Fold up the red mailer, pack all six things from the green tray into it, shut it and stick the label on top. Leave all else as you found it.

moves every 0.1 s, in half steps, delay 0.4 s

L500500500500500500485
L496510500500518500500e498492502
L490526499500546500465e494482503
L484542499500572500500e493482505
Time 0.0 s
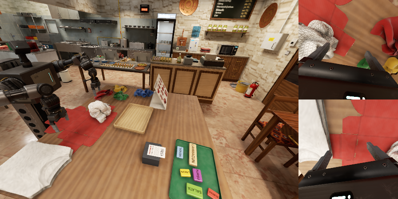C532 R344659400500600500495500600110e305580356 L369648505500600500495500600110e331572551

R500498500500500500476 L480552498500588500468e497494506
R492508495500482500500e492494495 L478556498500594500500
R479526488500452500460e483486490 L478558498500596500474
R466544479500424500460e473478486 L478556496500596500500
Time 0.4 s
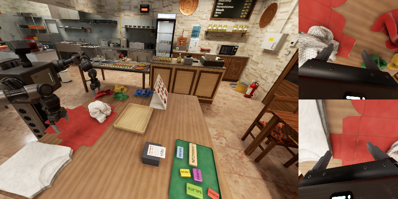C532 R344659400500600500495500600110e306580355 L368651504500600500515500599080e330570551

R458552474500406500460e472496479 L478556496500598500473
R454556472500400500460e470518473 L478556496500596500500
R452558472500398500460e470532471 L480556498500596500479
R456554474500404500460 L480552498500590500500
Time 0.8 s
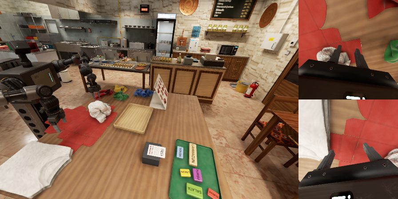C532 R342663398500600500474500597082e304579355 L364663504500600500573500569035e330571552

R462546479500414500469 L482546498498582500500
R473532486500438500500 L486534499498558500500
R487516493 L494516499500528500500
R496504498500492500500
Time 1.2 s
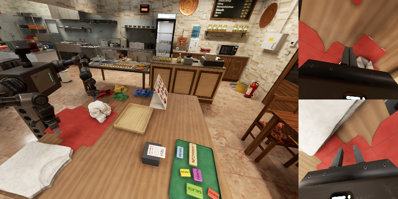C532 R333674393500600500418500557024e298581350 L360674503500600501600500508000e331573550

hold
hold
R500532502 L500532498
R500560502e516538503 L501562494e514558497
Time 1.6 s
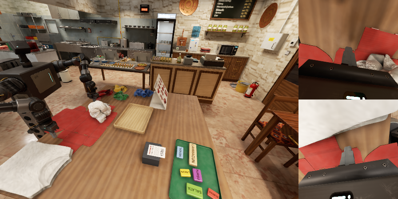C532 R328680390500600500403500525000e294586346 L358680503500600500597500474000e332575549

R500564504e516544503 L499566492e514562497
R504540504e510536503 L501542492
R501518508e508518503 L497520492
R501508512e510512505 L495508492
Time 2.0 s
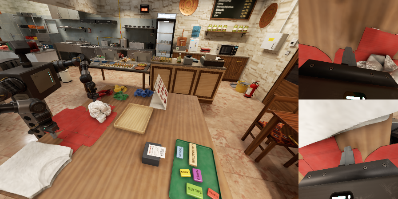C532 R328684390500600500403500525000e295587346 L357683503500600500597500475000e332577548

R503504514e511508507 L495504488
R505504512 L497504488
R505504512 L497504486
R503504510 L497504486
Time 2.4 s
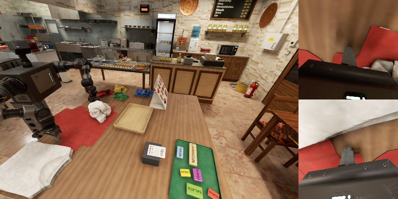C532 R328691391500600500403500525000e297594347 L357691501500600500597500475000e334586547

R505504512 L497504488
R505504514 L497504484
hold
hold
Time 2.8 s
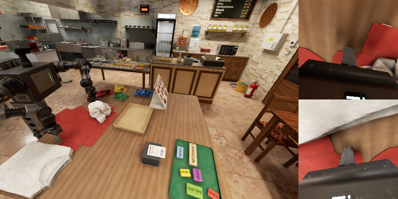C532 R329691393500600499403500525000e299595348 L357691499500600501597500475000e334586545

R507500515 L495500484
R507496515 L495496484
R507494515 L495494484
R505490514 L495490484
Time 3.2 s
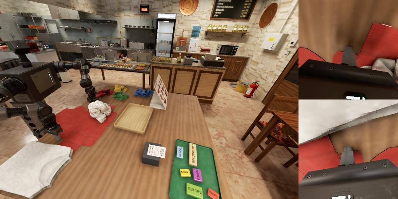C532 R329691393500600498403500526000e300595349 L357691499501600502597500475000e334586544

R505484514 L494484481
R505478516 L494480481
R506472519 L492474479
R506466521 L492468475
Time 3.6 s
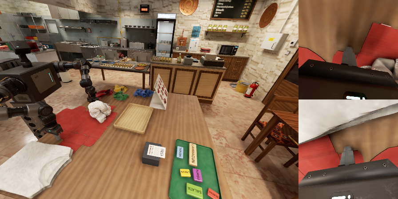C532 R329691393499600498403500525000e301595349 L357690499501600503597500475000e333586544

R510456527 L491458469
R506452525 L494452475496500502500
R509450533504500500500 L493448469496500502500
R510452543506500499500 L490452459494500501500
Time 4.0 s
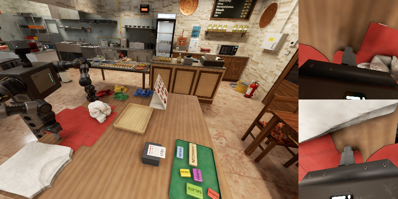C532 R329686394499600498403500526000e300593349 L357686499501600503597500475000e333583544

R513462553508500499500e520474520 L487462447490500503500
R515474562512500497500e522476524 L483474440488500503500
R520488568512500497500e530488527 L482488432488500503500
R518500570514500497500e530502525 L482500430488500503500
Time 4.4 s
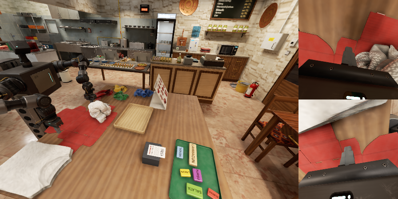C532 R331677401500600501403500525000e302588351 L355677492500600499597500475000e331578543

R518516566514500497500 L482516432488500505500
R517528562514500495500 L484528436486500505500
R513538555512500497500 L487538445486500503500e504536482
R512544547512500497500 L488544455488500501500
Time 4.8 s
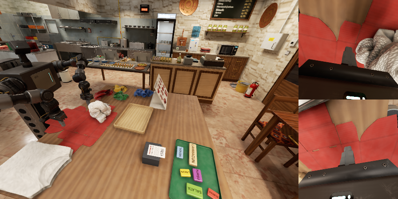C532 R334672414502600508403500525000e306584355 L351672479498600491597500475000e330576539

R509546535 L491548467492500501500
R506546525 L492546475
R503538516 L495538486
R501524510 L497524492
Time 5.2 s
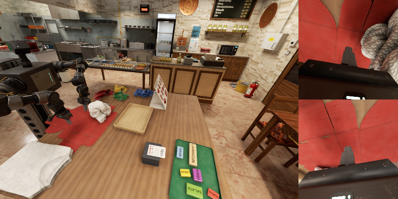C532 R337678426504598517403499525000e313588360 L348678467495598482597500475000e331582533

R500492504 L498492498
R496462504 L494462499
R494436501e488454495 L494436501
R494428499500496498514e484448495 L496428504500504498514
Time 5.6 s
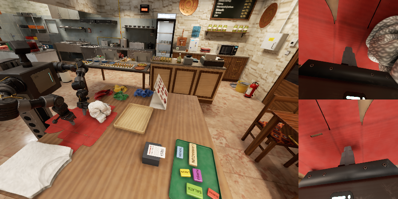C532 R339687430505598520403500525000e317594363 L347687462495598480597500475000e331590529

R495438490494472495508 L501438514505528494508
R494456479488444495514 L504456522507558491514
R494468471485420493500 L508468529509580485500e477438484
R495468465483408490515 L513468533510592483519e475438484
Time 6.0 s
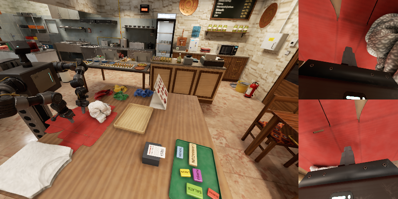C532 R338678431505598520403500525000e316591363 L346678462495598480597500475000e331586530

R495470461481402488500 L515470535512598481500e479452488
R497478462481402488519 L515478535512598481514e488472497
R502488460481402490500 L521486536512598481500e496484504
R504492458481402490511 L527492536512596481512e497486508
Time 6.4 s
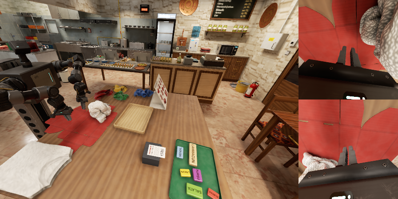C532 R337669426503599514402505483013e314583363 L347669467496599486578494437020e328575530

R505494462481412490500e488472501 L523496530512588483500e501492512
R505496468485426491500e488472501 L518496526509574485500e499490512
R504496482491454493500 L511496515505546490500
R501498494496480498500 L505498508
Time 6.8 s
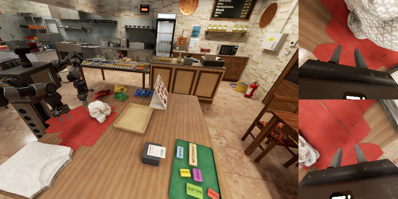C532 R337665418505600503436505424046e312578363 L351665474503600495518494402045e325568529

L502500500500504500500
hold
hold
hold
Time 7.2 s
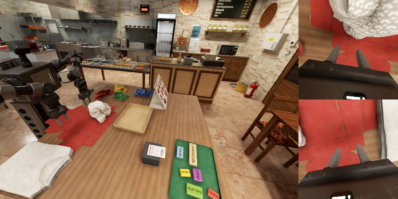C532 R337664413510599497474500403050e310573362 L354665478510599497475500403050e324566531

hold
R493510483502532502491 L502510518500468502490
R485520467504566502479 L505520537498434504478
R480530452506592503500 L508528551495408506500
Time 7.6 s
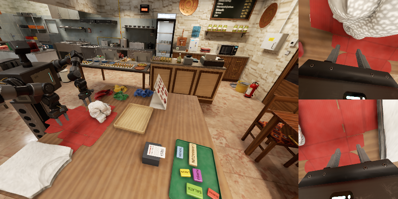C532 R337665413510599497475500403050e310573362 L355665478510599497474500403050e324565531

R478532448506604505478e469526463 L507532557495398508483
R477532446508610505500e461528458 L507534561497390508500
R477532446508610505490e459530460 L507534561497390508490
R475536446506608505500e459534462 L507536559497392508500
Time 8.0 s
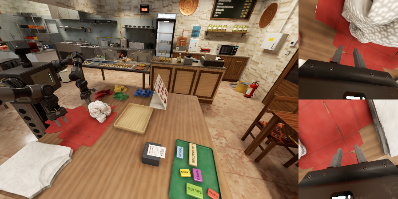C532 R336667409508600496448501415031e309575360 L355667483509600499503499400028e326568534

R478544450506604505495e459540462 L505544557497396506495
R485564463504582502500e476544476 L504566543497418506500
R490582479502552502500 L502582524498448504500
R495572493500524500500 L499572508500476502500
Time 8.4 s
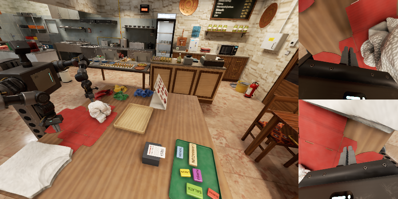C532 R331674397502600498403502475003e301581352 L357674495503600501571498430003e332577544

R500544502500508500500 L498544498
R503516510e508520503 L497516490
R503504512 L495504490e499500488
R503502512 L497502488
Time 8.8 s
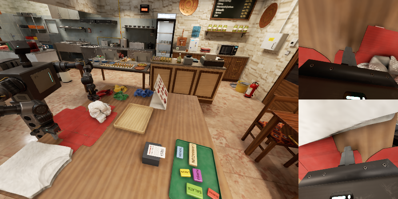C532 R328688391499600500403500525000e297590347 L357688502500600500596500474000e335589552

R505504510 L499502488
R503502510 L497502490
R505502512 L497502488
R505502512 L497502488
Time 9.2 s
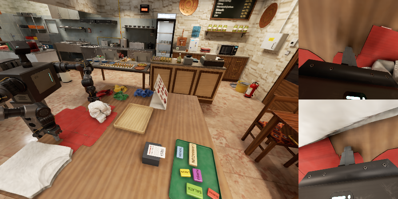C532 R328691393500600499403500526000e299594348 L357691501500600500597500475000e335594551

R507504517 L495502484
R506504519 L496502482
R506504521 L494502477
R508504521
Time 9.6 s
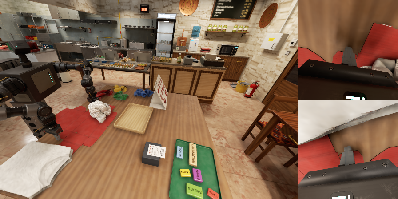C532 R329691393499600499404500526000e300594349 L357691500500600501597500475000e335593549

hold
hold
R508502523
R508500523 L494500475
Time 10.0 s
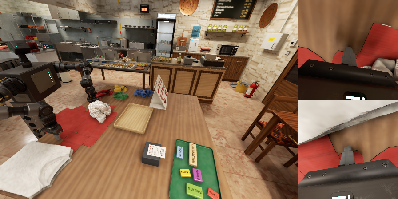C532 R329691394499600497404500527000e302594350 L357691500501600503597500475000e335593547

hold
L494498475
R508498523
L492496475
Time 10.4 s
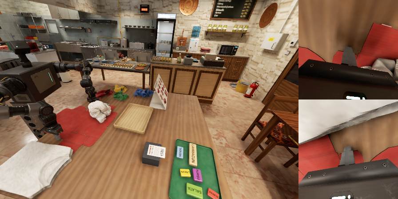C532 R329691394499600496404500527000e302593350 L357691500501600504597500476000e335593547

R508496523
L492496475
R508494521 L492494475
R508492521
R508490521 L490492473
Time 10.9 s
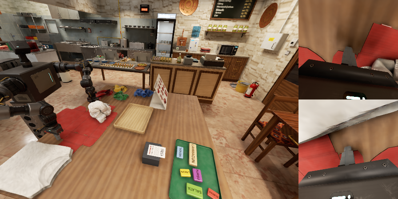C532 R329691394498600496404499526000e303593351 L357691500501600504597500476000e335593547

R508488521 L490492473
R510488521 L490490473
R510488523 L490490473
R508490523
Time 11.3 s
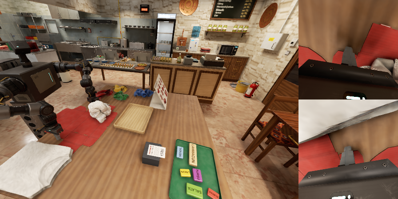C532 R328690394498600496404499526000e303593351 L357690500501600504597500476000e335593547

hold
hold
R508498521
hold
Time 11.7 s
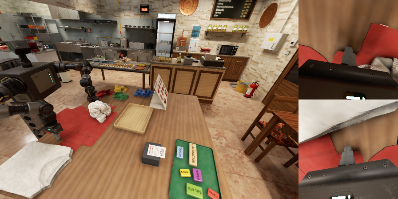C532 R329689394498600496404499526000e302592351 L357688500501600504597500476000e335591547

R508496521 L492496473
R508488521 L492490473
R508480523 L492482471
R510474523 L490476471
R510468527 L489470469
R510464527 L491466469
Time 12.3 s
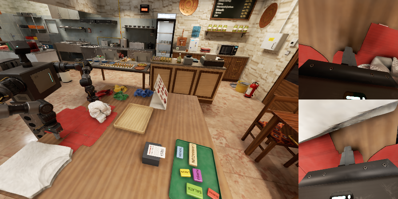C532 R329688394498600496404499526000e302592351 L357688500501600504597500476000e335591547

R506458525506500499500 L496458476494500501500
R509454533506500499500 L491456469494500501500
R512458545508500499500 L488458457492500501500
R515468556510500497500 L485466444490500503500
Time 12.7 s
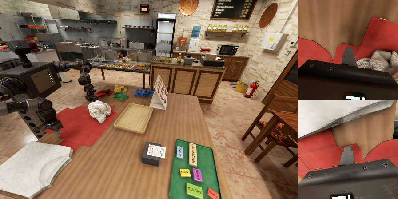C532 R330683397499600498403500526000e302590351 L356683496500600502597500475000e334588546

R516482564512500497500 L484480436488500503500e494492473
R518494568512500497500 L482494432488500503500
R518508570514500497500 L482508432488500503500
R518520568514500497500e532510525 L482522434486500505500
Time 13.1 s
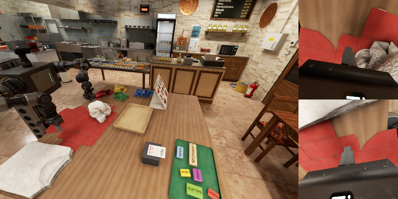C532 R332675404500600502403500526000e303585353 L354675489500600498597500475000e333584544

R517534560512500497500 L485534440486500505500
R514542549512500495500 L488542449488500503500
R508546541510500497500 L490548459490500501500
R507546531 L491548469
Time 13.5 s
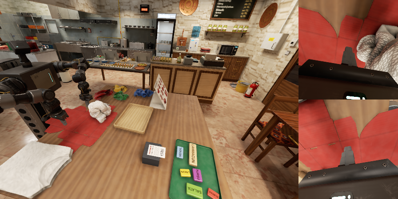C532 R335673417503599511403500526000e309585357 L351673476497599489597500475000e332584538

R506542521502500498500 L494542481
R503534512 L497532490
R499510506 L498508496
R498476504 L496476498
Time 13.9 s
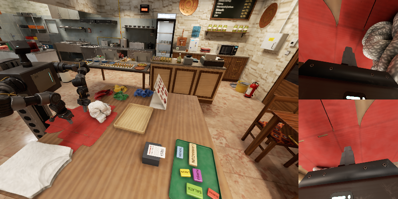C532 R338681428505598519403500526000e315590362 L348681465495598481597500475000e332593534

R496446504 L494448499
R494428501e486450495 L494430501
R493432493498484498514e484452497 L497432508500516498514
R493448483492456495508e488458499 L502448518505542492508
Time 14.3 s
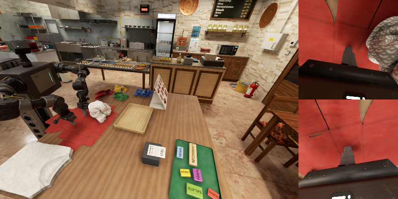C532 R339687431505598520403500526000e318594364 L347687462495598480597500475000e332598531

R492464475487430493512e494466503 L508462527509570487514
R493468469483412492500e495466506 L511466531512588483500e481432486
R495470463481406490517e495468506 L513470533510594483519e479434488
R498474460481402488500e492472503 L515474535512598481500
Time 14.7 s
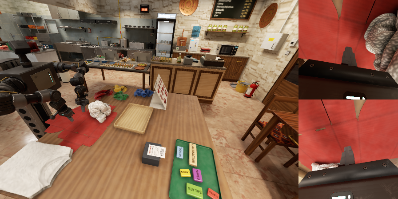C532 R338675431506598520403501523002e315586363 L346675463495598480596499471000e332589533

R500482460481402488514e492476501 L519482538512598481519
R502490458481402488500 L523488536512598481500
R505494460481406490511 L523494532512592483512
R505496464483416490500 L522496528509584485500e495482508
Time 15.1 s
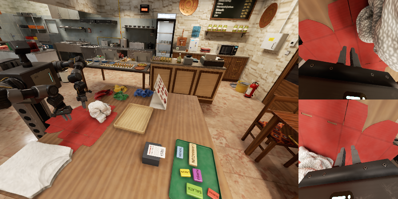C532 R337668425502599511406506467025e314579363 L348668468497599489565494425020e328577531

R504496474487438493500 L516496521507562489500e501492514
L509498513503530494500
R500500498498492500500
R500500500 L500500500
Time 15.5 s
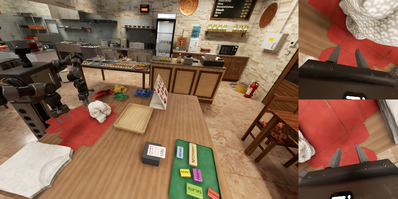C532 R337665416506600501449504414050e312576363 L353665476506600497503496400050e325567530

hold
R498500498500506500495 L500502502500496500494
R493510485502532500500 L502510518500470502500
R487520469504560502487 L505518537498440504487
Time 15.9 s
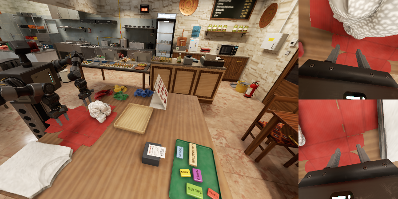C532 R337665413510599497474500403050e311576362 L355665478510599497475500403050e325566532

R482528454506584503500e474522472 L508528551495414506500
R481530446506598505493e467526463 L509532559495402506492
R479532444506604505500e463528461 L509534561497396508500
R477534446506604505492e459534458 L509532561497396508493
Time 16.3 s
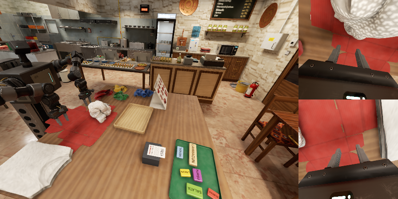C532 R337665412509600497466501406045e310576361 L355665480510600498482500402044e326567532

R477536446506604505500e457532462 L509536559497396508500
R478542448506600505500e457534464 L509544557497400506500
R485562463504576502500e474540476 L506564543498424504500
R490580477502550502500e495544490 L504580528498452504500
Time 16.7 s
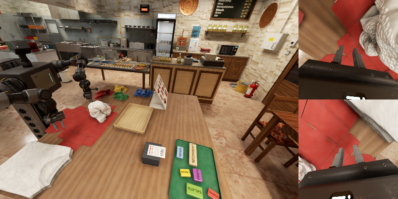C532 R333671402504600497416502445030e304582354 L357671491506600500546498411029e331575542

R497570494502524500500e508536503 L499570508500478502500
R502546504500508500503 L498544496500492500503
R503518512500500498500 L497518488
R501504514 L495504488
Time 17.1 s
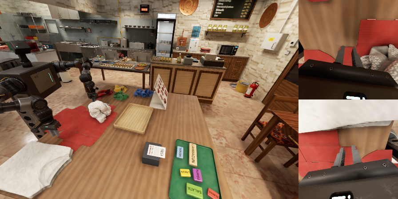C532 R329681392500600499400500509022e296589347 L358681502501600500591499458022e334585552

R503502514500498500497 L495502488500500500495
R505502512 L497502488
R505502512 L499502488
R505502512 L499502490
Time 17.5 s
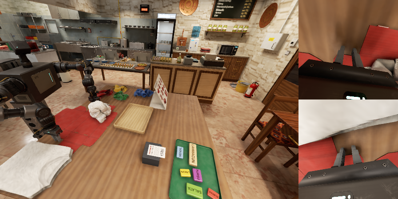C532 R329691392500600500402500520023e298594348 L358691502500600500595500468025e335594552

R505502514 L497502486
R507502517502500498500 L495502484
R507500517503498492500 L495500484495502493500
R507498517501498484500 L495498484491502487500
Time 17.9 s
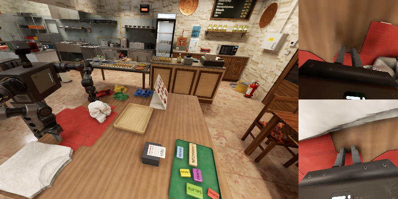C532 R329691394500600499402500519020e300594349 L357691500500600501595500468020e335594550

R507496517502498478500 L495496484489504483500
R507496517502500478500 L496494482487502483500e500488518
R506496519503506484500 L494496481489496489500e501494514
R506496519505512490500 L492496481490488495500
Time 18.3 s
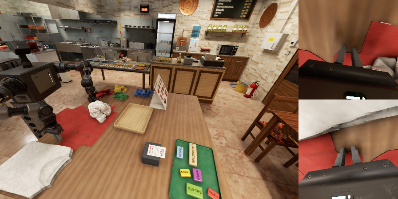C532 R329691394501600497402501520020e301594350 L358691500502600502595499469020e335594549

R505498516508514495500 L491498483490486501500
R505496516514514497500 L493498483488486505500
R505494516522510498500 L493496483481492508500
R507488515526502500500 L494492481477498512500
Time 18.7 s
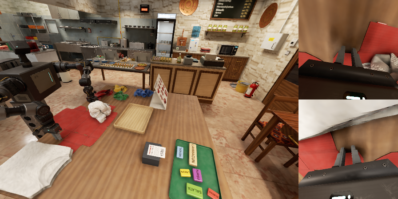C532 R329690394513599494403514522020e300594348 L358690500514599499595486471020e335592553

R507482517528496502500 L494484479477506516500
R507480517528492504500 L496482480478508518500
R507486515520494502500 L496486482485506513500
L495494484489504507500
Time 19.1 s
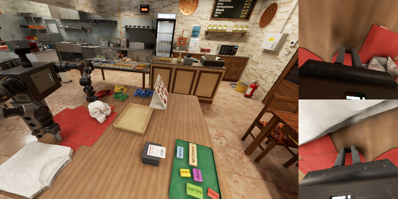C532 R329690394513599498406513532019e296595346 L357690500513599495597487481020e335593556

hold
L497502486496500502500
hold
hold
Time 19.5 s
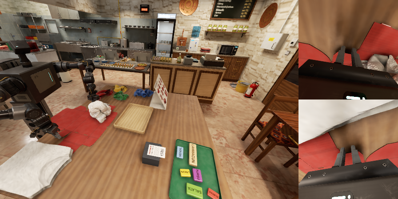C532 R329687395510599513405505529019e288596342 L357687499503599484597494479020e335594563

R507490515504498500500 L496492482496502504500
R508478521506496505500 L494480475497504506500
R510470527505496507500 L493472469497504508500
R511470529506496505500 L491472467497504508500
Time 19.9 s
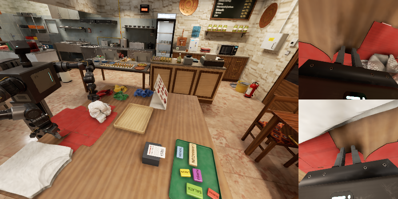C532 R329687395510599513405505529020e287596341 L357686499502599484597495478020e335594563

R513470533506496503500 L491472463495504506500
R511468533 L491470465
R511466537 L491466463
R508466541e530470523 L489466461500500500500
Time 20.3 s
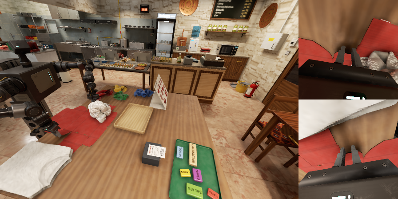C532 R329683397506599514404502528020e289594343 L357683498499599485597498476020e335591561

R512472547 L488472453
R513480553 L487480447e494484451
R517492560 L483492440e493490445
R517502562 L483502440
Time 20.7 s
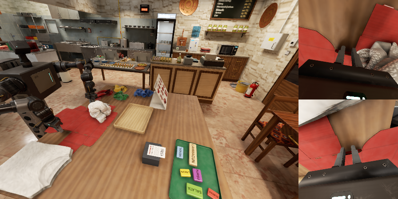C532 R332677403505598517403500526020e294591345 L355677491496598483597500474020e335588556

R515514560502500500500 L483516440498500500500
R515524558504500498500 L487524445496500502500
R514536551506500499500 L486536449494500501500
R512544545 L488544455494500501500
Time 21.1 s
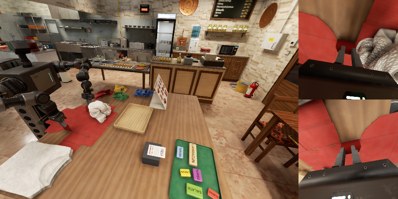C532 R335672414505598517403500526020e302585352 L352672480496599483597500475020e334585547

R509548533504500498500 L491548465
R508546525502500498500e524526520 L494546475
R503536514e517518516 L495538486
R501522508 L497524492
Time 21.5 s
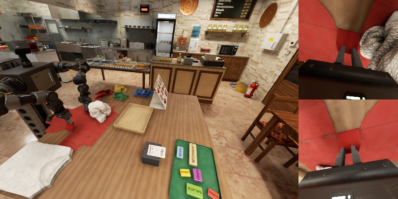C532 R338677425505598519403500526020e312587360 L349677469495598481597500474020e333589537

R497494506 L496494498
R497462506 L496462498
R496436504 L494436501
R494428499498496500504 L493428505500504498503
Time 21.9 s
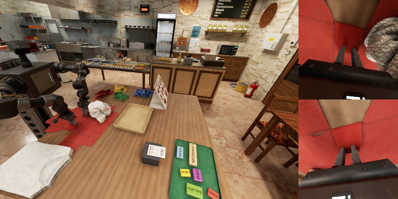C532 R339686431505598520403500526020e318592364 L348686463495598480597500474020e332596532

R493440489494470497500 L499438514503528494500
R494456479488442495509e490460501 L504456522507558489509e491440493
R493466469485420491500e494460503 L508468529509580485500e481438484
R493468465481408490507e493460505 L511468533512592483506e481434484
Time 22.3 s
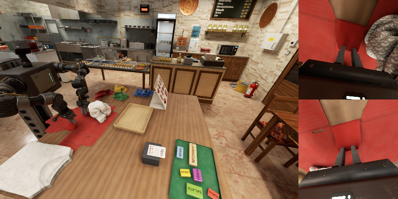C532 R339680432506598520403500526020e317589364 L347680462495598480597500474020e332593532

R493472463481404488500e493470505 L515470535512598481500e479440488
R497478462481402490508e494474503 L519476536512600481508e479444488
R502486458481402490500 L521486536512598481500e481452492
R504492458481402488506 L523492534512596481507e482458496
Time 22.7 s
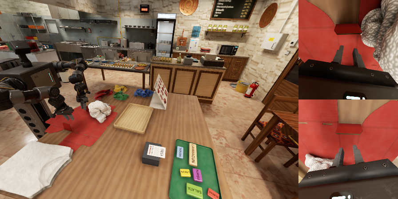C532 R337670428503599515400505492029e315581364 L347670466496599485582495443029e330581532

R503496462481410488500 L521496532510588483500e490470505
R503496468485426491500 L520496526509574487500e497486510
R504496482490454495500 L513496517505546490500
L505498507502518496500
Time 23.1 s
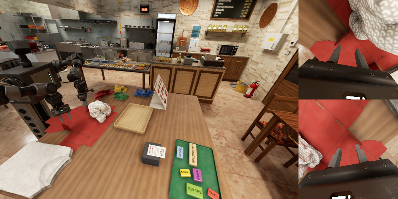C532 R337665420504600504429506430044e313575364 L351665473502600494527494404043e326570530

hold
R500500500 L500500500
hold
R502516500498500498495 L500516498500500498494
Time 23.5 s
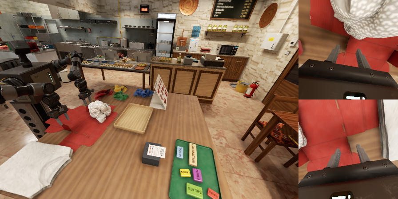C532 R337665414510599498473501404050e311575362 L355665479510599497476500403050e325566532

R504544498498500496500 L504544496498500496500e516540499
R506568499499502494490 L508568497499500494490e524562504
R510574499499502494500 L512576497497500494500e524568504
R508568501499500494482 L508568497498502496481e518560502
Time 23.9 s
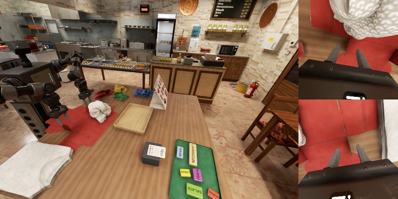C532 R338665414510599498474500403050e311574362 L355665479510599498474500403050e325566532

R504556502 L500556496
R500538504500500498474 L496538496500500498473
R500518504 L498520496
R500504504 L500504498
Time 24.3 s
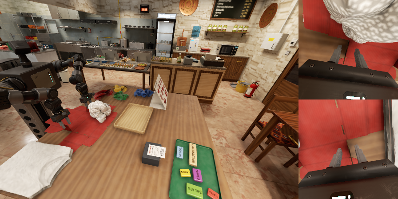C532 R339676413513599496473500404040e315582364 L356676478514599496474500403040e328576532

hold
hold
R490502517500496500500 L482500521500494500500
R483500537500490500500 L464500543500490500500
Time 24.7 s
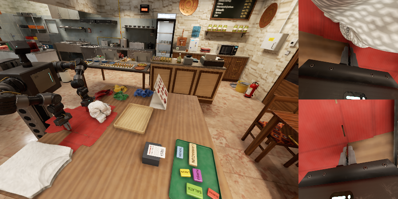C532 R340684414515599496474500404003e317587365 L356684477515599496474500404002e330583530

R475500556500486500500 L448500564500486500500
R474500564498484500500 L442500571500486500500
R472500566498484500500 L437498573500484500500
R472500566500484500500e542490568 L435498573502484500500e504484551
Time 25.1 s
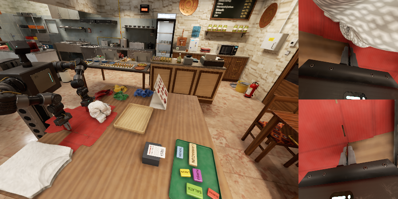C532 R339684415515599496475500403003e318587365 L355684478515599496475500403002e330583531

R472500566502484500500 L436498571502484500500e502484546
R472498566500484500500 L436498571502484502500e500486542
R472498566500484500500 L436500571500484502500e500490542
R474498566500484500500 L438500569500484502500
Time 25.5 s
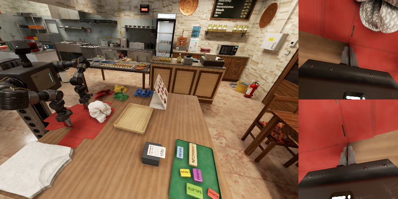C532 R334684427516599497485499401002e326587376 L344684491516599497485499401002e332580544

R477500560500486500500 L442498563502486502500
R479500552500488500500 L451498552502488502500
R487500531500492500500 L469500531
hold
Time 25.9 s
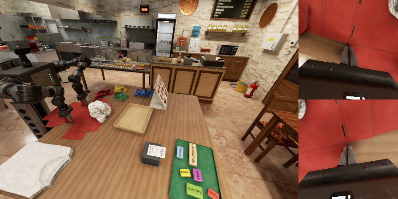C532 R329684440516599499496500400002e333585391 L331684505516599499497499400002e333578553

hold
hold
hold
B499500500
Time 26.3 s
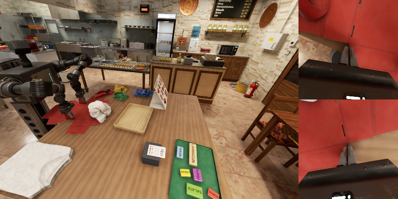C532 R325684451516599501504500400002e338585404 L321684516516599500505499400002e332577558

B492500500
B479500500
B464500501
B451500501
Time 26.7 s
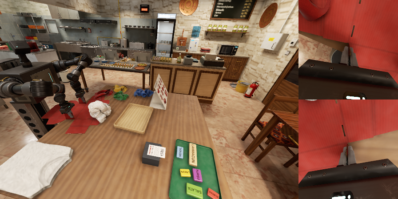C532 R325684451515599501505500400002e338585404 L321684516516599500505500400002e332577558

B443500501
B441500501
B442500501
B448500501
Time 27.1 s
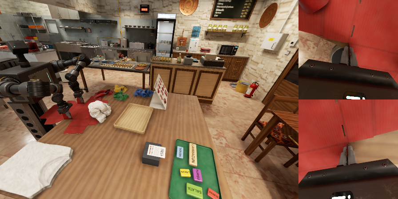C532 R318684451515599501505500400002e330585403 L314684515516599500505499400002e324577557

B459500501
B473500501
hold
hold
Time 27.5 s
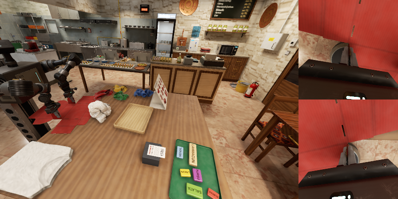C532 R292684449515599501505500400002e306585402 L289684514516599500505499400002e300577556

hold
R502498500 L502498500500500500500 B499500500
R496486500e500488500 L496486500e500488500
R496474500e500476500 L496474500e500476500
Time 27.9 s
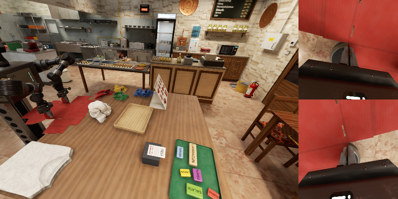C532 R279683449516599501505500400002e294585402 L276683514516599500506499400002e287577556

R500464500e500464500 L500464500e500464500
R502456500e498454498 L502456500e498454502
R500452500e498452498 L500452500e498452502
R498454500e498456498 L498454500e500456502
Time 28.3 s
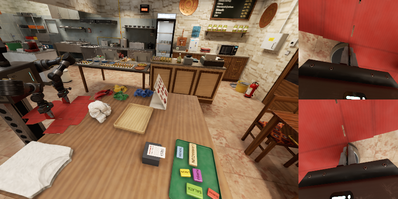C532 R280683449516599501505500400002e293585402 L276683514516599500506499400002e287576556

R498458500e500458500 L498456500e500458500
R500462500e500460500 L500462500e500462500
R502466500e500464500 L500466500e502466498
R500462500e500462500 L500462500e502462500
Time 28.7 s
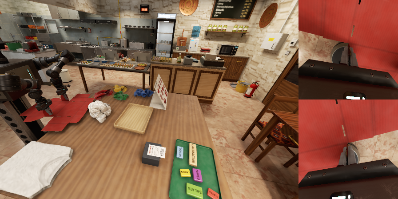C532 R280675449515599501505500400002e293576402 L276675514516599500506499400002e287568556

R498460500e500462500 L500460500e500460498
R498460500e500460500 L498460500e500460500
R500462500e500462500 L500462500e500462500
R500462500e500462500 L500462500e500462500
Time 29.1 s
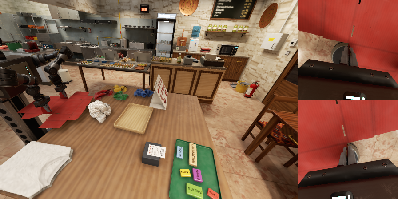C532 R280666449516599501505500400002e293568402 L276666514516599500506499400002e287560556

R500462500e500462500 L500464500e500462500
R500464500e500464500 L498464500e500464500
R500466500e500466500 L500466500e502466500
R500462500e500462500 L500462500e500462500
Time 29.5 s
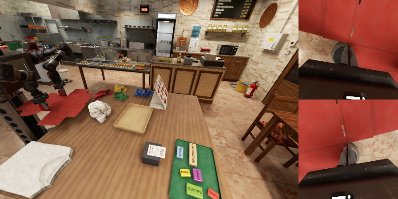C532 R280659449516599501505500400002e293560402 L276658514516599500506499400002e287552556

R500462500e500462500 L500462500e500462500
R500462500e500462500 L500462500e500462500
R500464500e500464500 L498462500e502464500
R500466500e502466500 L498466500e502466498
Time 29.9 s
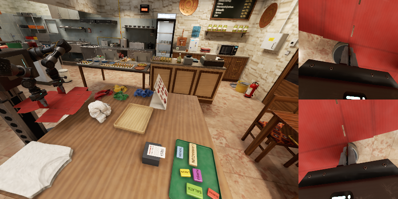C532 R280651449516599501505500400002e293553402 L276651514516599500506499400002e287545556

R500472500e504472502 L500474500e504472498
Re504484500 L500486500
hold
hold
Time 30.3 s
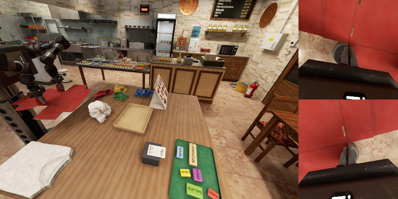C532 R280644449516599501505500400002e293545402 L276644514516599500506499400002e287537556

hold
hold
hold
B500500501
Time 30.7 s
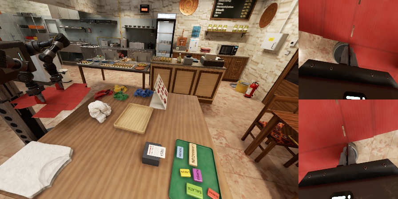C532 R280640449516599501505500400002e294542402 L276640514516599500506499400002e288533556

B500500505
R500498500 B500500513
B500500522
R500498504 L500500504 B500500531
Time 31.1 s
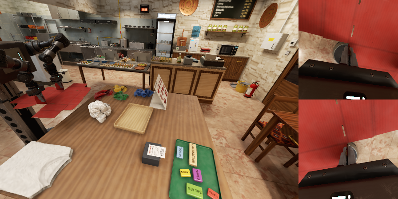C532 R280640449516599501505500400002e294542402 L276640514516599500506499400002e287533556

B500500539
B500500546
B500500552
L498498500 B500500559
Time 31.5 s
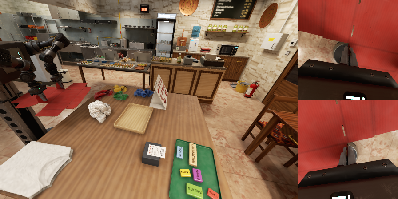C532 R282640453516599502510500400002e296542406 L275640518516599501510500400002e285533559

L498498502 B500500564
R500498502500500500500 B500500570
B500500576
B500500580
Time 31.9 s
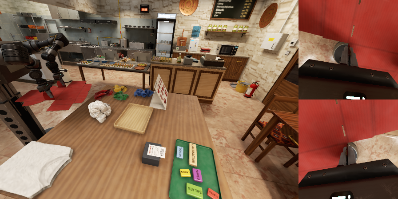C532 R286640468515599504524500403002e306542422 L270640531516599503524499403002e275533572

B500500582
B500500583
B500500585
B500500587
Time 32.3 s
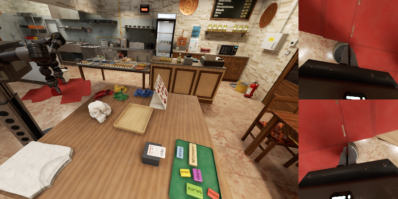C532 R288640490514599507544500410002e317542448 L259640549515599506544499410002e257533589

B500500585
B500500586
B500500583
B500500579
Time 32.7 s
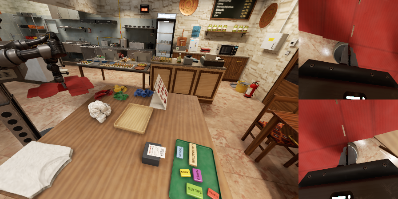C532 R285640516512599510564500423002e323542482 L243640566513599510564499423002e230533605

B500500577
B500500572
B500500567
B500500560
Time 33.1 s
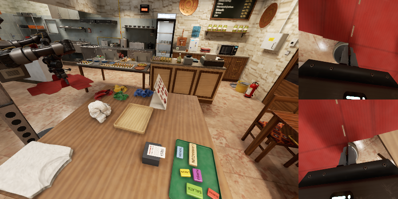C532 R275640540509599513581500441002e321542517 L222640578510599512581499441002e200533613

B500500554
B500500548
B500500540
B500500532
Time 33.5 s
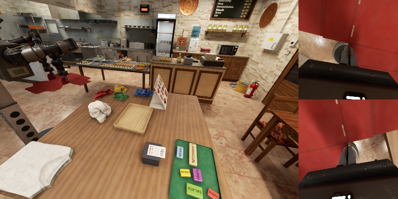C532 R262640559506599514591500459002e312542546 L203640585507599514591499459002e173533614

R502500498 L502500498 B500500524
B500500516
B500500507
R502500498 L502498500 B503500502
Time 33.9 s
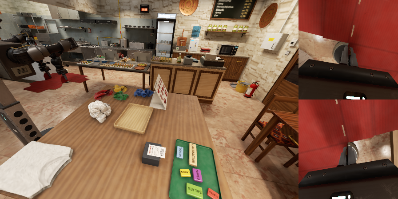C532 R252640568504599515596500472002e302542564 L190640587505599515596499472002e156533611

B509500499
B517500499
B525500499
B532500500
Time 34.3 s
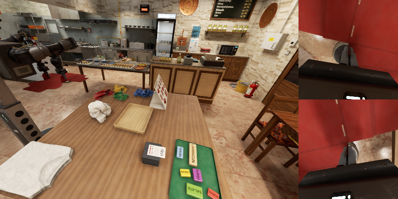C532 R249640571504599515597500476002e298542570 L186640587505599515597499476002e150533610

B539500500
B546500499
L500500500 B552500499
B557500499
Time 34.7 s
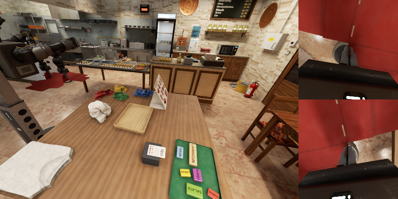C532 R251640578504599515597500475002e300542576 L188640594505599516597499475002e151533616

B563500499
B567500499
B569500500
B571500500
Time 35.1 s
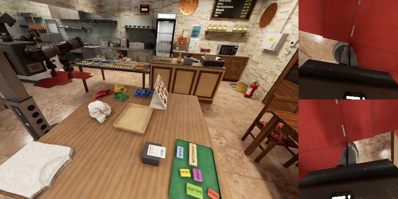C532 R256640598504599515597500475002e305542594 L193640613505599516597499475002e156533634

B572500499
B574500499
B574500499
B573500499
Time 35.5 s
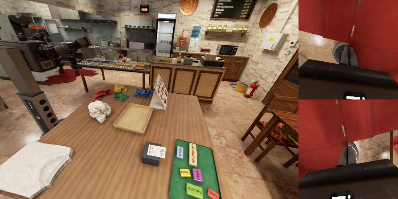C532 R264640625504599515597500475002e311542621 L201640641505599515597499475002e163533661

B571500499
B569500500
B565500500
B561500499
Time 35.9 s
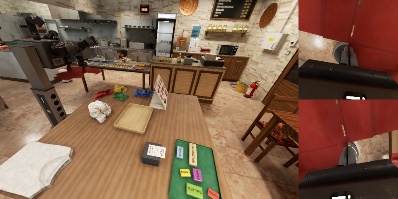C532 R271640655504599515597500475002e319542650 L209640671505599515597499475002e171533691

B556500499
B550500499
B543500500
B538500500
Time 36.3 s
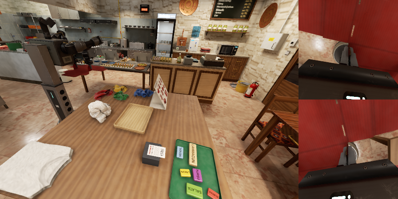C532 R279640683504599515597500475002e327542678 L216640699505599515597499475002e178533719

B530500500
B522500500
B515500500
hold
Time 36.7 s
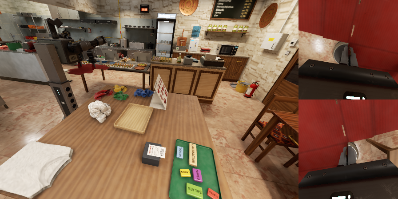C532 R284640702504599515597500475002e332542699 L221640719505599515597499475002e184533740

B503500498
B505500495
B511500490
B516500486
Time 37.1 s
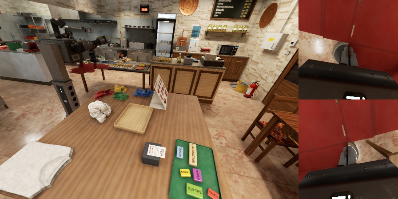C532 R286640711504599515597500475002e335542709 L223640727505599515597499475002e187533750

B521499481
B526499477
B530499473
B535499470
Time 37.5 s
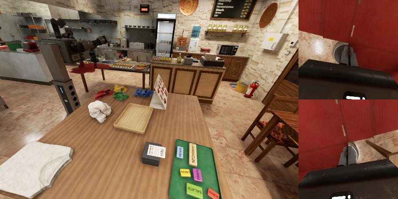C532 R288640711504599515596500473002e337542710 L226640729505599516596499473002e189533753

R502500500 L502500500 B539499465
R502500500 B544498461
B548498457
B552498454
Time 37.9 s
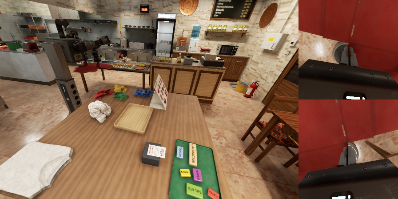C532 R297640717505599515594500466002e345542712 L236640739506599515594499466002e200533764

B555497452
B559497447
B562497447
B565497444
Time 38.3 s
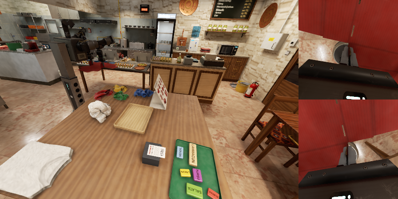C532 R313640725507599514589500455002e359542714 L255640755508599514589499455002e221533783

B568496440
B570496438
B571496437
B572495436
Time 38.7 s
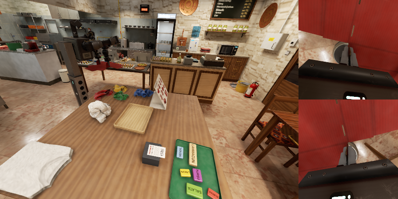C532 R335640733509599513581500442002e378542715 L282640771510599513581499442002e252533803

B574495434
B577495434
B576495435
B576495433
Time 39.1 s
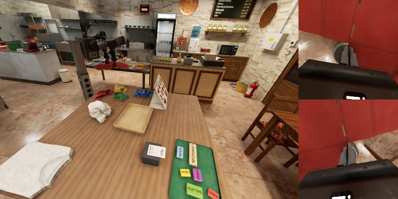C532 R362640738511599511569500428002e400542712 L317640785512599511569499428002e293533822

B576495433
B576495433
B576495433
B574495435
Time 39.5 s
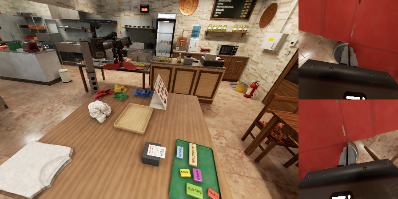C532 R392640737513599508553500415002e424542704 L358640792514599508553499415002e341533833

B574495435
R500500498 B572495437
B569495440
B567496442
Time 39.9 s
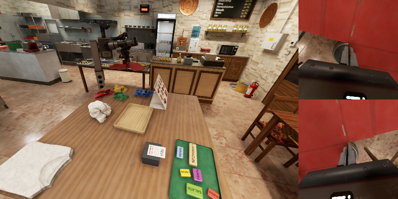C532 R421640730515599505535500407002e446542692 L398640791515599505536499407002e390533835

B566496444
B562496447
B559496449
B555497454
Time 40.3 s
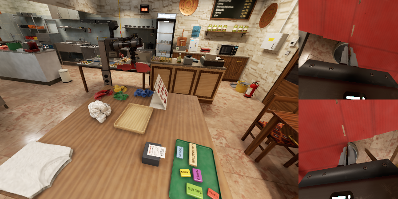C532 R447640719515599503517500401002e464542676 L436640783516599502517499401002e437533827

B553497456
B548498460
B545498464
B541498468
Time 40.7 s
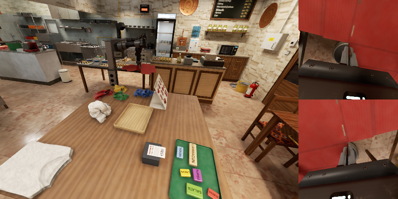C532 R467640705515599500501500400002e477542659 L467640770516599499501499400002e475533813

B536499472
B531499477
B526499480
B522499484
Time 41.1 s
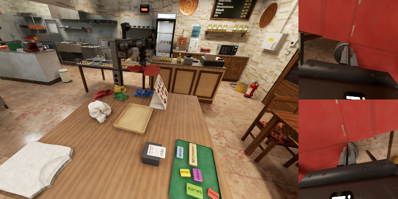C532 R481640692515599498488500401002e485542645 L489640756516599498488499401002e504533798

R500498502 L498498502 B517500489
B512500492
B507500494
B504500497
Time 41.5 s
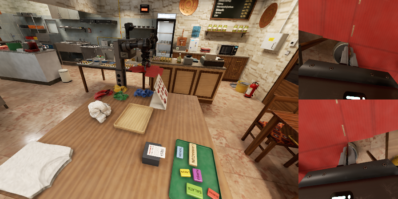C532 R489640683515599497480500402002e490542635 L502640747515599496480499402002e521533785

R496498502 B508500498
B518500498
B530500500
B541500503
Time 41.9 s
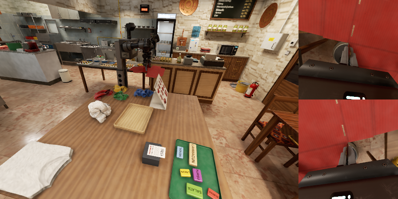C532 R493640681515599497479500402002e493542632 L506640744515599496479499402002e528533781

L510504499 B551500504
B559500503
B564501503
B566501503
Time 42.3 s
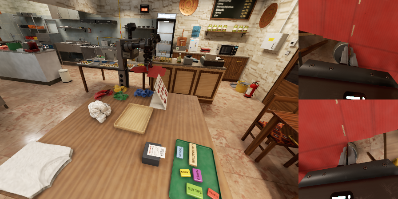C532 R500640678516599496478500403002e499542629 L514640741516599496478500403002e535533778

B568501502
B565501500
B562501500
B555500499
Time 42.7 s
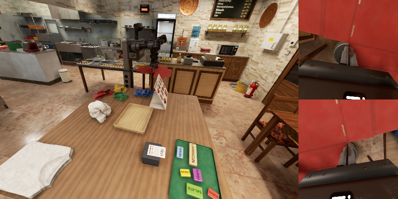C532 R525640672515599497478500402002e521542624 L539640736516599496478499402002e558533774

B547500498
B538500500
B527501501
B514500500
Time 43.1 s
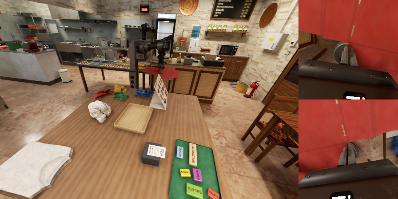C532 R552640666515599497478500402002e549542618 L566640730515599496478499402002e585533768

hold
hold
hold
hold
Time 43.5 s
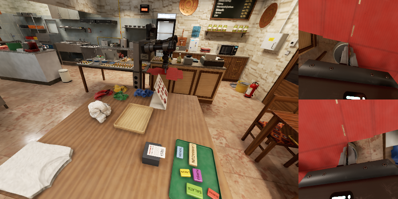C532 R566641663515599497478500402002e565542615 L580640727515599496478500402002e601533764

hold
hold
hold
hold
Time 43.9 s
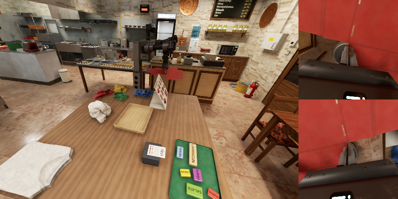C532 R565640663515599496478500402002e566542614 L579640727516599496478499402002e602533764

hold
B503500500
B509500500
B515500500
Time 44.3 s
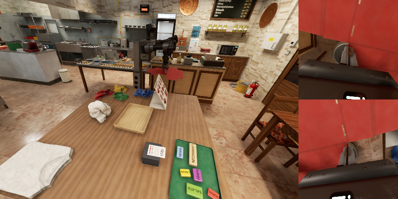C532 R566640663515599496478500403002e566542614 L580640726515599496478499402002e602533764

B521500500
B527500501
B533500501
B539500501
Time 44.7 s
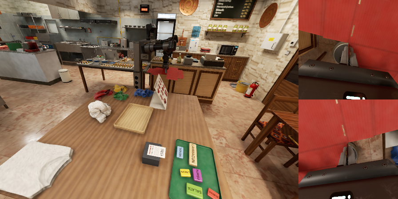C532 R567640663515599496478500403002e567542614 L582640726516599496478499403002e604533763

B544500500
B549500500
B554500499
B558500499
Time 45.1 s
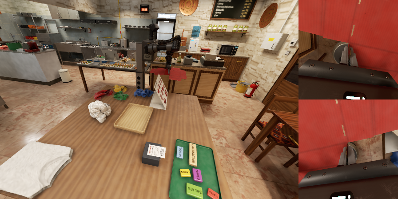C532 R579640660515599496477500403002e577542611 L593640723516599496478499403002e614533761

B562500499
B566500499
B568500499
B571500499
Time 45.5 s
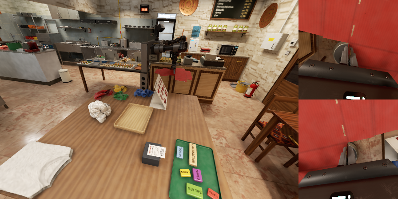C532 R600640655515599496477500403002e597542607 L614640718516599496477499403002e634533756

B572500499
B575500499
B575500499
B576500498
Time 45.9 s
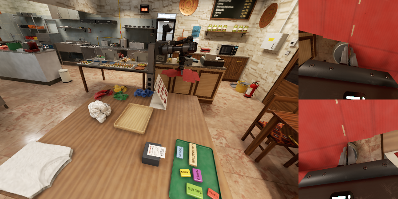C532 R627640648515599496477500403002e623542600 L642640712515599496477499403002e661533749

B575500498
B575500499
B573500499
B572500499
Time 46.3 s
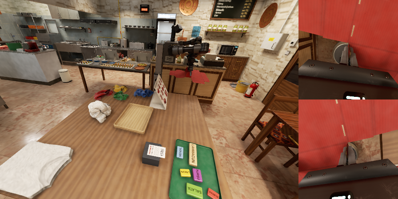C532 R657640641515599496477500403002e653542593 L672640704515599496477499403002e691533742

B570500499
B567500499
B564500498
B561500499
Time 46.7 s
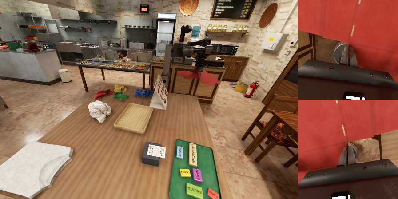C532 R688640633515599496476500403002e683542585 L703640696515599496477499403002e722533734

B556500499
B552500499
B547500499
B541500499
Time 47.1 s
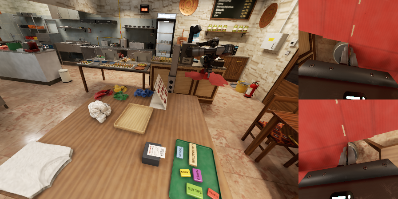C532 R715640626515599496476500403002e711542578 L730640689515599496476499403002e750533727

B536500499
B531500500
B524500500
B518500500
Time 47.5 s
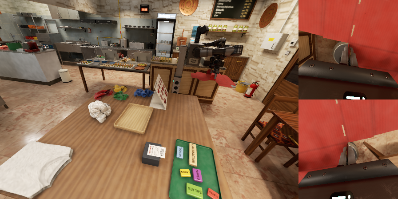C532 R735640621515599496476500403002e732542573 L751640684515599496476499403002e771533721

B513500500
B506500500
B504500498
B506500493
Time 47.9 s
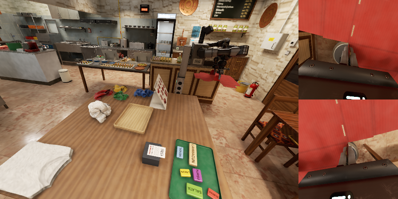C532 R747640618515599496476500403002e745542569 L763640681515599496476499403002e784533718

B512500486
B518499480
L504502496 B524499474
B529499469
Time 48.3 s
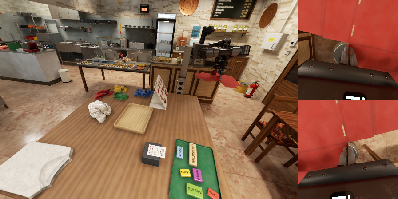C532 R749640617515599496476500403002e748542568 L765640680515599496476499403002e788533717

R500500498 B535499464
B540498457
B545498452
B550497447
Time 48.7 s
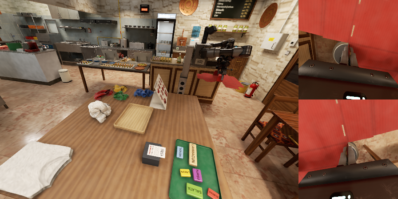C532 R753640610515599495469500405002e749542562 L773640671515599495469500405002e796533708

B555497443
R500502496 L502500496 B558497439
B562496434
B564496430
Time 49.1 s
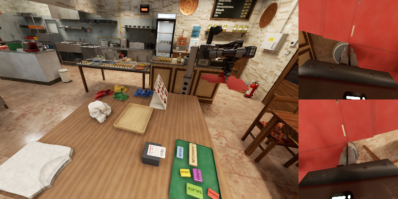C532 R759640594514599493457500410002e748542548 L786640653514599492457499410002e814533687

B568495428
L498500498 B571495425
B572495424
B574495423
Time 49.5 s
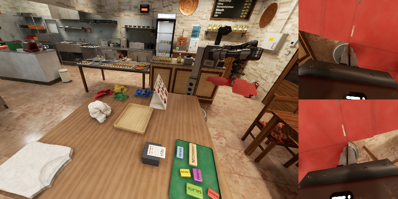C532 R764640570512599491441500420002e745542528 L802640622512599490441499419002e835533653

B575494420
B575494419
B576494419
B575494422
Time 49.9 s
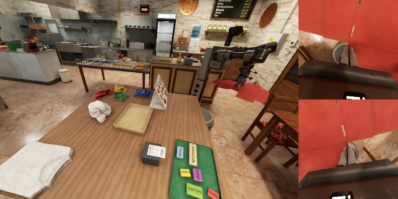C532 R764640541510599488424500435002e737542504 L813640583510599488424499435002e852533606

B575494420
B573494423
B571494425
B570494426
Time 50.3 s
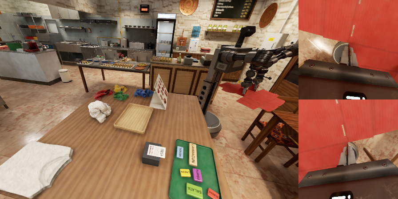C532 R757640510507599486411500454002e722542482 L815640540507599486411499454002e858533554

B567495430
B563495436
B561496437
B556496442
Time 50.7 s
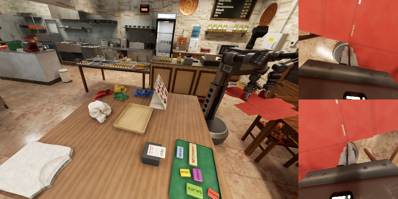C532 R743640484504599485403500477002e702542464 L806640499503599484403499476002e851533502

B552496447
B547497453
B542498460
L502498504 B537498465
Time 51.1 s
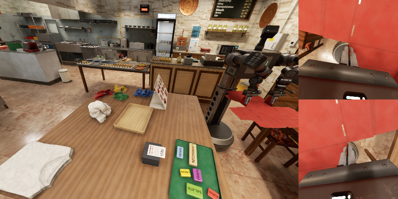C532 R727640463501599485400500496002e682542452 L792640466500599484400499496002e836533459

B533498468
R502498502 L502498502 B527499476
B521499483
R504498500 L504498502 B515499489
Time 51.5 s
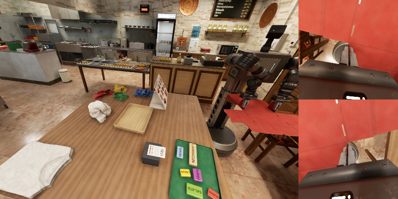C532 R712640451498599485401500511002e665542446 L776640444498599484401500511002e818533429

B510499493
hold
B507499499
B518499498
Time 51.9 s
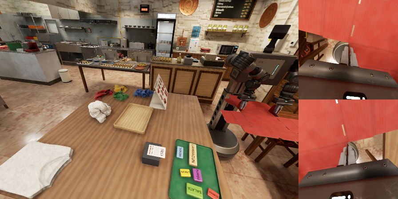C532 R703640445497599485402500519002e655542443 L767640433497599485402500519002e806533413

B532499500
B544500508
B553501511
B561501510
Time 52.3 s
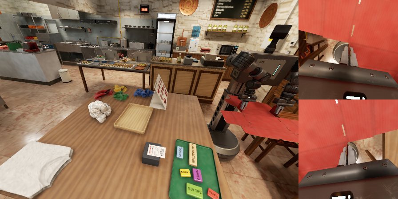C532 R702640443497599484402500520002e654542441 L766640430496599484402499520002e804533409

B563501508
B563502508
B561502508
B555502504
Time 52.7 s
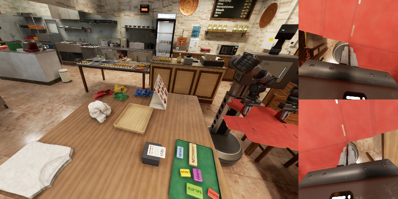C532 R698640423497599485402500520002e649542426 L761640410496599484402500520002e799533392

B547502502
B535502502
B522502500
hold
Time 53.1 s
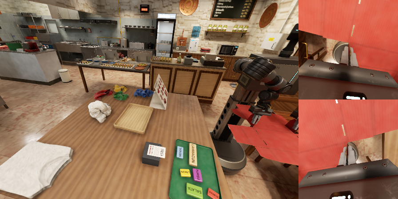C532 R693640397497599485402500519002e645542399 L757640385497599484402500519002e796533367

B502501494
B501501488
B503501481
B504501475
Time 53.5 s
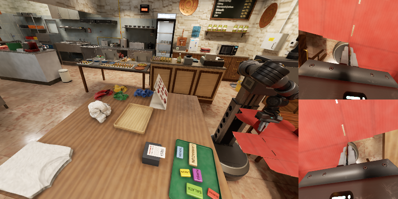C532 R692641383497599485402500518002e643542382 L756640371497599485402499518002e794533352

R496502498 L496502496 B505501468
B506501462
B508501455
B509501450
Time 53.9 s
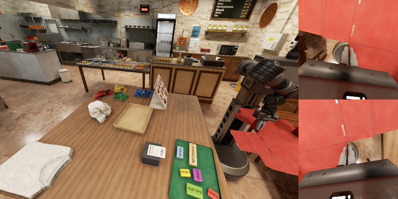C532 R689640386496599485402500522002e641542384 L752640372496599484402499522002e790533350

B509501444
B510501439
B511501433
L500498502 B513501428
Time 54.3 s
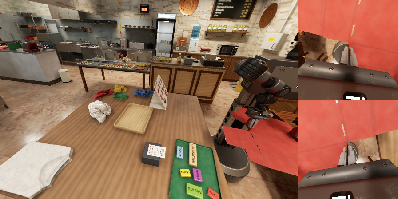C532 R678640391495599485406500533002e631542394 L740640370494599485406499533002e777533344

L498498502 B513500424
B514500419
R500500502 B514500415
R500498502 B515500412
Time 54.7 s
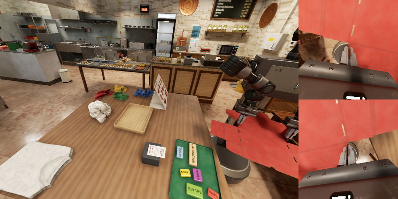C532 R665640401492599487413500549002e619542412 L721640369492599486413499549002e754533338

B515500409
B516500408
B516500406
B516500406
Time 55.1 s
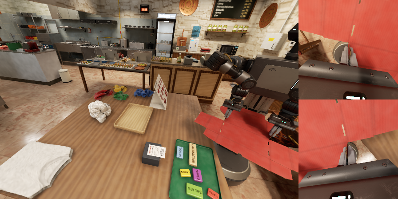C532 R650640418489599489426500568002e608542438 L698640374489599489426499567002e724533336

B516500406
R502500502 B516499405
B516499406
B516499409
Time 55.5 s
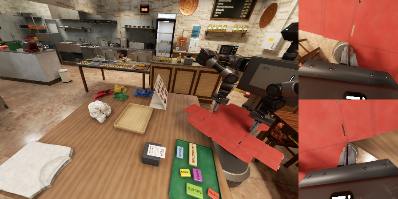C532 R638640439487599492445500584002e603542469 L674640385486599492445499584002e689533342

B515499412
B514499415
B514500418
R502498500 B514500424
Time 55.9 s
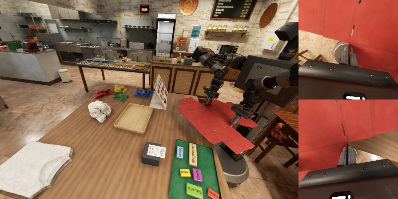C532 R632640464485599495468500595002e606542502 L653640402485599496468499595002e657533356

B513500427
B512500431
B510500438
B510500444
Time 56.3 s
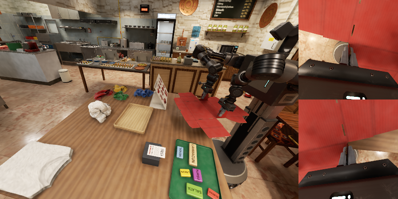C532 R633640486485599498491500600002e616542530 L639640421484599499490499600002e632533376

B509500451
R500498498 B508500457
R498500498 L500500498 B506500464
B505500471
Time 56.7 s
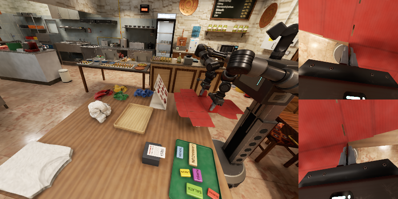C532 R636640504485599501509500600002e628542550 L630640439484599502509499600002e615533396

B504500479
R500498498 L502500498 B503500487
L500500496 B502500494
hold
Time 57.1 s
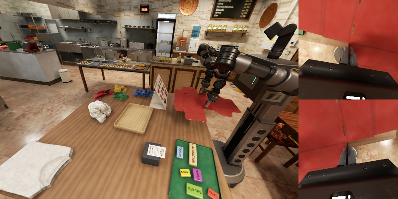C532 R640640514485599503520500598002e638542562 L627640450485599504520500598002e606533411

hold
hold
hold
R499532488 L499532488 B500500500
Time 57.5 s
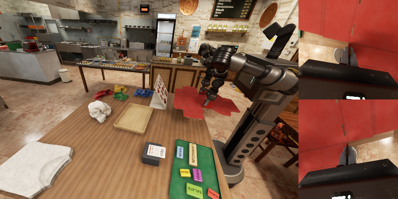C532 R642640517485599504524500597002e642542566 L626640454485599504524499597002e604533417

R496568472 L496568472
R494598459 L494598459
R490604457 L492606457
R493612461e483606460 L493614461e484628458
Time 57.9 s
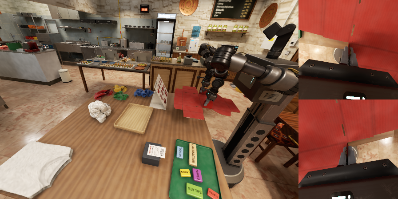C532 R641640517485599504524500597002e642542566 L626640454484599504523499597002e603533417

R499612470e493602467 L499612470e491638445
R500604482e506592482 L500604482e502630452
R501592492e512578495 L501590492e509602469
R500566500 L500564500e511564489
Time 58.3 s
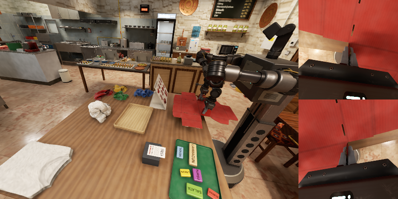C532 R640660509485599504523500597002e637559559 L625660446485599504524499597002e599551412

R500540502 L502540502
R500520502 L500520502
R502510500500500500522 L502512500500500500522
R500506498
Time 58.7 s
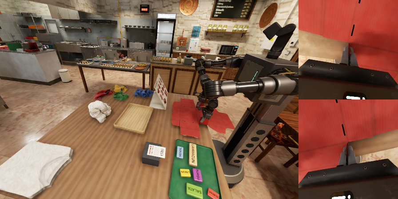C532 R640681506485599504523500597002e637578554 L625681443485599504524499597002e599576403

hold
hold
hold
hold
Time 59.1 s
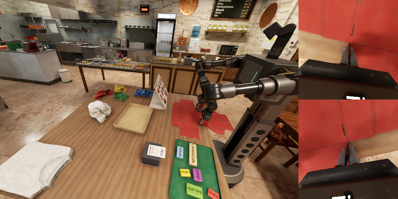C532 R640685506485599504523500597015e638582554 L625684443485599504523500597003e600581402

hold
hold
R494496503500500500504 L492496501500500500504
R481490506 L480490502500498500500
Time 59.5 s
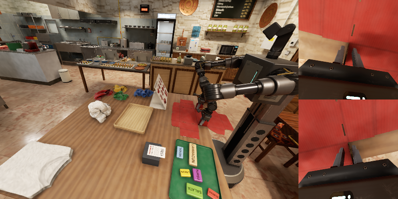C532 R640685506485599504523500597024e638583554 L625685443485599504524500597024e600581402

R454480518500504500500 L449480504500494500500
R435472536498514500500 L424472497502486498500
R440476567496544498500 L417476467502458496500
R464486591492574495496 L424486431505426492496e494476411
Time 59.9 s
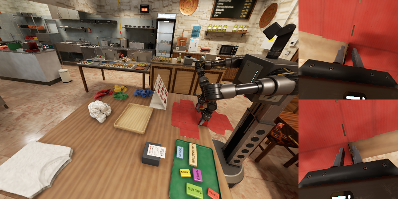C532 R639684506485599504523500597024e638583554 L624684443484599504524500597024e600581402

R487494603490592495500 L440494410505408490500
R497496602490596495497e551488579 L450496405507404491494
R503500601492596495500 L458500406505404492500
R501500600492596495500 L456502404505404492500
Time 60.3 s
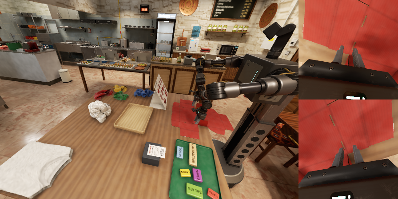C532 R628680516487599505542501591028e640577561 L610680439486599502504498600028e598575395

R504502597490594495500 L456502406505406490500
R504502597490594495497 L456500406505406490500e526498414
R502500589492586495507 L461500418505414492500e524494428
R501500574494572495500 L466500431505426494503
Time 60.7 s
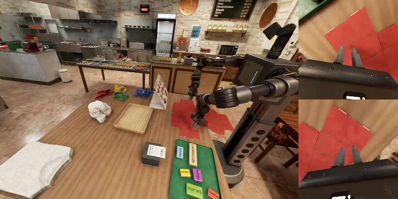C532 R627679536494600505590503544023e650575577 L600680420492600499440496580022e599574374

R500500546496544498500 L480500456502456496500
L491500483500484498500
R500500502500502500500 L500500500500498500495
L500500502
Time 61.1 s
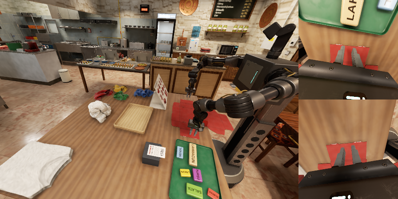C532 R628680555499600501598501483020e662575589 L591680402499600499404499529022e604574357

hold
hold
hold
R495532506 L497532508
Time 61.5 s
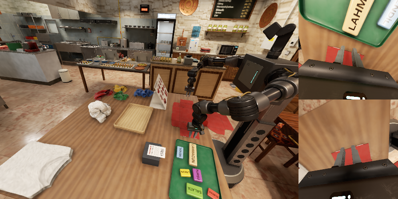C532 R628680559500600500595500470020e666576592 L589680399500600500401500516020e606574353

R493562509 L497562516
R493564505 L499564516
R494542495e489522485 L499542514
R497520490 L503520510
R501504488 L505506510
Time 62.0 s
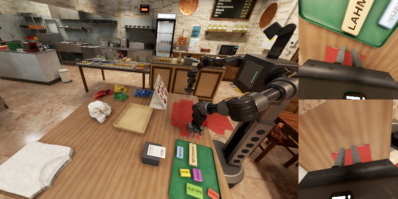C532 R627684560500600500595500470020e665577591 L589684400500600500401500516020e606575353

R502504500 L500500498
hold
hold
hold
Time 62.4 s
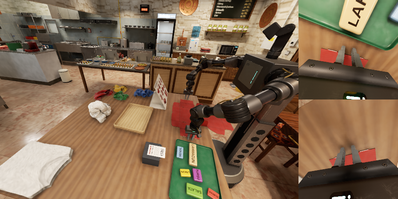C532 R626690560500600500595500470020e664582589 L589691402500600500401500516020e606582358

hold
R500498496 L500498500
R499498492 L502496504
R497498490 L501496508
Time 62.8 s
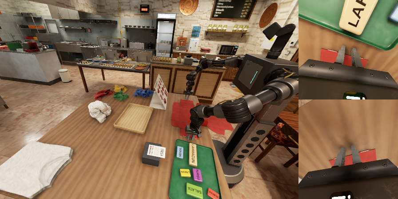C532 R626691560500600500595500470020e664582589 L589691402500600500401500516020e606582358

R497500490 L501500510
R499500490 L501502510
R499502490 L503502508
R499502492 L503500508
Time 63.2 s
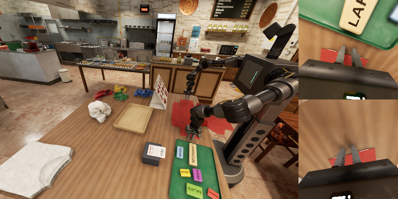C532 R626690559500600500595500470020e664582588 L589691402500600500401500516020e606582358

R497502490 L503500508
R497500488 L503500512
R495500486498500500500 L505500514502500498500
R495500486495500493500 L505500516501500490500
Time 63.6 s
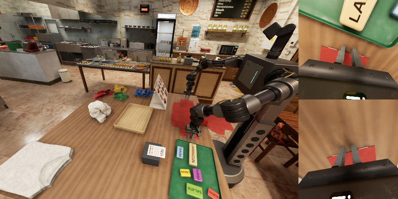C532 R626691557500600500595500470020e663583587 L589691404500600500401500516020e605582359

R495498486491500487500 L503498516501500484500
R495496486489500483500 L501496516502500480500
R493494483489500483500 L501494516502502480500
R493494483493494487500 L500494518501508486500
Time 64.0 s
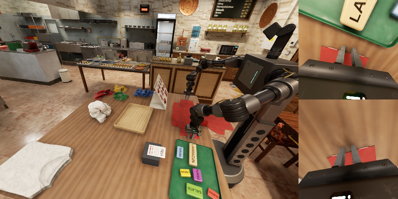C532 R626691557501600502595499470020e662583587 L589691404500600498401500516020e605582360

R491496483492486495500 L502496518505514492500
R493496485490482501500 L503498516508516497500
R493496485488484505500 L503498516514516499500
R493494485483490509500 L503494516520510500500
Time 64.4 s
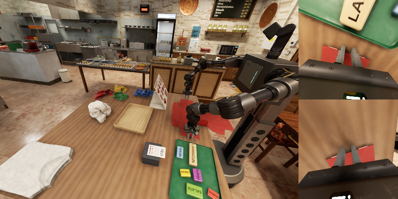C532 R626690557513599498595487471020e658583583 L589690404513599496402513517020e603582365

R493490485479496514500 L503490516524504502500
R495484484478502518500 L505484516528498504500
R496476482480506518500 L504478518525494508500
R496468478489506515500 L506470521517494510500
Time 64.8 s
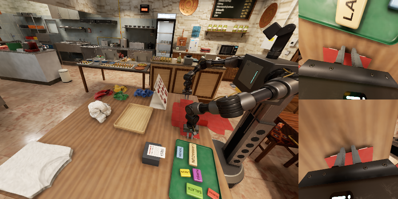C532 R626690557514599496597486482020e657582582 L589690404514599497405514528020e603582366

R494464475501506512500 L508464525505496510500e501478484
R491462469509504507500 L507462533495496510500
R489464461514502503500e468476481 L509462539487496509500
R488468455516500499500 L510470545485498507500
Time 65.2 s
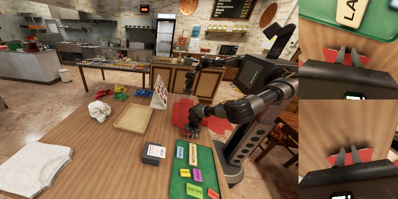C532 R625686556503599485598494480020e665581590 L589686405509599512404506526020e606580355

R488478453514500497500 L512478547486500505500
R489490463508500497500 L509490537
R494492477 L504492522
R503482510 L499482488500500498500
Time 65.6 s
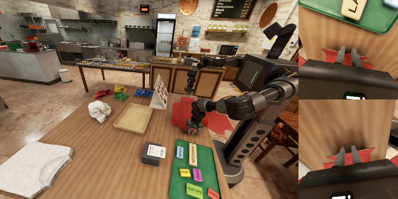C532 R625678552498600494597500477020e665576591 L590678409501600505403500523020e605575356

R511470539 L491470461
R514468551 L488468449
R508476545 L488476457
R485488533 L474488476
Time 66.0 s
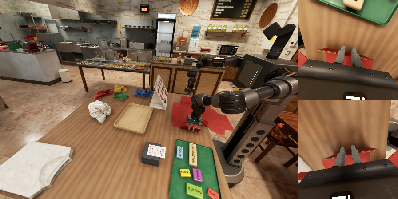C532 R623675546500600500597500477020e657574585 L592675415500600500403500523020e602574364

R460498525 L454498496
R434506518 L433506512e485494539
R418512519e452500458 L418512521
R400518517 L403516530
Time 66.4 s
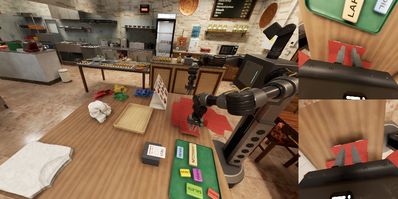C532 R625669555500600500597500477020e663570591 L589670406500600500403500523020e604569357

R395522509502502500500 L402522540
R410534476502506500500 L428536562500496502500
R431548442500508500500 L465548583500492502500
R461552422500508502500 L500552586500490502500
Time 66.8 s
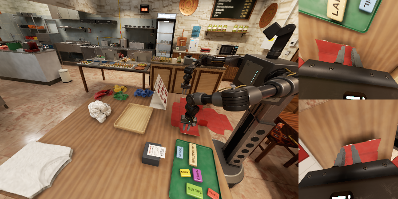C532 R611671559501600499597499477020e658570586 L575671409501600500403501523020e602568362

R483544424502508502500 L517542578500492502500
R496526451502506502500 L518524548500494502500
R498508480
L502502500
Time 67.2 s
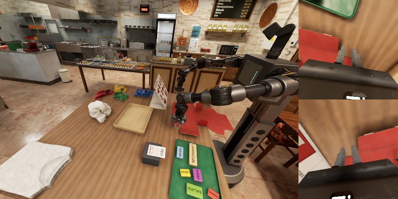C532 R594679553501600499596499473020e645576570 L563679422501600500402501520020e598575382

hold
hold
R496518498 L498518502
R494536495 L498536504
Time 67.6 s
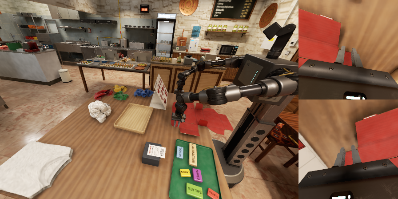C532 R593683544500600500595500470020e641581561 L565683430500600500401500516020e599580391

R495540492 L499540508
R495528488 L501528514500500500500
R495514486 L503516514
R497506488 L505506512
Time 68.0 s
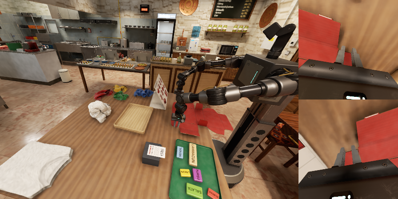C532 R592685544500600500595500470020e641582561 L565686430500600500401500516020e599581392

R499502492 L503500508
R499502492 L503502508
R499500490 L501502508
R497502488 L503502510
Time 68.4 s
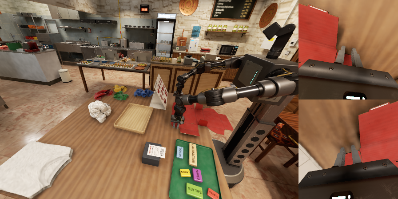C532 R591691542500600500595500470020e640587556 L565691433500600500401500516020e601586397

R497502486 L503502512
R495502484498498500500 L503502516500500498500
R495502484495498492500 L503502516501500490500
R497500484491500485500 L505500516501500484500
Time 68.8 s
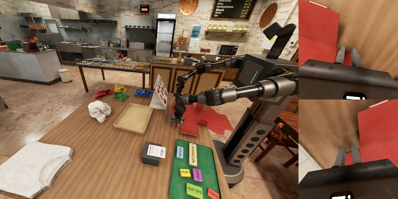C532 R591691541500600501595500470020e640587555 L566691434500600499401500516020e601587398

R497500486492500481500 L505500514500500480500
R495498484491500483500 L505498516502502480500
R494496481491494489500 L504498518503508486500
R494496481492486495500 L502498518505514492500
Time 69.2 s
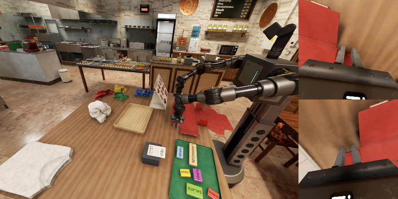C532 R591691541504600501596496471020e639588552 L566691434503600497401504516020e602587401

R494498481492482501500 L502498518506518497500
R497500484488482505500 L503498516512518499500
R497498484483488509500 L505496516518512500500
R497492484479496512500 L505492516524504502500
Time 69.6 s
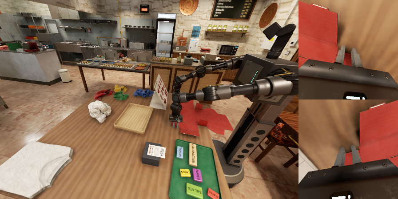C532 R590690541514599498595486474020e635591537 L565690434514599495403514519020e605590414

R495484484479504516500 L505486516528496504500
R496480482478506518500 L504480518528494506500
R495484484485504513500 L504484518520496506500
hold
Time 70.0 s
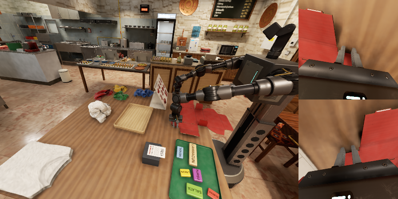C532 R591690541512599494598487483020e636589541 L565690434514599500405513529020e604589412

L503500514506500499500
hold
hold
L505500512
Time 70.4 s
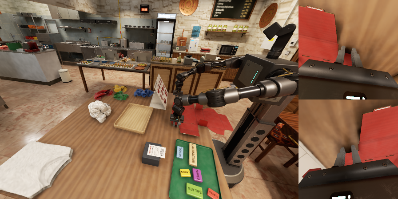C532 R590687540502599484598495480020e641586558 L565687435509599513404505526020e601586394

R497494484496500502500 L505494514504502500500
R496484480497502506500 L506484521504500502500
R494474473497502508500 L508474527506498505500
R495470469497502508500 L509470531505496507500
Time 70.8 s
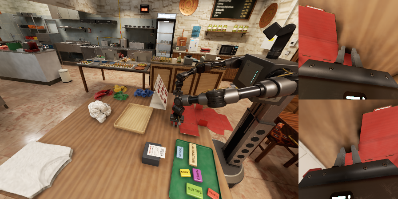C532 R590687540502599484598495480020e641586558 L565687435509599514403505525020e601586393

R493468465497502506500 L509470535506498505500e497478486
R491470461 L511470539
R491468463 L509468537
R491466461 L508466541502500500500
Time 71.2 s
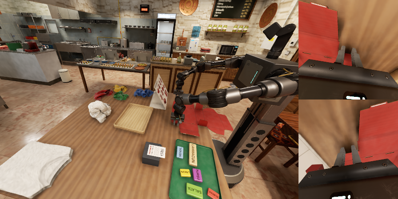C532 R590683539498599484598498478020e642585562 L566683436506599515403502524020e600584390

R488470457498500502490 L508470545500500500490
R480476450e479482470 L507476555
R477486446500500500480e472486453 L503486560500500500482
R473496443e473498443 L502498564
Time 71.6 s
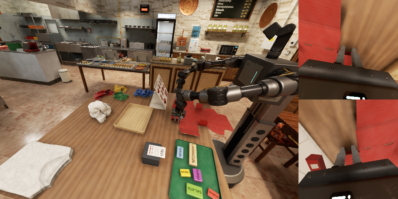C532 R588676532497599484597500477020e642581563 L567677443505599516403501523020e599580389

R481510440 L509508561
R495520437502500500500 L523518558
R501530444500500500500 L528528551
R498540450494500501500 L522540548506500501500
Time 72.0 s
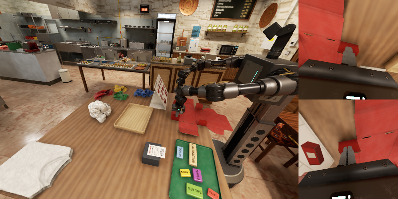C532 R584672521496599483597500477000e638578557 L569673454504599516403501523000e599578397

R496548459492500501500 L513548539508500499500
R493548469 L506548529
R494542479498500502500 L504542518
R497534488 L503534512
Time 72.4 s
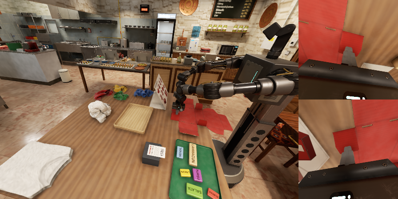C532 R583677509496598483597500477000e635581547 L573677466505598517403501523000e601581408

R505510492 L495510508
R517482491500500500500 L485480509
R529468487500500500524 L463464511495500506500
R544476476 L439466511485498515500
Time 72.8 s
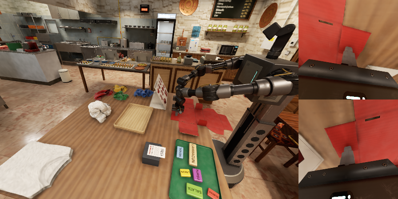C532 R582686504496598480597500477000e635588539 L574686471506598520403501523000e604588415

R557490469500500500540 L424472495476498522500
R567498464500500500540 L420474469474498524500
R572498458500500498540e512506523 L435484438480498520500
R574498454500500498540e511508517 L463496418
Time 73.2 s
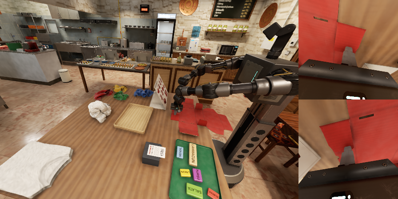C532 R585683501495598480597500477000e636588543 L569683473503598518403499523000e605587420

R564508457500500500540e509516509 L484504426
R551530466500500500540 L496502459
R534544483498500498527
R518544496
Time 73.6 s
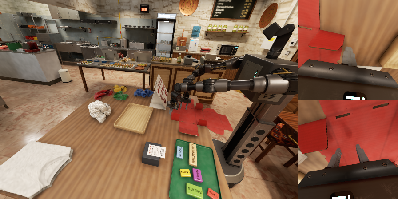C532 R599682494495598480597500477054e638589549 L555679466489599503403489523000e611585434

R504530502
R500516498
R500514498
hold
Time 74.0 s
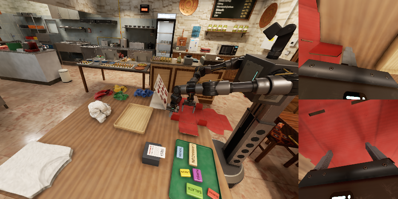C532 R608688488495598480597500477102e640594550 L554679458489599503403488523000e605583421

R500514498500500500500
hold
hold
hold
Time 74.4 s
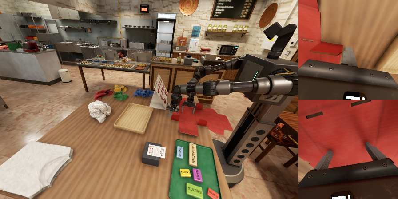C532 R609690488495598480597500477102e641596549 L555679458488599503403488523000e605583421

hold
L496502500
hold
hold
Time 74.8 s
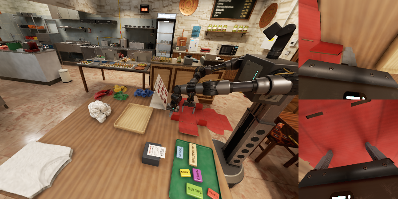C532 R609690488495598480597500477102e641596549 L555679458488599503403488523000e605583421

hold
L510500503500502500500
L520494506500504502500
L526482502502502504500
L528470496502502504500
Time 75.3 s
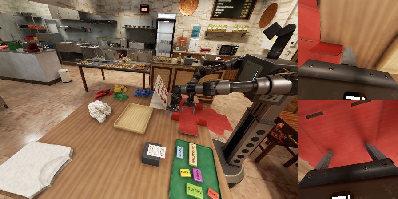C532 R609690488495598480597500477102e641596549 L554679458488599503403488523000e605583422

L537466489502500504500e477466438
L545466488502500504500
L553470487500500498500
L560478485499500492500
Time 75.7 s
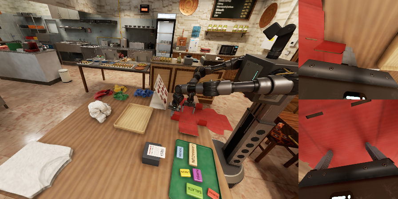C532 R609690488495598480597500477102e641596549 L558676459486599503404486524000e603581416

L562490483497500490500
L562500483497502490500
L560510483497502488500
L556518485497500488500
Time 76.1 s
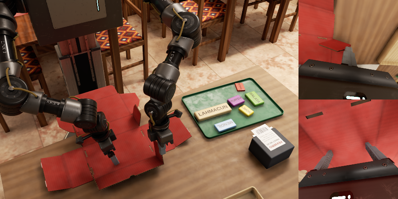C545 R458758434519598509458500591102e390664422 L508737420507599484540483410000e530643478

L481526547510500504500
L482528543507500504500
L483524542506500503500
L484512540e509506508
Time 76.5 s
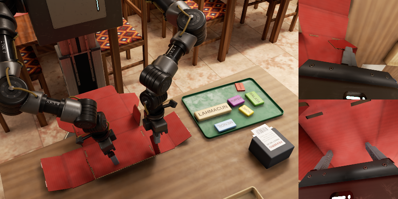C545 R458758434519598509458500591102e390664422 L503735432505599489539488409000e535642481

L483492544e514488508
L477476555504498498520e507468498
L466476572514494488500e466454469
L455482589525490476540e421438441
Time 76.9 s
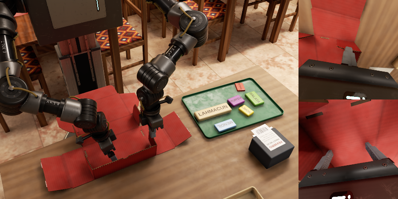C545 R458758434519598509458500591102e390664422 L499738440503600493540492409000e537644483

L447486609533488468500e383434426
L444488625533486465532e364446431
L443490632525490474500e376468448
L445498632515494484500e400488467
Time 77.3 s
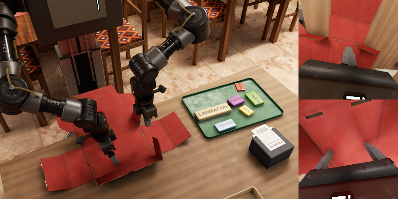C545 R458758434518598509458500591102e390664422 L494734453508600498542495409006e537639481

L448516629e419520479
L452540616
L470570568
L491588519e492592512
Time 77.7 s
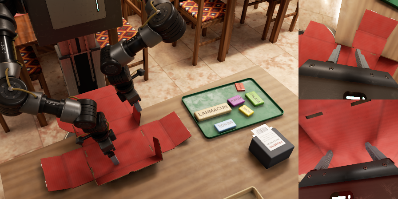C545 R458758434519598509458500591102e390664422 L482732479527595517548502412045e513629469

L503566494
hold
hold
hold
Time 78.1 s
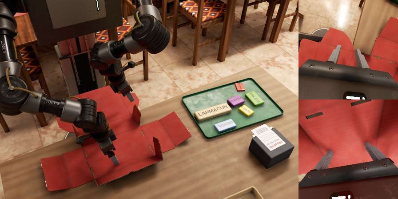C545 R458758434519598509458500591102e390664422 L474741497528594519549503413045e500638466

hold
hold
hold
L501500496
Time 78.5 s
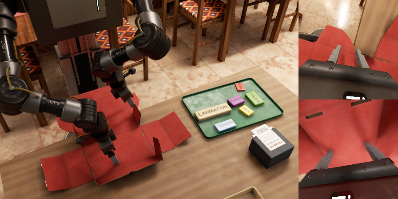C545 R458758434519598509458500591102e390664422 L474747497528594519549503413045e500646467

hold
hold
hold
L500498492503496503504
L498490485503494506522
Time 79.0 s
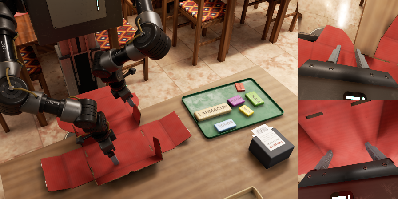C545 R458758434519598509458500591102e390664422 L474747497528594519549503413045e501646467

L499476483506496511500
L502464486509498519525
L512456473508498527500
L518456463508496532500
L522458450507494537500
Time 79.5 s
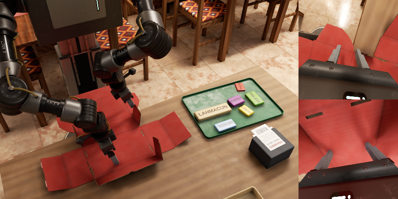C545 R458758434519598509458500591102e390664422 L474746495526594521551505414050e502645468

L525464438506492538500
L526476434506492538500
L529484434507494534500
L527496438511496524500
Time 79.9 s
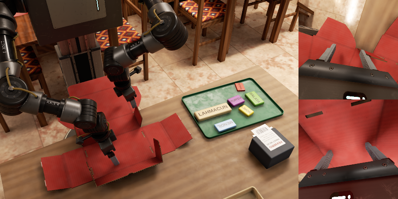C545 R458758433519598508459500591102e390664422 L475738492510596528551519416074e518637471

L526502442513498515500e497498497
L522512447515498511500
L519518453512500511500
L514520464507500507500
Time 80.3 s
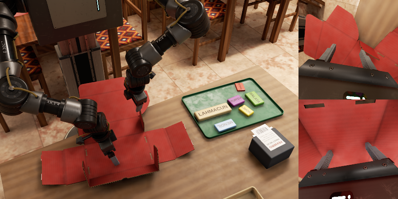C545 R458758433519598508459500591102e390664422 L480732480484593533548536420073e536632480

L510520477
L505514488
L503508491499502501500
hold
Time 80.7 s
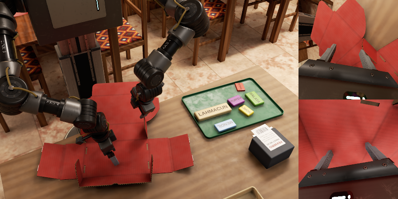C545 R458758433519598508460500591102e390664422 L484732471476587542546549425073e534633479

hold
L501508493
R501490501
R504450496
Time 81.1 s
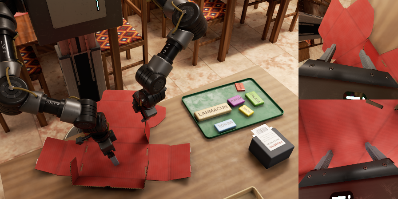C545 R458758433519598508459500591101e390664422 L485733469474586544545551426073e533634478

R499410469497498503491
R484390441495498512500
R464400415492498520478e508404474
R451424389490500526500e514408483
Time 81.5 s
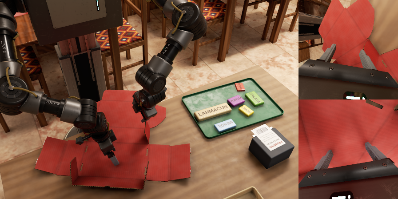C545 R458757434518598509459500591102e390664422 L486734468474586543545550426075e532634478

R443460379490500523494e512436490
R445502392494500516500e504470496
R452524431497500509500e491498497
R465526484
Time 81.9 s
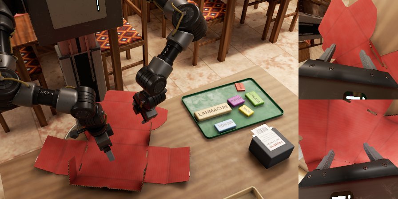C545 R455738423512599505458500591084e390649417 L486734468474586543544550426075e532634478

R477512525
R480498542497500500500
R482492543
R482494543
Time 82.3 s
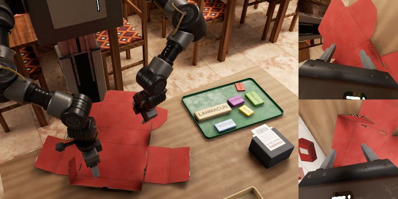C545 R444736403500600501458499591078e390641415 L486735468474586543544550426075e532634478

R479500543
R479504543
R479510543
R483514542
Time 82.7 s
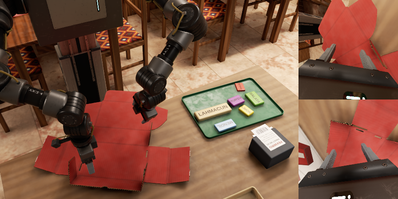C545 R440736409500600500458500591078e385642414 L486734468474586543544550426075e532634478

R484516535
R489514520 L501498501
R495510509
hold
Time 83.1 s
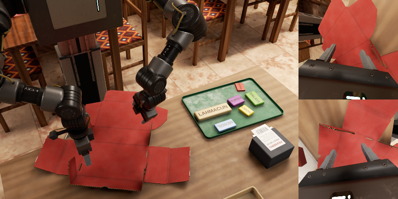C545 R436737418500600500458500591078e380644413 L486734468474586543544550426075e532634478

hold
hold
L499500501
L500498500
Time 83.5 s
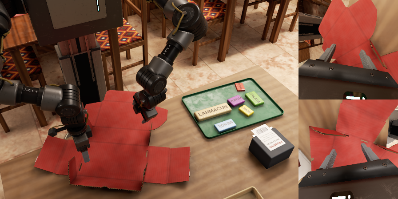C545 R433740423500600500458500591078e379647414 L486734468474586543544550426075e533634478

L511482494
R500500500500500500488 L526466486497502500475
L553472487490514502500
R501500501500500500478 L579492491483528506460
L602506493476542508460e545482531
L616510493469550510460e560488545
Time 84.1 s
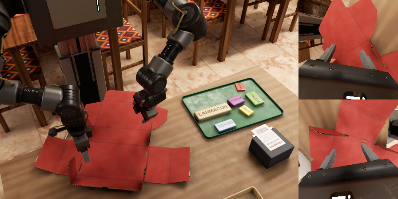C545 R433740423500600500458500591078e379647414 L486733467474586543544550426075e533633478

R500500500 L616518496458564513472e576498565
L606524500451576515500e582506579
L588528505448582515500e580510585
L570528507448582515500e575522589
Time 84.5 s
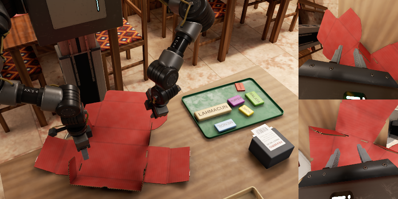C545 R433740423500600500458500591054e379647414 L501730465478590538529543414028e539627482

L560530506447584516500
L557530506447584516500e563530600
L554536509447584516500e553538599
L547544511450578516500e538540582
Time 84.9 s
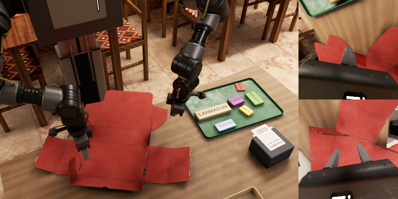C545 R434740423500600500458500591054e379647414 L522734465483597517479514403000e555628496

L524566512462558511500
L498580511478534506500
L486560506e493550505
L492524500496504502500
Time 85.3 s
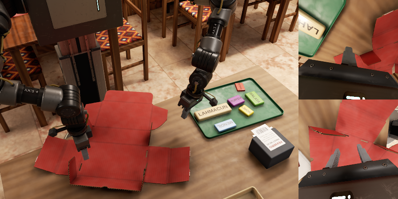C545 R433740423500600500458500591054e379647414 L534741466475597494430477433000e568634516

hold
hold
L499500501
hold
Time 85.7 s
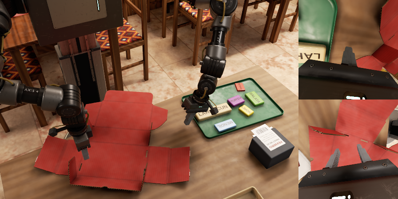C545 R434740423500600500458500591054e379647414 L536754468466593485416463460000e569644522

hold
L497500503
hold
hold
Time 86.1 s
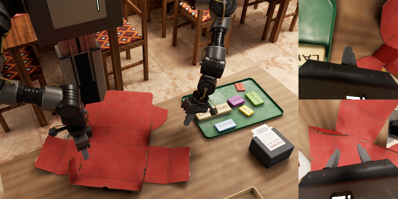C545 R434740423500600500458500591054e379647414 L536754468466593484416463461000e569645522

hold
R539494511505500488524 L474470487501510493514
R576490524511500480540 L447438475502520486516
R595486530513500474540e524508506 L425414460503530479500
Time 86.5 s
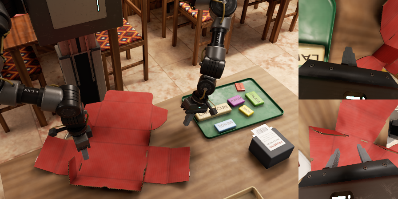C545 R434740423500600500458500591054e379647414 L536754469466593484416463461000e569645523

R589488528512502476539e521508506 L414412458505534474527
R560490518506502481500 L400426448505540472500
R523496508 L393450444506544470513
L387488442507546469500e369474356
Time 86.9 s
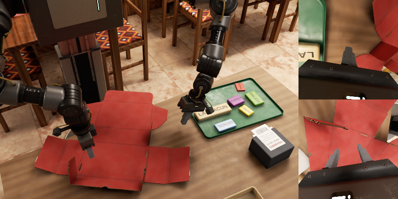C545 R441739425507600503458500591063e380648414 L531749466469594487412466466003e568641519

L396524444506542467500
L429562464503528479500
L467586486501512490479e444580470
L494582500e482584499
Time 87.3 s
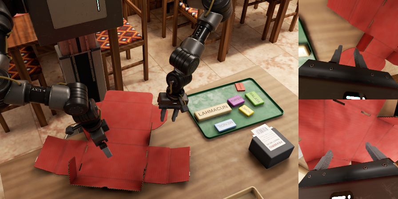C545 R453737429519598508459500591102e384649415 L512734457485599496402485491042e555629497

L502560504499500501460e493556505
L499532501499500501464e496526502
hold
hold
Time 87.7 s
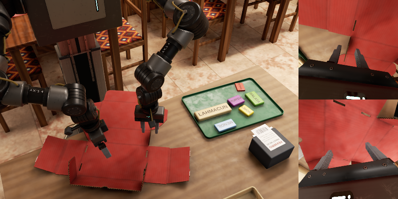C545 R453737428519598509459500591102e383649415 L496744449501600501401500511042e533636479

hold
L501500501
hold
hold
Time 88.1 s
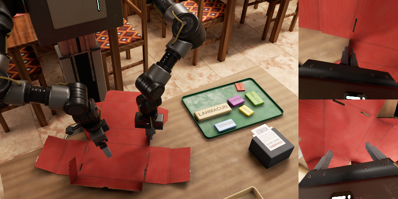C545 R453737429519598508459500591102e383649415 L496753449500600500401500511002e532643479

hold
L491498522500488500500
L483498544500474500500
L477500563500464500500
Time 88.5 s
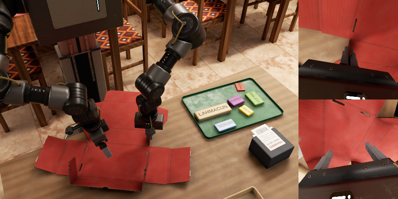C545 R453737429519598508459500591102e383649415 L496753449500600500401500511002e532643479

L474500569500460500500
L470498570500458500500
L471498569500458500500
L474500563501462501500
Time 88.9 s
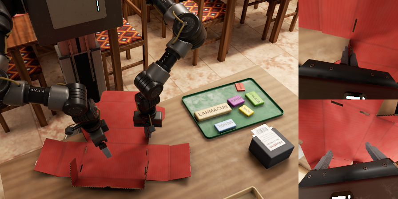C545 R453737429519598508459500591102e383649415 L495752453500600500400500503002e534644480

L478500556501468501518
L487500534501480499500
L492500517501492499520
L490494526
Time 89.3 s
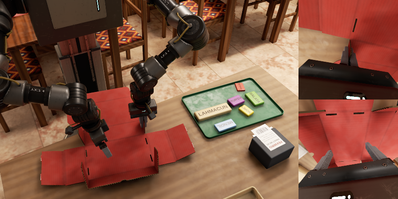C545 R453737429519598508459500591102e383649415 L489752467500600500404500473002e537648484

R506504503 L481486550501502501495e496496496
R530524514 L472476575
R558548529 L469474580500500500478
R572564534 L478480559504500501500
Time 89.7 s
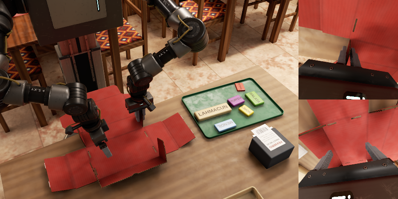C545 R453737429519598508459500591102e383649415 L486752475500600500409500458020e537651485

R569566531 L490488532510500504500
R542544520500500500500
R517516508
L497498500501500501500
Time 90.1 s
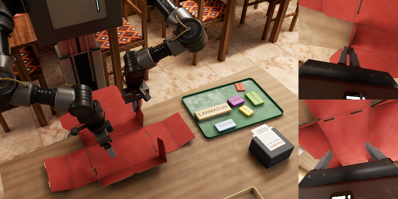C545 R459742431519598509459500591102e389653417 L481748488500600500409500459003e536651483

L497498500
hold
hold
hold
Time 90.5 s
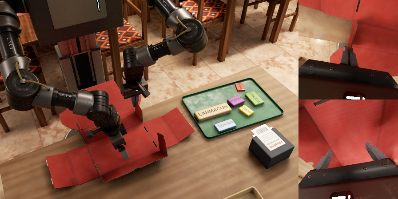C545 R468751436518598509459500591102e399659423 L480747491498600505409500459002e536651483

hold
L501498501
hold
hold
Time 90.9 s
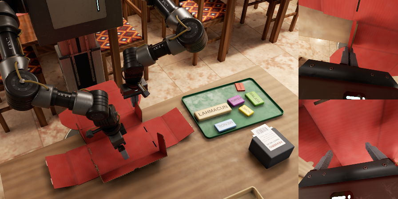C545 R468751436519598509459500591102e399659423 L480747491498600505409500459002e536651484

hold
R499516521500496500500 L499500501500500500514
R500530541500494500500 L499500501500500500512
R500536538
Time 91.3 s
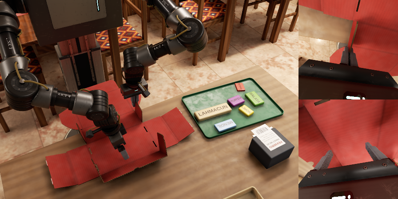C545 R468751436519598509459500591102e399659423 L480747492498600505409500459002e536651484

R501526514
R499518501
R499512499 L499500501
R500510500 L498500511501498499500
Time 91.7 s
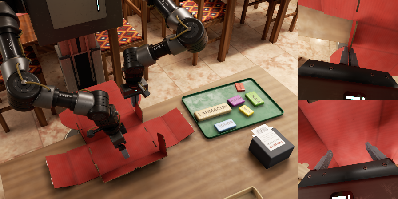C545 R468754439518598509457500590102e400661424 L480747492498600505409500459011e536651484

R500512500 L495500523501496499495
R500516500 L494500527
R500518500 L494500521500498500492
R500522500 L498500511
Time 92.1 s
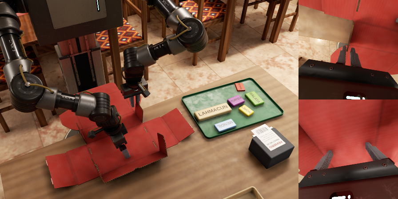C545 R468758441519598509456500590102e400664426 L480747492498600505409500459014e536651484

hold
R500524500 L505502494
L505502491
L505500488
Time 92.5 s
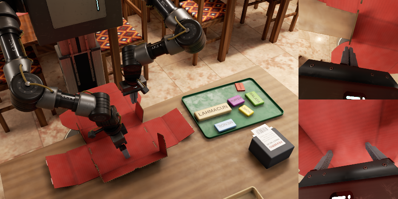C545 R468758441519598509456500590102e401664426 L478746497498600505410501457000e535652483

L505500488
L508496486
L508492486501500501500
L508484483503500503500
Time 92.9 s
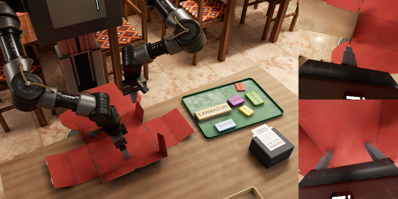C545 R468758441518598509456500590102e401664426 L479747497498600505410501457000e535653484

L511480480506500503500
L513474474506500503500
L516472468506498503500
L518472460506498503500
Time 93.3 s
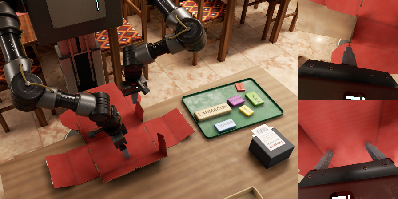C545 R468758441518598509456500590102e401664426 L480746495498600505410501457000e536651484

L524478454506500503500
L526482448504500504500e514466505
L529488442504500504500
L529496439506500503500
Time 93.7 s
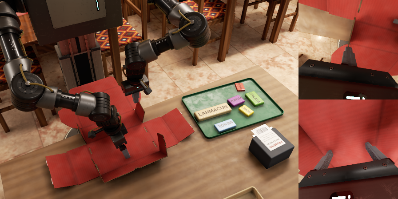C545 R468758441518598509456500590102e401664426 L481740491496599509410500457000e539645484

L530506441504500501500
L530514444504500501500
L529520448506500503500
L525526455
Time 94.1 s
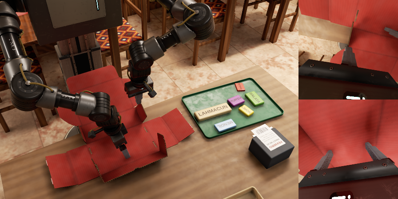C545 R468758441518598509456500590102e401664426 L485735483493599514410500457000e542638485

L521528462503500503500
L515528473503500503500
L511528483504500501500
L505526491
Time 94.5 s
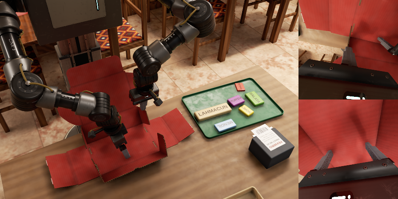C545 R468758441519598509456500590102e401664426 L490734473492598518410501457000e542636485

L503524497
hold
hold
L500520506
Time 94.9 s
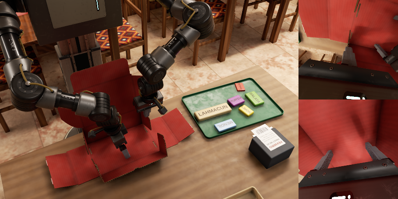C545 R468758441518598509456500590102e401664426 L493737466491598519410500456000e541637484

hold
hold
R500522500 L501520501496500499500
R500520500 L503520497491500497500
R500516500 L505520491488500495500
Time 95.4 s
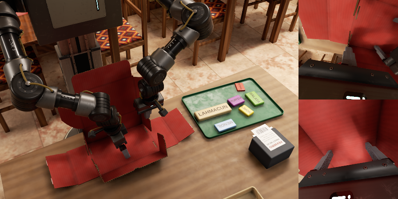C545 R468758441519598509456500590102e401664426 L494737465491598520410501457000e540637484

R500512500 L507520490488500495500
R500510500 L507520490487500493500
R500506500 L505518491488500495500
R500502500 L504514496493500496500
R500492500e500488494
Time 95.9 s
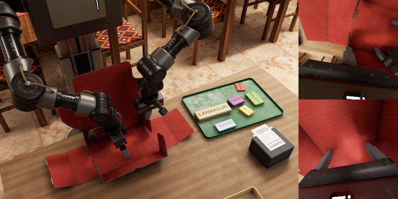C545 R468758441518598509456500590102e401664426 L494738464493599514410500457000e541637484

R503452494 L500510503
R499408480500500500490
R480392446496500507500
R454406408492500517478
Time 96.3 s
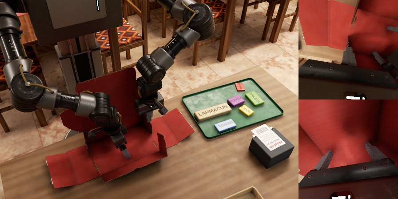C545 R468758441518598509456500590102e400664426 L495739461497600507410500456000e541638484

R435430376490500523500
R424460367490500526500
R423496377492500520500e487466488
R434520401495500512500e484488491
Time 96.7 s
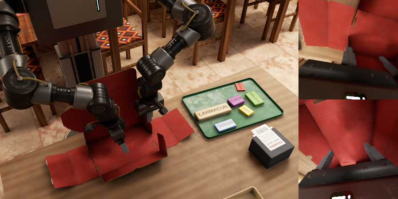C545 R467743437517598508456500590092e399654421 L496739461497600506410500456000e541638484

R453528454
R470520505499500501503
R480506536
R480494545
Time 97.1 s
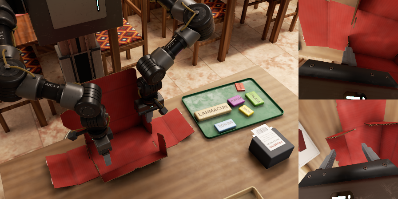C545 R453734412502600501456500590080e396642417 L496739461497600506410500456000e541638484

R479490546500500500496
R479496546
R478502545
R478510548e489500498
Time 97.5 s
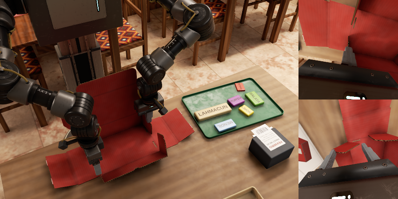C545 R445738409500600500456500590082e391643416 L496739461497600506410500456000e541638484

R479518546e496496499
R479524543e497502500
R486526530
R492524514
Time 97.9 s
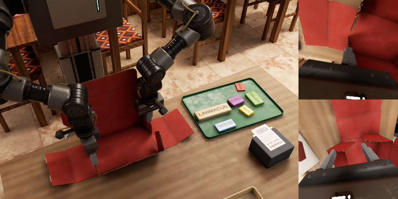C545 R441736418501600499456501590079e385643414 L495739461497600506410500456000e541638484

hold
R499518499
hold
hold
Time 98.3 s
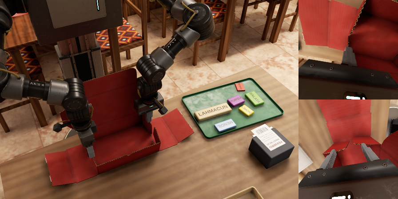C545 R438737426501600498456502590078e384643414 L495739462497600506410500456000e541638484

hold
R498516496504500504497 L511490494
R498516496504500504489 L528474488
L559476487497500503500
R500514497504500501485 L586490495496500507500e561476552
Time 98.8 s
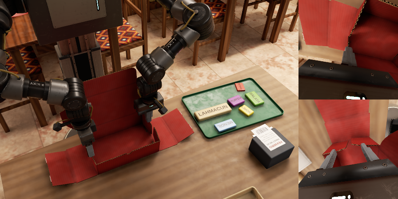C545 R437738427501600498456502590077e384643414 L495739462497600506410500456000e541638484

L609502503492500512500
L621506511488500516500
L621516525485500522500
L615530538481502526500
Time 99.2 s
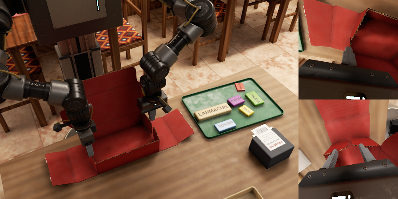C545 R437739427501600499456501590066e384643414 L501736460497600506410500457000e545635487

L602544549478502529500
L588558552478500529500e547536617
L547572541485500522500e520546570
L508580524492500512500e498552523
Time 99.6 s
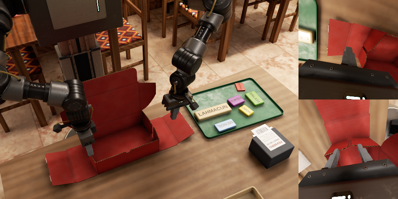C545 R437739427501600500456500590058e384644414 L524737463486599499411487457000e562634506

L488558508
L493522499
hold
hold
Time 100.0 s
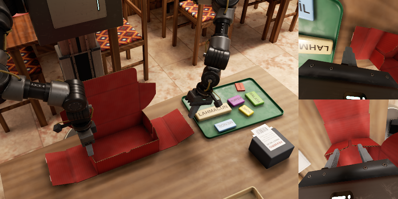C545 R437739427500600500456500590058e384644414 L541748472468594486415465461000e572641528

hold
R501510496501500501495 L488502489
R503510494 L477500481
L474484481501502496500
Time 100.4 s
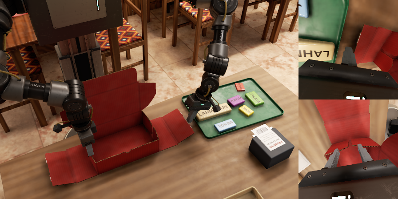C545 R437739427501600500456500590058e384643414 L540755473466593485416463462000e571646528

R501512493500500500506 L478466485503502491500
R500510497 L474448484506500484500
L467440483509500478500
L460436479512500476500
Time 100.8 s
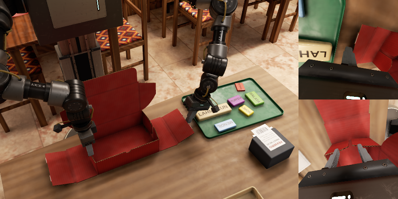C545 R437739427500600500456500590056e384643414 L538755472466593485416463461000e570646527

L455436478512500476500
L450440475512500476500e460450417
L447444472512500476500
L439448468509500478500
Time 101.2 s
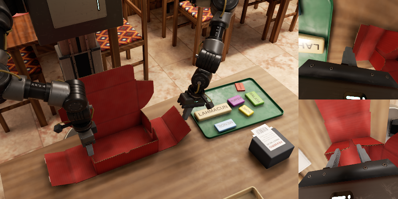C545 R438739426500600499456501590052e384643414 L533746470476596489412473461000e570640522

L432452467508500483500
L428458466
L428468466501500496522
L438482470
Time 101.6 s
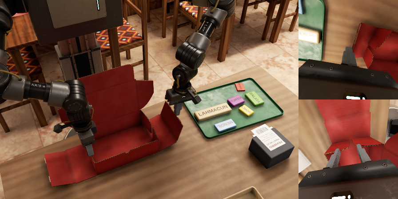C545 R437739426500600499456501590052e384643414 L524734465492600497409491459000e562631506

L450496475500500500540
L455504478501500501540
L455508478500500500540
L461516480500500500537
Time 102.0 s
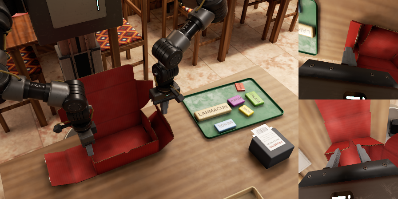C545 R437739426501600499456501590052e384643414 L510725459500600500409500459000e551626492

L471526484500500500540e469514474
L485534489500500500528
L494538495500500500526
L500542497
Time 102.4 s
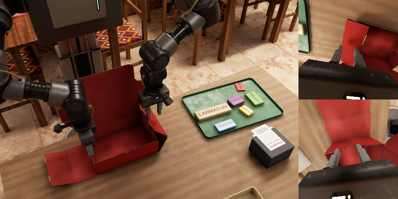C545 R437739426501600499456501590052e384643414 L500725455500600500409500459043e543627485

L503546500500500500503
L501540499
L496532496501500499495
L496530496
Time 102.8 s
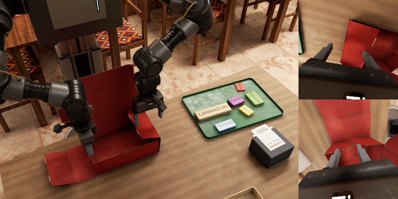C545 R437739426501600499456501590052e384644414 L496730453500600500409500459098e539630482

L499530499501500499485
L500528500503500494500
L499526499504500490487
L499524499506500484500
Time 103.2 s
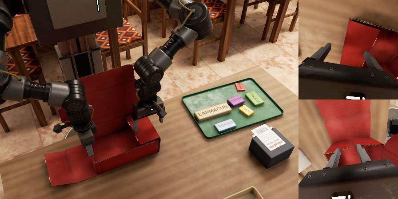C545 R437739426500600499456501590052e384644414 L495738453500600500409500459099e538636481

L507522501509500481485
L507520501509500478500
L510518504510500477500
L510520504510500477500
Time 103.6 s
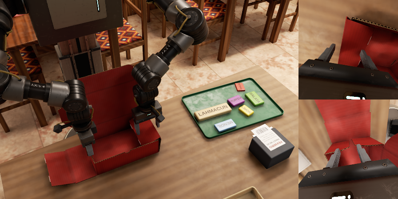C545 R437739426501600499456501590051e384644414 L494743452503600501409503459072e534640479

L509522503509500481487
L509520503504500493500
L510514504497500503484
L510514504495500512500
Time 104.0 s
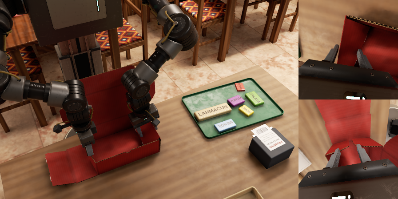C545 R437739426501600499456501590052e384644414 L495747453517598507410518460057e524642474

L506518503494500516490
R501510499 L506518503494498519490
R501502496500500500500 L500500497501500496490
L498496496505500488490
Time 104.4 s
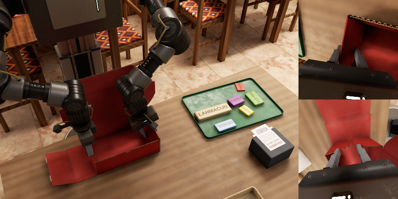C545 R437739426501600499456501590052e384644414 L497749453523597510412525461036e520645473

R500504497
hold
hold
L503502503501500496492
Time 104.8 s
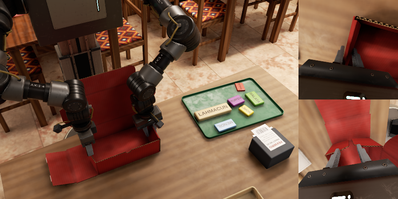C545 R437739426501600499456501590052e384644414 L498751454515599506410516460024e527645476

hold
hold
hold
hold
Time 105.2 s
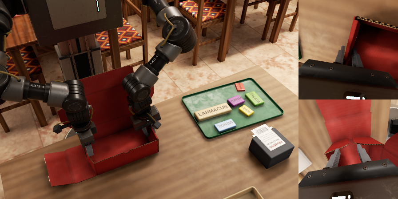C545 R437739426501600499456502590053e384644414 L497750453517598508410519460022e524645475

hold
hold
hold
hold
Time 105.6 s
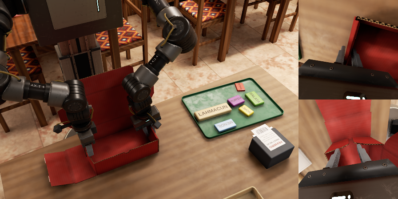C545 R437739426501600499456501590053e384644414 L497750453517598508410519460020e524645475

hold
hold
L499500499
hold
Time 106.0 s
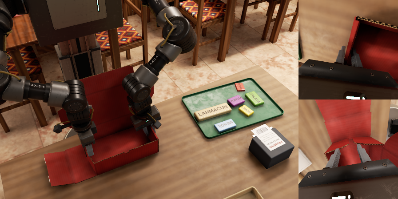C545 R437739426501600499456501590053e384644414 L498750453518598508410519460019e524645475

hold
hold
hold
hold
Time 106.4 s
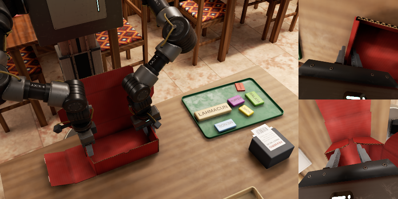C545 R437739426501600499456501590053e384644414 L498750453518598508410520460018e524645475

hold
L503506503499500501515
L506510505497498506497
L507512507496498510500
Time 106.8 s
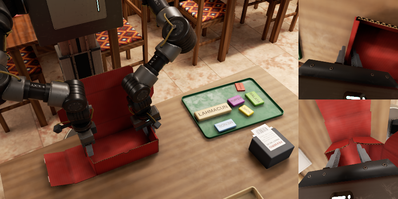C545 R437739426501600499456501590052e384644414 L497750453518598508410520460018e524645475

L508512500489500512478
L516512480465504506500
L520512461445504498500
L519522468454500493500
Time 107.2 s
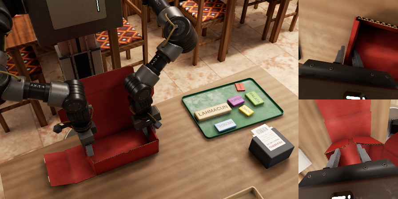C545 R437739426501600499456502590053e384644414 L498751454516599507410517460030e526645476

L512532484
L507542493
L506546497
L504536498
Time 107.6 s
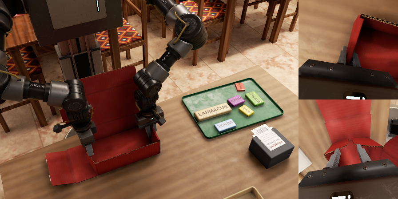C545 R437739426501600499456501590052e384644414 L499753450510598485408503460011e536646482

hold
hold
hold
hold
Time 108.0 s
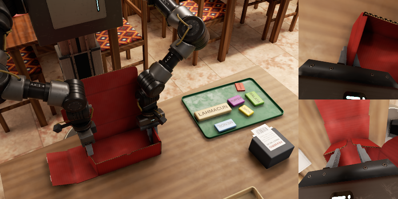C545 R437739426501600499456501590052e384644414 L501756449511597477409500460010e538650484

hold
hold
L504528496
L504532496496500496504
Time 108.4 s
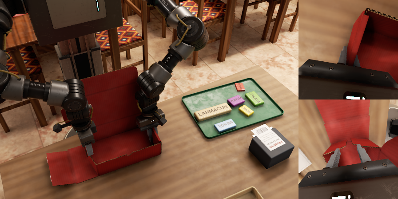C545 R437739426501600499456501590052e384644414 L501757449511597479409501459010e537650484

L504536496
L504536496
L505534494494500495497
L505534494
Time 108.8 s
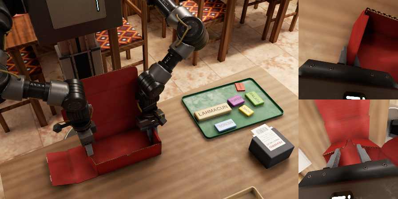C545 R437739426501600499456501590052e384644414 L501757449511597479409501459010e537650484

hold
L505534494491498495507
hold
hold
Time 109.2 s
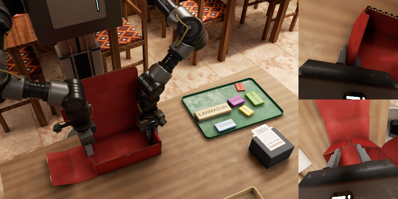C545 R437739426501600499456502590052e384644414 L500757449510598480409501459014e537651484

R499486483 L505530494
R492468468500498500477 L505526494
R467472445498482496500 L505522494491498495503
R438492432498462490460 L504520496
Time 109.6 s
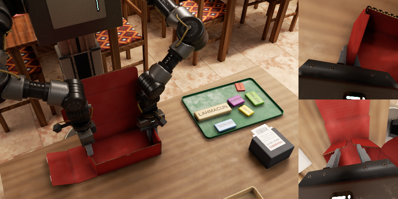C545 R437739426501600499456502590052e384644414 L500757449509598481409501460011e537651484

R412508421497442486463 L506516497493500493494
R402512423494428480470e357486498 L504514498
R407518441491416478500e362490508
R418522468492410476500 L503516497493498496500e494506497
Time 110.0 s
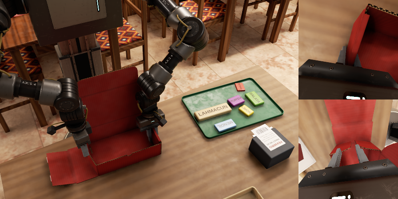C545 R433734419503600498449503586037e379640412 L500757449509598480409501459014e537651484

R429528488492408476500
R430530495491406475500 L504516498
R432536500491406475500
R439546504491412478500
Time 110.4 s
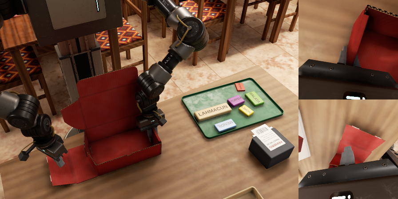C545 R414737406517599499414515550000e353637412 L500757449510597480409501460010e537650484

R461568513494436483500
R487580520495464490500e509546505
R501560517498486496500e516534501
R505524507
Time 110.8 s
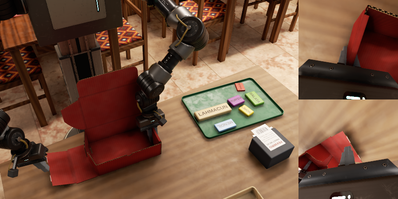C545 R400743405531595509406532487000e333639416 L500757449510597479409501459010e537650484

hold
R500500500500500500500
hold
hold
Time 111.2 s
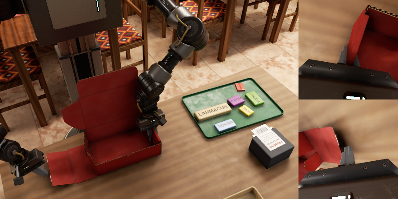C545 R396756408535593514414537465000e333646418 L500757449510597479409501459010e537650484

R519502504
R530498509
R532482510499500504500
R524464506495500509500
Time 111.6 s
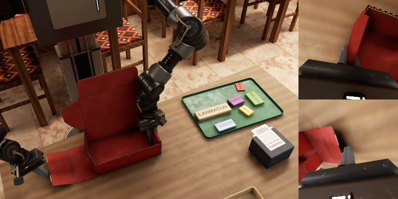C545 R396755409535593514414538465000e332647418 L500757449510597479409501459010e537650484

R530448509494498516500
R536442511491498522500
R542438514491500524500
R544438517490500526500e583446476
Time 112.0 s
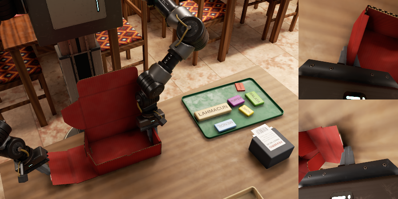C545 R400753410533594513413535465000e335646417 L500757449510597479409501459010e537650484

R550438519490500526500
R556442522490500526500
R563448523492500523500
R569452526494500519500
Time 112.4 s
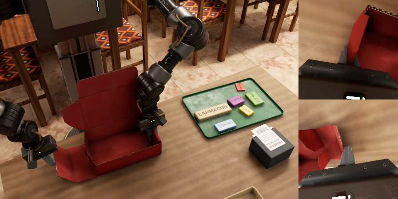C545 R407741413519598507409521463000e342638414 L501757449510597479409501459010e537650484

R573460527
R576466530499500504522
R565482525
R555496521501500501540
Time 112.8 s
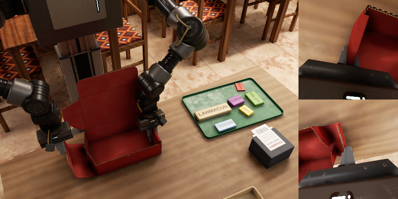C545 R418730417503600501407503462000e363628410 L501757449510597479409501459010e537650484

R549504518500500500540
R549508518500500500540e550502508
R540516516500500500538
R530526512500500500540
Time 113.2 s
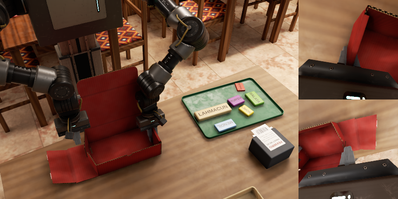C545 R432724423500600500407500462006e379624411 L501757449510597479409501459010e537650484

R517534505500500500530
R508538500500500500527
R500540497
R499544499500500500503
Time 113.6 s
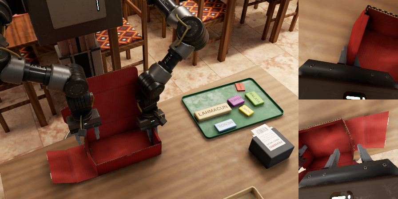C545 R440726427500600500407500462064e389626414 L501757449510597479409501459010e537649484

R503538500
R507532501500500500496
R508528500
R503530500500500500483
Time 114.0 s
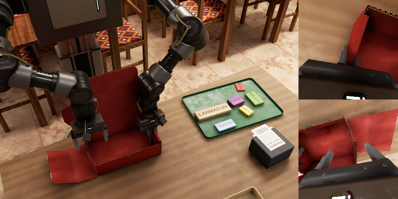C545 R442734427499600500407499462101e392631415 L501757449510597479409501459010e537649484

R501528499499500504500
R501524499496500510470
R503522500494500516500
R501520499492500517460
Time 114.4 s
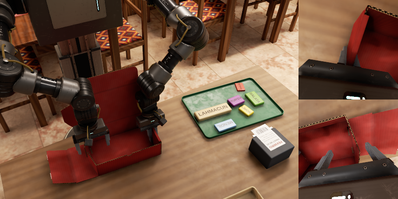C545 R443740427499600500407499462101e394637415 L501757449510597479409501459010e537649484

R499518499492500520471
R496516496491500522484
R496518496491500522500
R493520496492500517488
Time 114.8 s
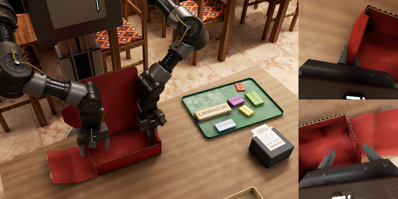C545 R443745427492600497408491463080e399640418 L501757449510597479409501459010e537649484

R493518496
R491514495500500497486
R493512493505500488500
R494510495508500483485
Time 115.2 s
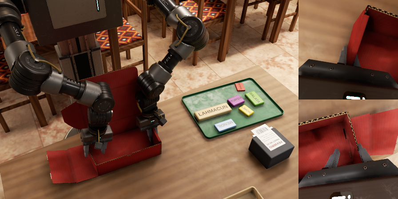C545 R442749427478597491410476464050e410643424 L501757449510597479409501459010e537649484

R497508497509498478500
R500508494505498477492
R509510476483498468500e440498474
R518512460462498459500e447506481
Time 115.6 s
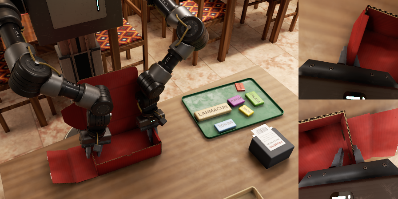C545 R440751426480598492409479463024e409645424 L501757449510597479409501459010e537649484

R516518468468498470500
R508526486485500486500
R504534496
R500532497e492532506
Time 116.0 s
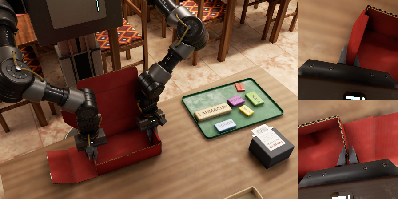C545 R441753423500599486408495462008e398645418 L501757449510597479409501459010e537650484

R500522500e490526505
hold
hold
hold
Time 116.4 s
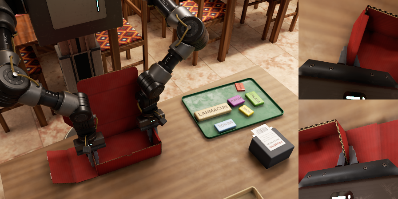C545 R442757420509597476407500462008e393649417 L501757449510597479409501459010e537650484

R500518500501500501512
R500512500501500501520
R500502500
R501488499501500499510
R501466499
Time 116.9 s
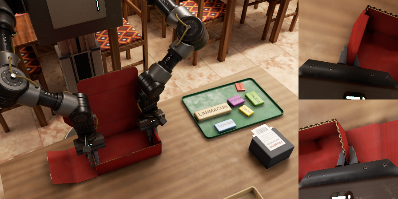C545 R442757420510596475407500462008e392651418 L501757449510597479409501459010e537650484

R501444499
R501420499
R493404496504500498492e481422482
R457404490518498492500e413420471
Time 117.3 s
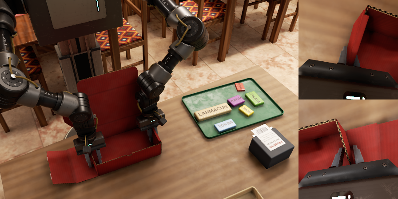C545 R442757420510597476407500462030e392650417 L500757449510597479409501459010e537650484

R417420483533496482483
R380450476544494473500
R367482472548494466496
R367510467544494462500
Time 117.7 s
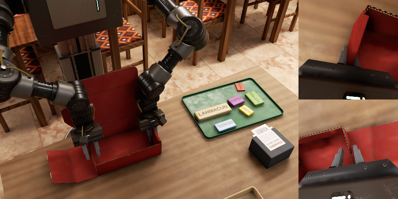C545 R442742420511597476407501462029e389639414 L500757449510597479409501459010e537650484

R374532459537496458494
R384558458528498455500
R402580461520500455500e420562545
R447598478513500466500
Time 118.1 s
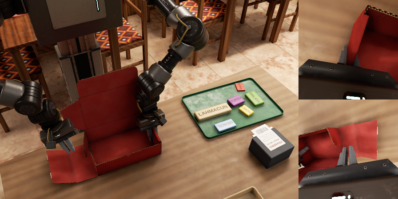C545 R421730417527596503411526463006e349632412 L501757449510597479409501459010e537650484

R491598495508500477500
R513568504
R510530504
hold
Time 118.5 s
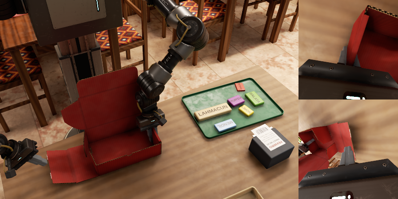C545 R398740409554581522425558470000e321642422 L501757449510597479409501459010e537650484

R503502500500500500500
hold
hold
R523502508501500499500
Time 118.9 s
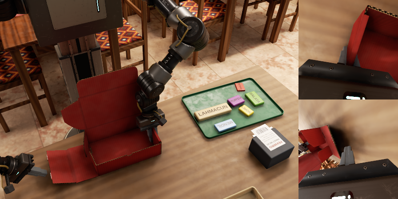C545 R397754408562574525431567472000e324653423 L501757449510597479409501459010e537650484

R543502515503500497500
R555498521501500496500
R549492518501500496500
R539484514
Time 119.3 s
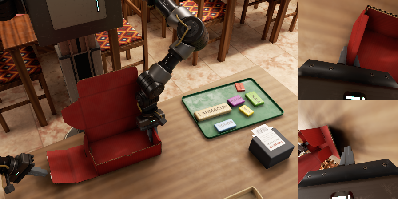C545 R397754409562574525431567472000e324653423 L500757449510597479409501459010e537650484

R530474509
R527466509497500506500
R527458509496500513500
R534448513492498523500
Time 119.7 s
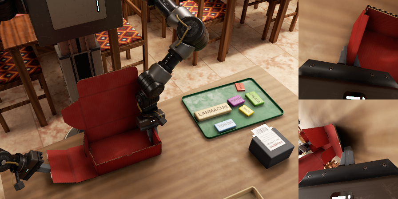C545 R405753412564572526433569473000e327655423 L501757449510597479409501459010e537650484

R540444516488498530500
R544444517484500540500e568432462
R544450517483500544500e595434460
R533466509487500532500
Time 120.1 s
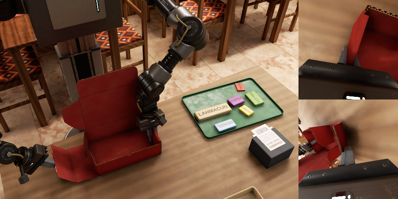C545 R410746414561575525430566472000e327651421 L501757449510597479409501459010e537650484

hold
R500498497499500504500
hold
hold
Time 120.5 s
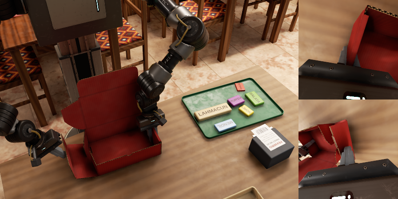C545 R418736417540590517417544466000e339639415 L501757449510597479409501460010e537650484

hold
R488496492500500503500
R471490484497500506500
R465474481495500512500
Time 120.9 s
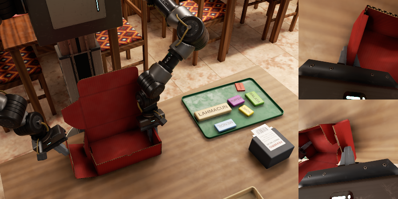C545 R419734418534593514414537465000e344636413 L501757449510597479409501459010e537650484

R476464491494500519500
R506478520500498530500
R534506548506498541500
R556536563507496545500
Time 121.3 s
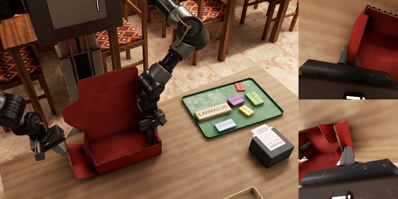C545 R417733416532594513413535465000e342635413 L501757449510597479409501459010e537650484

R560554564506496544500e680526503
R550570546505498530500e641546513
R538576527e586552517
R540560518500500503500
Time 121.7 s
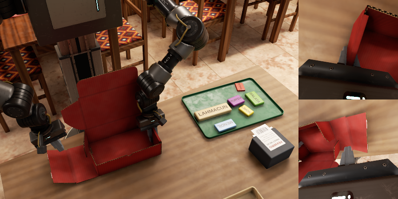C545 R416729420515598513409518464000e354629411 L501757449510597479409501459010e537650484

R552532518
R556512522
R549502518
R539500514
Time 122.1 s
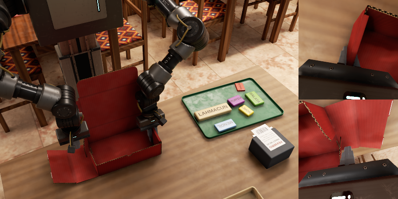C545 R427742430493598517407500463000e382638413 L501757449510597479409501459010e537650484

R532500510
R521502506
R506500500
R477498490
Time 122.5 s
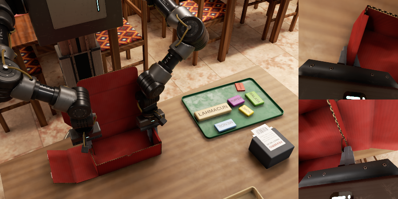C545 R437746434493598516407500462000e392642416 L501757449510597479409501459010e537650484

R452488478
R437462471501500499500
R432436464500500494500
R423432445498502479500
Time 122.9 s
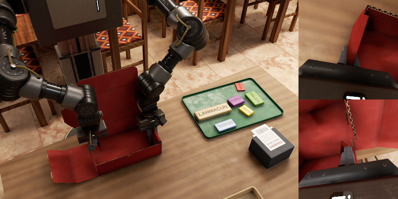C545 R441746436493598516407500462000e396642417 L501757449510597479409501459010e537650484

R411446425497504462500e297460486
R398468413499504445500e257482512
R395492416505504436500
R398528433513504436500
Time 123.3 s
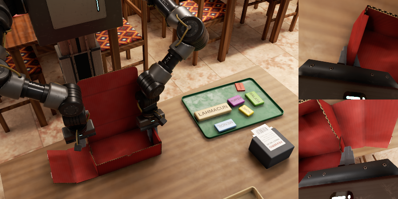C545 R429738430495599516407501462000e383636412 L501757449510597479409501459010e537650484

R410560450519502438500
R447588472517502453500
R483596489509500470500
R504570501505500486500
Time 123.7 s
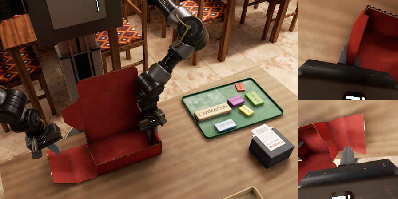C545 R410731415529595515412532465000e339632414 L501757449510597479409501459010e537650484

hold
hold
hold
hold
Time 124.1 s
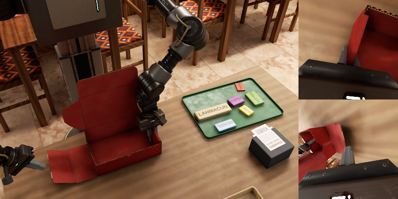C545 R398745409558578524428563471000e322647423 L501757449510597479409501459010e537650484

hold
R503502497
R506504497
hold
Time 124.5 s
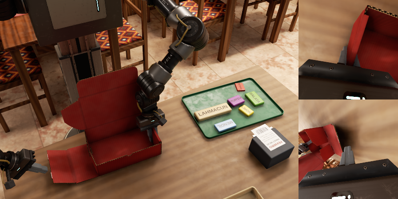C545 R398749409560576524429564471000e323650423 L501757449510597479409501459010e537650484

hold
hold
R507514501501500496500
R516526506504498490500
R533524514504498490500
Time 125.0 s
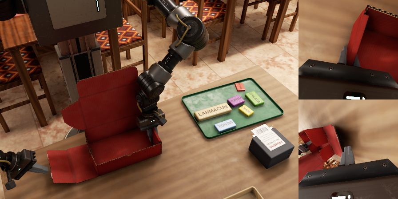C545 R399749409560576524429564471000e324650423 L501757449510597479409501459010e537650484

R547510519503500494500
R549492518
R540476516
R530464512499500504500e504472490
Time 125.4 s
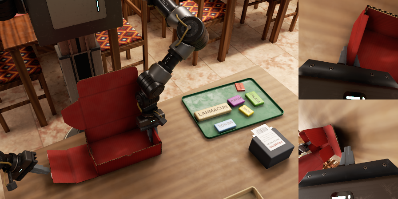C545 R400752409562574525431567472000e325653423 L501757449510597479409501459010e537650484

R527456509495500512500
R534448513491498522500
R540444516488498530500
R546446518486500542500
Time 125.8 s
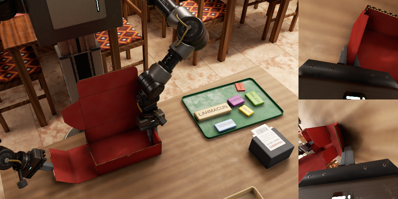C545 R408751413564572526433569473000e327654422 L501757449510597479409501459010e537650484

R549448518482500549500
R553454519479498552500
R555460521479498552500e664434467
R557468521481500547500
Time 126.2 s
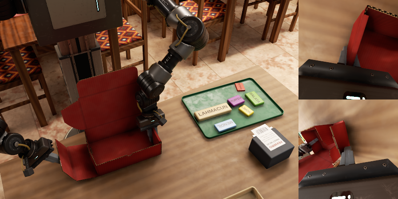C545 R414741415553582522425558469000e331645419 L501757449510597479409501459010e537650484

R555474521483500539500
R537484513488500524500
hold
R501502499
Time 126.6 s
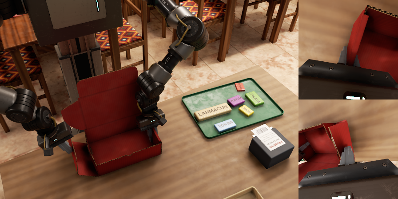C545 R424731419523597510411525463000e355633411 L501757449510597479409501459010e537650484

hold
hold
hold
R504504501504500496520
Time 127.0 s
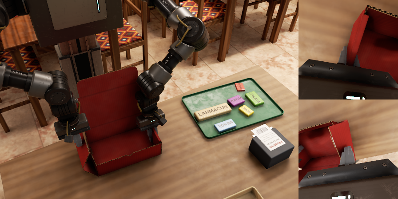C545 R431727422505600501408505462000e376627411 L501757449510597479409501459010e537650483

R507508501507500490540
R507514501508500486500
R507518501508500483540
R509522503508500480540
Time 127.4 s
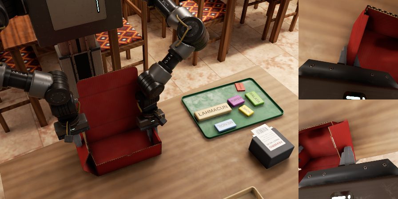C545 R431728422505600501408505462000e376627411 L501757449510597479409501459010e537650484

R509526503506500481540
R509530503506500484528
R507532501508500486515
R509532503508500483500
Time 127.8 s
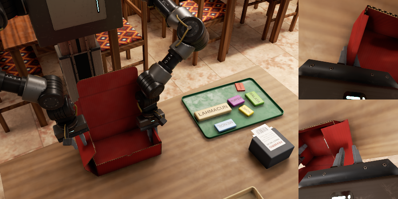C545 R432730423514599506409515462032e370630411 L501757449510597479409501459010e537650484

R513530504508500483492
R520522508
R529512510501500499486
R534506513497500506500
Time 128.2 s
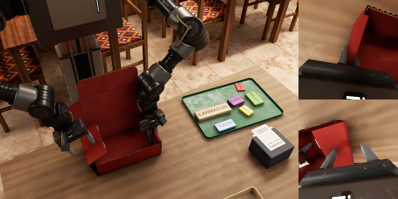C545 R434735424526596511411528463076e363637411 L501757449510597479409501459010e537650484

R534504513496500510500
R534508513492500520500
R532514510487500532508
R523520508483500542500e645480520
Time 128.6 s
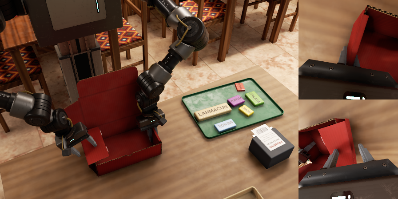C545 R437739425534593514414536465062e361643412 L501757449510597479409501459010e537650484

R516526504481500547505e647486533
R504524498484500540500
R496522496488500527493
R490520493491500522500
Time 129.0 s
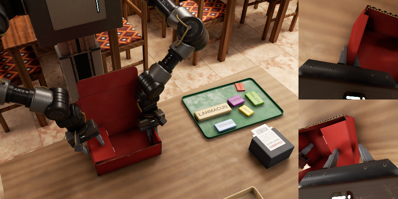C545 R444740428522597509410523463062e377642412 L501757449510597479409501459010e537650484

R488520495492500520494
R491516495492500520500
R490516493492500520500
R488520492492500520500
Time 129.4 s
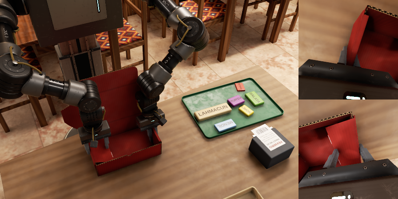C545 R445744428496600498407496462062e399640418 L501757449510597479409501459010e537650484

R488522492492500517488
R491520495496500507500
R494516497501500496490
R493518496505500488490
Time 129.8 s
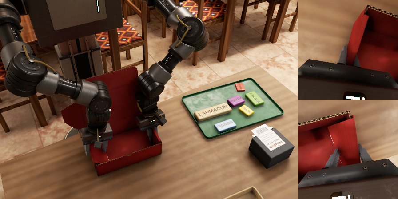C545 R443747427482598493409481463056e408643422 L501757449510597479409501459010e537650484

R494520497506498484490
R494518497509500481490
R497516494505500477490
R506518476483498468490
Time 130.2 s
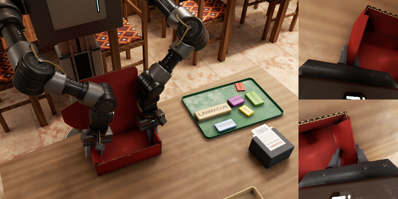C545 R441749426477597490410475464041e411645424 L501757449510597479409501459010e537650484

R515518457462496462483
R513522463466498472500
R508532480 L501516499
R504542490e510526510
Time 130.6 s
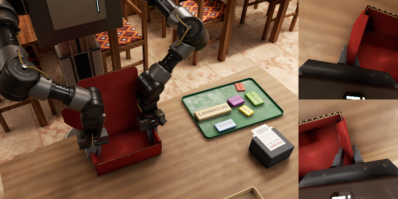C545 R440752426491599495408490463026e400645419 L501757449510597479409501459010e537650484

R504542493497502500500
R503536494
hold
R503504494500500500500 L503504494500500500500
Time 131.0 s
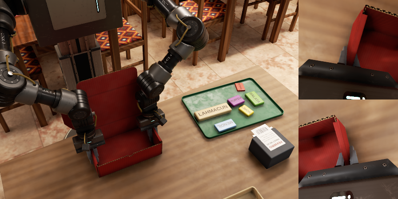C545 R442755421510597477408500462010e392648417 L501757449511597479409501459009e537650484

hold
hold
L501504499497500497500
hold
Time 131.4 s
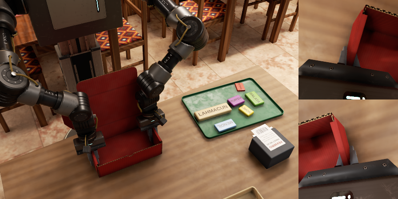C545 R442757421509597478407500462010e393649417 L501757449511597479409501459009e537650484

hold
R501506499 L500506500
R501508499 L500508500
R500512500 L497512500
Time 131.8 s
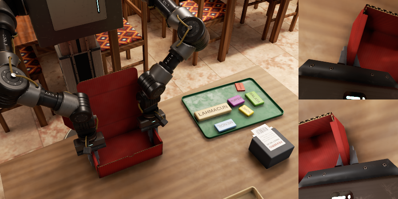C545 R442757420509597479407500462010e393649417 L501757449510598481409501459009e537650484

R500514500 L497514500
R500516500
hold
hold
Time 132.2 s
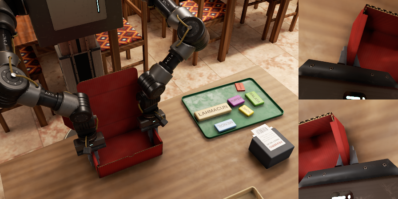C545 R442757420509597479408500462010e393649417 L501757449510598481409501459009e537650484

R500528500494500497505
R499538499491502495500 L499510499
R497540500
R497540500491502497497
R501502496500500500500 L501502496500500500500
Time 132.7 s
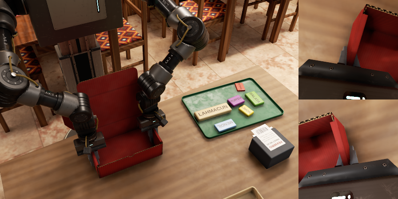C545 R442757420509597479407500462010e393649417 L501757449510598481409501459009e537650484

hold
R504502490493500496503
hold
hold
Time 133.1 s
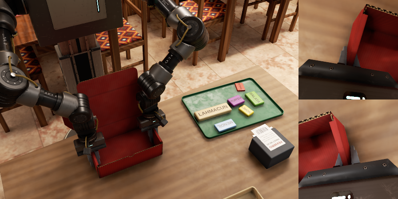C545 R442757421509598481407501462015e392650417 L501757449510598481409501459009e537650484

R500506503496500499496 L500504500
R500510503 L499506501
R499512504
R499514504 L497508503
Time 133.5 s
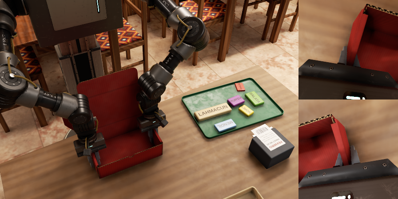C545 R443757420509598481408501462015e392649417 L501757448509598481409501459009e537650484

hold
R499514504
hold
hold
R500516503 L499506501499500499510
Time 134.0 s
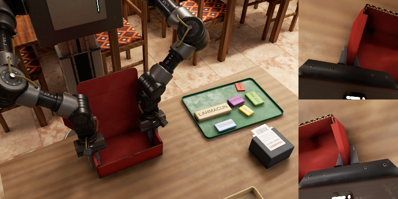C545 R443757420509598481408501462012e392649417 L501757448509598481409501459009e537650484

R499520501 L499504501499500499521
R499522501 L499500501
R499524501 L499490501499500499512
R499528501 L500472500
R499528501 L501452496
R499526501 L504428490
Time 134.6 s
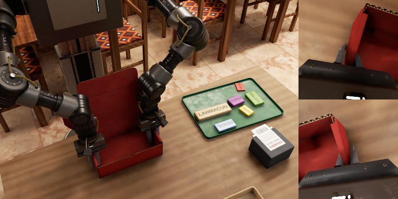C545 R443757420508598481408501462012e392649417 L501757449509598481409501459029e537650484

R499522501 L512408484501496501506
R499516501 L541400491503480503500e532418513
R500512500490500496514 L573410510504462504507
R504502493486498495500 L606442533506442505500
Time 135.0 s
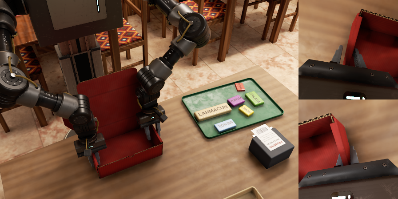C545 R443757420508598482408501462012e392650417 L501750449510598481409501459034e538646484

R507490487481496494523 L624476552507428507507
R507470487483496495500 L627500569507422510500
R504450493 L625508577506420511507e579504600
R501422499 L618512585503420511500e575504610
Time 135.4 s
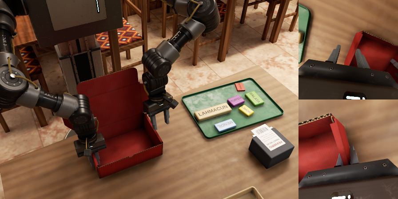C545 R443757420508598481408500462011e392650417 L511731449511598484418500443047e545632487

R503404503500496500500 L615512591500420511506e567504616
R520402502502472504500 L611514589500422511500
R540414499503442511503 L611514589503422511506
R556448495505418518500e537438510 L602514578502430510500
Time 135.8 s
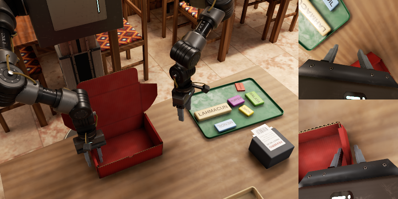C545 R443750418511596474408499460034e392646416 L536730463510599494459498409061e561630504

R562480492506408520500e550460517 L587512568500440508500
R563500493506404520500e560476523 L552506541500464506500
R563502493506402520500 L519502515
R562500492506402520500
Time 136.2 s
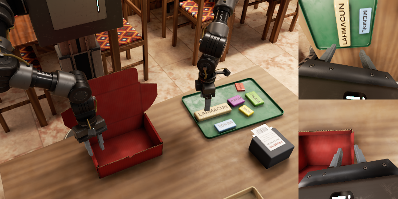C545 R449732418513597478422496437037e392631414 L559733481503600499514498401073e573631528

R561502491506404520503e578506540
R556502492505412515500e568518539
R548502495505426513500e558530535
R528500496503452508500e538522524
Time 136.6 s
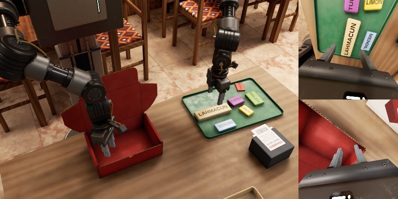C545 R462731417509599490480492402037e405625419 L568734488500600499535499406073e576633540

hold
R499502499
hold
hold
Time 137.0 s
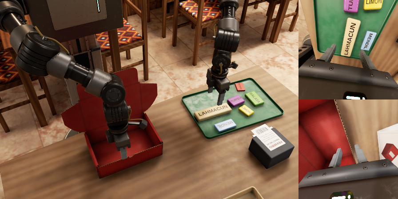C545 R473731415501600497537497407040e419628427 L568734488500600499535499406073e576632540

hold
hold
hold
hold
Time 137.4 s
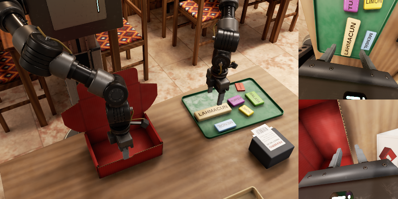C545 R473731415501600498540498409040e421629429 L568734488501600499535499406073e576632539

hold
hold
R497500503
R496498502
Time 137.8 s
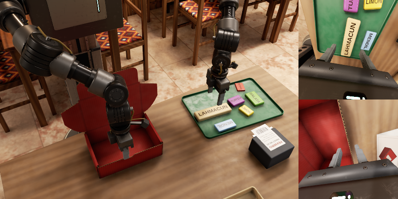C545 R473731415501600498540497408040e421629429 L568734488500600499535499406073e576632539

R496498502
hold
hold
hold
R503526497501500501503e503532506
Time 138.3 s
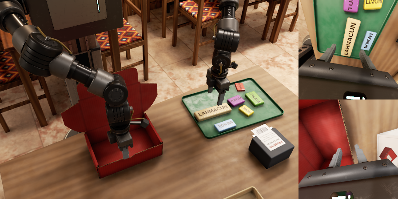C545 R472731416501600498540498408040e420629428 L568734488500600499535499406073e576632539

R504552496503500500496e509558508 Le500498497
R503568497504500501500e512570517
R503562494503500500477e512562519
R500558500e511560518
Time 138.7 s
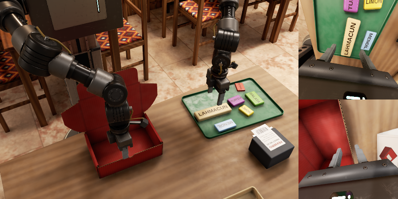C545 R472731416501600498540497408040e420629428 L568734488500600499535499406073e576632539

R501544501500500500478
R499526504
hold
hold
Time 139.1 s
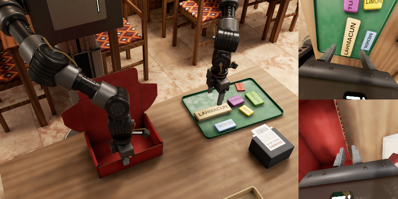C545 R473744415500600500540500408020e422641431 L568734488500600499535499406073e576632539

R499510501
hold
hold
R486508501499516499500
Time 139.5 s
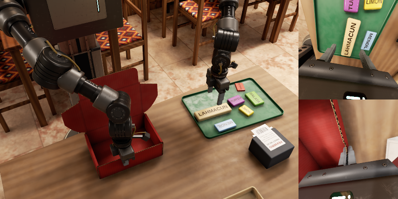C545 R473748415500600501540501408003e424646433 L568734488500600499535499406073e576632539

R472508504499534499500
R454508506499556499500
R445508512500570500500
R440508521500578500500
R440508532500582500500
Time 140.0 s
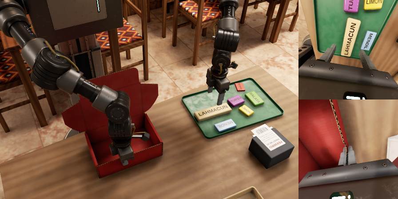C545 R472748416500600500535500406003e423646432 L568734488500600499535499406073e576632539

R445508542500582500500
R449508549500584500500
R455508554499582501500
R463508561499582501500e467526494
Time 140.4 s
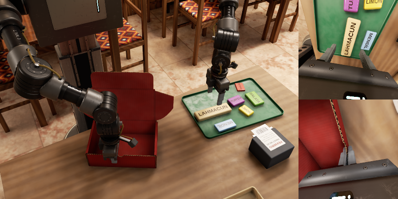C545 R461748419500600500487500401003e410647425 L568734488500600499535499406073e576632539

R471508566501582501500e486512498
R480508569501584501500e504500501
R487508573501584501500e517502508
R497508577501586501500e532502513
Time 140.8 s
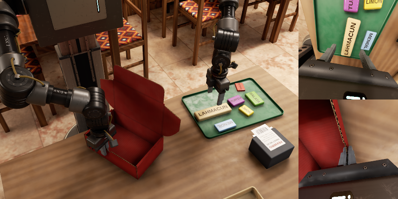C545 R452748429501600500435500424003e398653420 L568734488500600499535499406073e576632539

R507508575503586503500e543502518
R517508570503584503500e550502522
R525508567503584503500e553506528
R533508564503586503500e558504532
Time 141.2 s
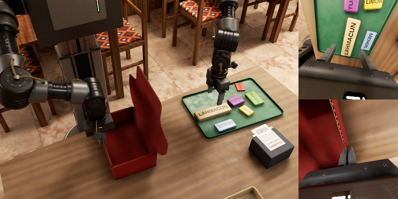C545 R448748442501600499404501471003e397653420 L568734488500600499535499406073e576632539

R540508559503586500500e557512536
R547508552503584500500e558504537
R551508542503582500500e551508536
R552508532503578500500e544512535
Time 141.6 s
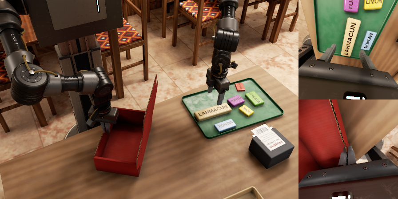C545 R452748455501600499404501528003e406653424 L568734488500600499535499406073e576632539

R546504521501566501500
R534504513501548501519
R519504506501528501500
R506506503
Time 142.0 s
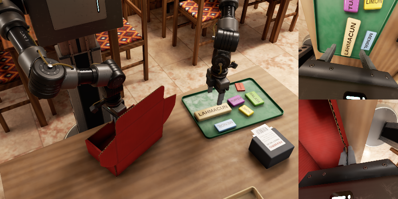C545 R462748465500600500434501576003e418653431 L568734488501600499535499406073e576632539

hold
hold
hold
hold
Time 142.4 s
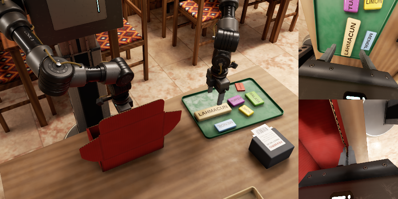C545 R468748468500600500458500591011e423656436 L568734488500600499535499406073e576632539

hold
L500500500
hold
hold
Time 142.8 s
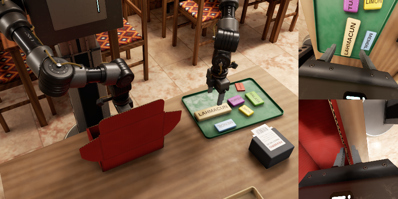C545 R468749467499600500459500591022e423656436 L568734488500600499535499406073e576632539

R500480500499500499508e501478493
R500458500e510450490
R494430497501500499500e501432479
R484416491503500497494e490412469
R452418469505500488500e440418439
R419438446509500481493
R397456432512500476500
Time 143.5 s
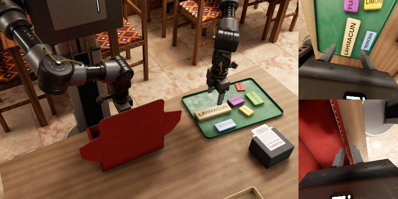C545 R468745467500600499459501591030e424652435 L568734488500600499535499406073e576632539

R390470425515500473494
R391478426515500473500
R393480425515500473497
R395480425513500471500e272506496
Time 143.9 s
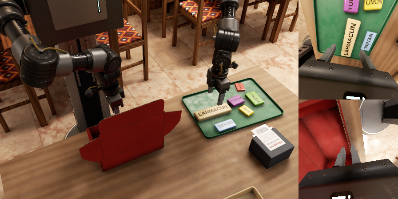C545 R460730462507600502459501591018e412637424 L568734488500600499535499406073e576632539

R395480422513500471500e281498521
R396482417513500474500
R401484416513500474493
R411486423512500476500
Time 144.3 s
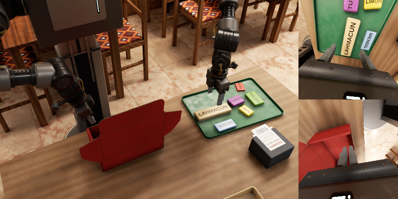C545 R438724447526596512459500591007e370638411 L568734488500600499535499406073e576632539

R424490435509500478500
R453494459505500486500
hold
hold
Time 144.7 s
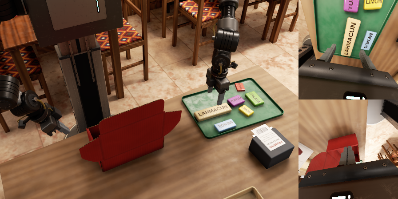C545 R417720431544588520459500591000e330637418 L568734488501600499535499406073e576632539

hold
hold
hold
R500500500
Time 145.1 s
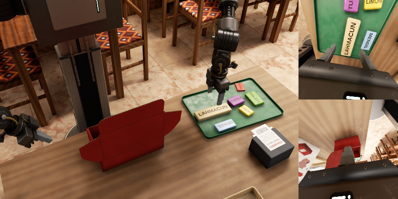C545 R407719422553581524459500591000e316637424 L568734488501600499535499406073e576632539

hold
hold
R501498501
hold
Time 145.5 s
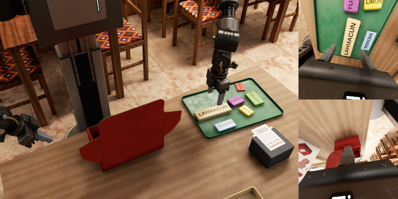C545 R407719422553582524459500591000e316637424 L568734488500600499535499406073e576632539

hold
L503536497501498501503
L505574494
L504598496
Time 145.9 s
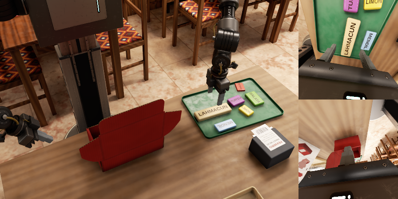C545 R407719422552582524459500591000e316637424 L568734488500600499535499406073e576632539

L504592496
L501572499
L499548501
L499524501
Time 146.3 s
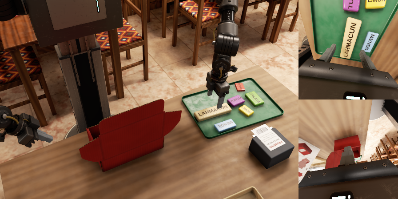C545 R407719422553582524459500591000e316637424 L568741487500600500535500406076e575636536

hold
hold
L500500500500500500467
hold
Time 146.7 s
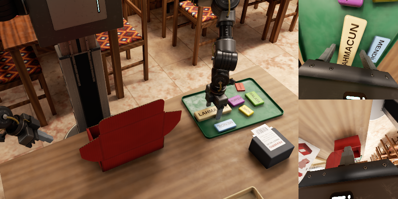C545 R407719422552582524459500591000e316637424 L569756487500600500535500406076e573645532

hold
hold
hold
hold
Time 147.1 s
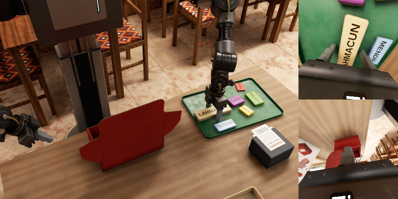C545 R407719422553582524459500591000e316637424 L569757487500600500535500406069e573646532

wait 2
L500480500
L500456500
L500424500e513450518
L494404500
L467394491
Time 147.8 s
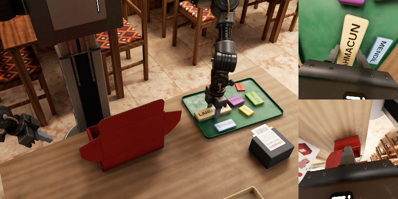C545 R407719422553582524459500591000e316637424 L568757487500600500535500406051e573646532

L433404484
L397434475501498499500
L373466469503496500500e481490433
L360488466501496501500e468500408
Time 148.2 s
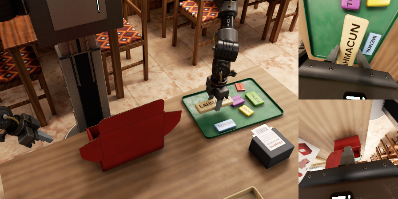C545 R407719422552582524458500591000e316637424 L568742487500600500535500407051e575638536

L357492463e460506400
L359494464500498500500e451508394
L361494461500496500500e438508388
L361496456
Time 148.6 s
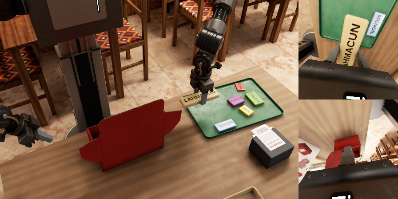C545 R407719422553582524459500591000e316637424 L547730482501600500537500407051e574632530

L364498450500496503500
L365498446e404500392
L368498445500496500500e387488392
L366498444e377490400
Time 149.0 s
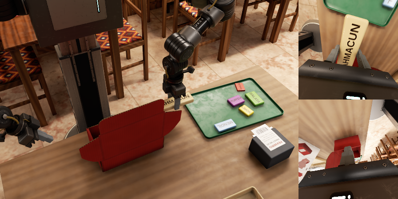C545 R407719422552582524459500591000e316637424 L518729474501600500539500408051e564633509

L371502445500496500500e385502421
R499502501 L382512453e392518437
L402516461499496501500e408522455
L440514480e445518477
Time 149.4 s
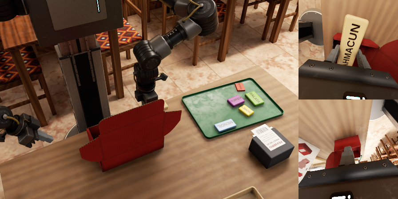C545 R408719422552582524459500591000e316637424 L491729463501600501542500409051e544633486

Le478504491
hold
hold
hold
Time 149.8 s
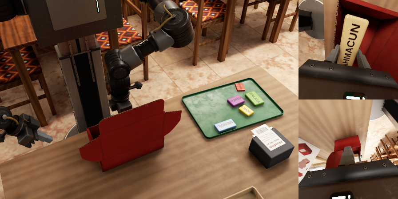C545 R407719422553582524459500591000e316637424 L468732454500600501544501410051e522636472

hold
L500542500
L500584500500502500500
L500612503
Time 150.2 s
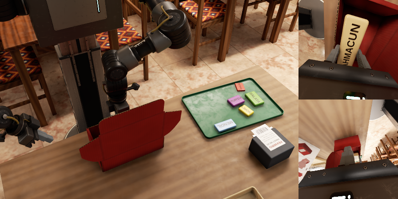C545 R407719422552582524458500591000e316637424 L468732454500600500544500410051e519636471

L500604500
L500580503
L501548501499500499514
L500522500499500499509
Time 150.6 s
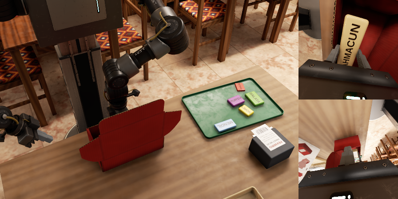C545 R407719422553582524459500591000e316637424 L467743454500600501543501410051e518643471

hold
hold
hold
hold
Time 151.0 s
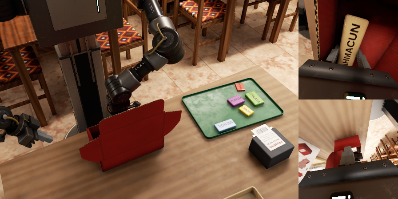C545 R407719422553582524459500591000e316637424 L468757454500600501543500410051e515655473

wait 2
L500478500
L500454500e511464494
L500424500e517442491
L504408504e521432492
L529398513500492500500e547428505
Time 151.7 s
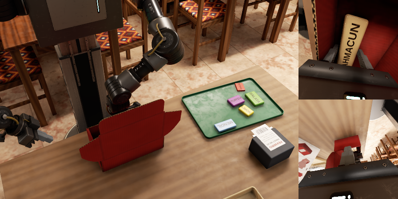C545 R407719422553582524459500591000e316637424 L467757454501600500543500410060e515655473

L562406525500482500504e574428523
L598436539501472501500
L621468549501466501500
L631490556503462500500
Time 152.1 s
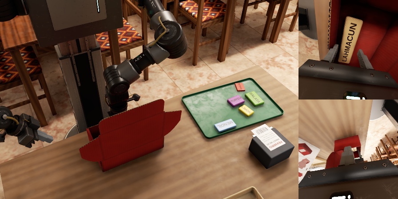C545 R407719422553582524459500591000e316637424 L468744454500600500543500410060e518646472

L632494555501460499500
L629496555500462500500e603488598
L631496553500462500500e597484607
L632498552500462500500e588488614
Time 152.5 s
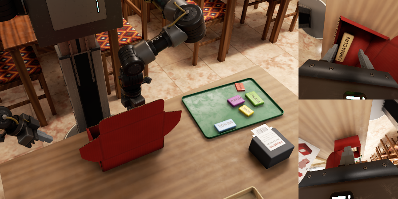C545 R407719422553582524459500591000e316637424 L484730461500600499558500418064e536635480

L633500550500462500500e575494616
L633504547500462500500e564490614
L632506546501462499504
L633504545501462499500
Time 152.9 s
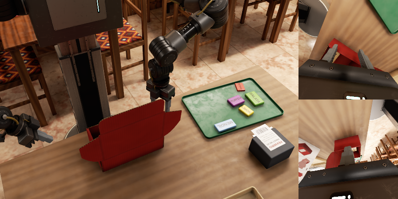C545 R407719422553582524459500591000e316637424 L511729472500600500578500437064e558633500

L633506545500460500500
L633506545500460500500
L635506543500462500500
L635506543500462500500e511496565
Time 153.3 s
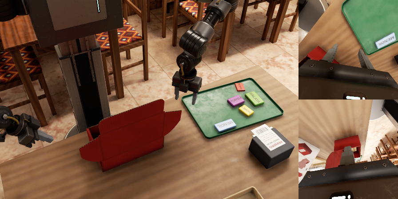C545 R407719422552582524458500591000e316637424 L538730481500600500592500460064e571631523

L633506545500462497500e507494548
L632506543500462497500
L632506543501462499500
L635508543500462500500
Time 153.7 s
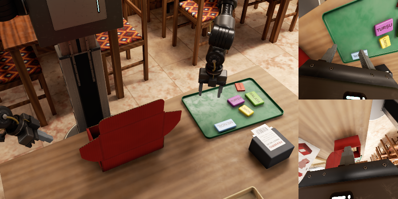C545 R407719422553582524459500591000e316637424 L565731490499600500599501486068e577632542

L633506542499462499504
L620506538500466497500
L602504534500470497500
L560502518500482497497
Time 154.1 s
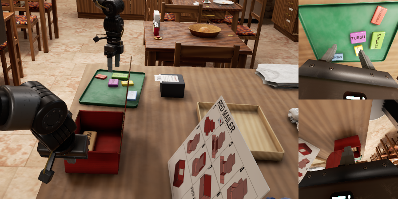C527 R457636426501582558400500501000e416554344 L464649626499600500530500595068e413549634

L505500523
hold
hold
hold
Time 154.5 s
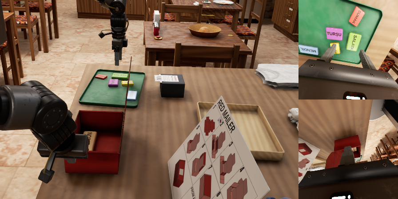C527 R457636426501582558400500501000e416554344 L467651652500600500506500600072e416553631

hold
hold
hold
L501538503499504502497
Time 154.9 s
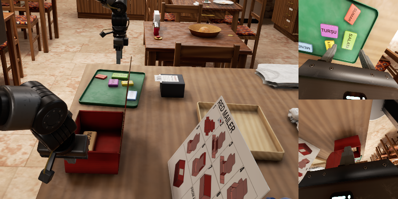C527 R457636426501582558400500501000e416554344 L468651655500600500503500600069e418553631

L504576506499506502507
L504600506e539572456
L505596504500502500500e531570455
L501574503e521562461
L500548500e512550468
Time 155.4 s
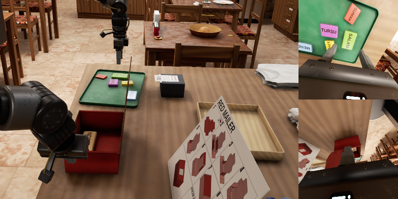C527 R456636426501582558400500501000e416554344 L468653655500600500504500600069e419555629

L500524500501500498500e503526484
L500510500e499510496
Le497500501
L499500502500500500479
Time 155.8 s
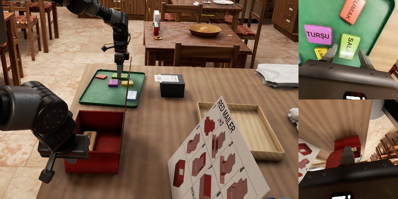C527 R457636426501582558400500501000e416554344 L469671656499600499506501600066e426570620

hold
hold
hold
hold
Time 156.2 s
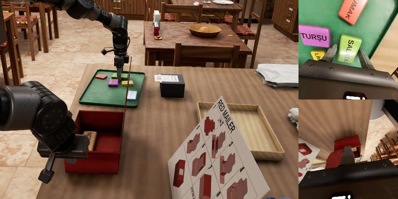C527 R457636426501582558400500501000e416554344 L469674656500600500506500600066e427573618

hold
hold
hold
L500480500
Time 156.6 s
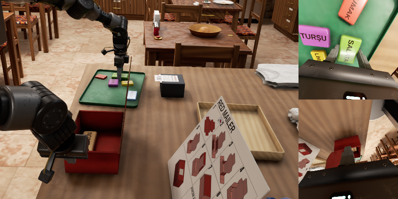C527 R457636426501582558400500501000e416554344 L469674656500600500506500600054e427573618

L500456500
L500424500
L496404492500502500500
L495396465500510500500
L489404429500520500500
L486436393503530499500
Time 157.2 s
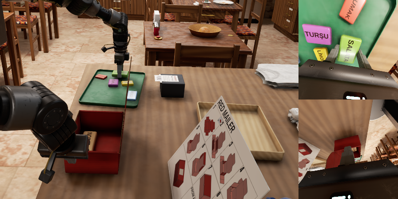C527 R457636426501582558400500501000e416554344 L469669656500600500506500600054e426569621

L484470369503536499500
L484492356503540499500
L482498353503542499500
L482498353503542499500
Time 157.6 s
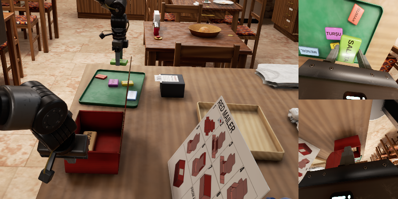C527 R457636426501582558400500501000e416554344 L468649647501600501515499599054e416552632

L480498353500540500500
L480498353500540500500
L482498353503542499500e565496456
L482498353503542499500e579496439
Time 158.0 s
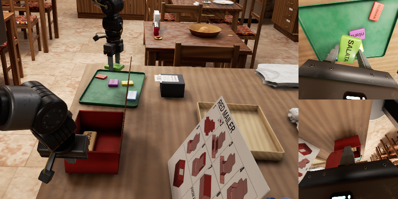C527 R457636426501582558400500501000e416554344 L464647618503600504542495591054e412549635

L484496356503540499500e585496426
L482498355503540499500
L484496354503542499500
L494498355503542499500
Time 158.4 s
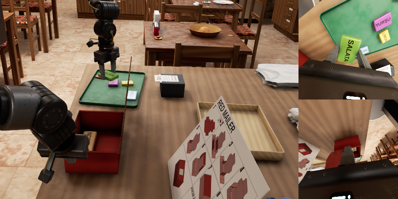C527 R457636426501582558400500501000e416554344 L461646589506600504566493575054e421549629

L507498355503542499500e582508377
L525498357501540496500e572504370
L537498359501540496500e560502366
L545500361499540496500e546500370
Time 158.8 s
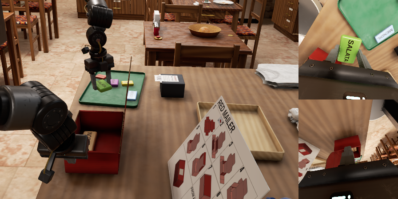C527 R457636426501582558400500501000e416554344 L457646559508600505585491553054e438550612

L546502364499540496500
L536512375499538496500
L523518396499532496500
L510514438499520497500
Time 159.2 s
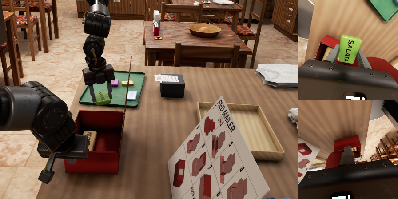C527 R457636426501582558400500501000e416555344 L463646530511599504596489526054e453551586

L503506478
hold
hold
hold
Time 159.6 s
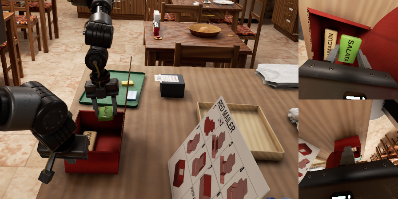C527 R457636425501582558400500501000e416554344 L469648507513599500599487502054e459553563

hold
L500540500
L499584502
L497610503e489574482
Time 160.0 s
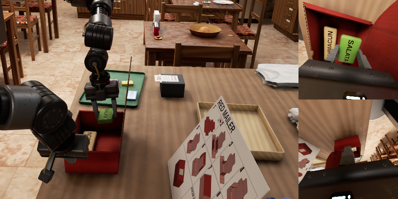C527 R457636426501582558400500501000e416554344 L469649506514599500599486501054e459554560

L499604502501500498500
L500578500
L500550500500500500514
L500522500500500500509
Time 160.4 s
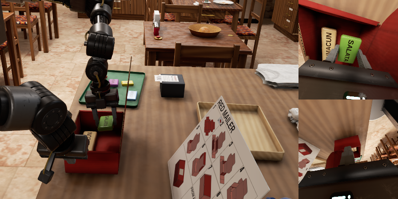C527 R456636426501582558400500501000e416554344 L469659506513599500599487501054e458560560

hold
hold
hold
hold
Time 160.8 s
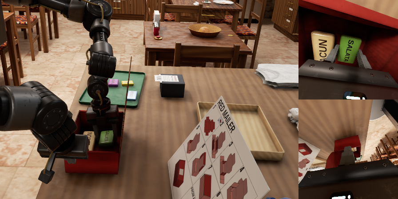C527 R457636426501582558400500501000e416554344 L470674506513599500599487501054e456571557

hold
hold
hold
L500480500
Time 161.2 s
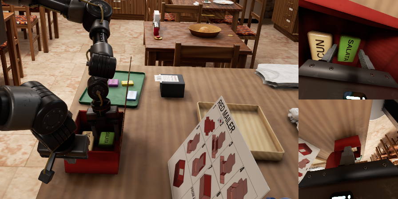C527 R457636426501582558400500501000e416554344 L470674506513599500599487501063e456571556

L500454500
L500424500
L498406506500498500500e514432515
L490400532499488502500e510424539
L478406567499476502500
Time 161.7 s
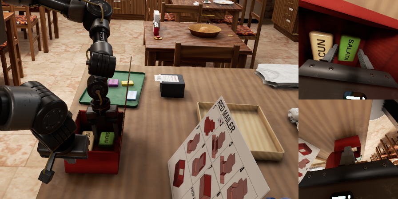C527 R457636426501582558400500501000e416554344 L470671506514599500599486501063e456571557

L469438601499462504500e491448594
L461470626499452504500e481454603
L460488638500448506500e470472612
L461492639500448506500e459482621
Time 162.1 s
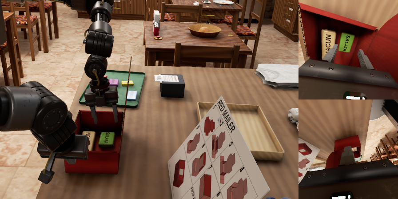C527 R457636425501582558400500501000e416554344 L468653510514599501599486506063e458558561

L474498639498446506500e444496627
L488500641497446503500e432496625
L507504641497448503500e427498615
L522506640497448503500e428492601
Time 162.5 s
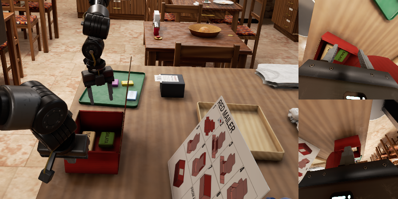C527 R457636426501582558400500501000e416554344 L461646534510599504592489537063e455549582

L534506635497448503500
L539506634497448501504
L537508634497448501500
L536508636497448501500
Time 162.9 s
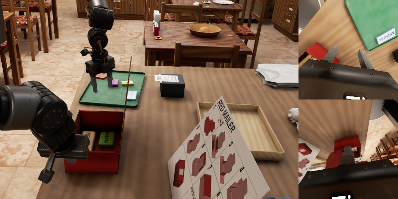C527 R456636426501582558400500501000e416554344 L460647563506600505572492569063e442548607

L539508634496448501497
L539508634496450501500e474502521
L539506634497450501500e491502508
L539506632497450501500e501508496
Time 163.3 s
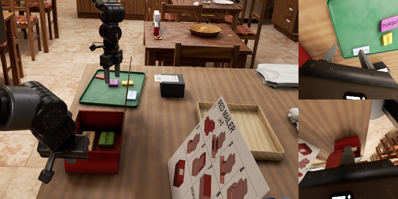C527 R457636426501582558400500501000e416554344 L467648590503600504542495590067e429548622

L535506620498452499500e516516490
L528506602498460499500
L518502562500476500500
L508502521
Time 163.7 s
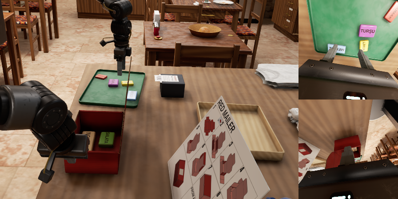C527 R457636426501582558400500501000e416554344 L475649618500600501508499600064e423549627

hold
hold
hold
hold
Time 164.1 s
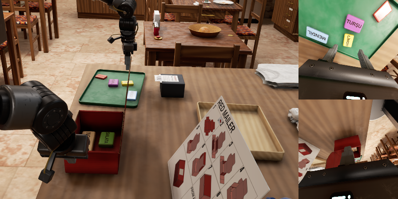C527 R457636426501582558400500501000e416554344 L480650635500600500484500599064e426552624

L501540503500496500505
L501578503500494500500
L500600500
L503594499500498500500
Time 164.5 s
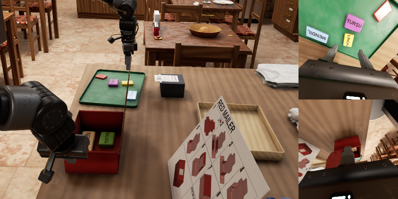C527 R457636426501582558400500501000e416554344 L480650635500600500485500599064e426552624

L500576500500500500497
L498550499
L498524499501500498500
hold
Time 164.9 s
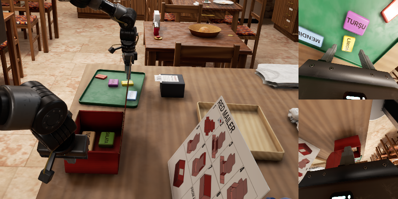C527 R457636426501582558400500501000e416554344 L480665635500600500482500598069e429561620

hold
L502500501500500500467
hold
L500500500
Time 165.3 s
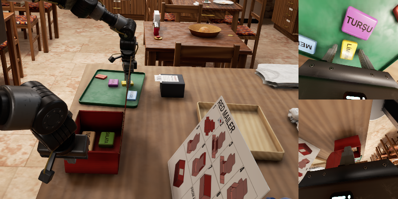C527 R457636426501582558400500501000e416554344 L480674635500600500482500598066e432570614

hold
hold
hold
L500480500
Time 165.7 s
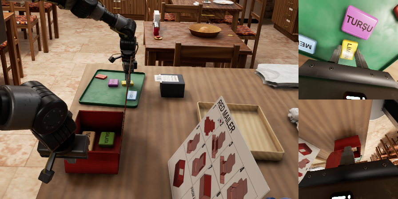C527 R457636426501582558400500501000e416554344 L480674635500600500482500598041e432570614

L500456500
L500426500
L496406494500502500500e479424546
L490396467500512500500
L479406436502524501500
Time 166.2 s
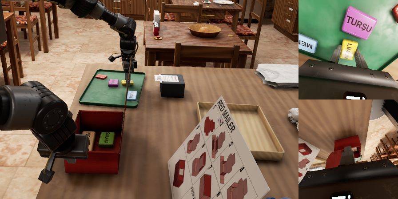C527 R457636426501582558400500501000e416554344 L480672635500600500482500598041e432569614

L471436402502538501500
L465470380502546501500
L463490366504552499500e503482499
L463496362504554499500
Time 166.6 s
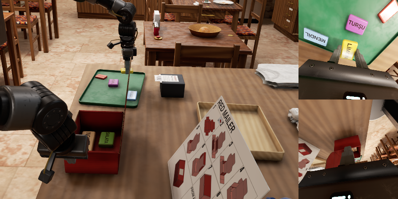C527 R457636426501582558400500501000e416555344 L479654631501600501487499599041e426555624

L461498359503554499500
L459498361502552501500
L460498363502552501500e550500455
L461498366504552499500e561500440
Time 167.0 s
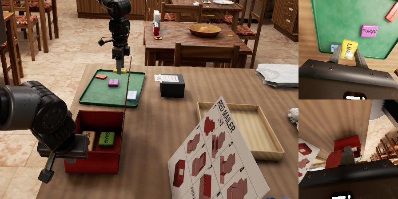C527 R457636426501582558400500501000e416554344 L472647607502600504519496598041e422548628

L464496364504552499500e570498426
Re502496501 L467496361503552499500e573502410
L480498361503554499500e574506394
L497496360503554499500e572504382
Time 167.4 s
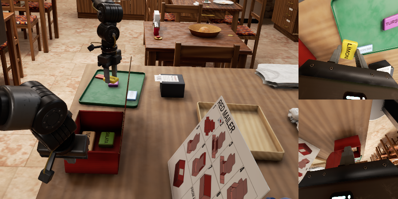C527 R457636426501582558400500501000e416554344 L464647579504600505554494584041e430548621

L516500360503554497500e566504374
L534498364501554496500e553500376
L544500363501554496500
L545504367501552496500
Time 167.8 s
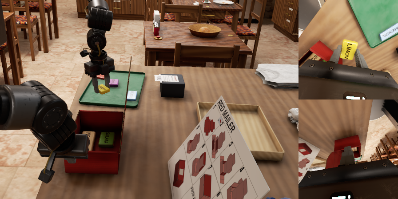C527 R457636426501582558400500501000e416554344 L459646551508600505581491558041e445548603

L533512378499546496500
L519518397499540496500
L505514439499524496500
L500506479499510497500
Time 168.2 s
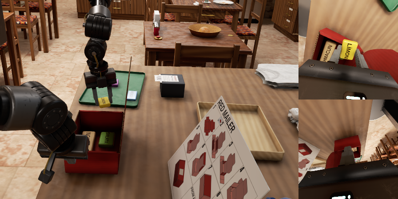C527 R457636426501582558400500501000e416554344 L466646523511599503596488524041e456549577

hold
L501500504
hold
L500516500
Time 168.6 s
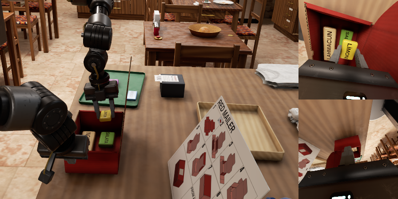C527 R457636425501582558400500501000e416554344 L469649505514599501599486501041e459552559

L498548499e497530489
L497574501
L499582502
L499574502
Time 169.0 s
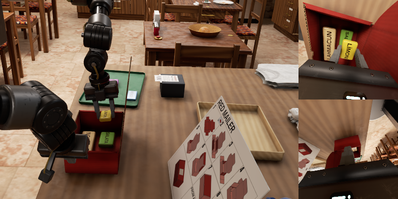C527 R457636426501582558400500501000e416554344 L469649506514599500599486501041e459552559

L500554500
L500530500500500500514
L498514499500500500509
hold
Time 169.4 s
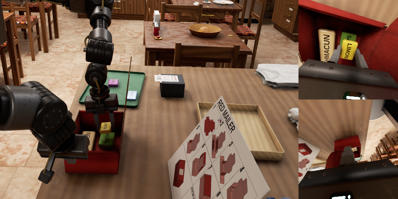C527 R457636426501582558400500501000e416554344 L469664506514599500599486501041e458560558

hold
hold
hold
hold
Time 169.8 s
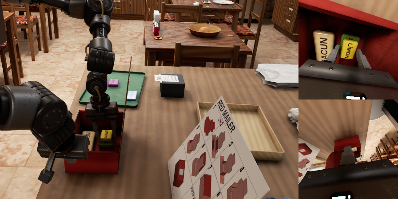C527 R457636426501582558400500501000e416554344 L469670506514599500599486501054e457566557

hold
L500478500
L500452500
L501422503e511440512
L496408513500498500503e510426520
L483414553501498503500
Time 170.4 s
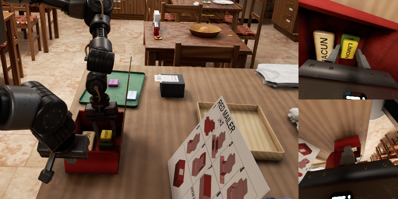C527 R457636426501582558400500501000e416554344 L469669506514599500599486501050e457567557

L468436599501500504503
L459464632501500504500
L458484642500498506503
L459496646500498506500e450486642
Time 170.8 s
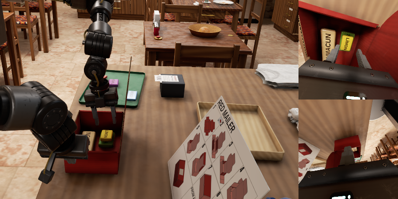C527 R457636426501582558400500501000e416554344 L469653507514599500599486501053e459556559

L466498645500498506503e438484640
L478500646e424488637
L488504647500500506503e414492630
L500506649500500506500e409496613
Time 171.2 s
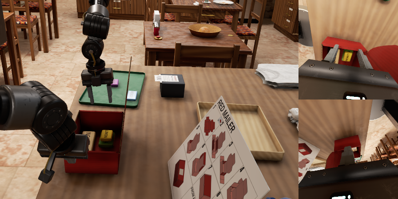C527 R457636426501582558400500501000e416554344 L461647533511599500599489502058e454549583

L508508645501498504503e413494594
L511510647501498504500e415494582
L511508647501498504503
L511508647501498504500
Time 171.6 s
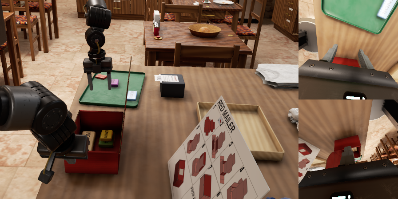C527 R457636426501582558400500501000e416554344 L457647563507600500600493502064e440546611

L510508646501500504503
L511508649501500504500
L512508645
L510508631501498503500
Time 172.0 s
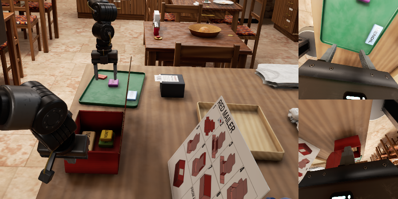C527 R457636426501582558400500501000e416554344 L459649593504600500600496504070e422546628

L509506610501498503500
L505502569
L503500524502500501505
hold
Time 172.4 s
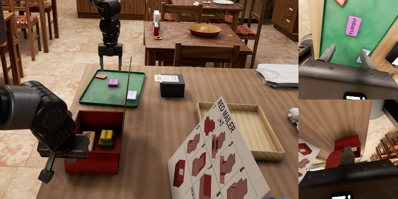C527 R457636426501582558400500501000e416554344 L461650622501600499600499504073e412547635

hold
hold
L500500500500500500497
hold
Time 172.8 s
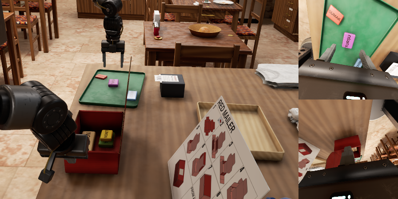C527 R457636426501582558400500501000e416554344 L462651634500600500600500505073e411548635

hold
hold
L501538498
L503576499
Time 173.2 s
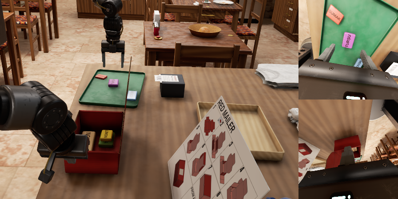C527 R457636426501582558400500501000e416554344 L462651634500600500600500505075e411548635

L500598500
L502594501500500500503
L498574499
L499548497501500498500
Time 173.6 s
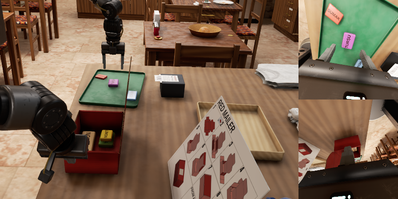C527 R456636426501582558400500501000e416554344 L462655634500600500600500505075e411549635

L500522500501500498495
L500508500
hold
L500500500500500500467
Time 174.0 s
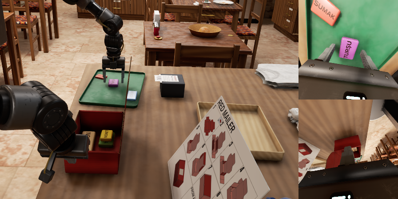C527 R457636426501582558400500501000e416554344 L462673634499600500600501505078e417560630

hold
hold
hold
hold
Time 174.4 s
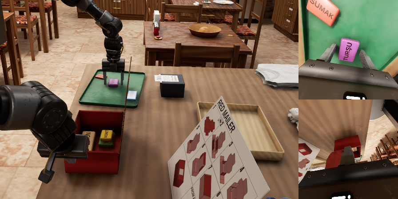C527 R457636426501582558400500501000e416554344 L462675634500600500600500504067e418562629

hold
L498480499
L498456499
L500424500
L500404494
L497396463e470440522
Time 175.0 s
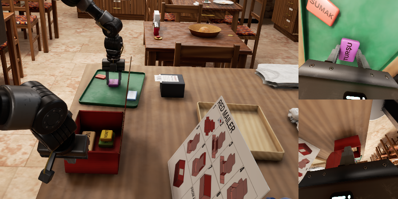C527 R457636426501582558400500501000e416554344 L462675634500600500600500504049e418562629

L494406429500500500500e476448515
L491436392501502498500e496466505
L490470369501502498500e516484490
L490490356499502497500e534496479
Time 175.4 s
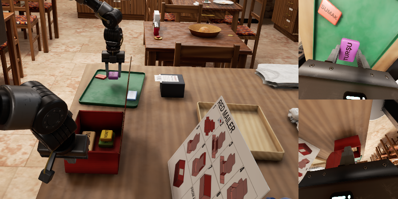C527 R457636426501582558400500501000e416554344 L462661634500600500600500504049e413554633

L489496353499500497500e547502471
L489496353499500497500e562502459
L487496353499502497500
L489494353499502496500
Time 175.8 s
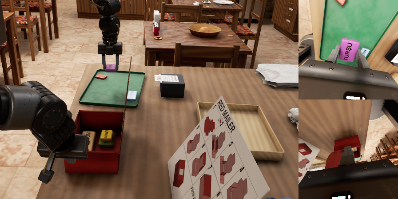C527 R456636426501582558400500501000e416554344 L461648614502600501600498504049e412546635

L489498353
L492496357499500497500e588508404
L496496356499500497500e588506390
L505496354499502496500e585506374
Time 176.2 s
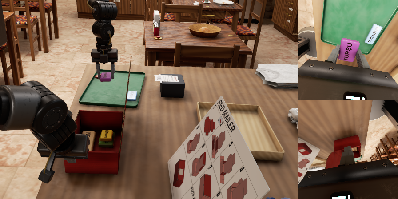C527 R457636426501582558400500501000e416554344 L459647585504600501600496503049e424547626

L511500354499502496500e576510369
L523498356499502496500e565504365
L527500357
L531498359499500496500
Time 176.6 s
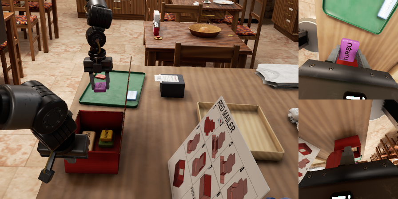C527 R457636426501582558400500501000e416553344 L457646555507600500600493503049e442549608

L531498359499500496500
L531500359499502496500
L530502361499502496500e507504361
L524512373499502496500
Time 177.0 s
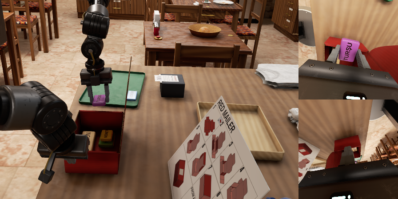C527 R457636426501582558400500501000e416554344 L461646526509600500600491502049e455550580

L515518396499500496500
L506516437
hold
hold
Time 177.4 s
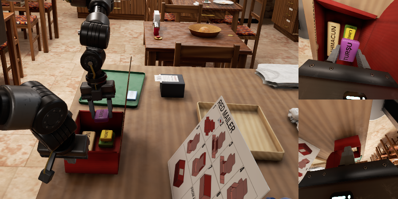C527 R457636426501582558400500501000e416554344 L467646497512599500599488501049e459552552

hold
hold
hold
L501542498
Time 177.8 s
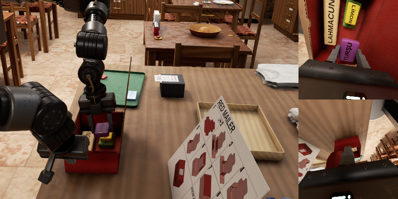C527 R457636425501582558400500501000e416554344 L469649482513599500599487501049e458555537

L500584500
L499608502501500498500
L501600503e483564482
L500578500
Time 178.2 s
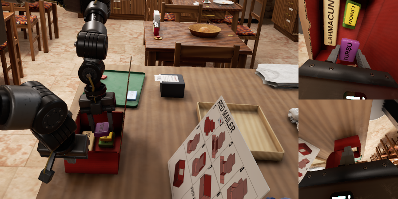C527 R457636426501582558400500501000e416554344 L469649483513599500599487501049e458555537

L501548498498500499515
L500522500500500500509
hold
hold
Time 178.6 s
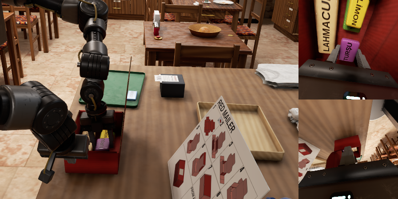C527 R457636426501582558400500501000e416554344 L469668483514599501599486501049e455568534

hold
hold
L500480500
L500456500
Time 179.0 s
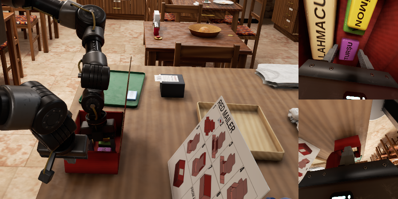C527 R457636426501582558400500501000e416554344 L469674483514599501599486501058e453572533

L500424500
L498404508
L493400540500492500500e521430551
L489412579499484502504e520434586
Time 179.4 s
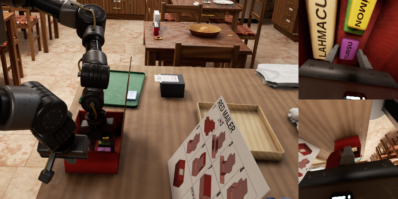C527 R457636426501582558400500501000e416554344 L469671483514599501599486501058e454571533

L485446617499476504500e513458616
L480478639497472503500e502482631
L479498649499470504500e491496640
L479502651499468504500e479498642
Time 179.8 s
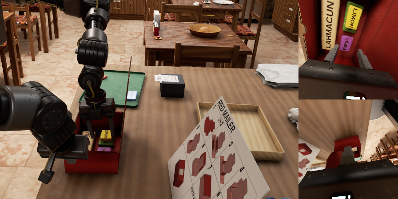C527 R457636425501582558400500501000e416554344 L468653487514599501599486505058e457560539

L478502646498468506500e467500641
L476504646498468506500e456498643
L477504648499470504503e444496642
L479502649499470504500e432492638
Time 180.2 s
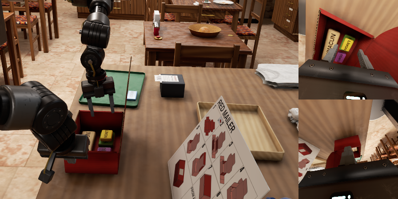C527 R457636426501582558400500501000e416554344 L465648515512599502596488524062e458554564

L477502648497470503497e420490630
L479502644497468503497
L479502644499468504500
L477502648499468504500
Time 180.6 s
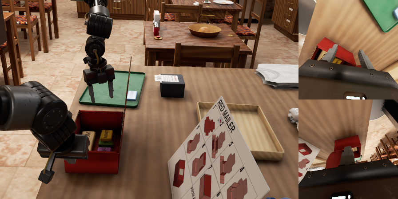C527 R457636426501582558400500501000e416554344 L460649544509600502589491544065e450554593

L478504646499470502500
L478504646499470502500e401488573
L480502647499470504500
L480500645497470503505
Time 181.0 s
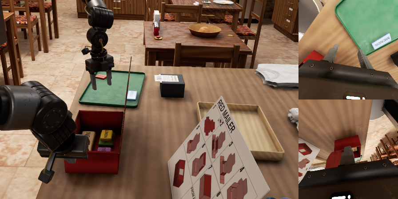C527 R457636426501582558400500501000e416554344 L456649574506600502577494563062e432552619

L479502644497468503500
L478502646499468502500
L480502647499470502500
L481502643499470502500
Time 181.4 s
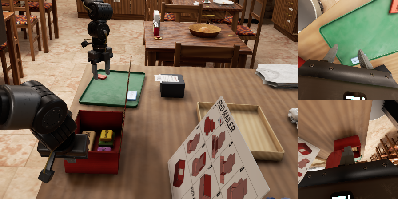C527 R457636426501582558400500501000e416554344 L452650604504600502563496578062e411550635

L483502631499472502500e480494508
L486500609499476502500
L491500566501486503503
L496500524
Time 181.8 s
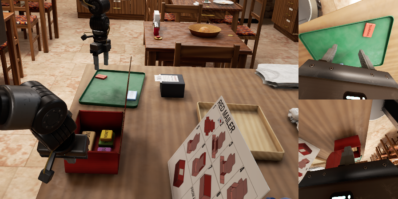C527 R457636426501582558400500501000e416554344 L447650634502600500544499590067e396550642

hold
L501498498501500498496
hold
L500500500500500500500
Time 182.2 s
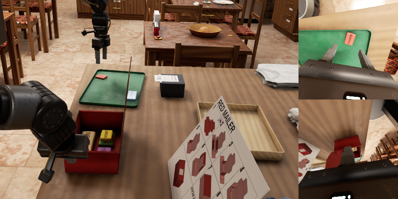C527 R457636426501582558400500501000e416554344 L445651652500600500531500595067e393549643

hold
hold
hold
L498500499
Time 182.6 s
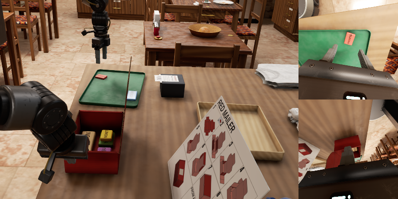C527 R457636426501582558400500501000e416554344 L445650652500600500531500595065e393549643

hold
hold
L498538506500506500500
L494576511500510500500
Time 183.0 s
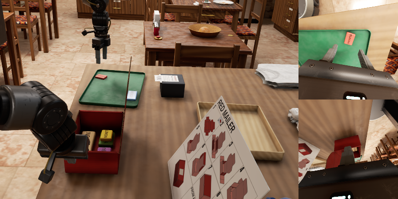C527 R457636426501582558400500501000e416554344 L445651652500600500531500595065e393549643

L493598510500510500500
L496594507
L499574502
L500550500
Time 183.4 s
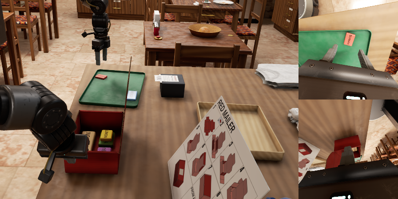C527 R456636426501582558400500501000e416554344 L445655653500600500534500594065e394550642

L500524500
hold
hold
L500500500500500500467
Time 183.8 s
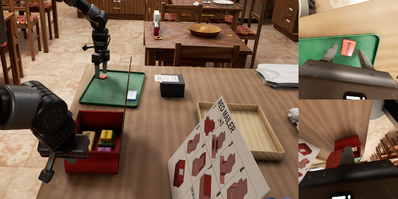C527 R457636426501582558400500501000e416554344 L444672654500600500537500593065e401559639

L500500500
hold
hold
hold
hold
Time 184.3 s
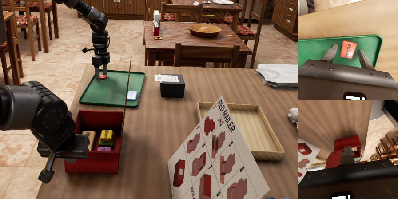C527 R457636426501582558400500501000e416554344 L444674654500600500537500593065e402561638

hold
L500500500500500500490
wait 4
L498480499
L498456499
L500424500
L500402494500502500500
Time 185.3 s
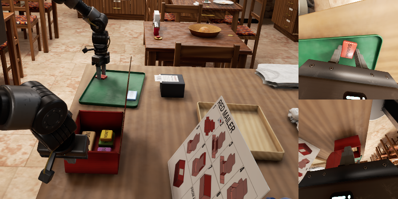C527 R457636426501582558400500501000e416554344 L444674654500600500537500593039e402561638

L502396461499508502500
L504408422499516502500e468458513
L508440383499522502500e495472503
L508472360499526502500e516488495
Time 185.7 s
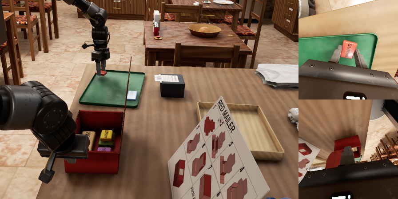C527 R457636426501582558400500501000e416554344 L444666654501600500537500593039e398556640

L507494349499530502500e542500486
L508500345500530500500e559500479
L509498347498530499500
L509496349497530501500
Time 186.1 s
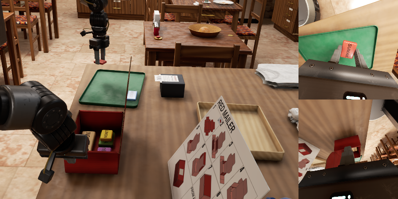C527 R456636426501582558400500501000e416554344 L445649640501600500545499589039e392548643

L507498349499530502500
L507498347500530500500
L507498347498530499500e610510420
L509498349497528501500e613506404
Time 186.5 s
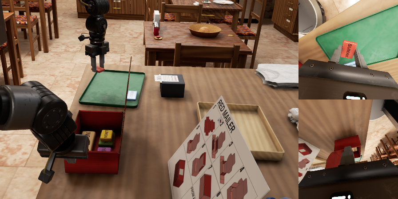C527 R457636426501582558400500501000e416554344 L447648610501600501562499578039e403548639

L508498351499528502500e611508391
L509498349500530500500e605512376
L509498349500530500500e594510371
L507498349498530499500e582506363
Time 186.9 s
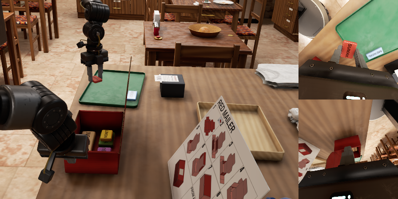C527 R457636426501582558400500501000e416554344 L448647579500600501577499563039e423550627

L507498349498528499500e571500353
L508498351500528500500e561482345
L508498351500530500500e546482345
L509496349500530500500
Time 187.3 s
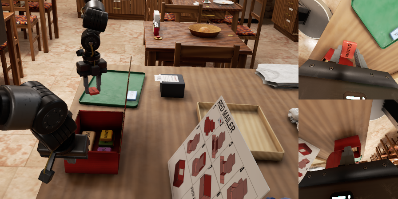C527 R457636426501582558400500501000e416554344 L450647549500600501589500546039e445552603

L507498349498530499500
L508500353498528499500
L508510366498526499500
L507518389500522500500e487510391
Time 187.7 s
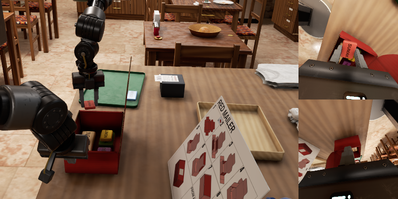C527 R457636426501582558400500501000e416554344 L452647518500600501596500527039e457550571

L503514434498514499500
L502506475
hold
hold
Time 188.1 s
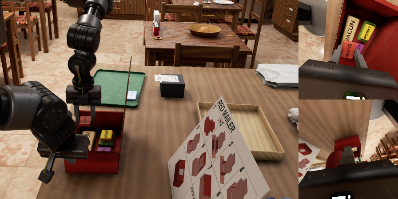C527 R457636426501582558400500501000e416554344 L453647489500600500600500507039e459552543

hold
hold
hold
L500500500
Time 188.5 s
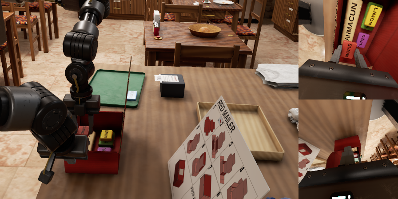C527 R457636426501582558400500501000e416554344 L453649480500600500600500501039e457553534

hold
hold
hold
hold
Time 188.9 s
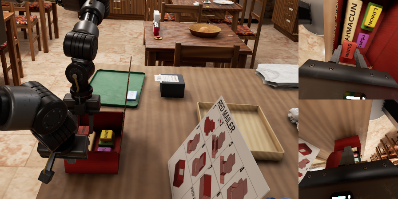C527 R457636425501582558400500501000e416554344 L454649480500600500600500501039e457553534

L500532500
L500566500
L497584501
L499580502501500498500
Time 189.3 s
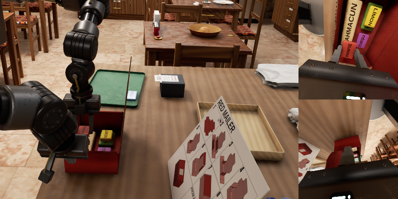C527 R457636426501582558400500501000e416554344 L454649480500600500600500501039e457553534

L500564500
L498544499501500498515
L500520500500500500509
hold
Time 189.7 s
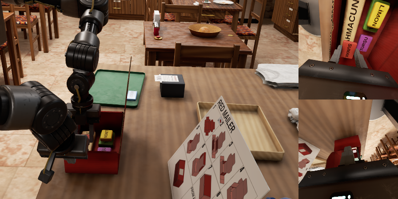C527 R457636426501582558400500501000e416554344 L453660480499600500600501501039e456561533

hold
hold
hold
hold
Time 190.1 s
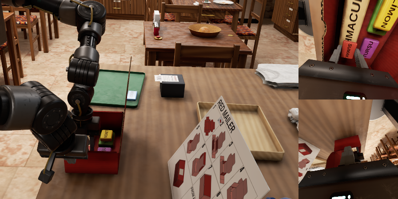C527 R457636426501582558400500501000e416554344 L453670480500600500600500501048e454568531

hold
hold
hold
L499500502
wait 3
L499478502e505480497
L499454502e510458501
L499422502e514442509
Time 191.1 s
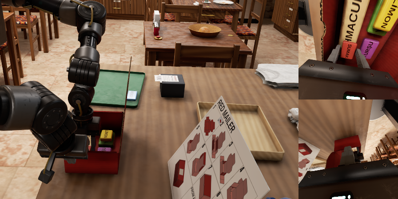C527 R457636426501582558400500501000e416554344 L453670480500600500600500501048e454568532

L498406512500496500507e516434522
L501414555500482500500
L505438602500466500515
L504466636500456500500
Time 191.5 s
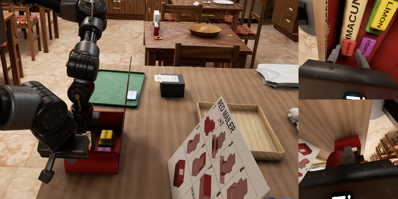C527 R457636426501582558400500501000e416554344 L453664480500600500600500501048e455564532

L503484648499452502507
L501494652501452503500e487490649
L502496650502450501508e476488646
L503496648500450500500e463490641
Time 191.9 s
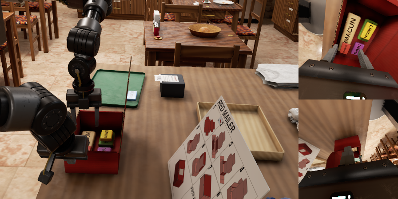C527 R457636425501582558400500501000e416554344 L454648493501600500599499517063e459553544

L505496647500452500508
L518498647500450500500
L531502645500450500507
L551506636500450500500
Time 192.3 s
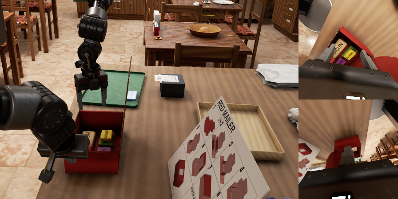C527 R457636426501582558400500501000e416554344 L454647524501600500587499549078e457551574

L565508630502452501508e449492574
L575510625502452501500e460496552
L578510624500452500508e469500538
L580510625500450500500e480502523
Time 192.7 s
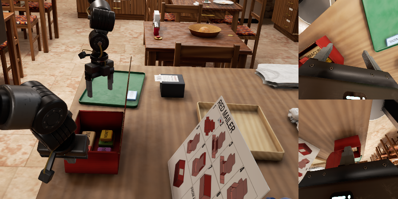C527 R457636426501582558400500501000e416553344 L459646553501600500565500576093e445550602

L576510621501452498500
L571512611501456498500
L560510593503464499500
L539504555503478499500
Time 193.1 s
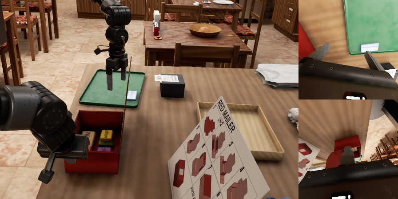C527 R457636426501582558400500501000e416554344 L474648579500600500535500594109e436549615

L515502519
hold
L499498497500500500500
hold
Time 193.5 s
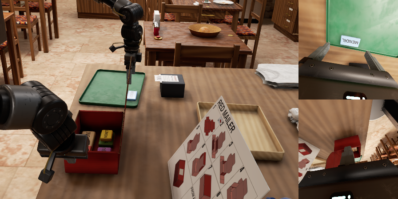C527 R457636426501582558400500501000e416553344 L487650600500600500507500600109e435551615

L500500500
L500522500
L498558499
L498586499
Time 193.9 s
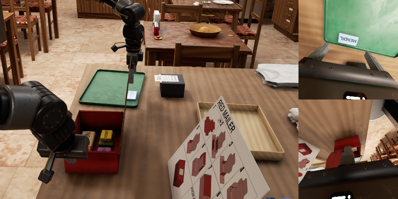C527 R456636426501582558400500501000e416553344 L488650601500600500505500600109e436552614

L500598500
L502586501e512552470
L500562500
L500534500
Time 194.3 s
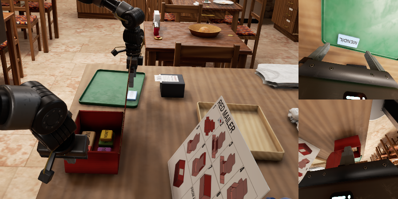C527 R456636426501582558400500501000e416553344 L488658601500600500506500600109e437555613

L498514499
hold
hold
L502500501500500500472
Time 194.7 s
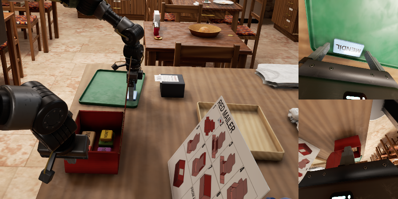C527 R457636426501582558400500501000e416554344 L488673601500600500506500600109e439566607

hold
hold
hold
hold
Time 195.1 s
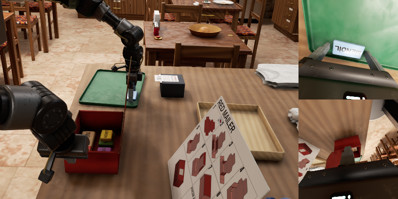C527 R457636426501582558400500501000e416554344 L488674601500600500506500600109e439567607

hold
hold
L498500499500500500490
hold
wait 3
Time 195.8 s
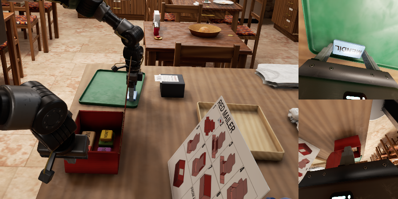C527 R457636426501582558400500501000e416554344 L488674601500600500506500600089e439567606

hold
L500480500
L500456500
L502424501
L495402496500504500500
L482394471500528500500e487420534
L462406442501556503500e490428524
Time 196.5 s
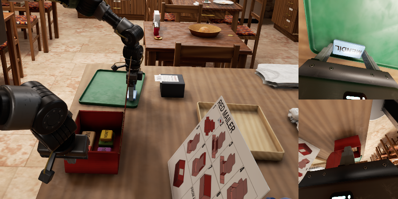C527 R457636426501582558400500501000e416554344 L488672601500600500506500600089e439566607

L445438415501582504500e497448510
L435470401501596504500e508468496
L431492394501602504500
L429498393501604503500
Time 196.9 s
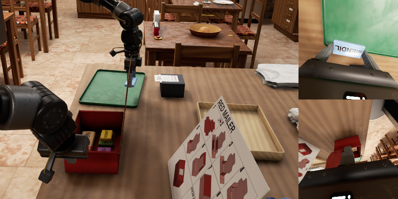C527 R457636426501582558400500501000e416554344 L486653597501600500518500598089e436554614

L431496394501604503500
L433496394503604503500e541490450
L436496391504604501500e549492434
L443496389502602501500e551496420
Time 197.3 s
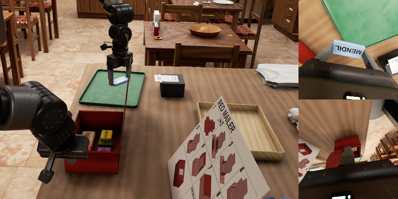C527 R457636426501582558400500501000e416554344 L473647578500600502575499566089e437546614

L457498385502602501500e554498406
L473498382502602501500e554500391
L489498379502602501500e549498381
L498500375500602500500e539496378
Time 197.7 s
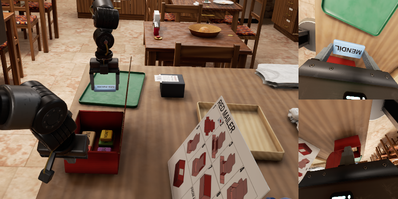C527 R457636426501582558400500501000e416554344 L460646556501600504600499499089e444544604

L501500372501602498500
L500502376501600498500
L491510390501592498500
L483520410499580497500
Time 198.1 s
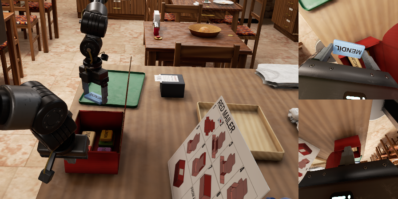C527 R457636426501582558400500501000e416554344 L455646532503600504574500433089e454544583

L485516449499548497500
L494508481
hold
hold
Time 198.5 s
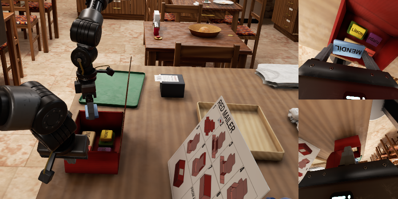C527 R457636425501582558400500501000e416554344 L454648508506600502515501401089e459544559

L500498500500500500500
L500516500
L500548500
L499574502
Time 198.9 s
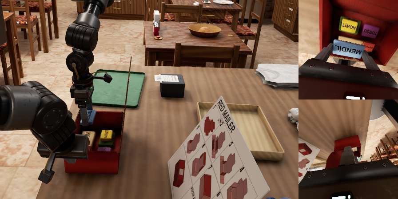C527 R457636426501582558400500501000e416554344 L453649504507600500501500400089e460546553

L502582501
L502572501e492552493
L500554500e492538493
L498530499500500500514e495520496
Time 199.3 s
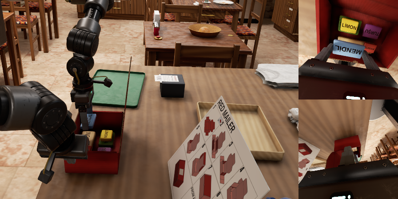C527 R456636426501582558400500501000e416554344 L453655503507600501501501400089e459549552

L497516501500500500509
L500504500
hold
hold
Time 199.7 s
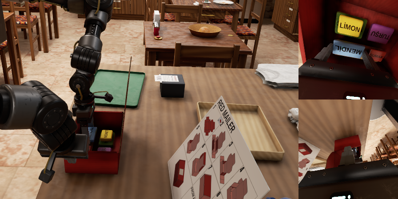C527 R457636426501582558400500501000e417553344 L453669503507600500501500400089e458560551

hold
hold
hold
L500478500
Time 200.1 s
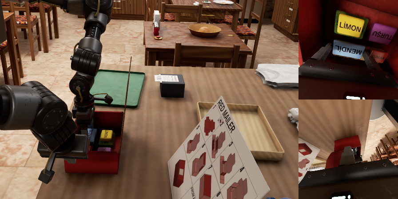C527 R457636426501582558400500501000e417553345 L453670503507600500501500400098e458562551

L500454500
L500428500
L499414502
L499406502e506422506
L499412502
L500444500
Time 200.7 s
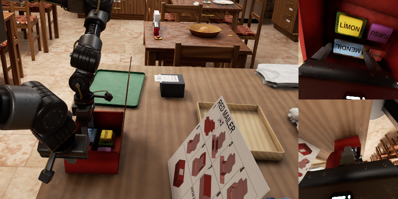C527 R457636426501582558400500501000e417553344 L453665503507600500501500400098e458559551

L500476500
L500498500
hold
hold
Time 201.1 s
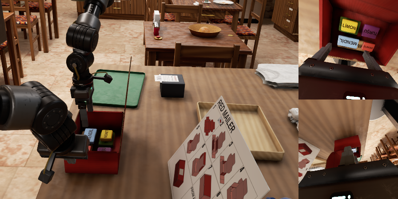C527 R457636426501582558400500501000e416553344 L453648504507600500501500400098e460545553

hold
R522502535525500500500 L503476528484486516489
R550502567550498501500 L506452559468468534475
R584498573559498500500 L513432588454454546500
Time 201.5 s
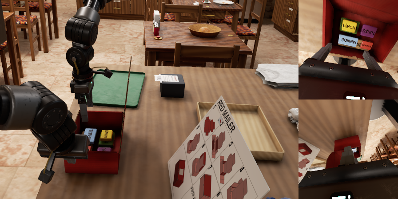C527 R457636426501582558400500501000e416553344 L453645504507600500501500400098e460542553

R607490558555498499500 L515424597447450554471
R618486524544500500500e554542560 L519416598444448556500e403506702
R621486497532500500500 L522414589444446557491e400516665
R613488509520500498500 L533420567444446557500e413530619
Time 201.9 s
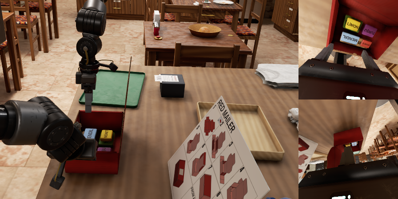C527 R463636433499567574400499500000e418558346 L454638510493599487516488402081e458541569

R591494544513500498500 L546430546443446559500
R557500577 L564440523443446559500
R522506587 L578450504443444559500
R502504559500502500500 L587456490443444559500
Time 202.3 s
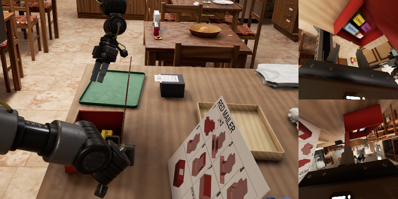C527 R487634438499545589400499499000e429567358 L458622529471579445558469425051e441542609

R498500520 L587460486444446557503
L583464485447450552500
L573470490456456545500
L547482498472472529496
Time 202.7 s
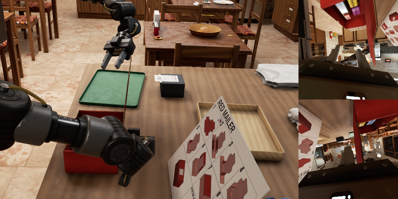C527 R496634452498541591400500498000e438571371 L472611533475539411591477465051e431554620

R499500502 L520494504
hold
L501500498500498500507
hold
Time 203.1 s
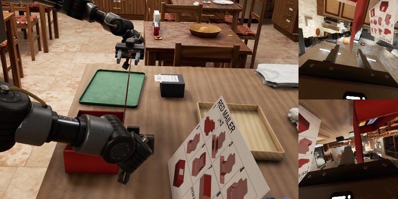C527 R496634453499541591400500499000e438572372 L487604530498503400600505499054e424576619

hold
hold
hold
L505500464499500502486
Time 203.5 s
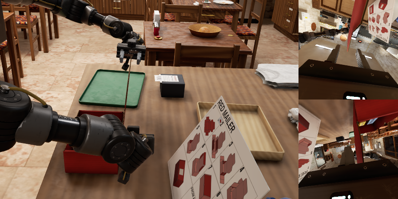C527 R496634453499541591400500499000e438572372 L488604530501500400600507501050e423579618

L509498434499500504462
L507498439
L503500472499500502460
L500500494500500500472
L498500499500500500500
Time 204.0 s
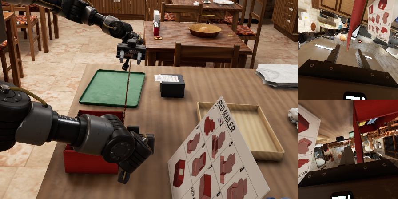C527 R496634453499541591400500499000e438572372 L489604528502500400600507502050e423580617

hold
L496498499500500494500
L479500500500500456500
L460502500500500414500
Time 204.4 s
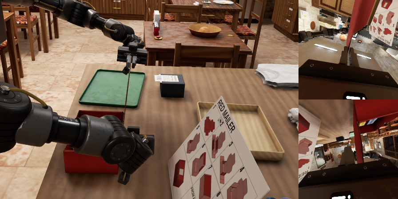C527 R496634453499541591400500499000e438572372 L490604520501500400600509501002e426582613

L449510500502500391500
L449518500501500385500e478484529
L458526501501498385500e484486522
L464532501501498385500
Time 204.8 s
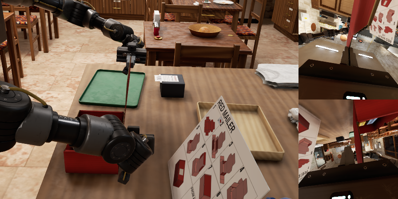C527 R496634453499541591400500499000e438572372 L488604520501500400600498501002e425581614

L475536500503498385500
L483540501504498384500
L496542501502498383500
R494500498 L504542499501498385500
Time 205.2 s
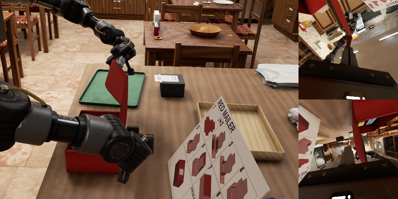C527 R496634453499541591400500499000e438572372 L478606520501499400570429501002e421579620

R471498491 L513540500503498387500
R449496483500500500520 L517536499503498392500
R446496485 L515524499503500419500
R459496497502500501540 L509512499501500456500
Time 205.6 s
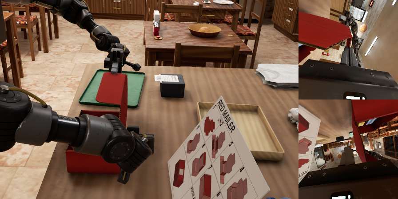C527 R496634453499541591400500499000e438572372 L474614520501499400497400501002e421579620

R468498513502498501500 L498494499500498515500e501494503
R474500527500498500533 L489480501499496567500
R479498539 L485466501499496601500
R485498548500500500517 L485460500499498613500
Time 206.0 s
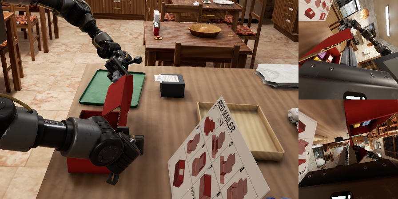C527 R488633451500541591400500499013e433572365 L477621520501500400433425500002e425580616

R494498553 L490460497498498611500
R501500557502500501494 L499464497498498598500
R506500559 L501478498497502560500
R509500556500502500477e521506532 L499490497498502525500
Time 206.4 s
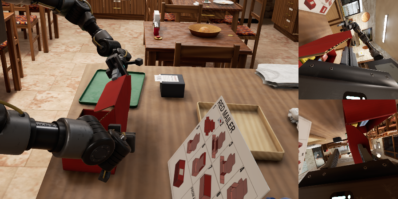C527 R483633455499541591400500499060e431573363 L476618520500500400462407500002e423579618

R509500551 L497498497
R511500545500502500475
R510500535
R508500528501500498480 L497500497498504499500
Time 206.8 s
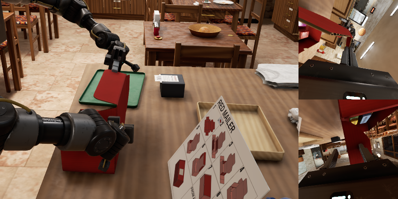C527 R482633465498541591400499498065e434575368 L475611520503501400526403500002e420579621

R505500516
R503500509500500500495
hold
R501498504
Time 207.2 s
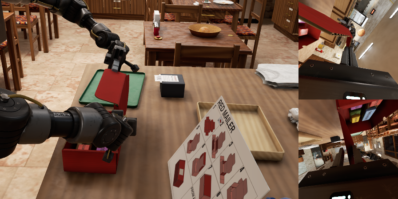C527 R484633474498541591400499499026e437576374 L475611520503501400528404500002e419579621

hold
R499498504500500500497
R499498504500500500505
hold
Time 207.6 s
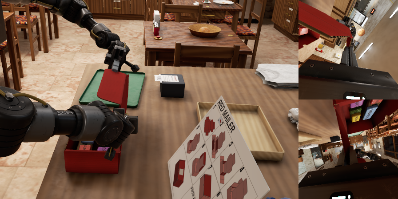C527 R485633476498541591400500498009e438577375 L475611520503500400528404500002e419579621

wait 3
L503496499499504510520
L505492504500504521522
L504494520498504518500
R500500500 L505498544501502511500
L520498563506496521494
L542498570512492540484
L569504558520486567500
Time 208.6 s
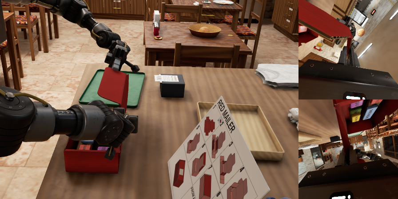C527 R484633476498541591400500498009e439577376 L476610520501500400534406500017e420579621

L586514540528482589480
L574546520531480598500
L546578507531480600500
L518604497531480594500
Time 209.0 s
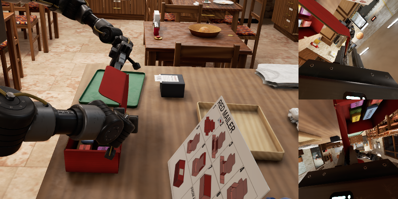C527 R484633476498541591400500498009e439577376 L480610531503504400550413498020e418575624

L497604495527484578500
L472572502516490547500e511506487
L457528509507496517520e480500523
L455502511
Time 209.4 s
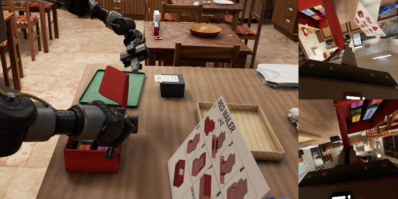C527 R484633476498541591400499498009e439577376 L494619537506527404593463495000e427571618

L462496500500500500538
L470500488
L476500476500500500530
R507500498501506498500 L481500462
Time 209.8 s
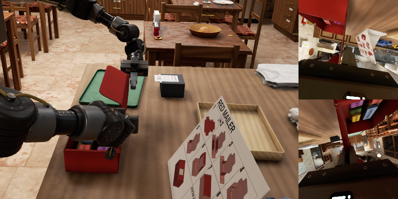C527 R485633476498541591400499498009e439577376 L490633537500540408600500501001e430573614

L484498453500502500517
L492498447
L499498443498502499496
L505498441498500499500
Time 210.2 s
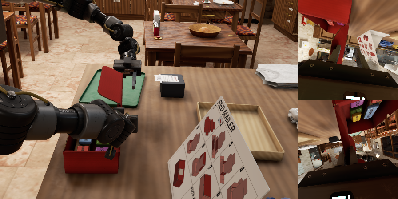C527 R484633476496541591400499496010e439576376 L484633536501541409600500501052e426574618

L506498443500500500476
L506500449500500500500
L508498454498500499475
L510500463
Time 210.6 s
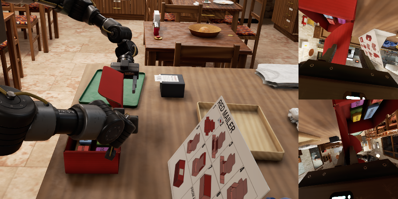C527 R484633476497541591400499497010e439576376 L482633526500541409600500500069e427576616

L511498474500500500480
L507500485
L503498490501498498495
L497500495
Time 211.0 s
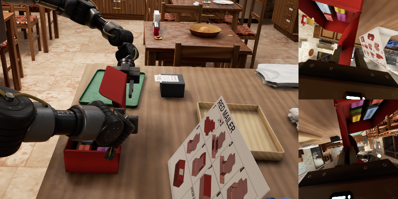C527 R485633476498541591400500498009e438577375 L483633516500541409600500500031e431579611

L497500495500498500496
hold
hold
L499500496499498497504
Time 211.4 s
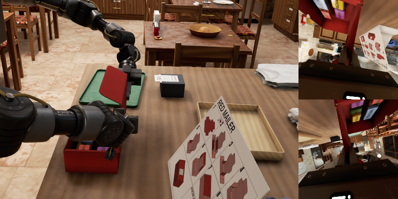C527 R485633476498541591400500498009e438577375 L485633513500541409600500500010e433579608

hold
hold
L502500494500498500500
hold
hold
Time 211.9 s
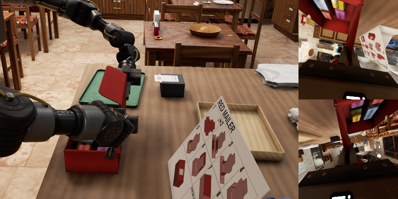C527 R485633476498541591400500498009e438577375 L484633513500541409600500500009e433579608

L499500496
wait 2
R503500503500502500521 L503500497500500500521
R504498499500504500540 L506500502500500500540
R500500487500504500540 L503500511500500500540
R493500475500502500540 L494500525501498498540
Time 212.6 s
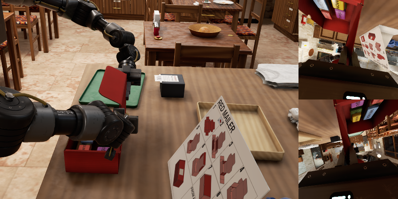C527 R485633476498541591400500498009e438577375 L485633513500541409600500500009e433579608

R489500463500500500527 L488500536501498498540
R489498456500500500517 L488500544500500500531
R493500451 L494500551
R498498449502500501514 L499496550499500502520
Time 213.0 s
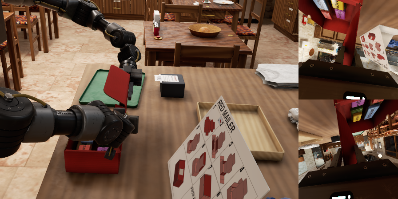C527 R485633475500541591400500500043e438577374 L485633513499540409600501499029e433579608

R501480446501500509500 L501478555498498508500
R501460444502502520508 L501460555498498520508e495464523
R500444460504502546500 L501448542496498545500
R499446483509502570506e520478515 L500446519492498569505
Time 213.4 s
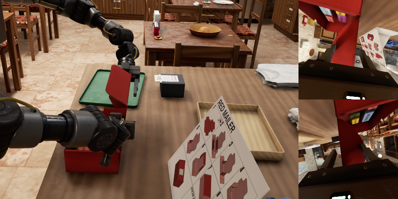C527 R483633467500541591400500500075e434576369 L483633522499541409600500499074e429577613

R504446499510504585500 L503446499491496585500
R505452510508504587504 L504450487491496587505
R503456535508504578500 L503456463491498579500
R501460561508502568500 L501458439492498569500
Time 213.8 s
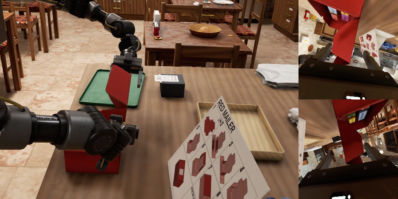C527 R483626456495539592401485501096e432571363 L483626532495539408599515501096e428572617

R499474580505500542500 L500472422495500542500
R499488580503500518500 L498490422
R498500552 L500500448499500502500
R500500521
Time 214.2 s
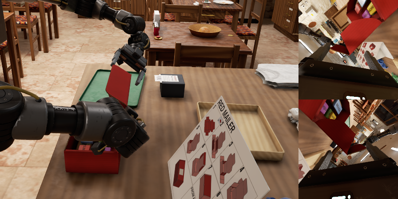C527 R484616458479525595426433502106e438571370 L484616530479525405574567501106e436570608

hold
hold
hold
L500500500
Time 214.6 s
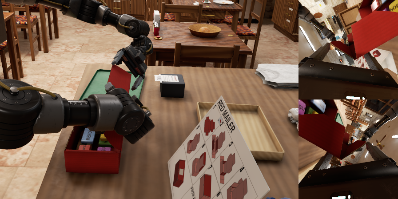C527 R484613473475518595441420500106e442575380 L484613516475518405560580499106e440575600

hold
R501500498
hold
hold
hold
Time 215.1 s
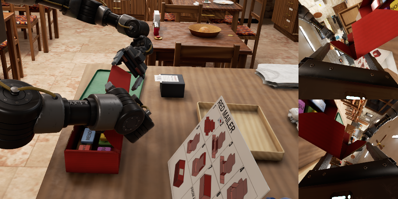C527 R484613473475518595440420500106e442576380 L484613516475518405560580499106e440575600

R483502520499500489488 L483502482501500490488
R463504536499500477484 L463506465501498477484
R429510532501500458500 L428512470501500458500
R406516512501500444493e446518428 L406516491499500443488
R397534500500500435500 L397532500498500434500
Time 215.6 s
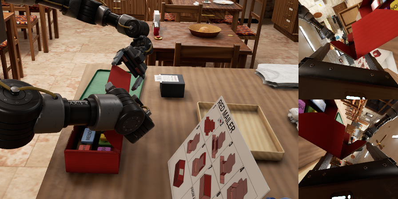C527 R484613473475518595440420500106e442575380 L484613515475518405560580499106e440575600

R406550497501500433490 L406550499499500432490e421524563
R427566498501500431500 L429564500499500432500e433520546
R448572498499500430492 L449570500499500432492
R465572497499500432500 L466572502501500433500
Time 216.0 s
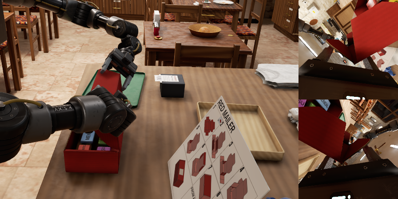C527 R472615478481524595421438500083e435579372 L472615511481525405579562500083e430582610

R475568498499500439495 L475568500501500437495
R485558500500500449500 L485558501500500448500
R492550499500500460497 L491548501500500460497
R496540499499500470500 L496538501501498471500
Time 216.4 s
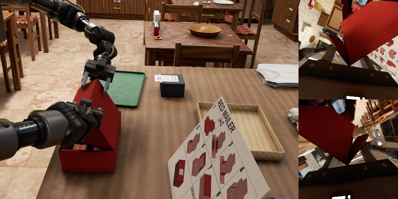C527 R457626478495530595402482500066e424585363 L457627510494530405598518500065e416587619

R496534499499500479496 L496532501500498479496
R494528498497500489500 L496526501500498487500
R494526500499502497515 L494526500501500496514
R487524500499502510500 L489522501501500511500
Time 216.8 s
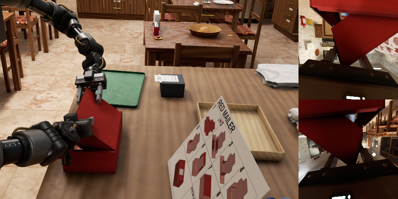C527 R453638478506530595402520500061e418592362 L452638510506530405598480500060e409592621

R481522500499500523512 L481520500501500523512
R475520498500500534500 L475520500500500532500
R469522498499500535500 L471520499500500534500
R473526500500500534500e504504508 L475522500500500532500
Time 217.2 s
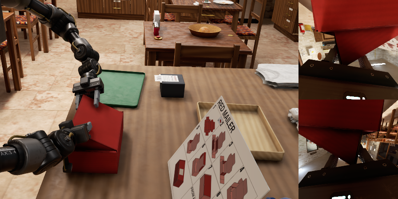C527 R451644478509529595405531500058e416595362 L451644510509529405595469500058e406595620

R483524501500500527500e508504509 L481522500502500528500
R492522499499500516500e503506509 L492520499
R498520499 L498518499
R500510500499498502500 L500512500500500500500
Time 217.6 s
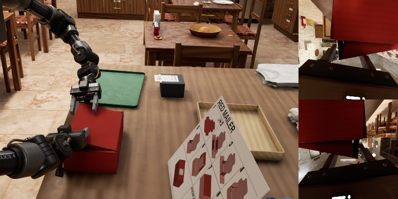C527 R447648478504530595401513500070e414597363 L447648511504530405599487500070e405597619

hold
L500500500
hold
hold
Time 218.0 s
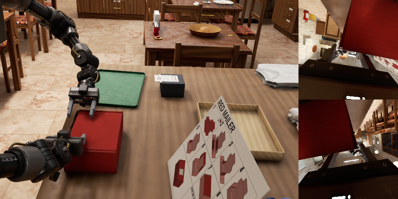C527 R444652478500531595400501500070e415598364 L444652511500531405600500500070e406598618

R500482494 L500482506
R500462485500500500496 L500462515
R503438463496500499500 L504438533501498498500
R505430439489500501474 L511426550502496494496
R517440402472500502500 L539430574510488482500e480430556
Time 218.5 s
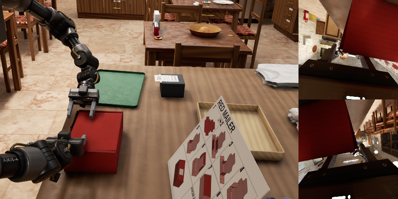C527 R444653478500531595400500499070e415598365 L444653510500531405600500500070e406598618

R529462373454500500462 L567442593517480468492
R539480353441500500500 L587458608524474457500
R542488350437500501470e508390463 L594472612527472456496
R539492359439500501500 L595486617533472458500
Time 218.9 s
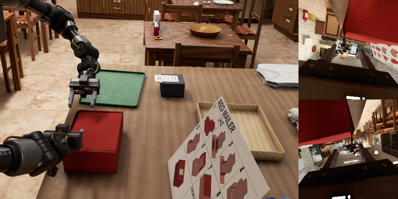C527 R445642471500534594400500500056e414590357 L445642517502532405600498502070e403591624

R535492379448500500500 L592496620535472463496
R520496425466500500500 L588504625540472467500
R508500469 L583506628543472472496
L577508632545472477500
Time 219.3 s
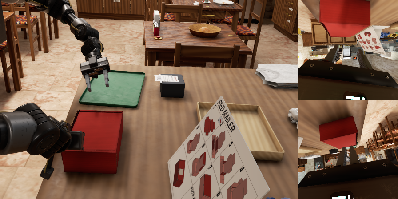C527 R452637443500565576400500500004e413569346 L461633537527542413595471515058e397578635

L573508633546472481496
L568512640549470486500
L561518637549472493496e510484501
L554526639549472497500
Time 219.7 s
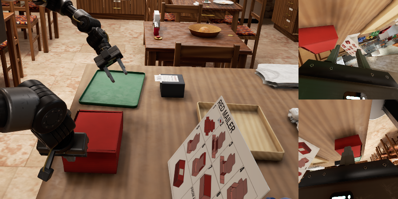C527 R456635427501582558400501501000e414559344 L479633562553553434581445520050e392571639

L549532640550472501500
L540534629545474504500
L532530609539478504500
L519520565524486504500
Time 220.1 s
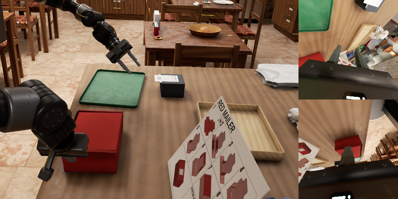C527 R456636427501582557400501501000e415559344 L492635590569564465571431514042e392567640

L507508523510494501503
hold
hold
hold
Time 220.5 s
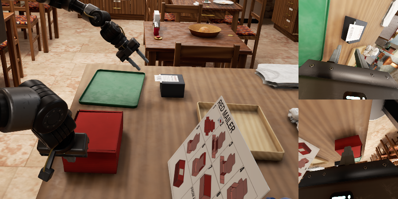C527 R456636427501582557400501500000e415559344 L501641616571570498570429505042e396568638

L500502500500500500495
L500502500
hold
hold
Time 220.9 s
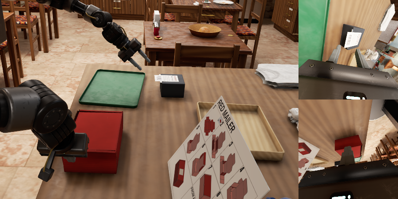C527 R456636427501582557400501500000e415559344 L502641619571571503570429503045e397569638

L527520500
L553540505
R502500501499500502500 L566554503
L562554503
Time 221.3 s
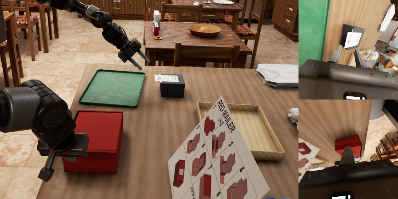C527 R456636427501582557400501500000e415559344 L502642619571571503570429503040e398569638

L550546501
L535532503500500500480
L518512504
L508500501500500500460
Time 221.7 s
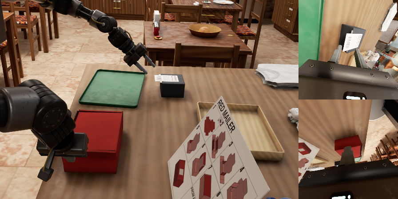C527 R456636427501582557400500501000e415559344 L510648620571571503571429503040e405574632

L506492500
L515488500
hold
hold
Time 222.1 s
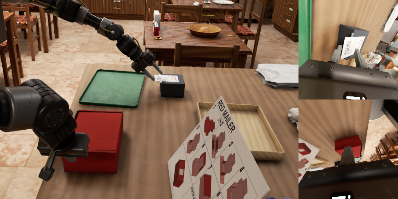C527 R456636427500582557400500500000e415559345 L518655620571571503571429503034e412580626

hold
L503494499
L509480499
L515462499
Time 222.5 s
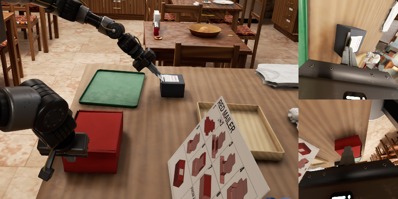C527 R456636427500582557400500500000e415559345 L519653620571570503570429503000e413579626

L523446499
L525442502e518468502
L525438502
L520434502
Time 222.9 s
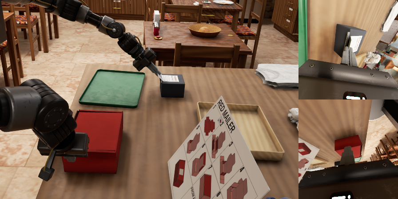C527 R456636427500582557400500500000e415559345 L520652620570571503571430503000e413578626

L510432501
L497430501
L487436500
L489460501
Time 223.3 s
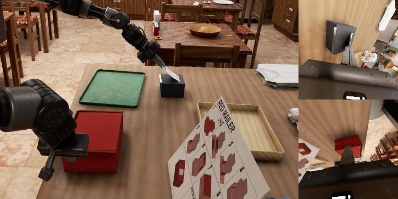C527 R456636427500582557400500501000e415559345 L525640620571571503571429503000e416573626

hold
L501500498
hold
hold
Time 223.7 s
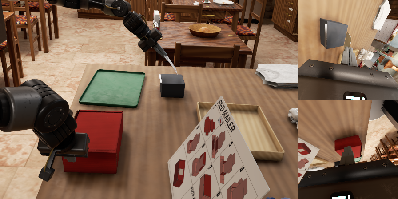C527 R456636427500582557400500500000e415559345 L525627620571571503571429503000e415566629

hold
R500502521492476491514 L485496455501516498500
R503506543486452485508 L473496407499532496500
R506506561480434479500 L462496372498546493500
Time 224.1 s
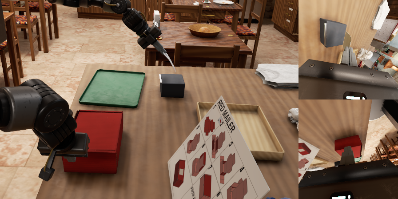C527 R456636427500582557400500500000e415559345 L524625620571571503571429503000e414566630

R506508565476426477500 L455498359498550493500
R507506570474422475500 L448496349498554493500e487502506
R508508568474422475507 L440498346496554492500e495504503
R510506566474422475500e588468625 L437500349496554492500
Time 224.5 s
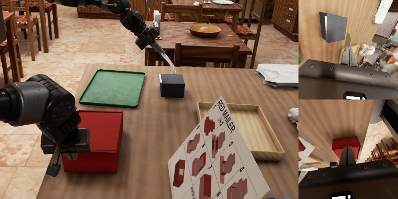C527 R456636431496584553401505485009e421559349 L522624611572570495570428496000e412566631

R511506569474422475510e580464635 L433506348496556494500
R512504567474422475500 L432506354496554494500
R512506567476424477500 L427508356493554496500
R512504561478430478500 L421506355493556496500
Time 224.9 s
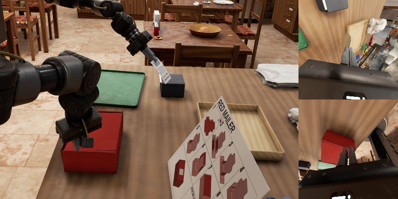C527 R458638444488593534425513436006e440556368 L512624582569566469560425473000e410567632

R511502552481442481500e528460616 L418506358493556496500
R507502532487464487500e515462578 L415508359493554496500
R505500512496486494505 L412510362492554498500
L408514367492556498500
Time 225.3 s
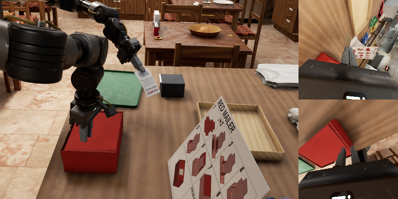C527 R460639458492599510472508404016e454549395 L498625553555562444544421456000e412571630

L408514369492556498500
L412516383492550498500e548524442
R497500501500500500500 L425516406494542500500e543520445
L455508445496526501500
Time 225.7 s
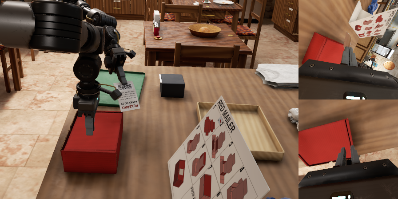C527 R462639466500600499501499400016e457544412 L481627525532557424523418447000e419576623

L481502479
hold
R500500500500500500503
hold
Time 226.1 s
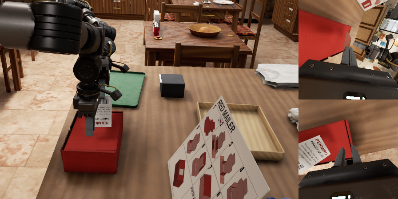C527 R462639465500600500500500400021e457544411 L464630501504553415503415447000e428582612

R501500498500500500496
hold
hold
hold
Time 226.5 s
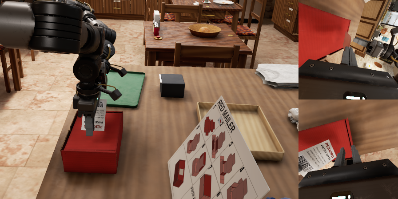C527 R462639465500600500500500400023e457544411 L462630498500553415501415447000e429583610

L502520501
L501540503501502498500
L501548503
R499500504 L500540506
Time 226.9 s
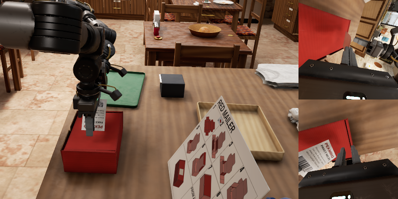C527 R462640465500600500500500400019e457544411 L462630498500553415501415447000e429583610

R499504516 L499538510
R500508532 L499542516
R500512546 L499544516
R500516559 L501542517
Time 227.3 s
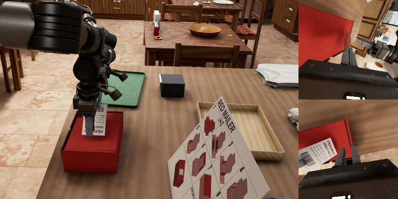C527 R462640465500600500500500400019e457544411 L462636499500553415499415447000e428585609

R499522563 L500536513
R499528561501502498500 L499530508
R500532552 L501520504
R500536544 L499512502
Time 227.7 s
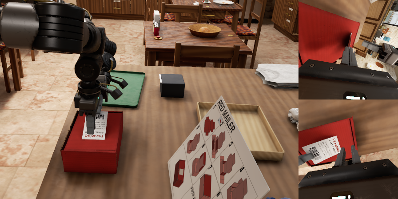C527 R462641471500600500500500400019e458545417 L462645501500553415499415447000e426588609

R500538527
R500536513
R499530502
R500524500
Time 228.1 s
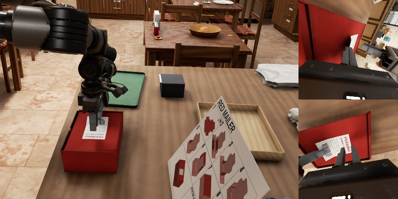C527 R462646483500600500500500400019e457550429 L462651503500553415499415447000e425591608

R498514499 L500500500
hold
hold
R500506500 L499492496499500502516
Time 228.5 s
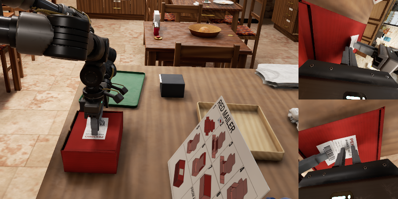C527 R462654486500600500500500400019e456556433 L462652503500553415499415447000e425591608

L499486496
L501488504
L501496523
L502496540
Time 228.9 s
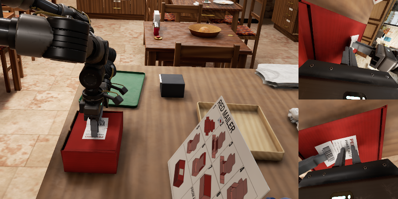C527 R462655486501600500500500400019e456557433 L462652503500553415499415447000e425591608

R500504500 L500488552
R499494502 L501472561
R499482508 L501454568
R501474530 L502438578
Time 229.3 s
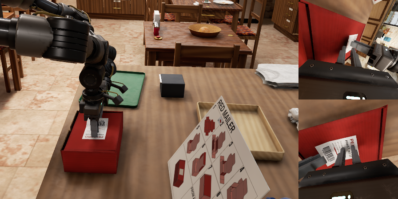C527 R462655486501600500500500400019e456557433 L462650505500553415500415447016e424590609

R500476551 L500430586
R498490565 L496434583
R499504563 L498442573
R499516542 L499466542
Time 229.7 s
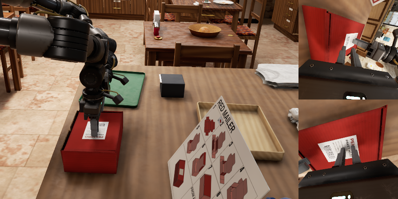C527 R462654487500600500500500400019e456556434 L462645517500553415500415447016e420584617

R501522517 L501486515
R502522501
R501516498
R498508499
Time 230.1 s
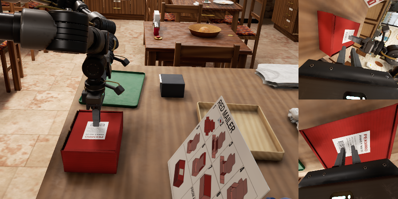C527 R462651499500600500500500400019e454555445 L462632533500553415500415447016e413573628

hold
hold
hold
hold
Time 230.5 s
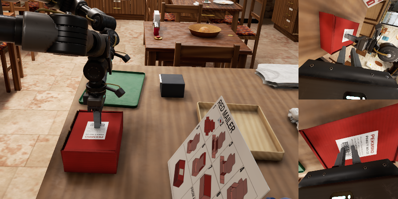C527 R462655501500600500500500400019e453558447 L462630535500553415500415447016e412572629

R498490499e502486501 L500486500500500500525e503486503
R499468497499500502526 L501470498500500500540
R500430487 L501454498500500500540
R501400471500500500540 L499452497502500501540
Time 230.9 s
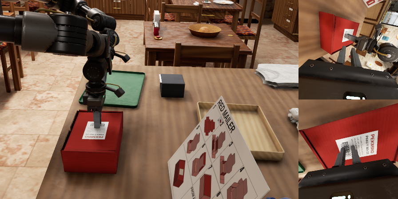C527 R462655501501600500499500400019e453558447 L462630535500553415500415447016e412572629

R501388433502500501540e518398424 L499454497500500500540e501488504
R500392397500500500540e515394394 L499462496500500500537e498484506
R499408380499500502540e507412380 L499476497
R498428394499500502527e497430398
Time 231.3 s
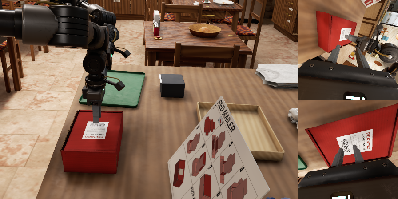C527 R462646499500600500499500400037e454552446 L462624535500553415500415447056e413569630

R500458435e494456439
R500484475e497480478
hold
hold
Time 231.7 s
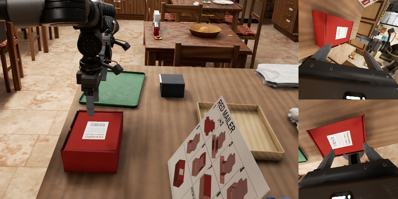C527 R462625480501600500499500400095e457534427 L462617534500553415500415447100e412566631

hold
hold
hold
R499500497 L499498496
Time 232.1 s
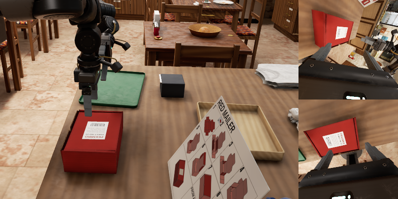C527 R462622474500600500499500400100e456528419 L462617535500553415500415447100e412565631

hold
hold
hold
hold
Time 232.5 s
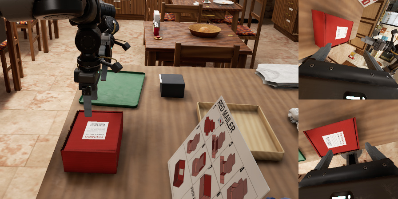C527 R462622474500600500499500400100e457528419 L462617534500553415500415447100e412565631

L500500500
hold
hold
hold
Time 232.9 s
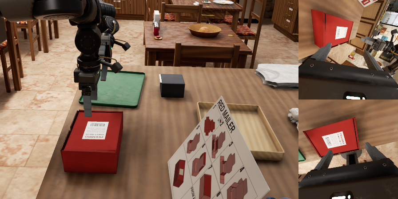C527 R462622474500600500499500400100e456528419 L462617534500553415500415447100e412566631

hold
hold
hold
hold
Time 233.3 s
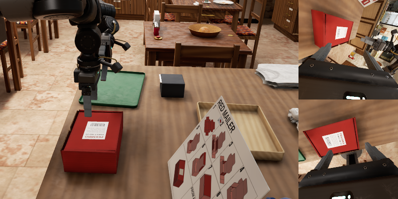C527 R462622474500600500499500400100e456528419 L462617534500553415500415447100e413566631

hold
hold
hold
hold
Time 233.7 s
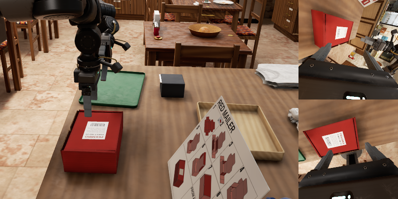C527 R462622474500600500499500400100e456528419 L462617534500553415500415447100e413566631

done
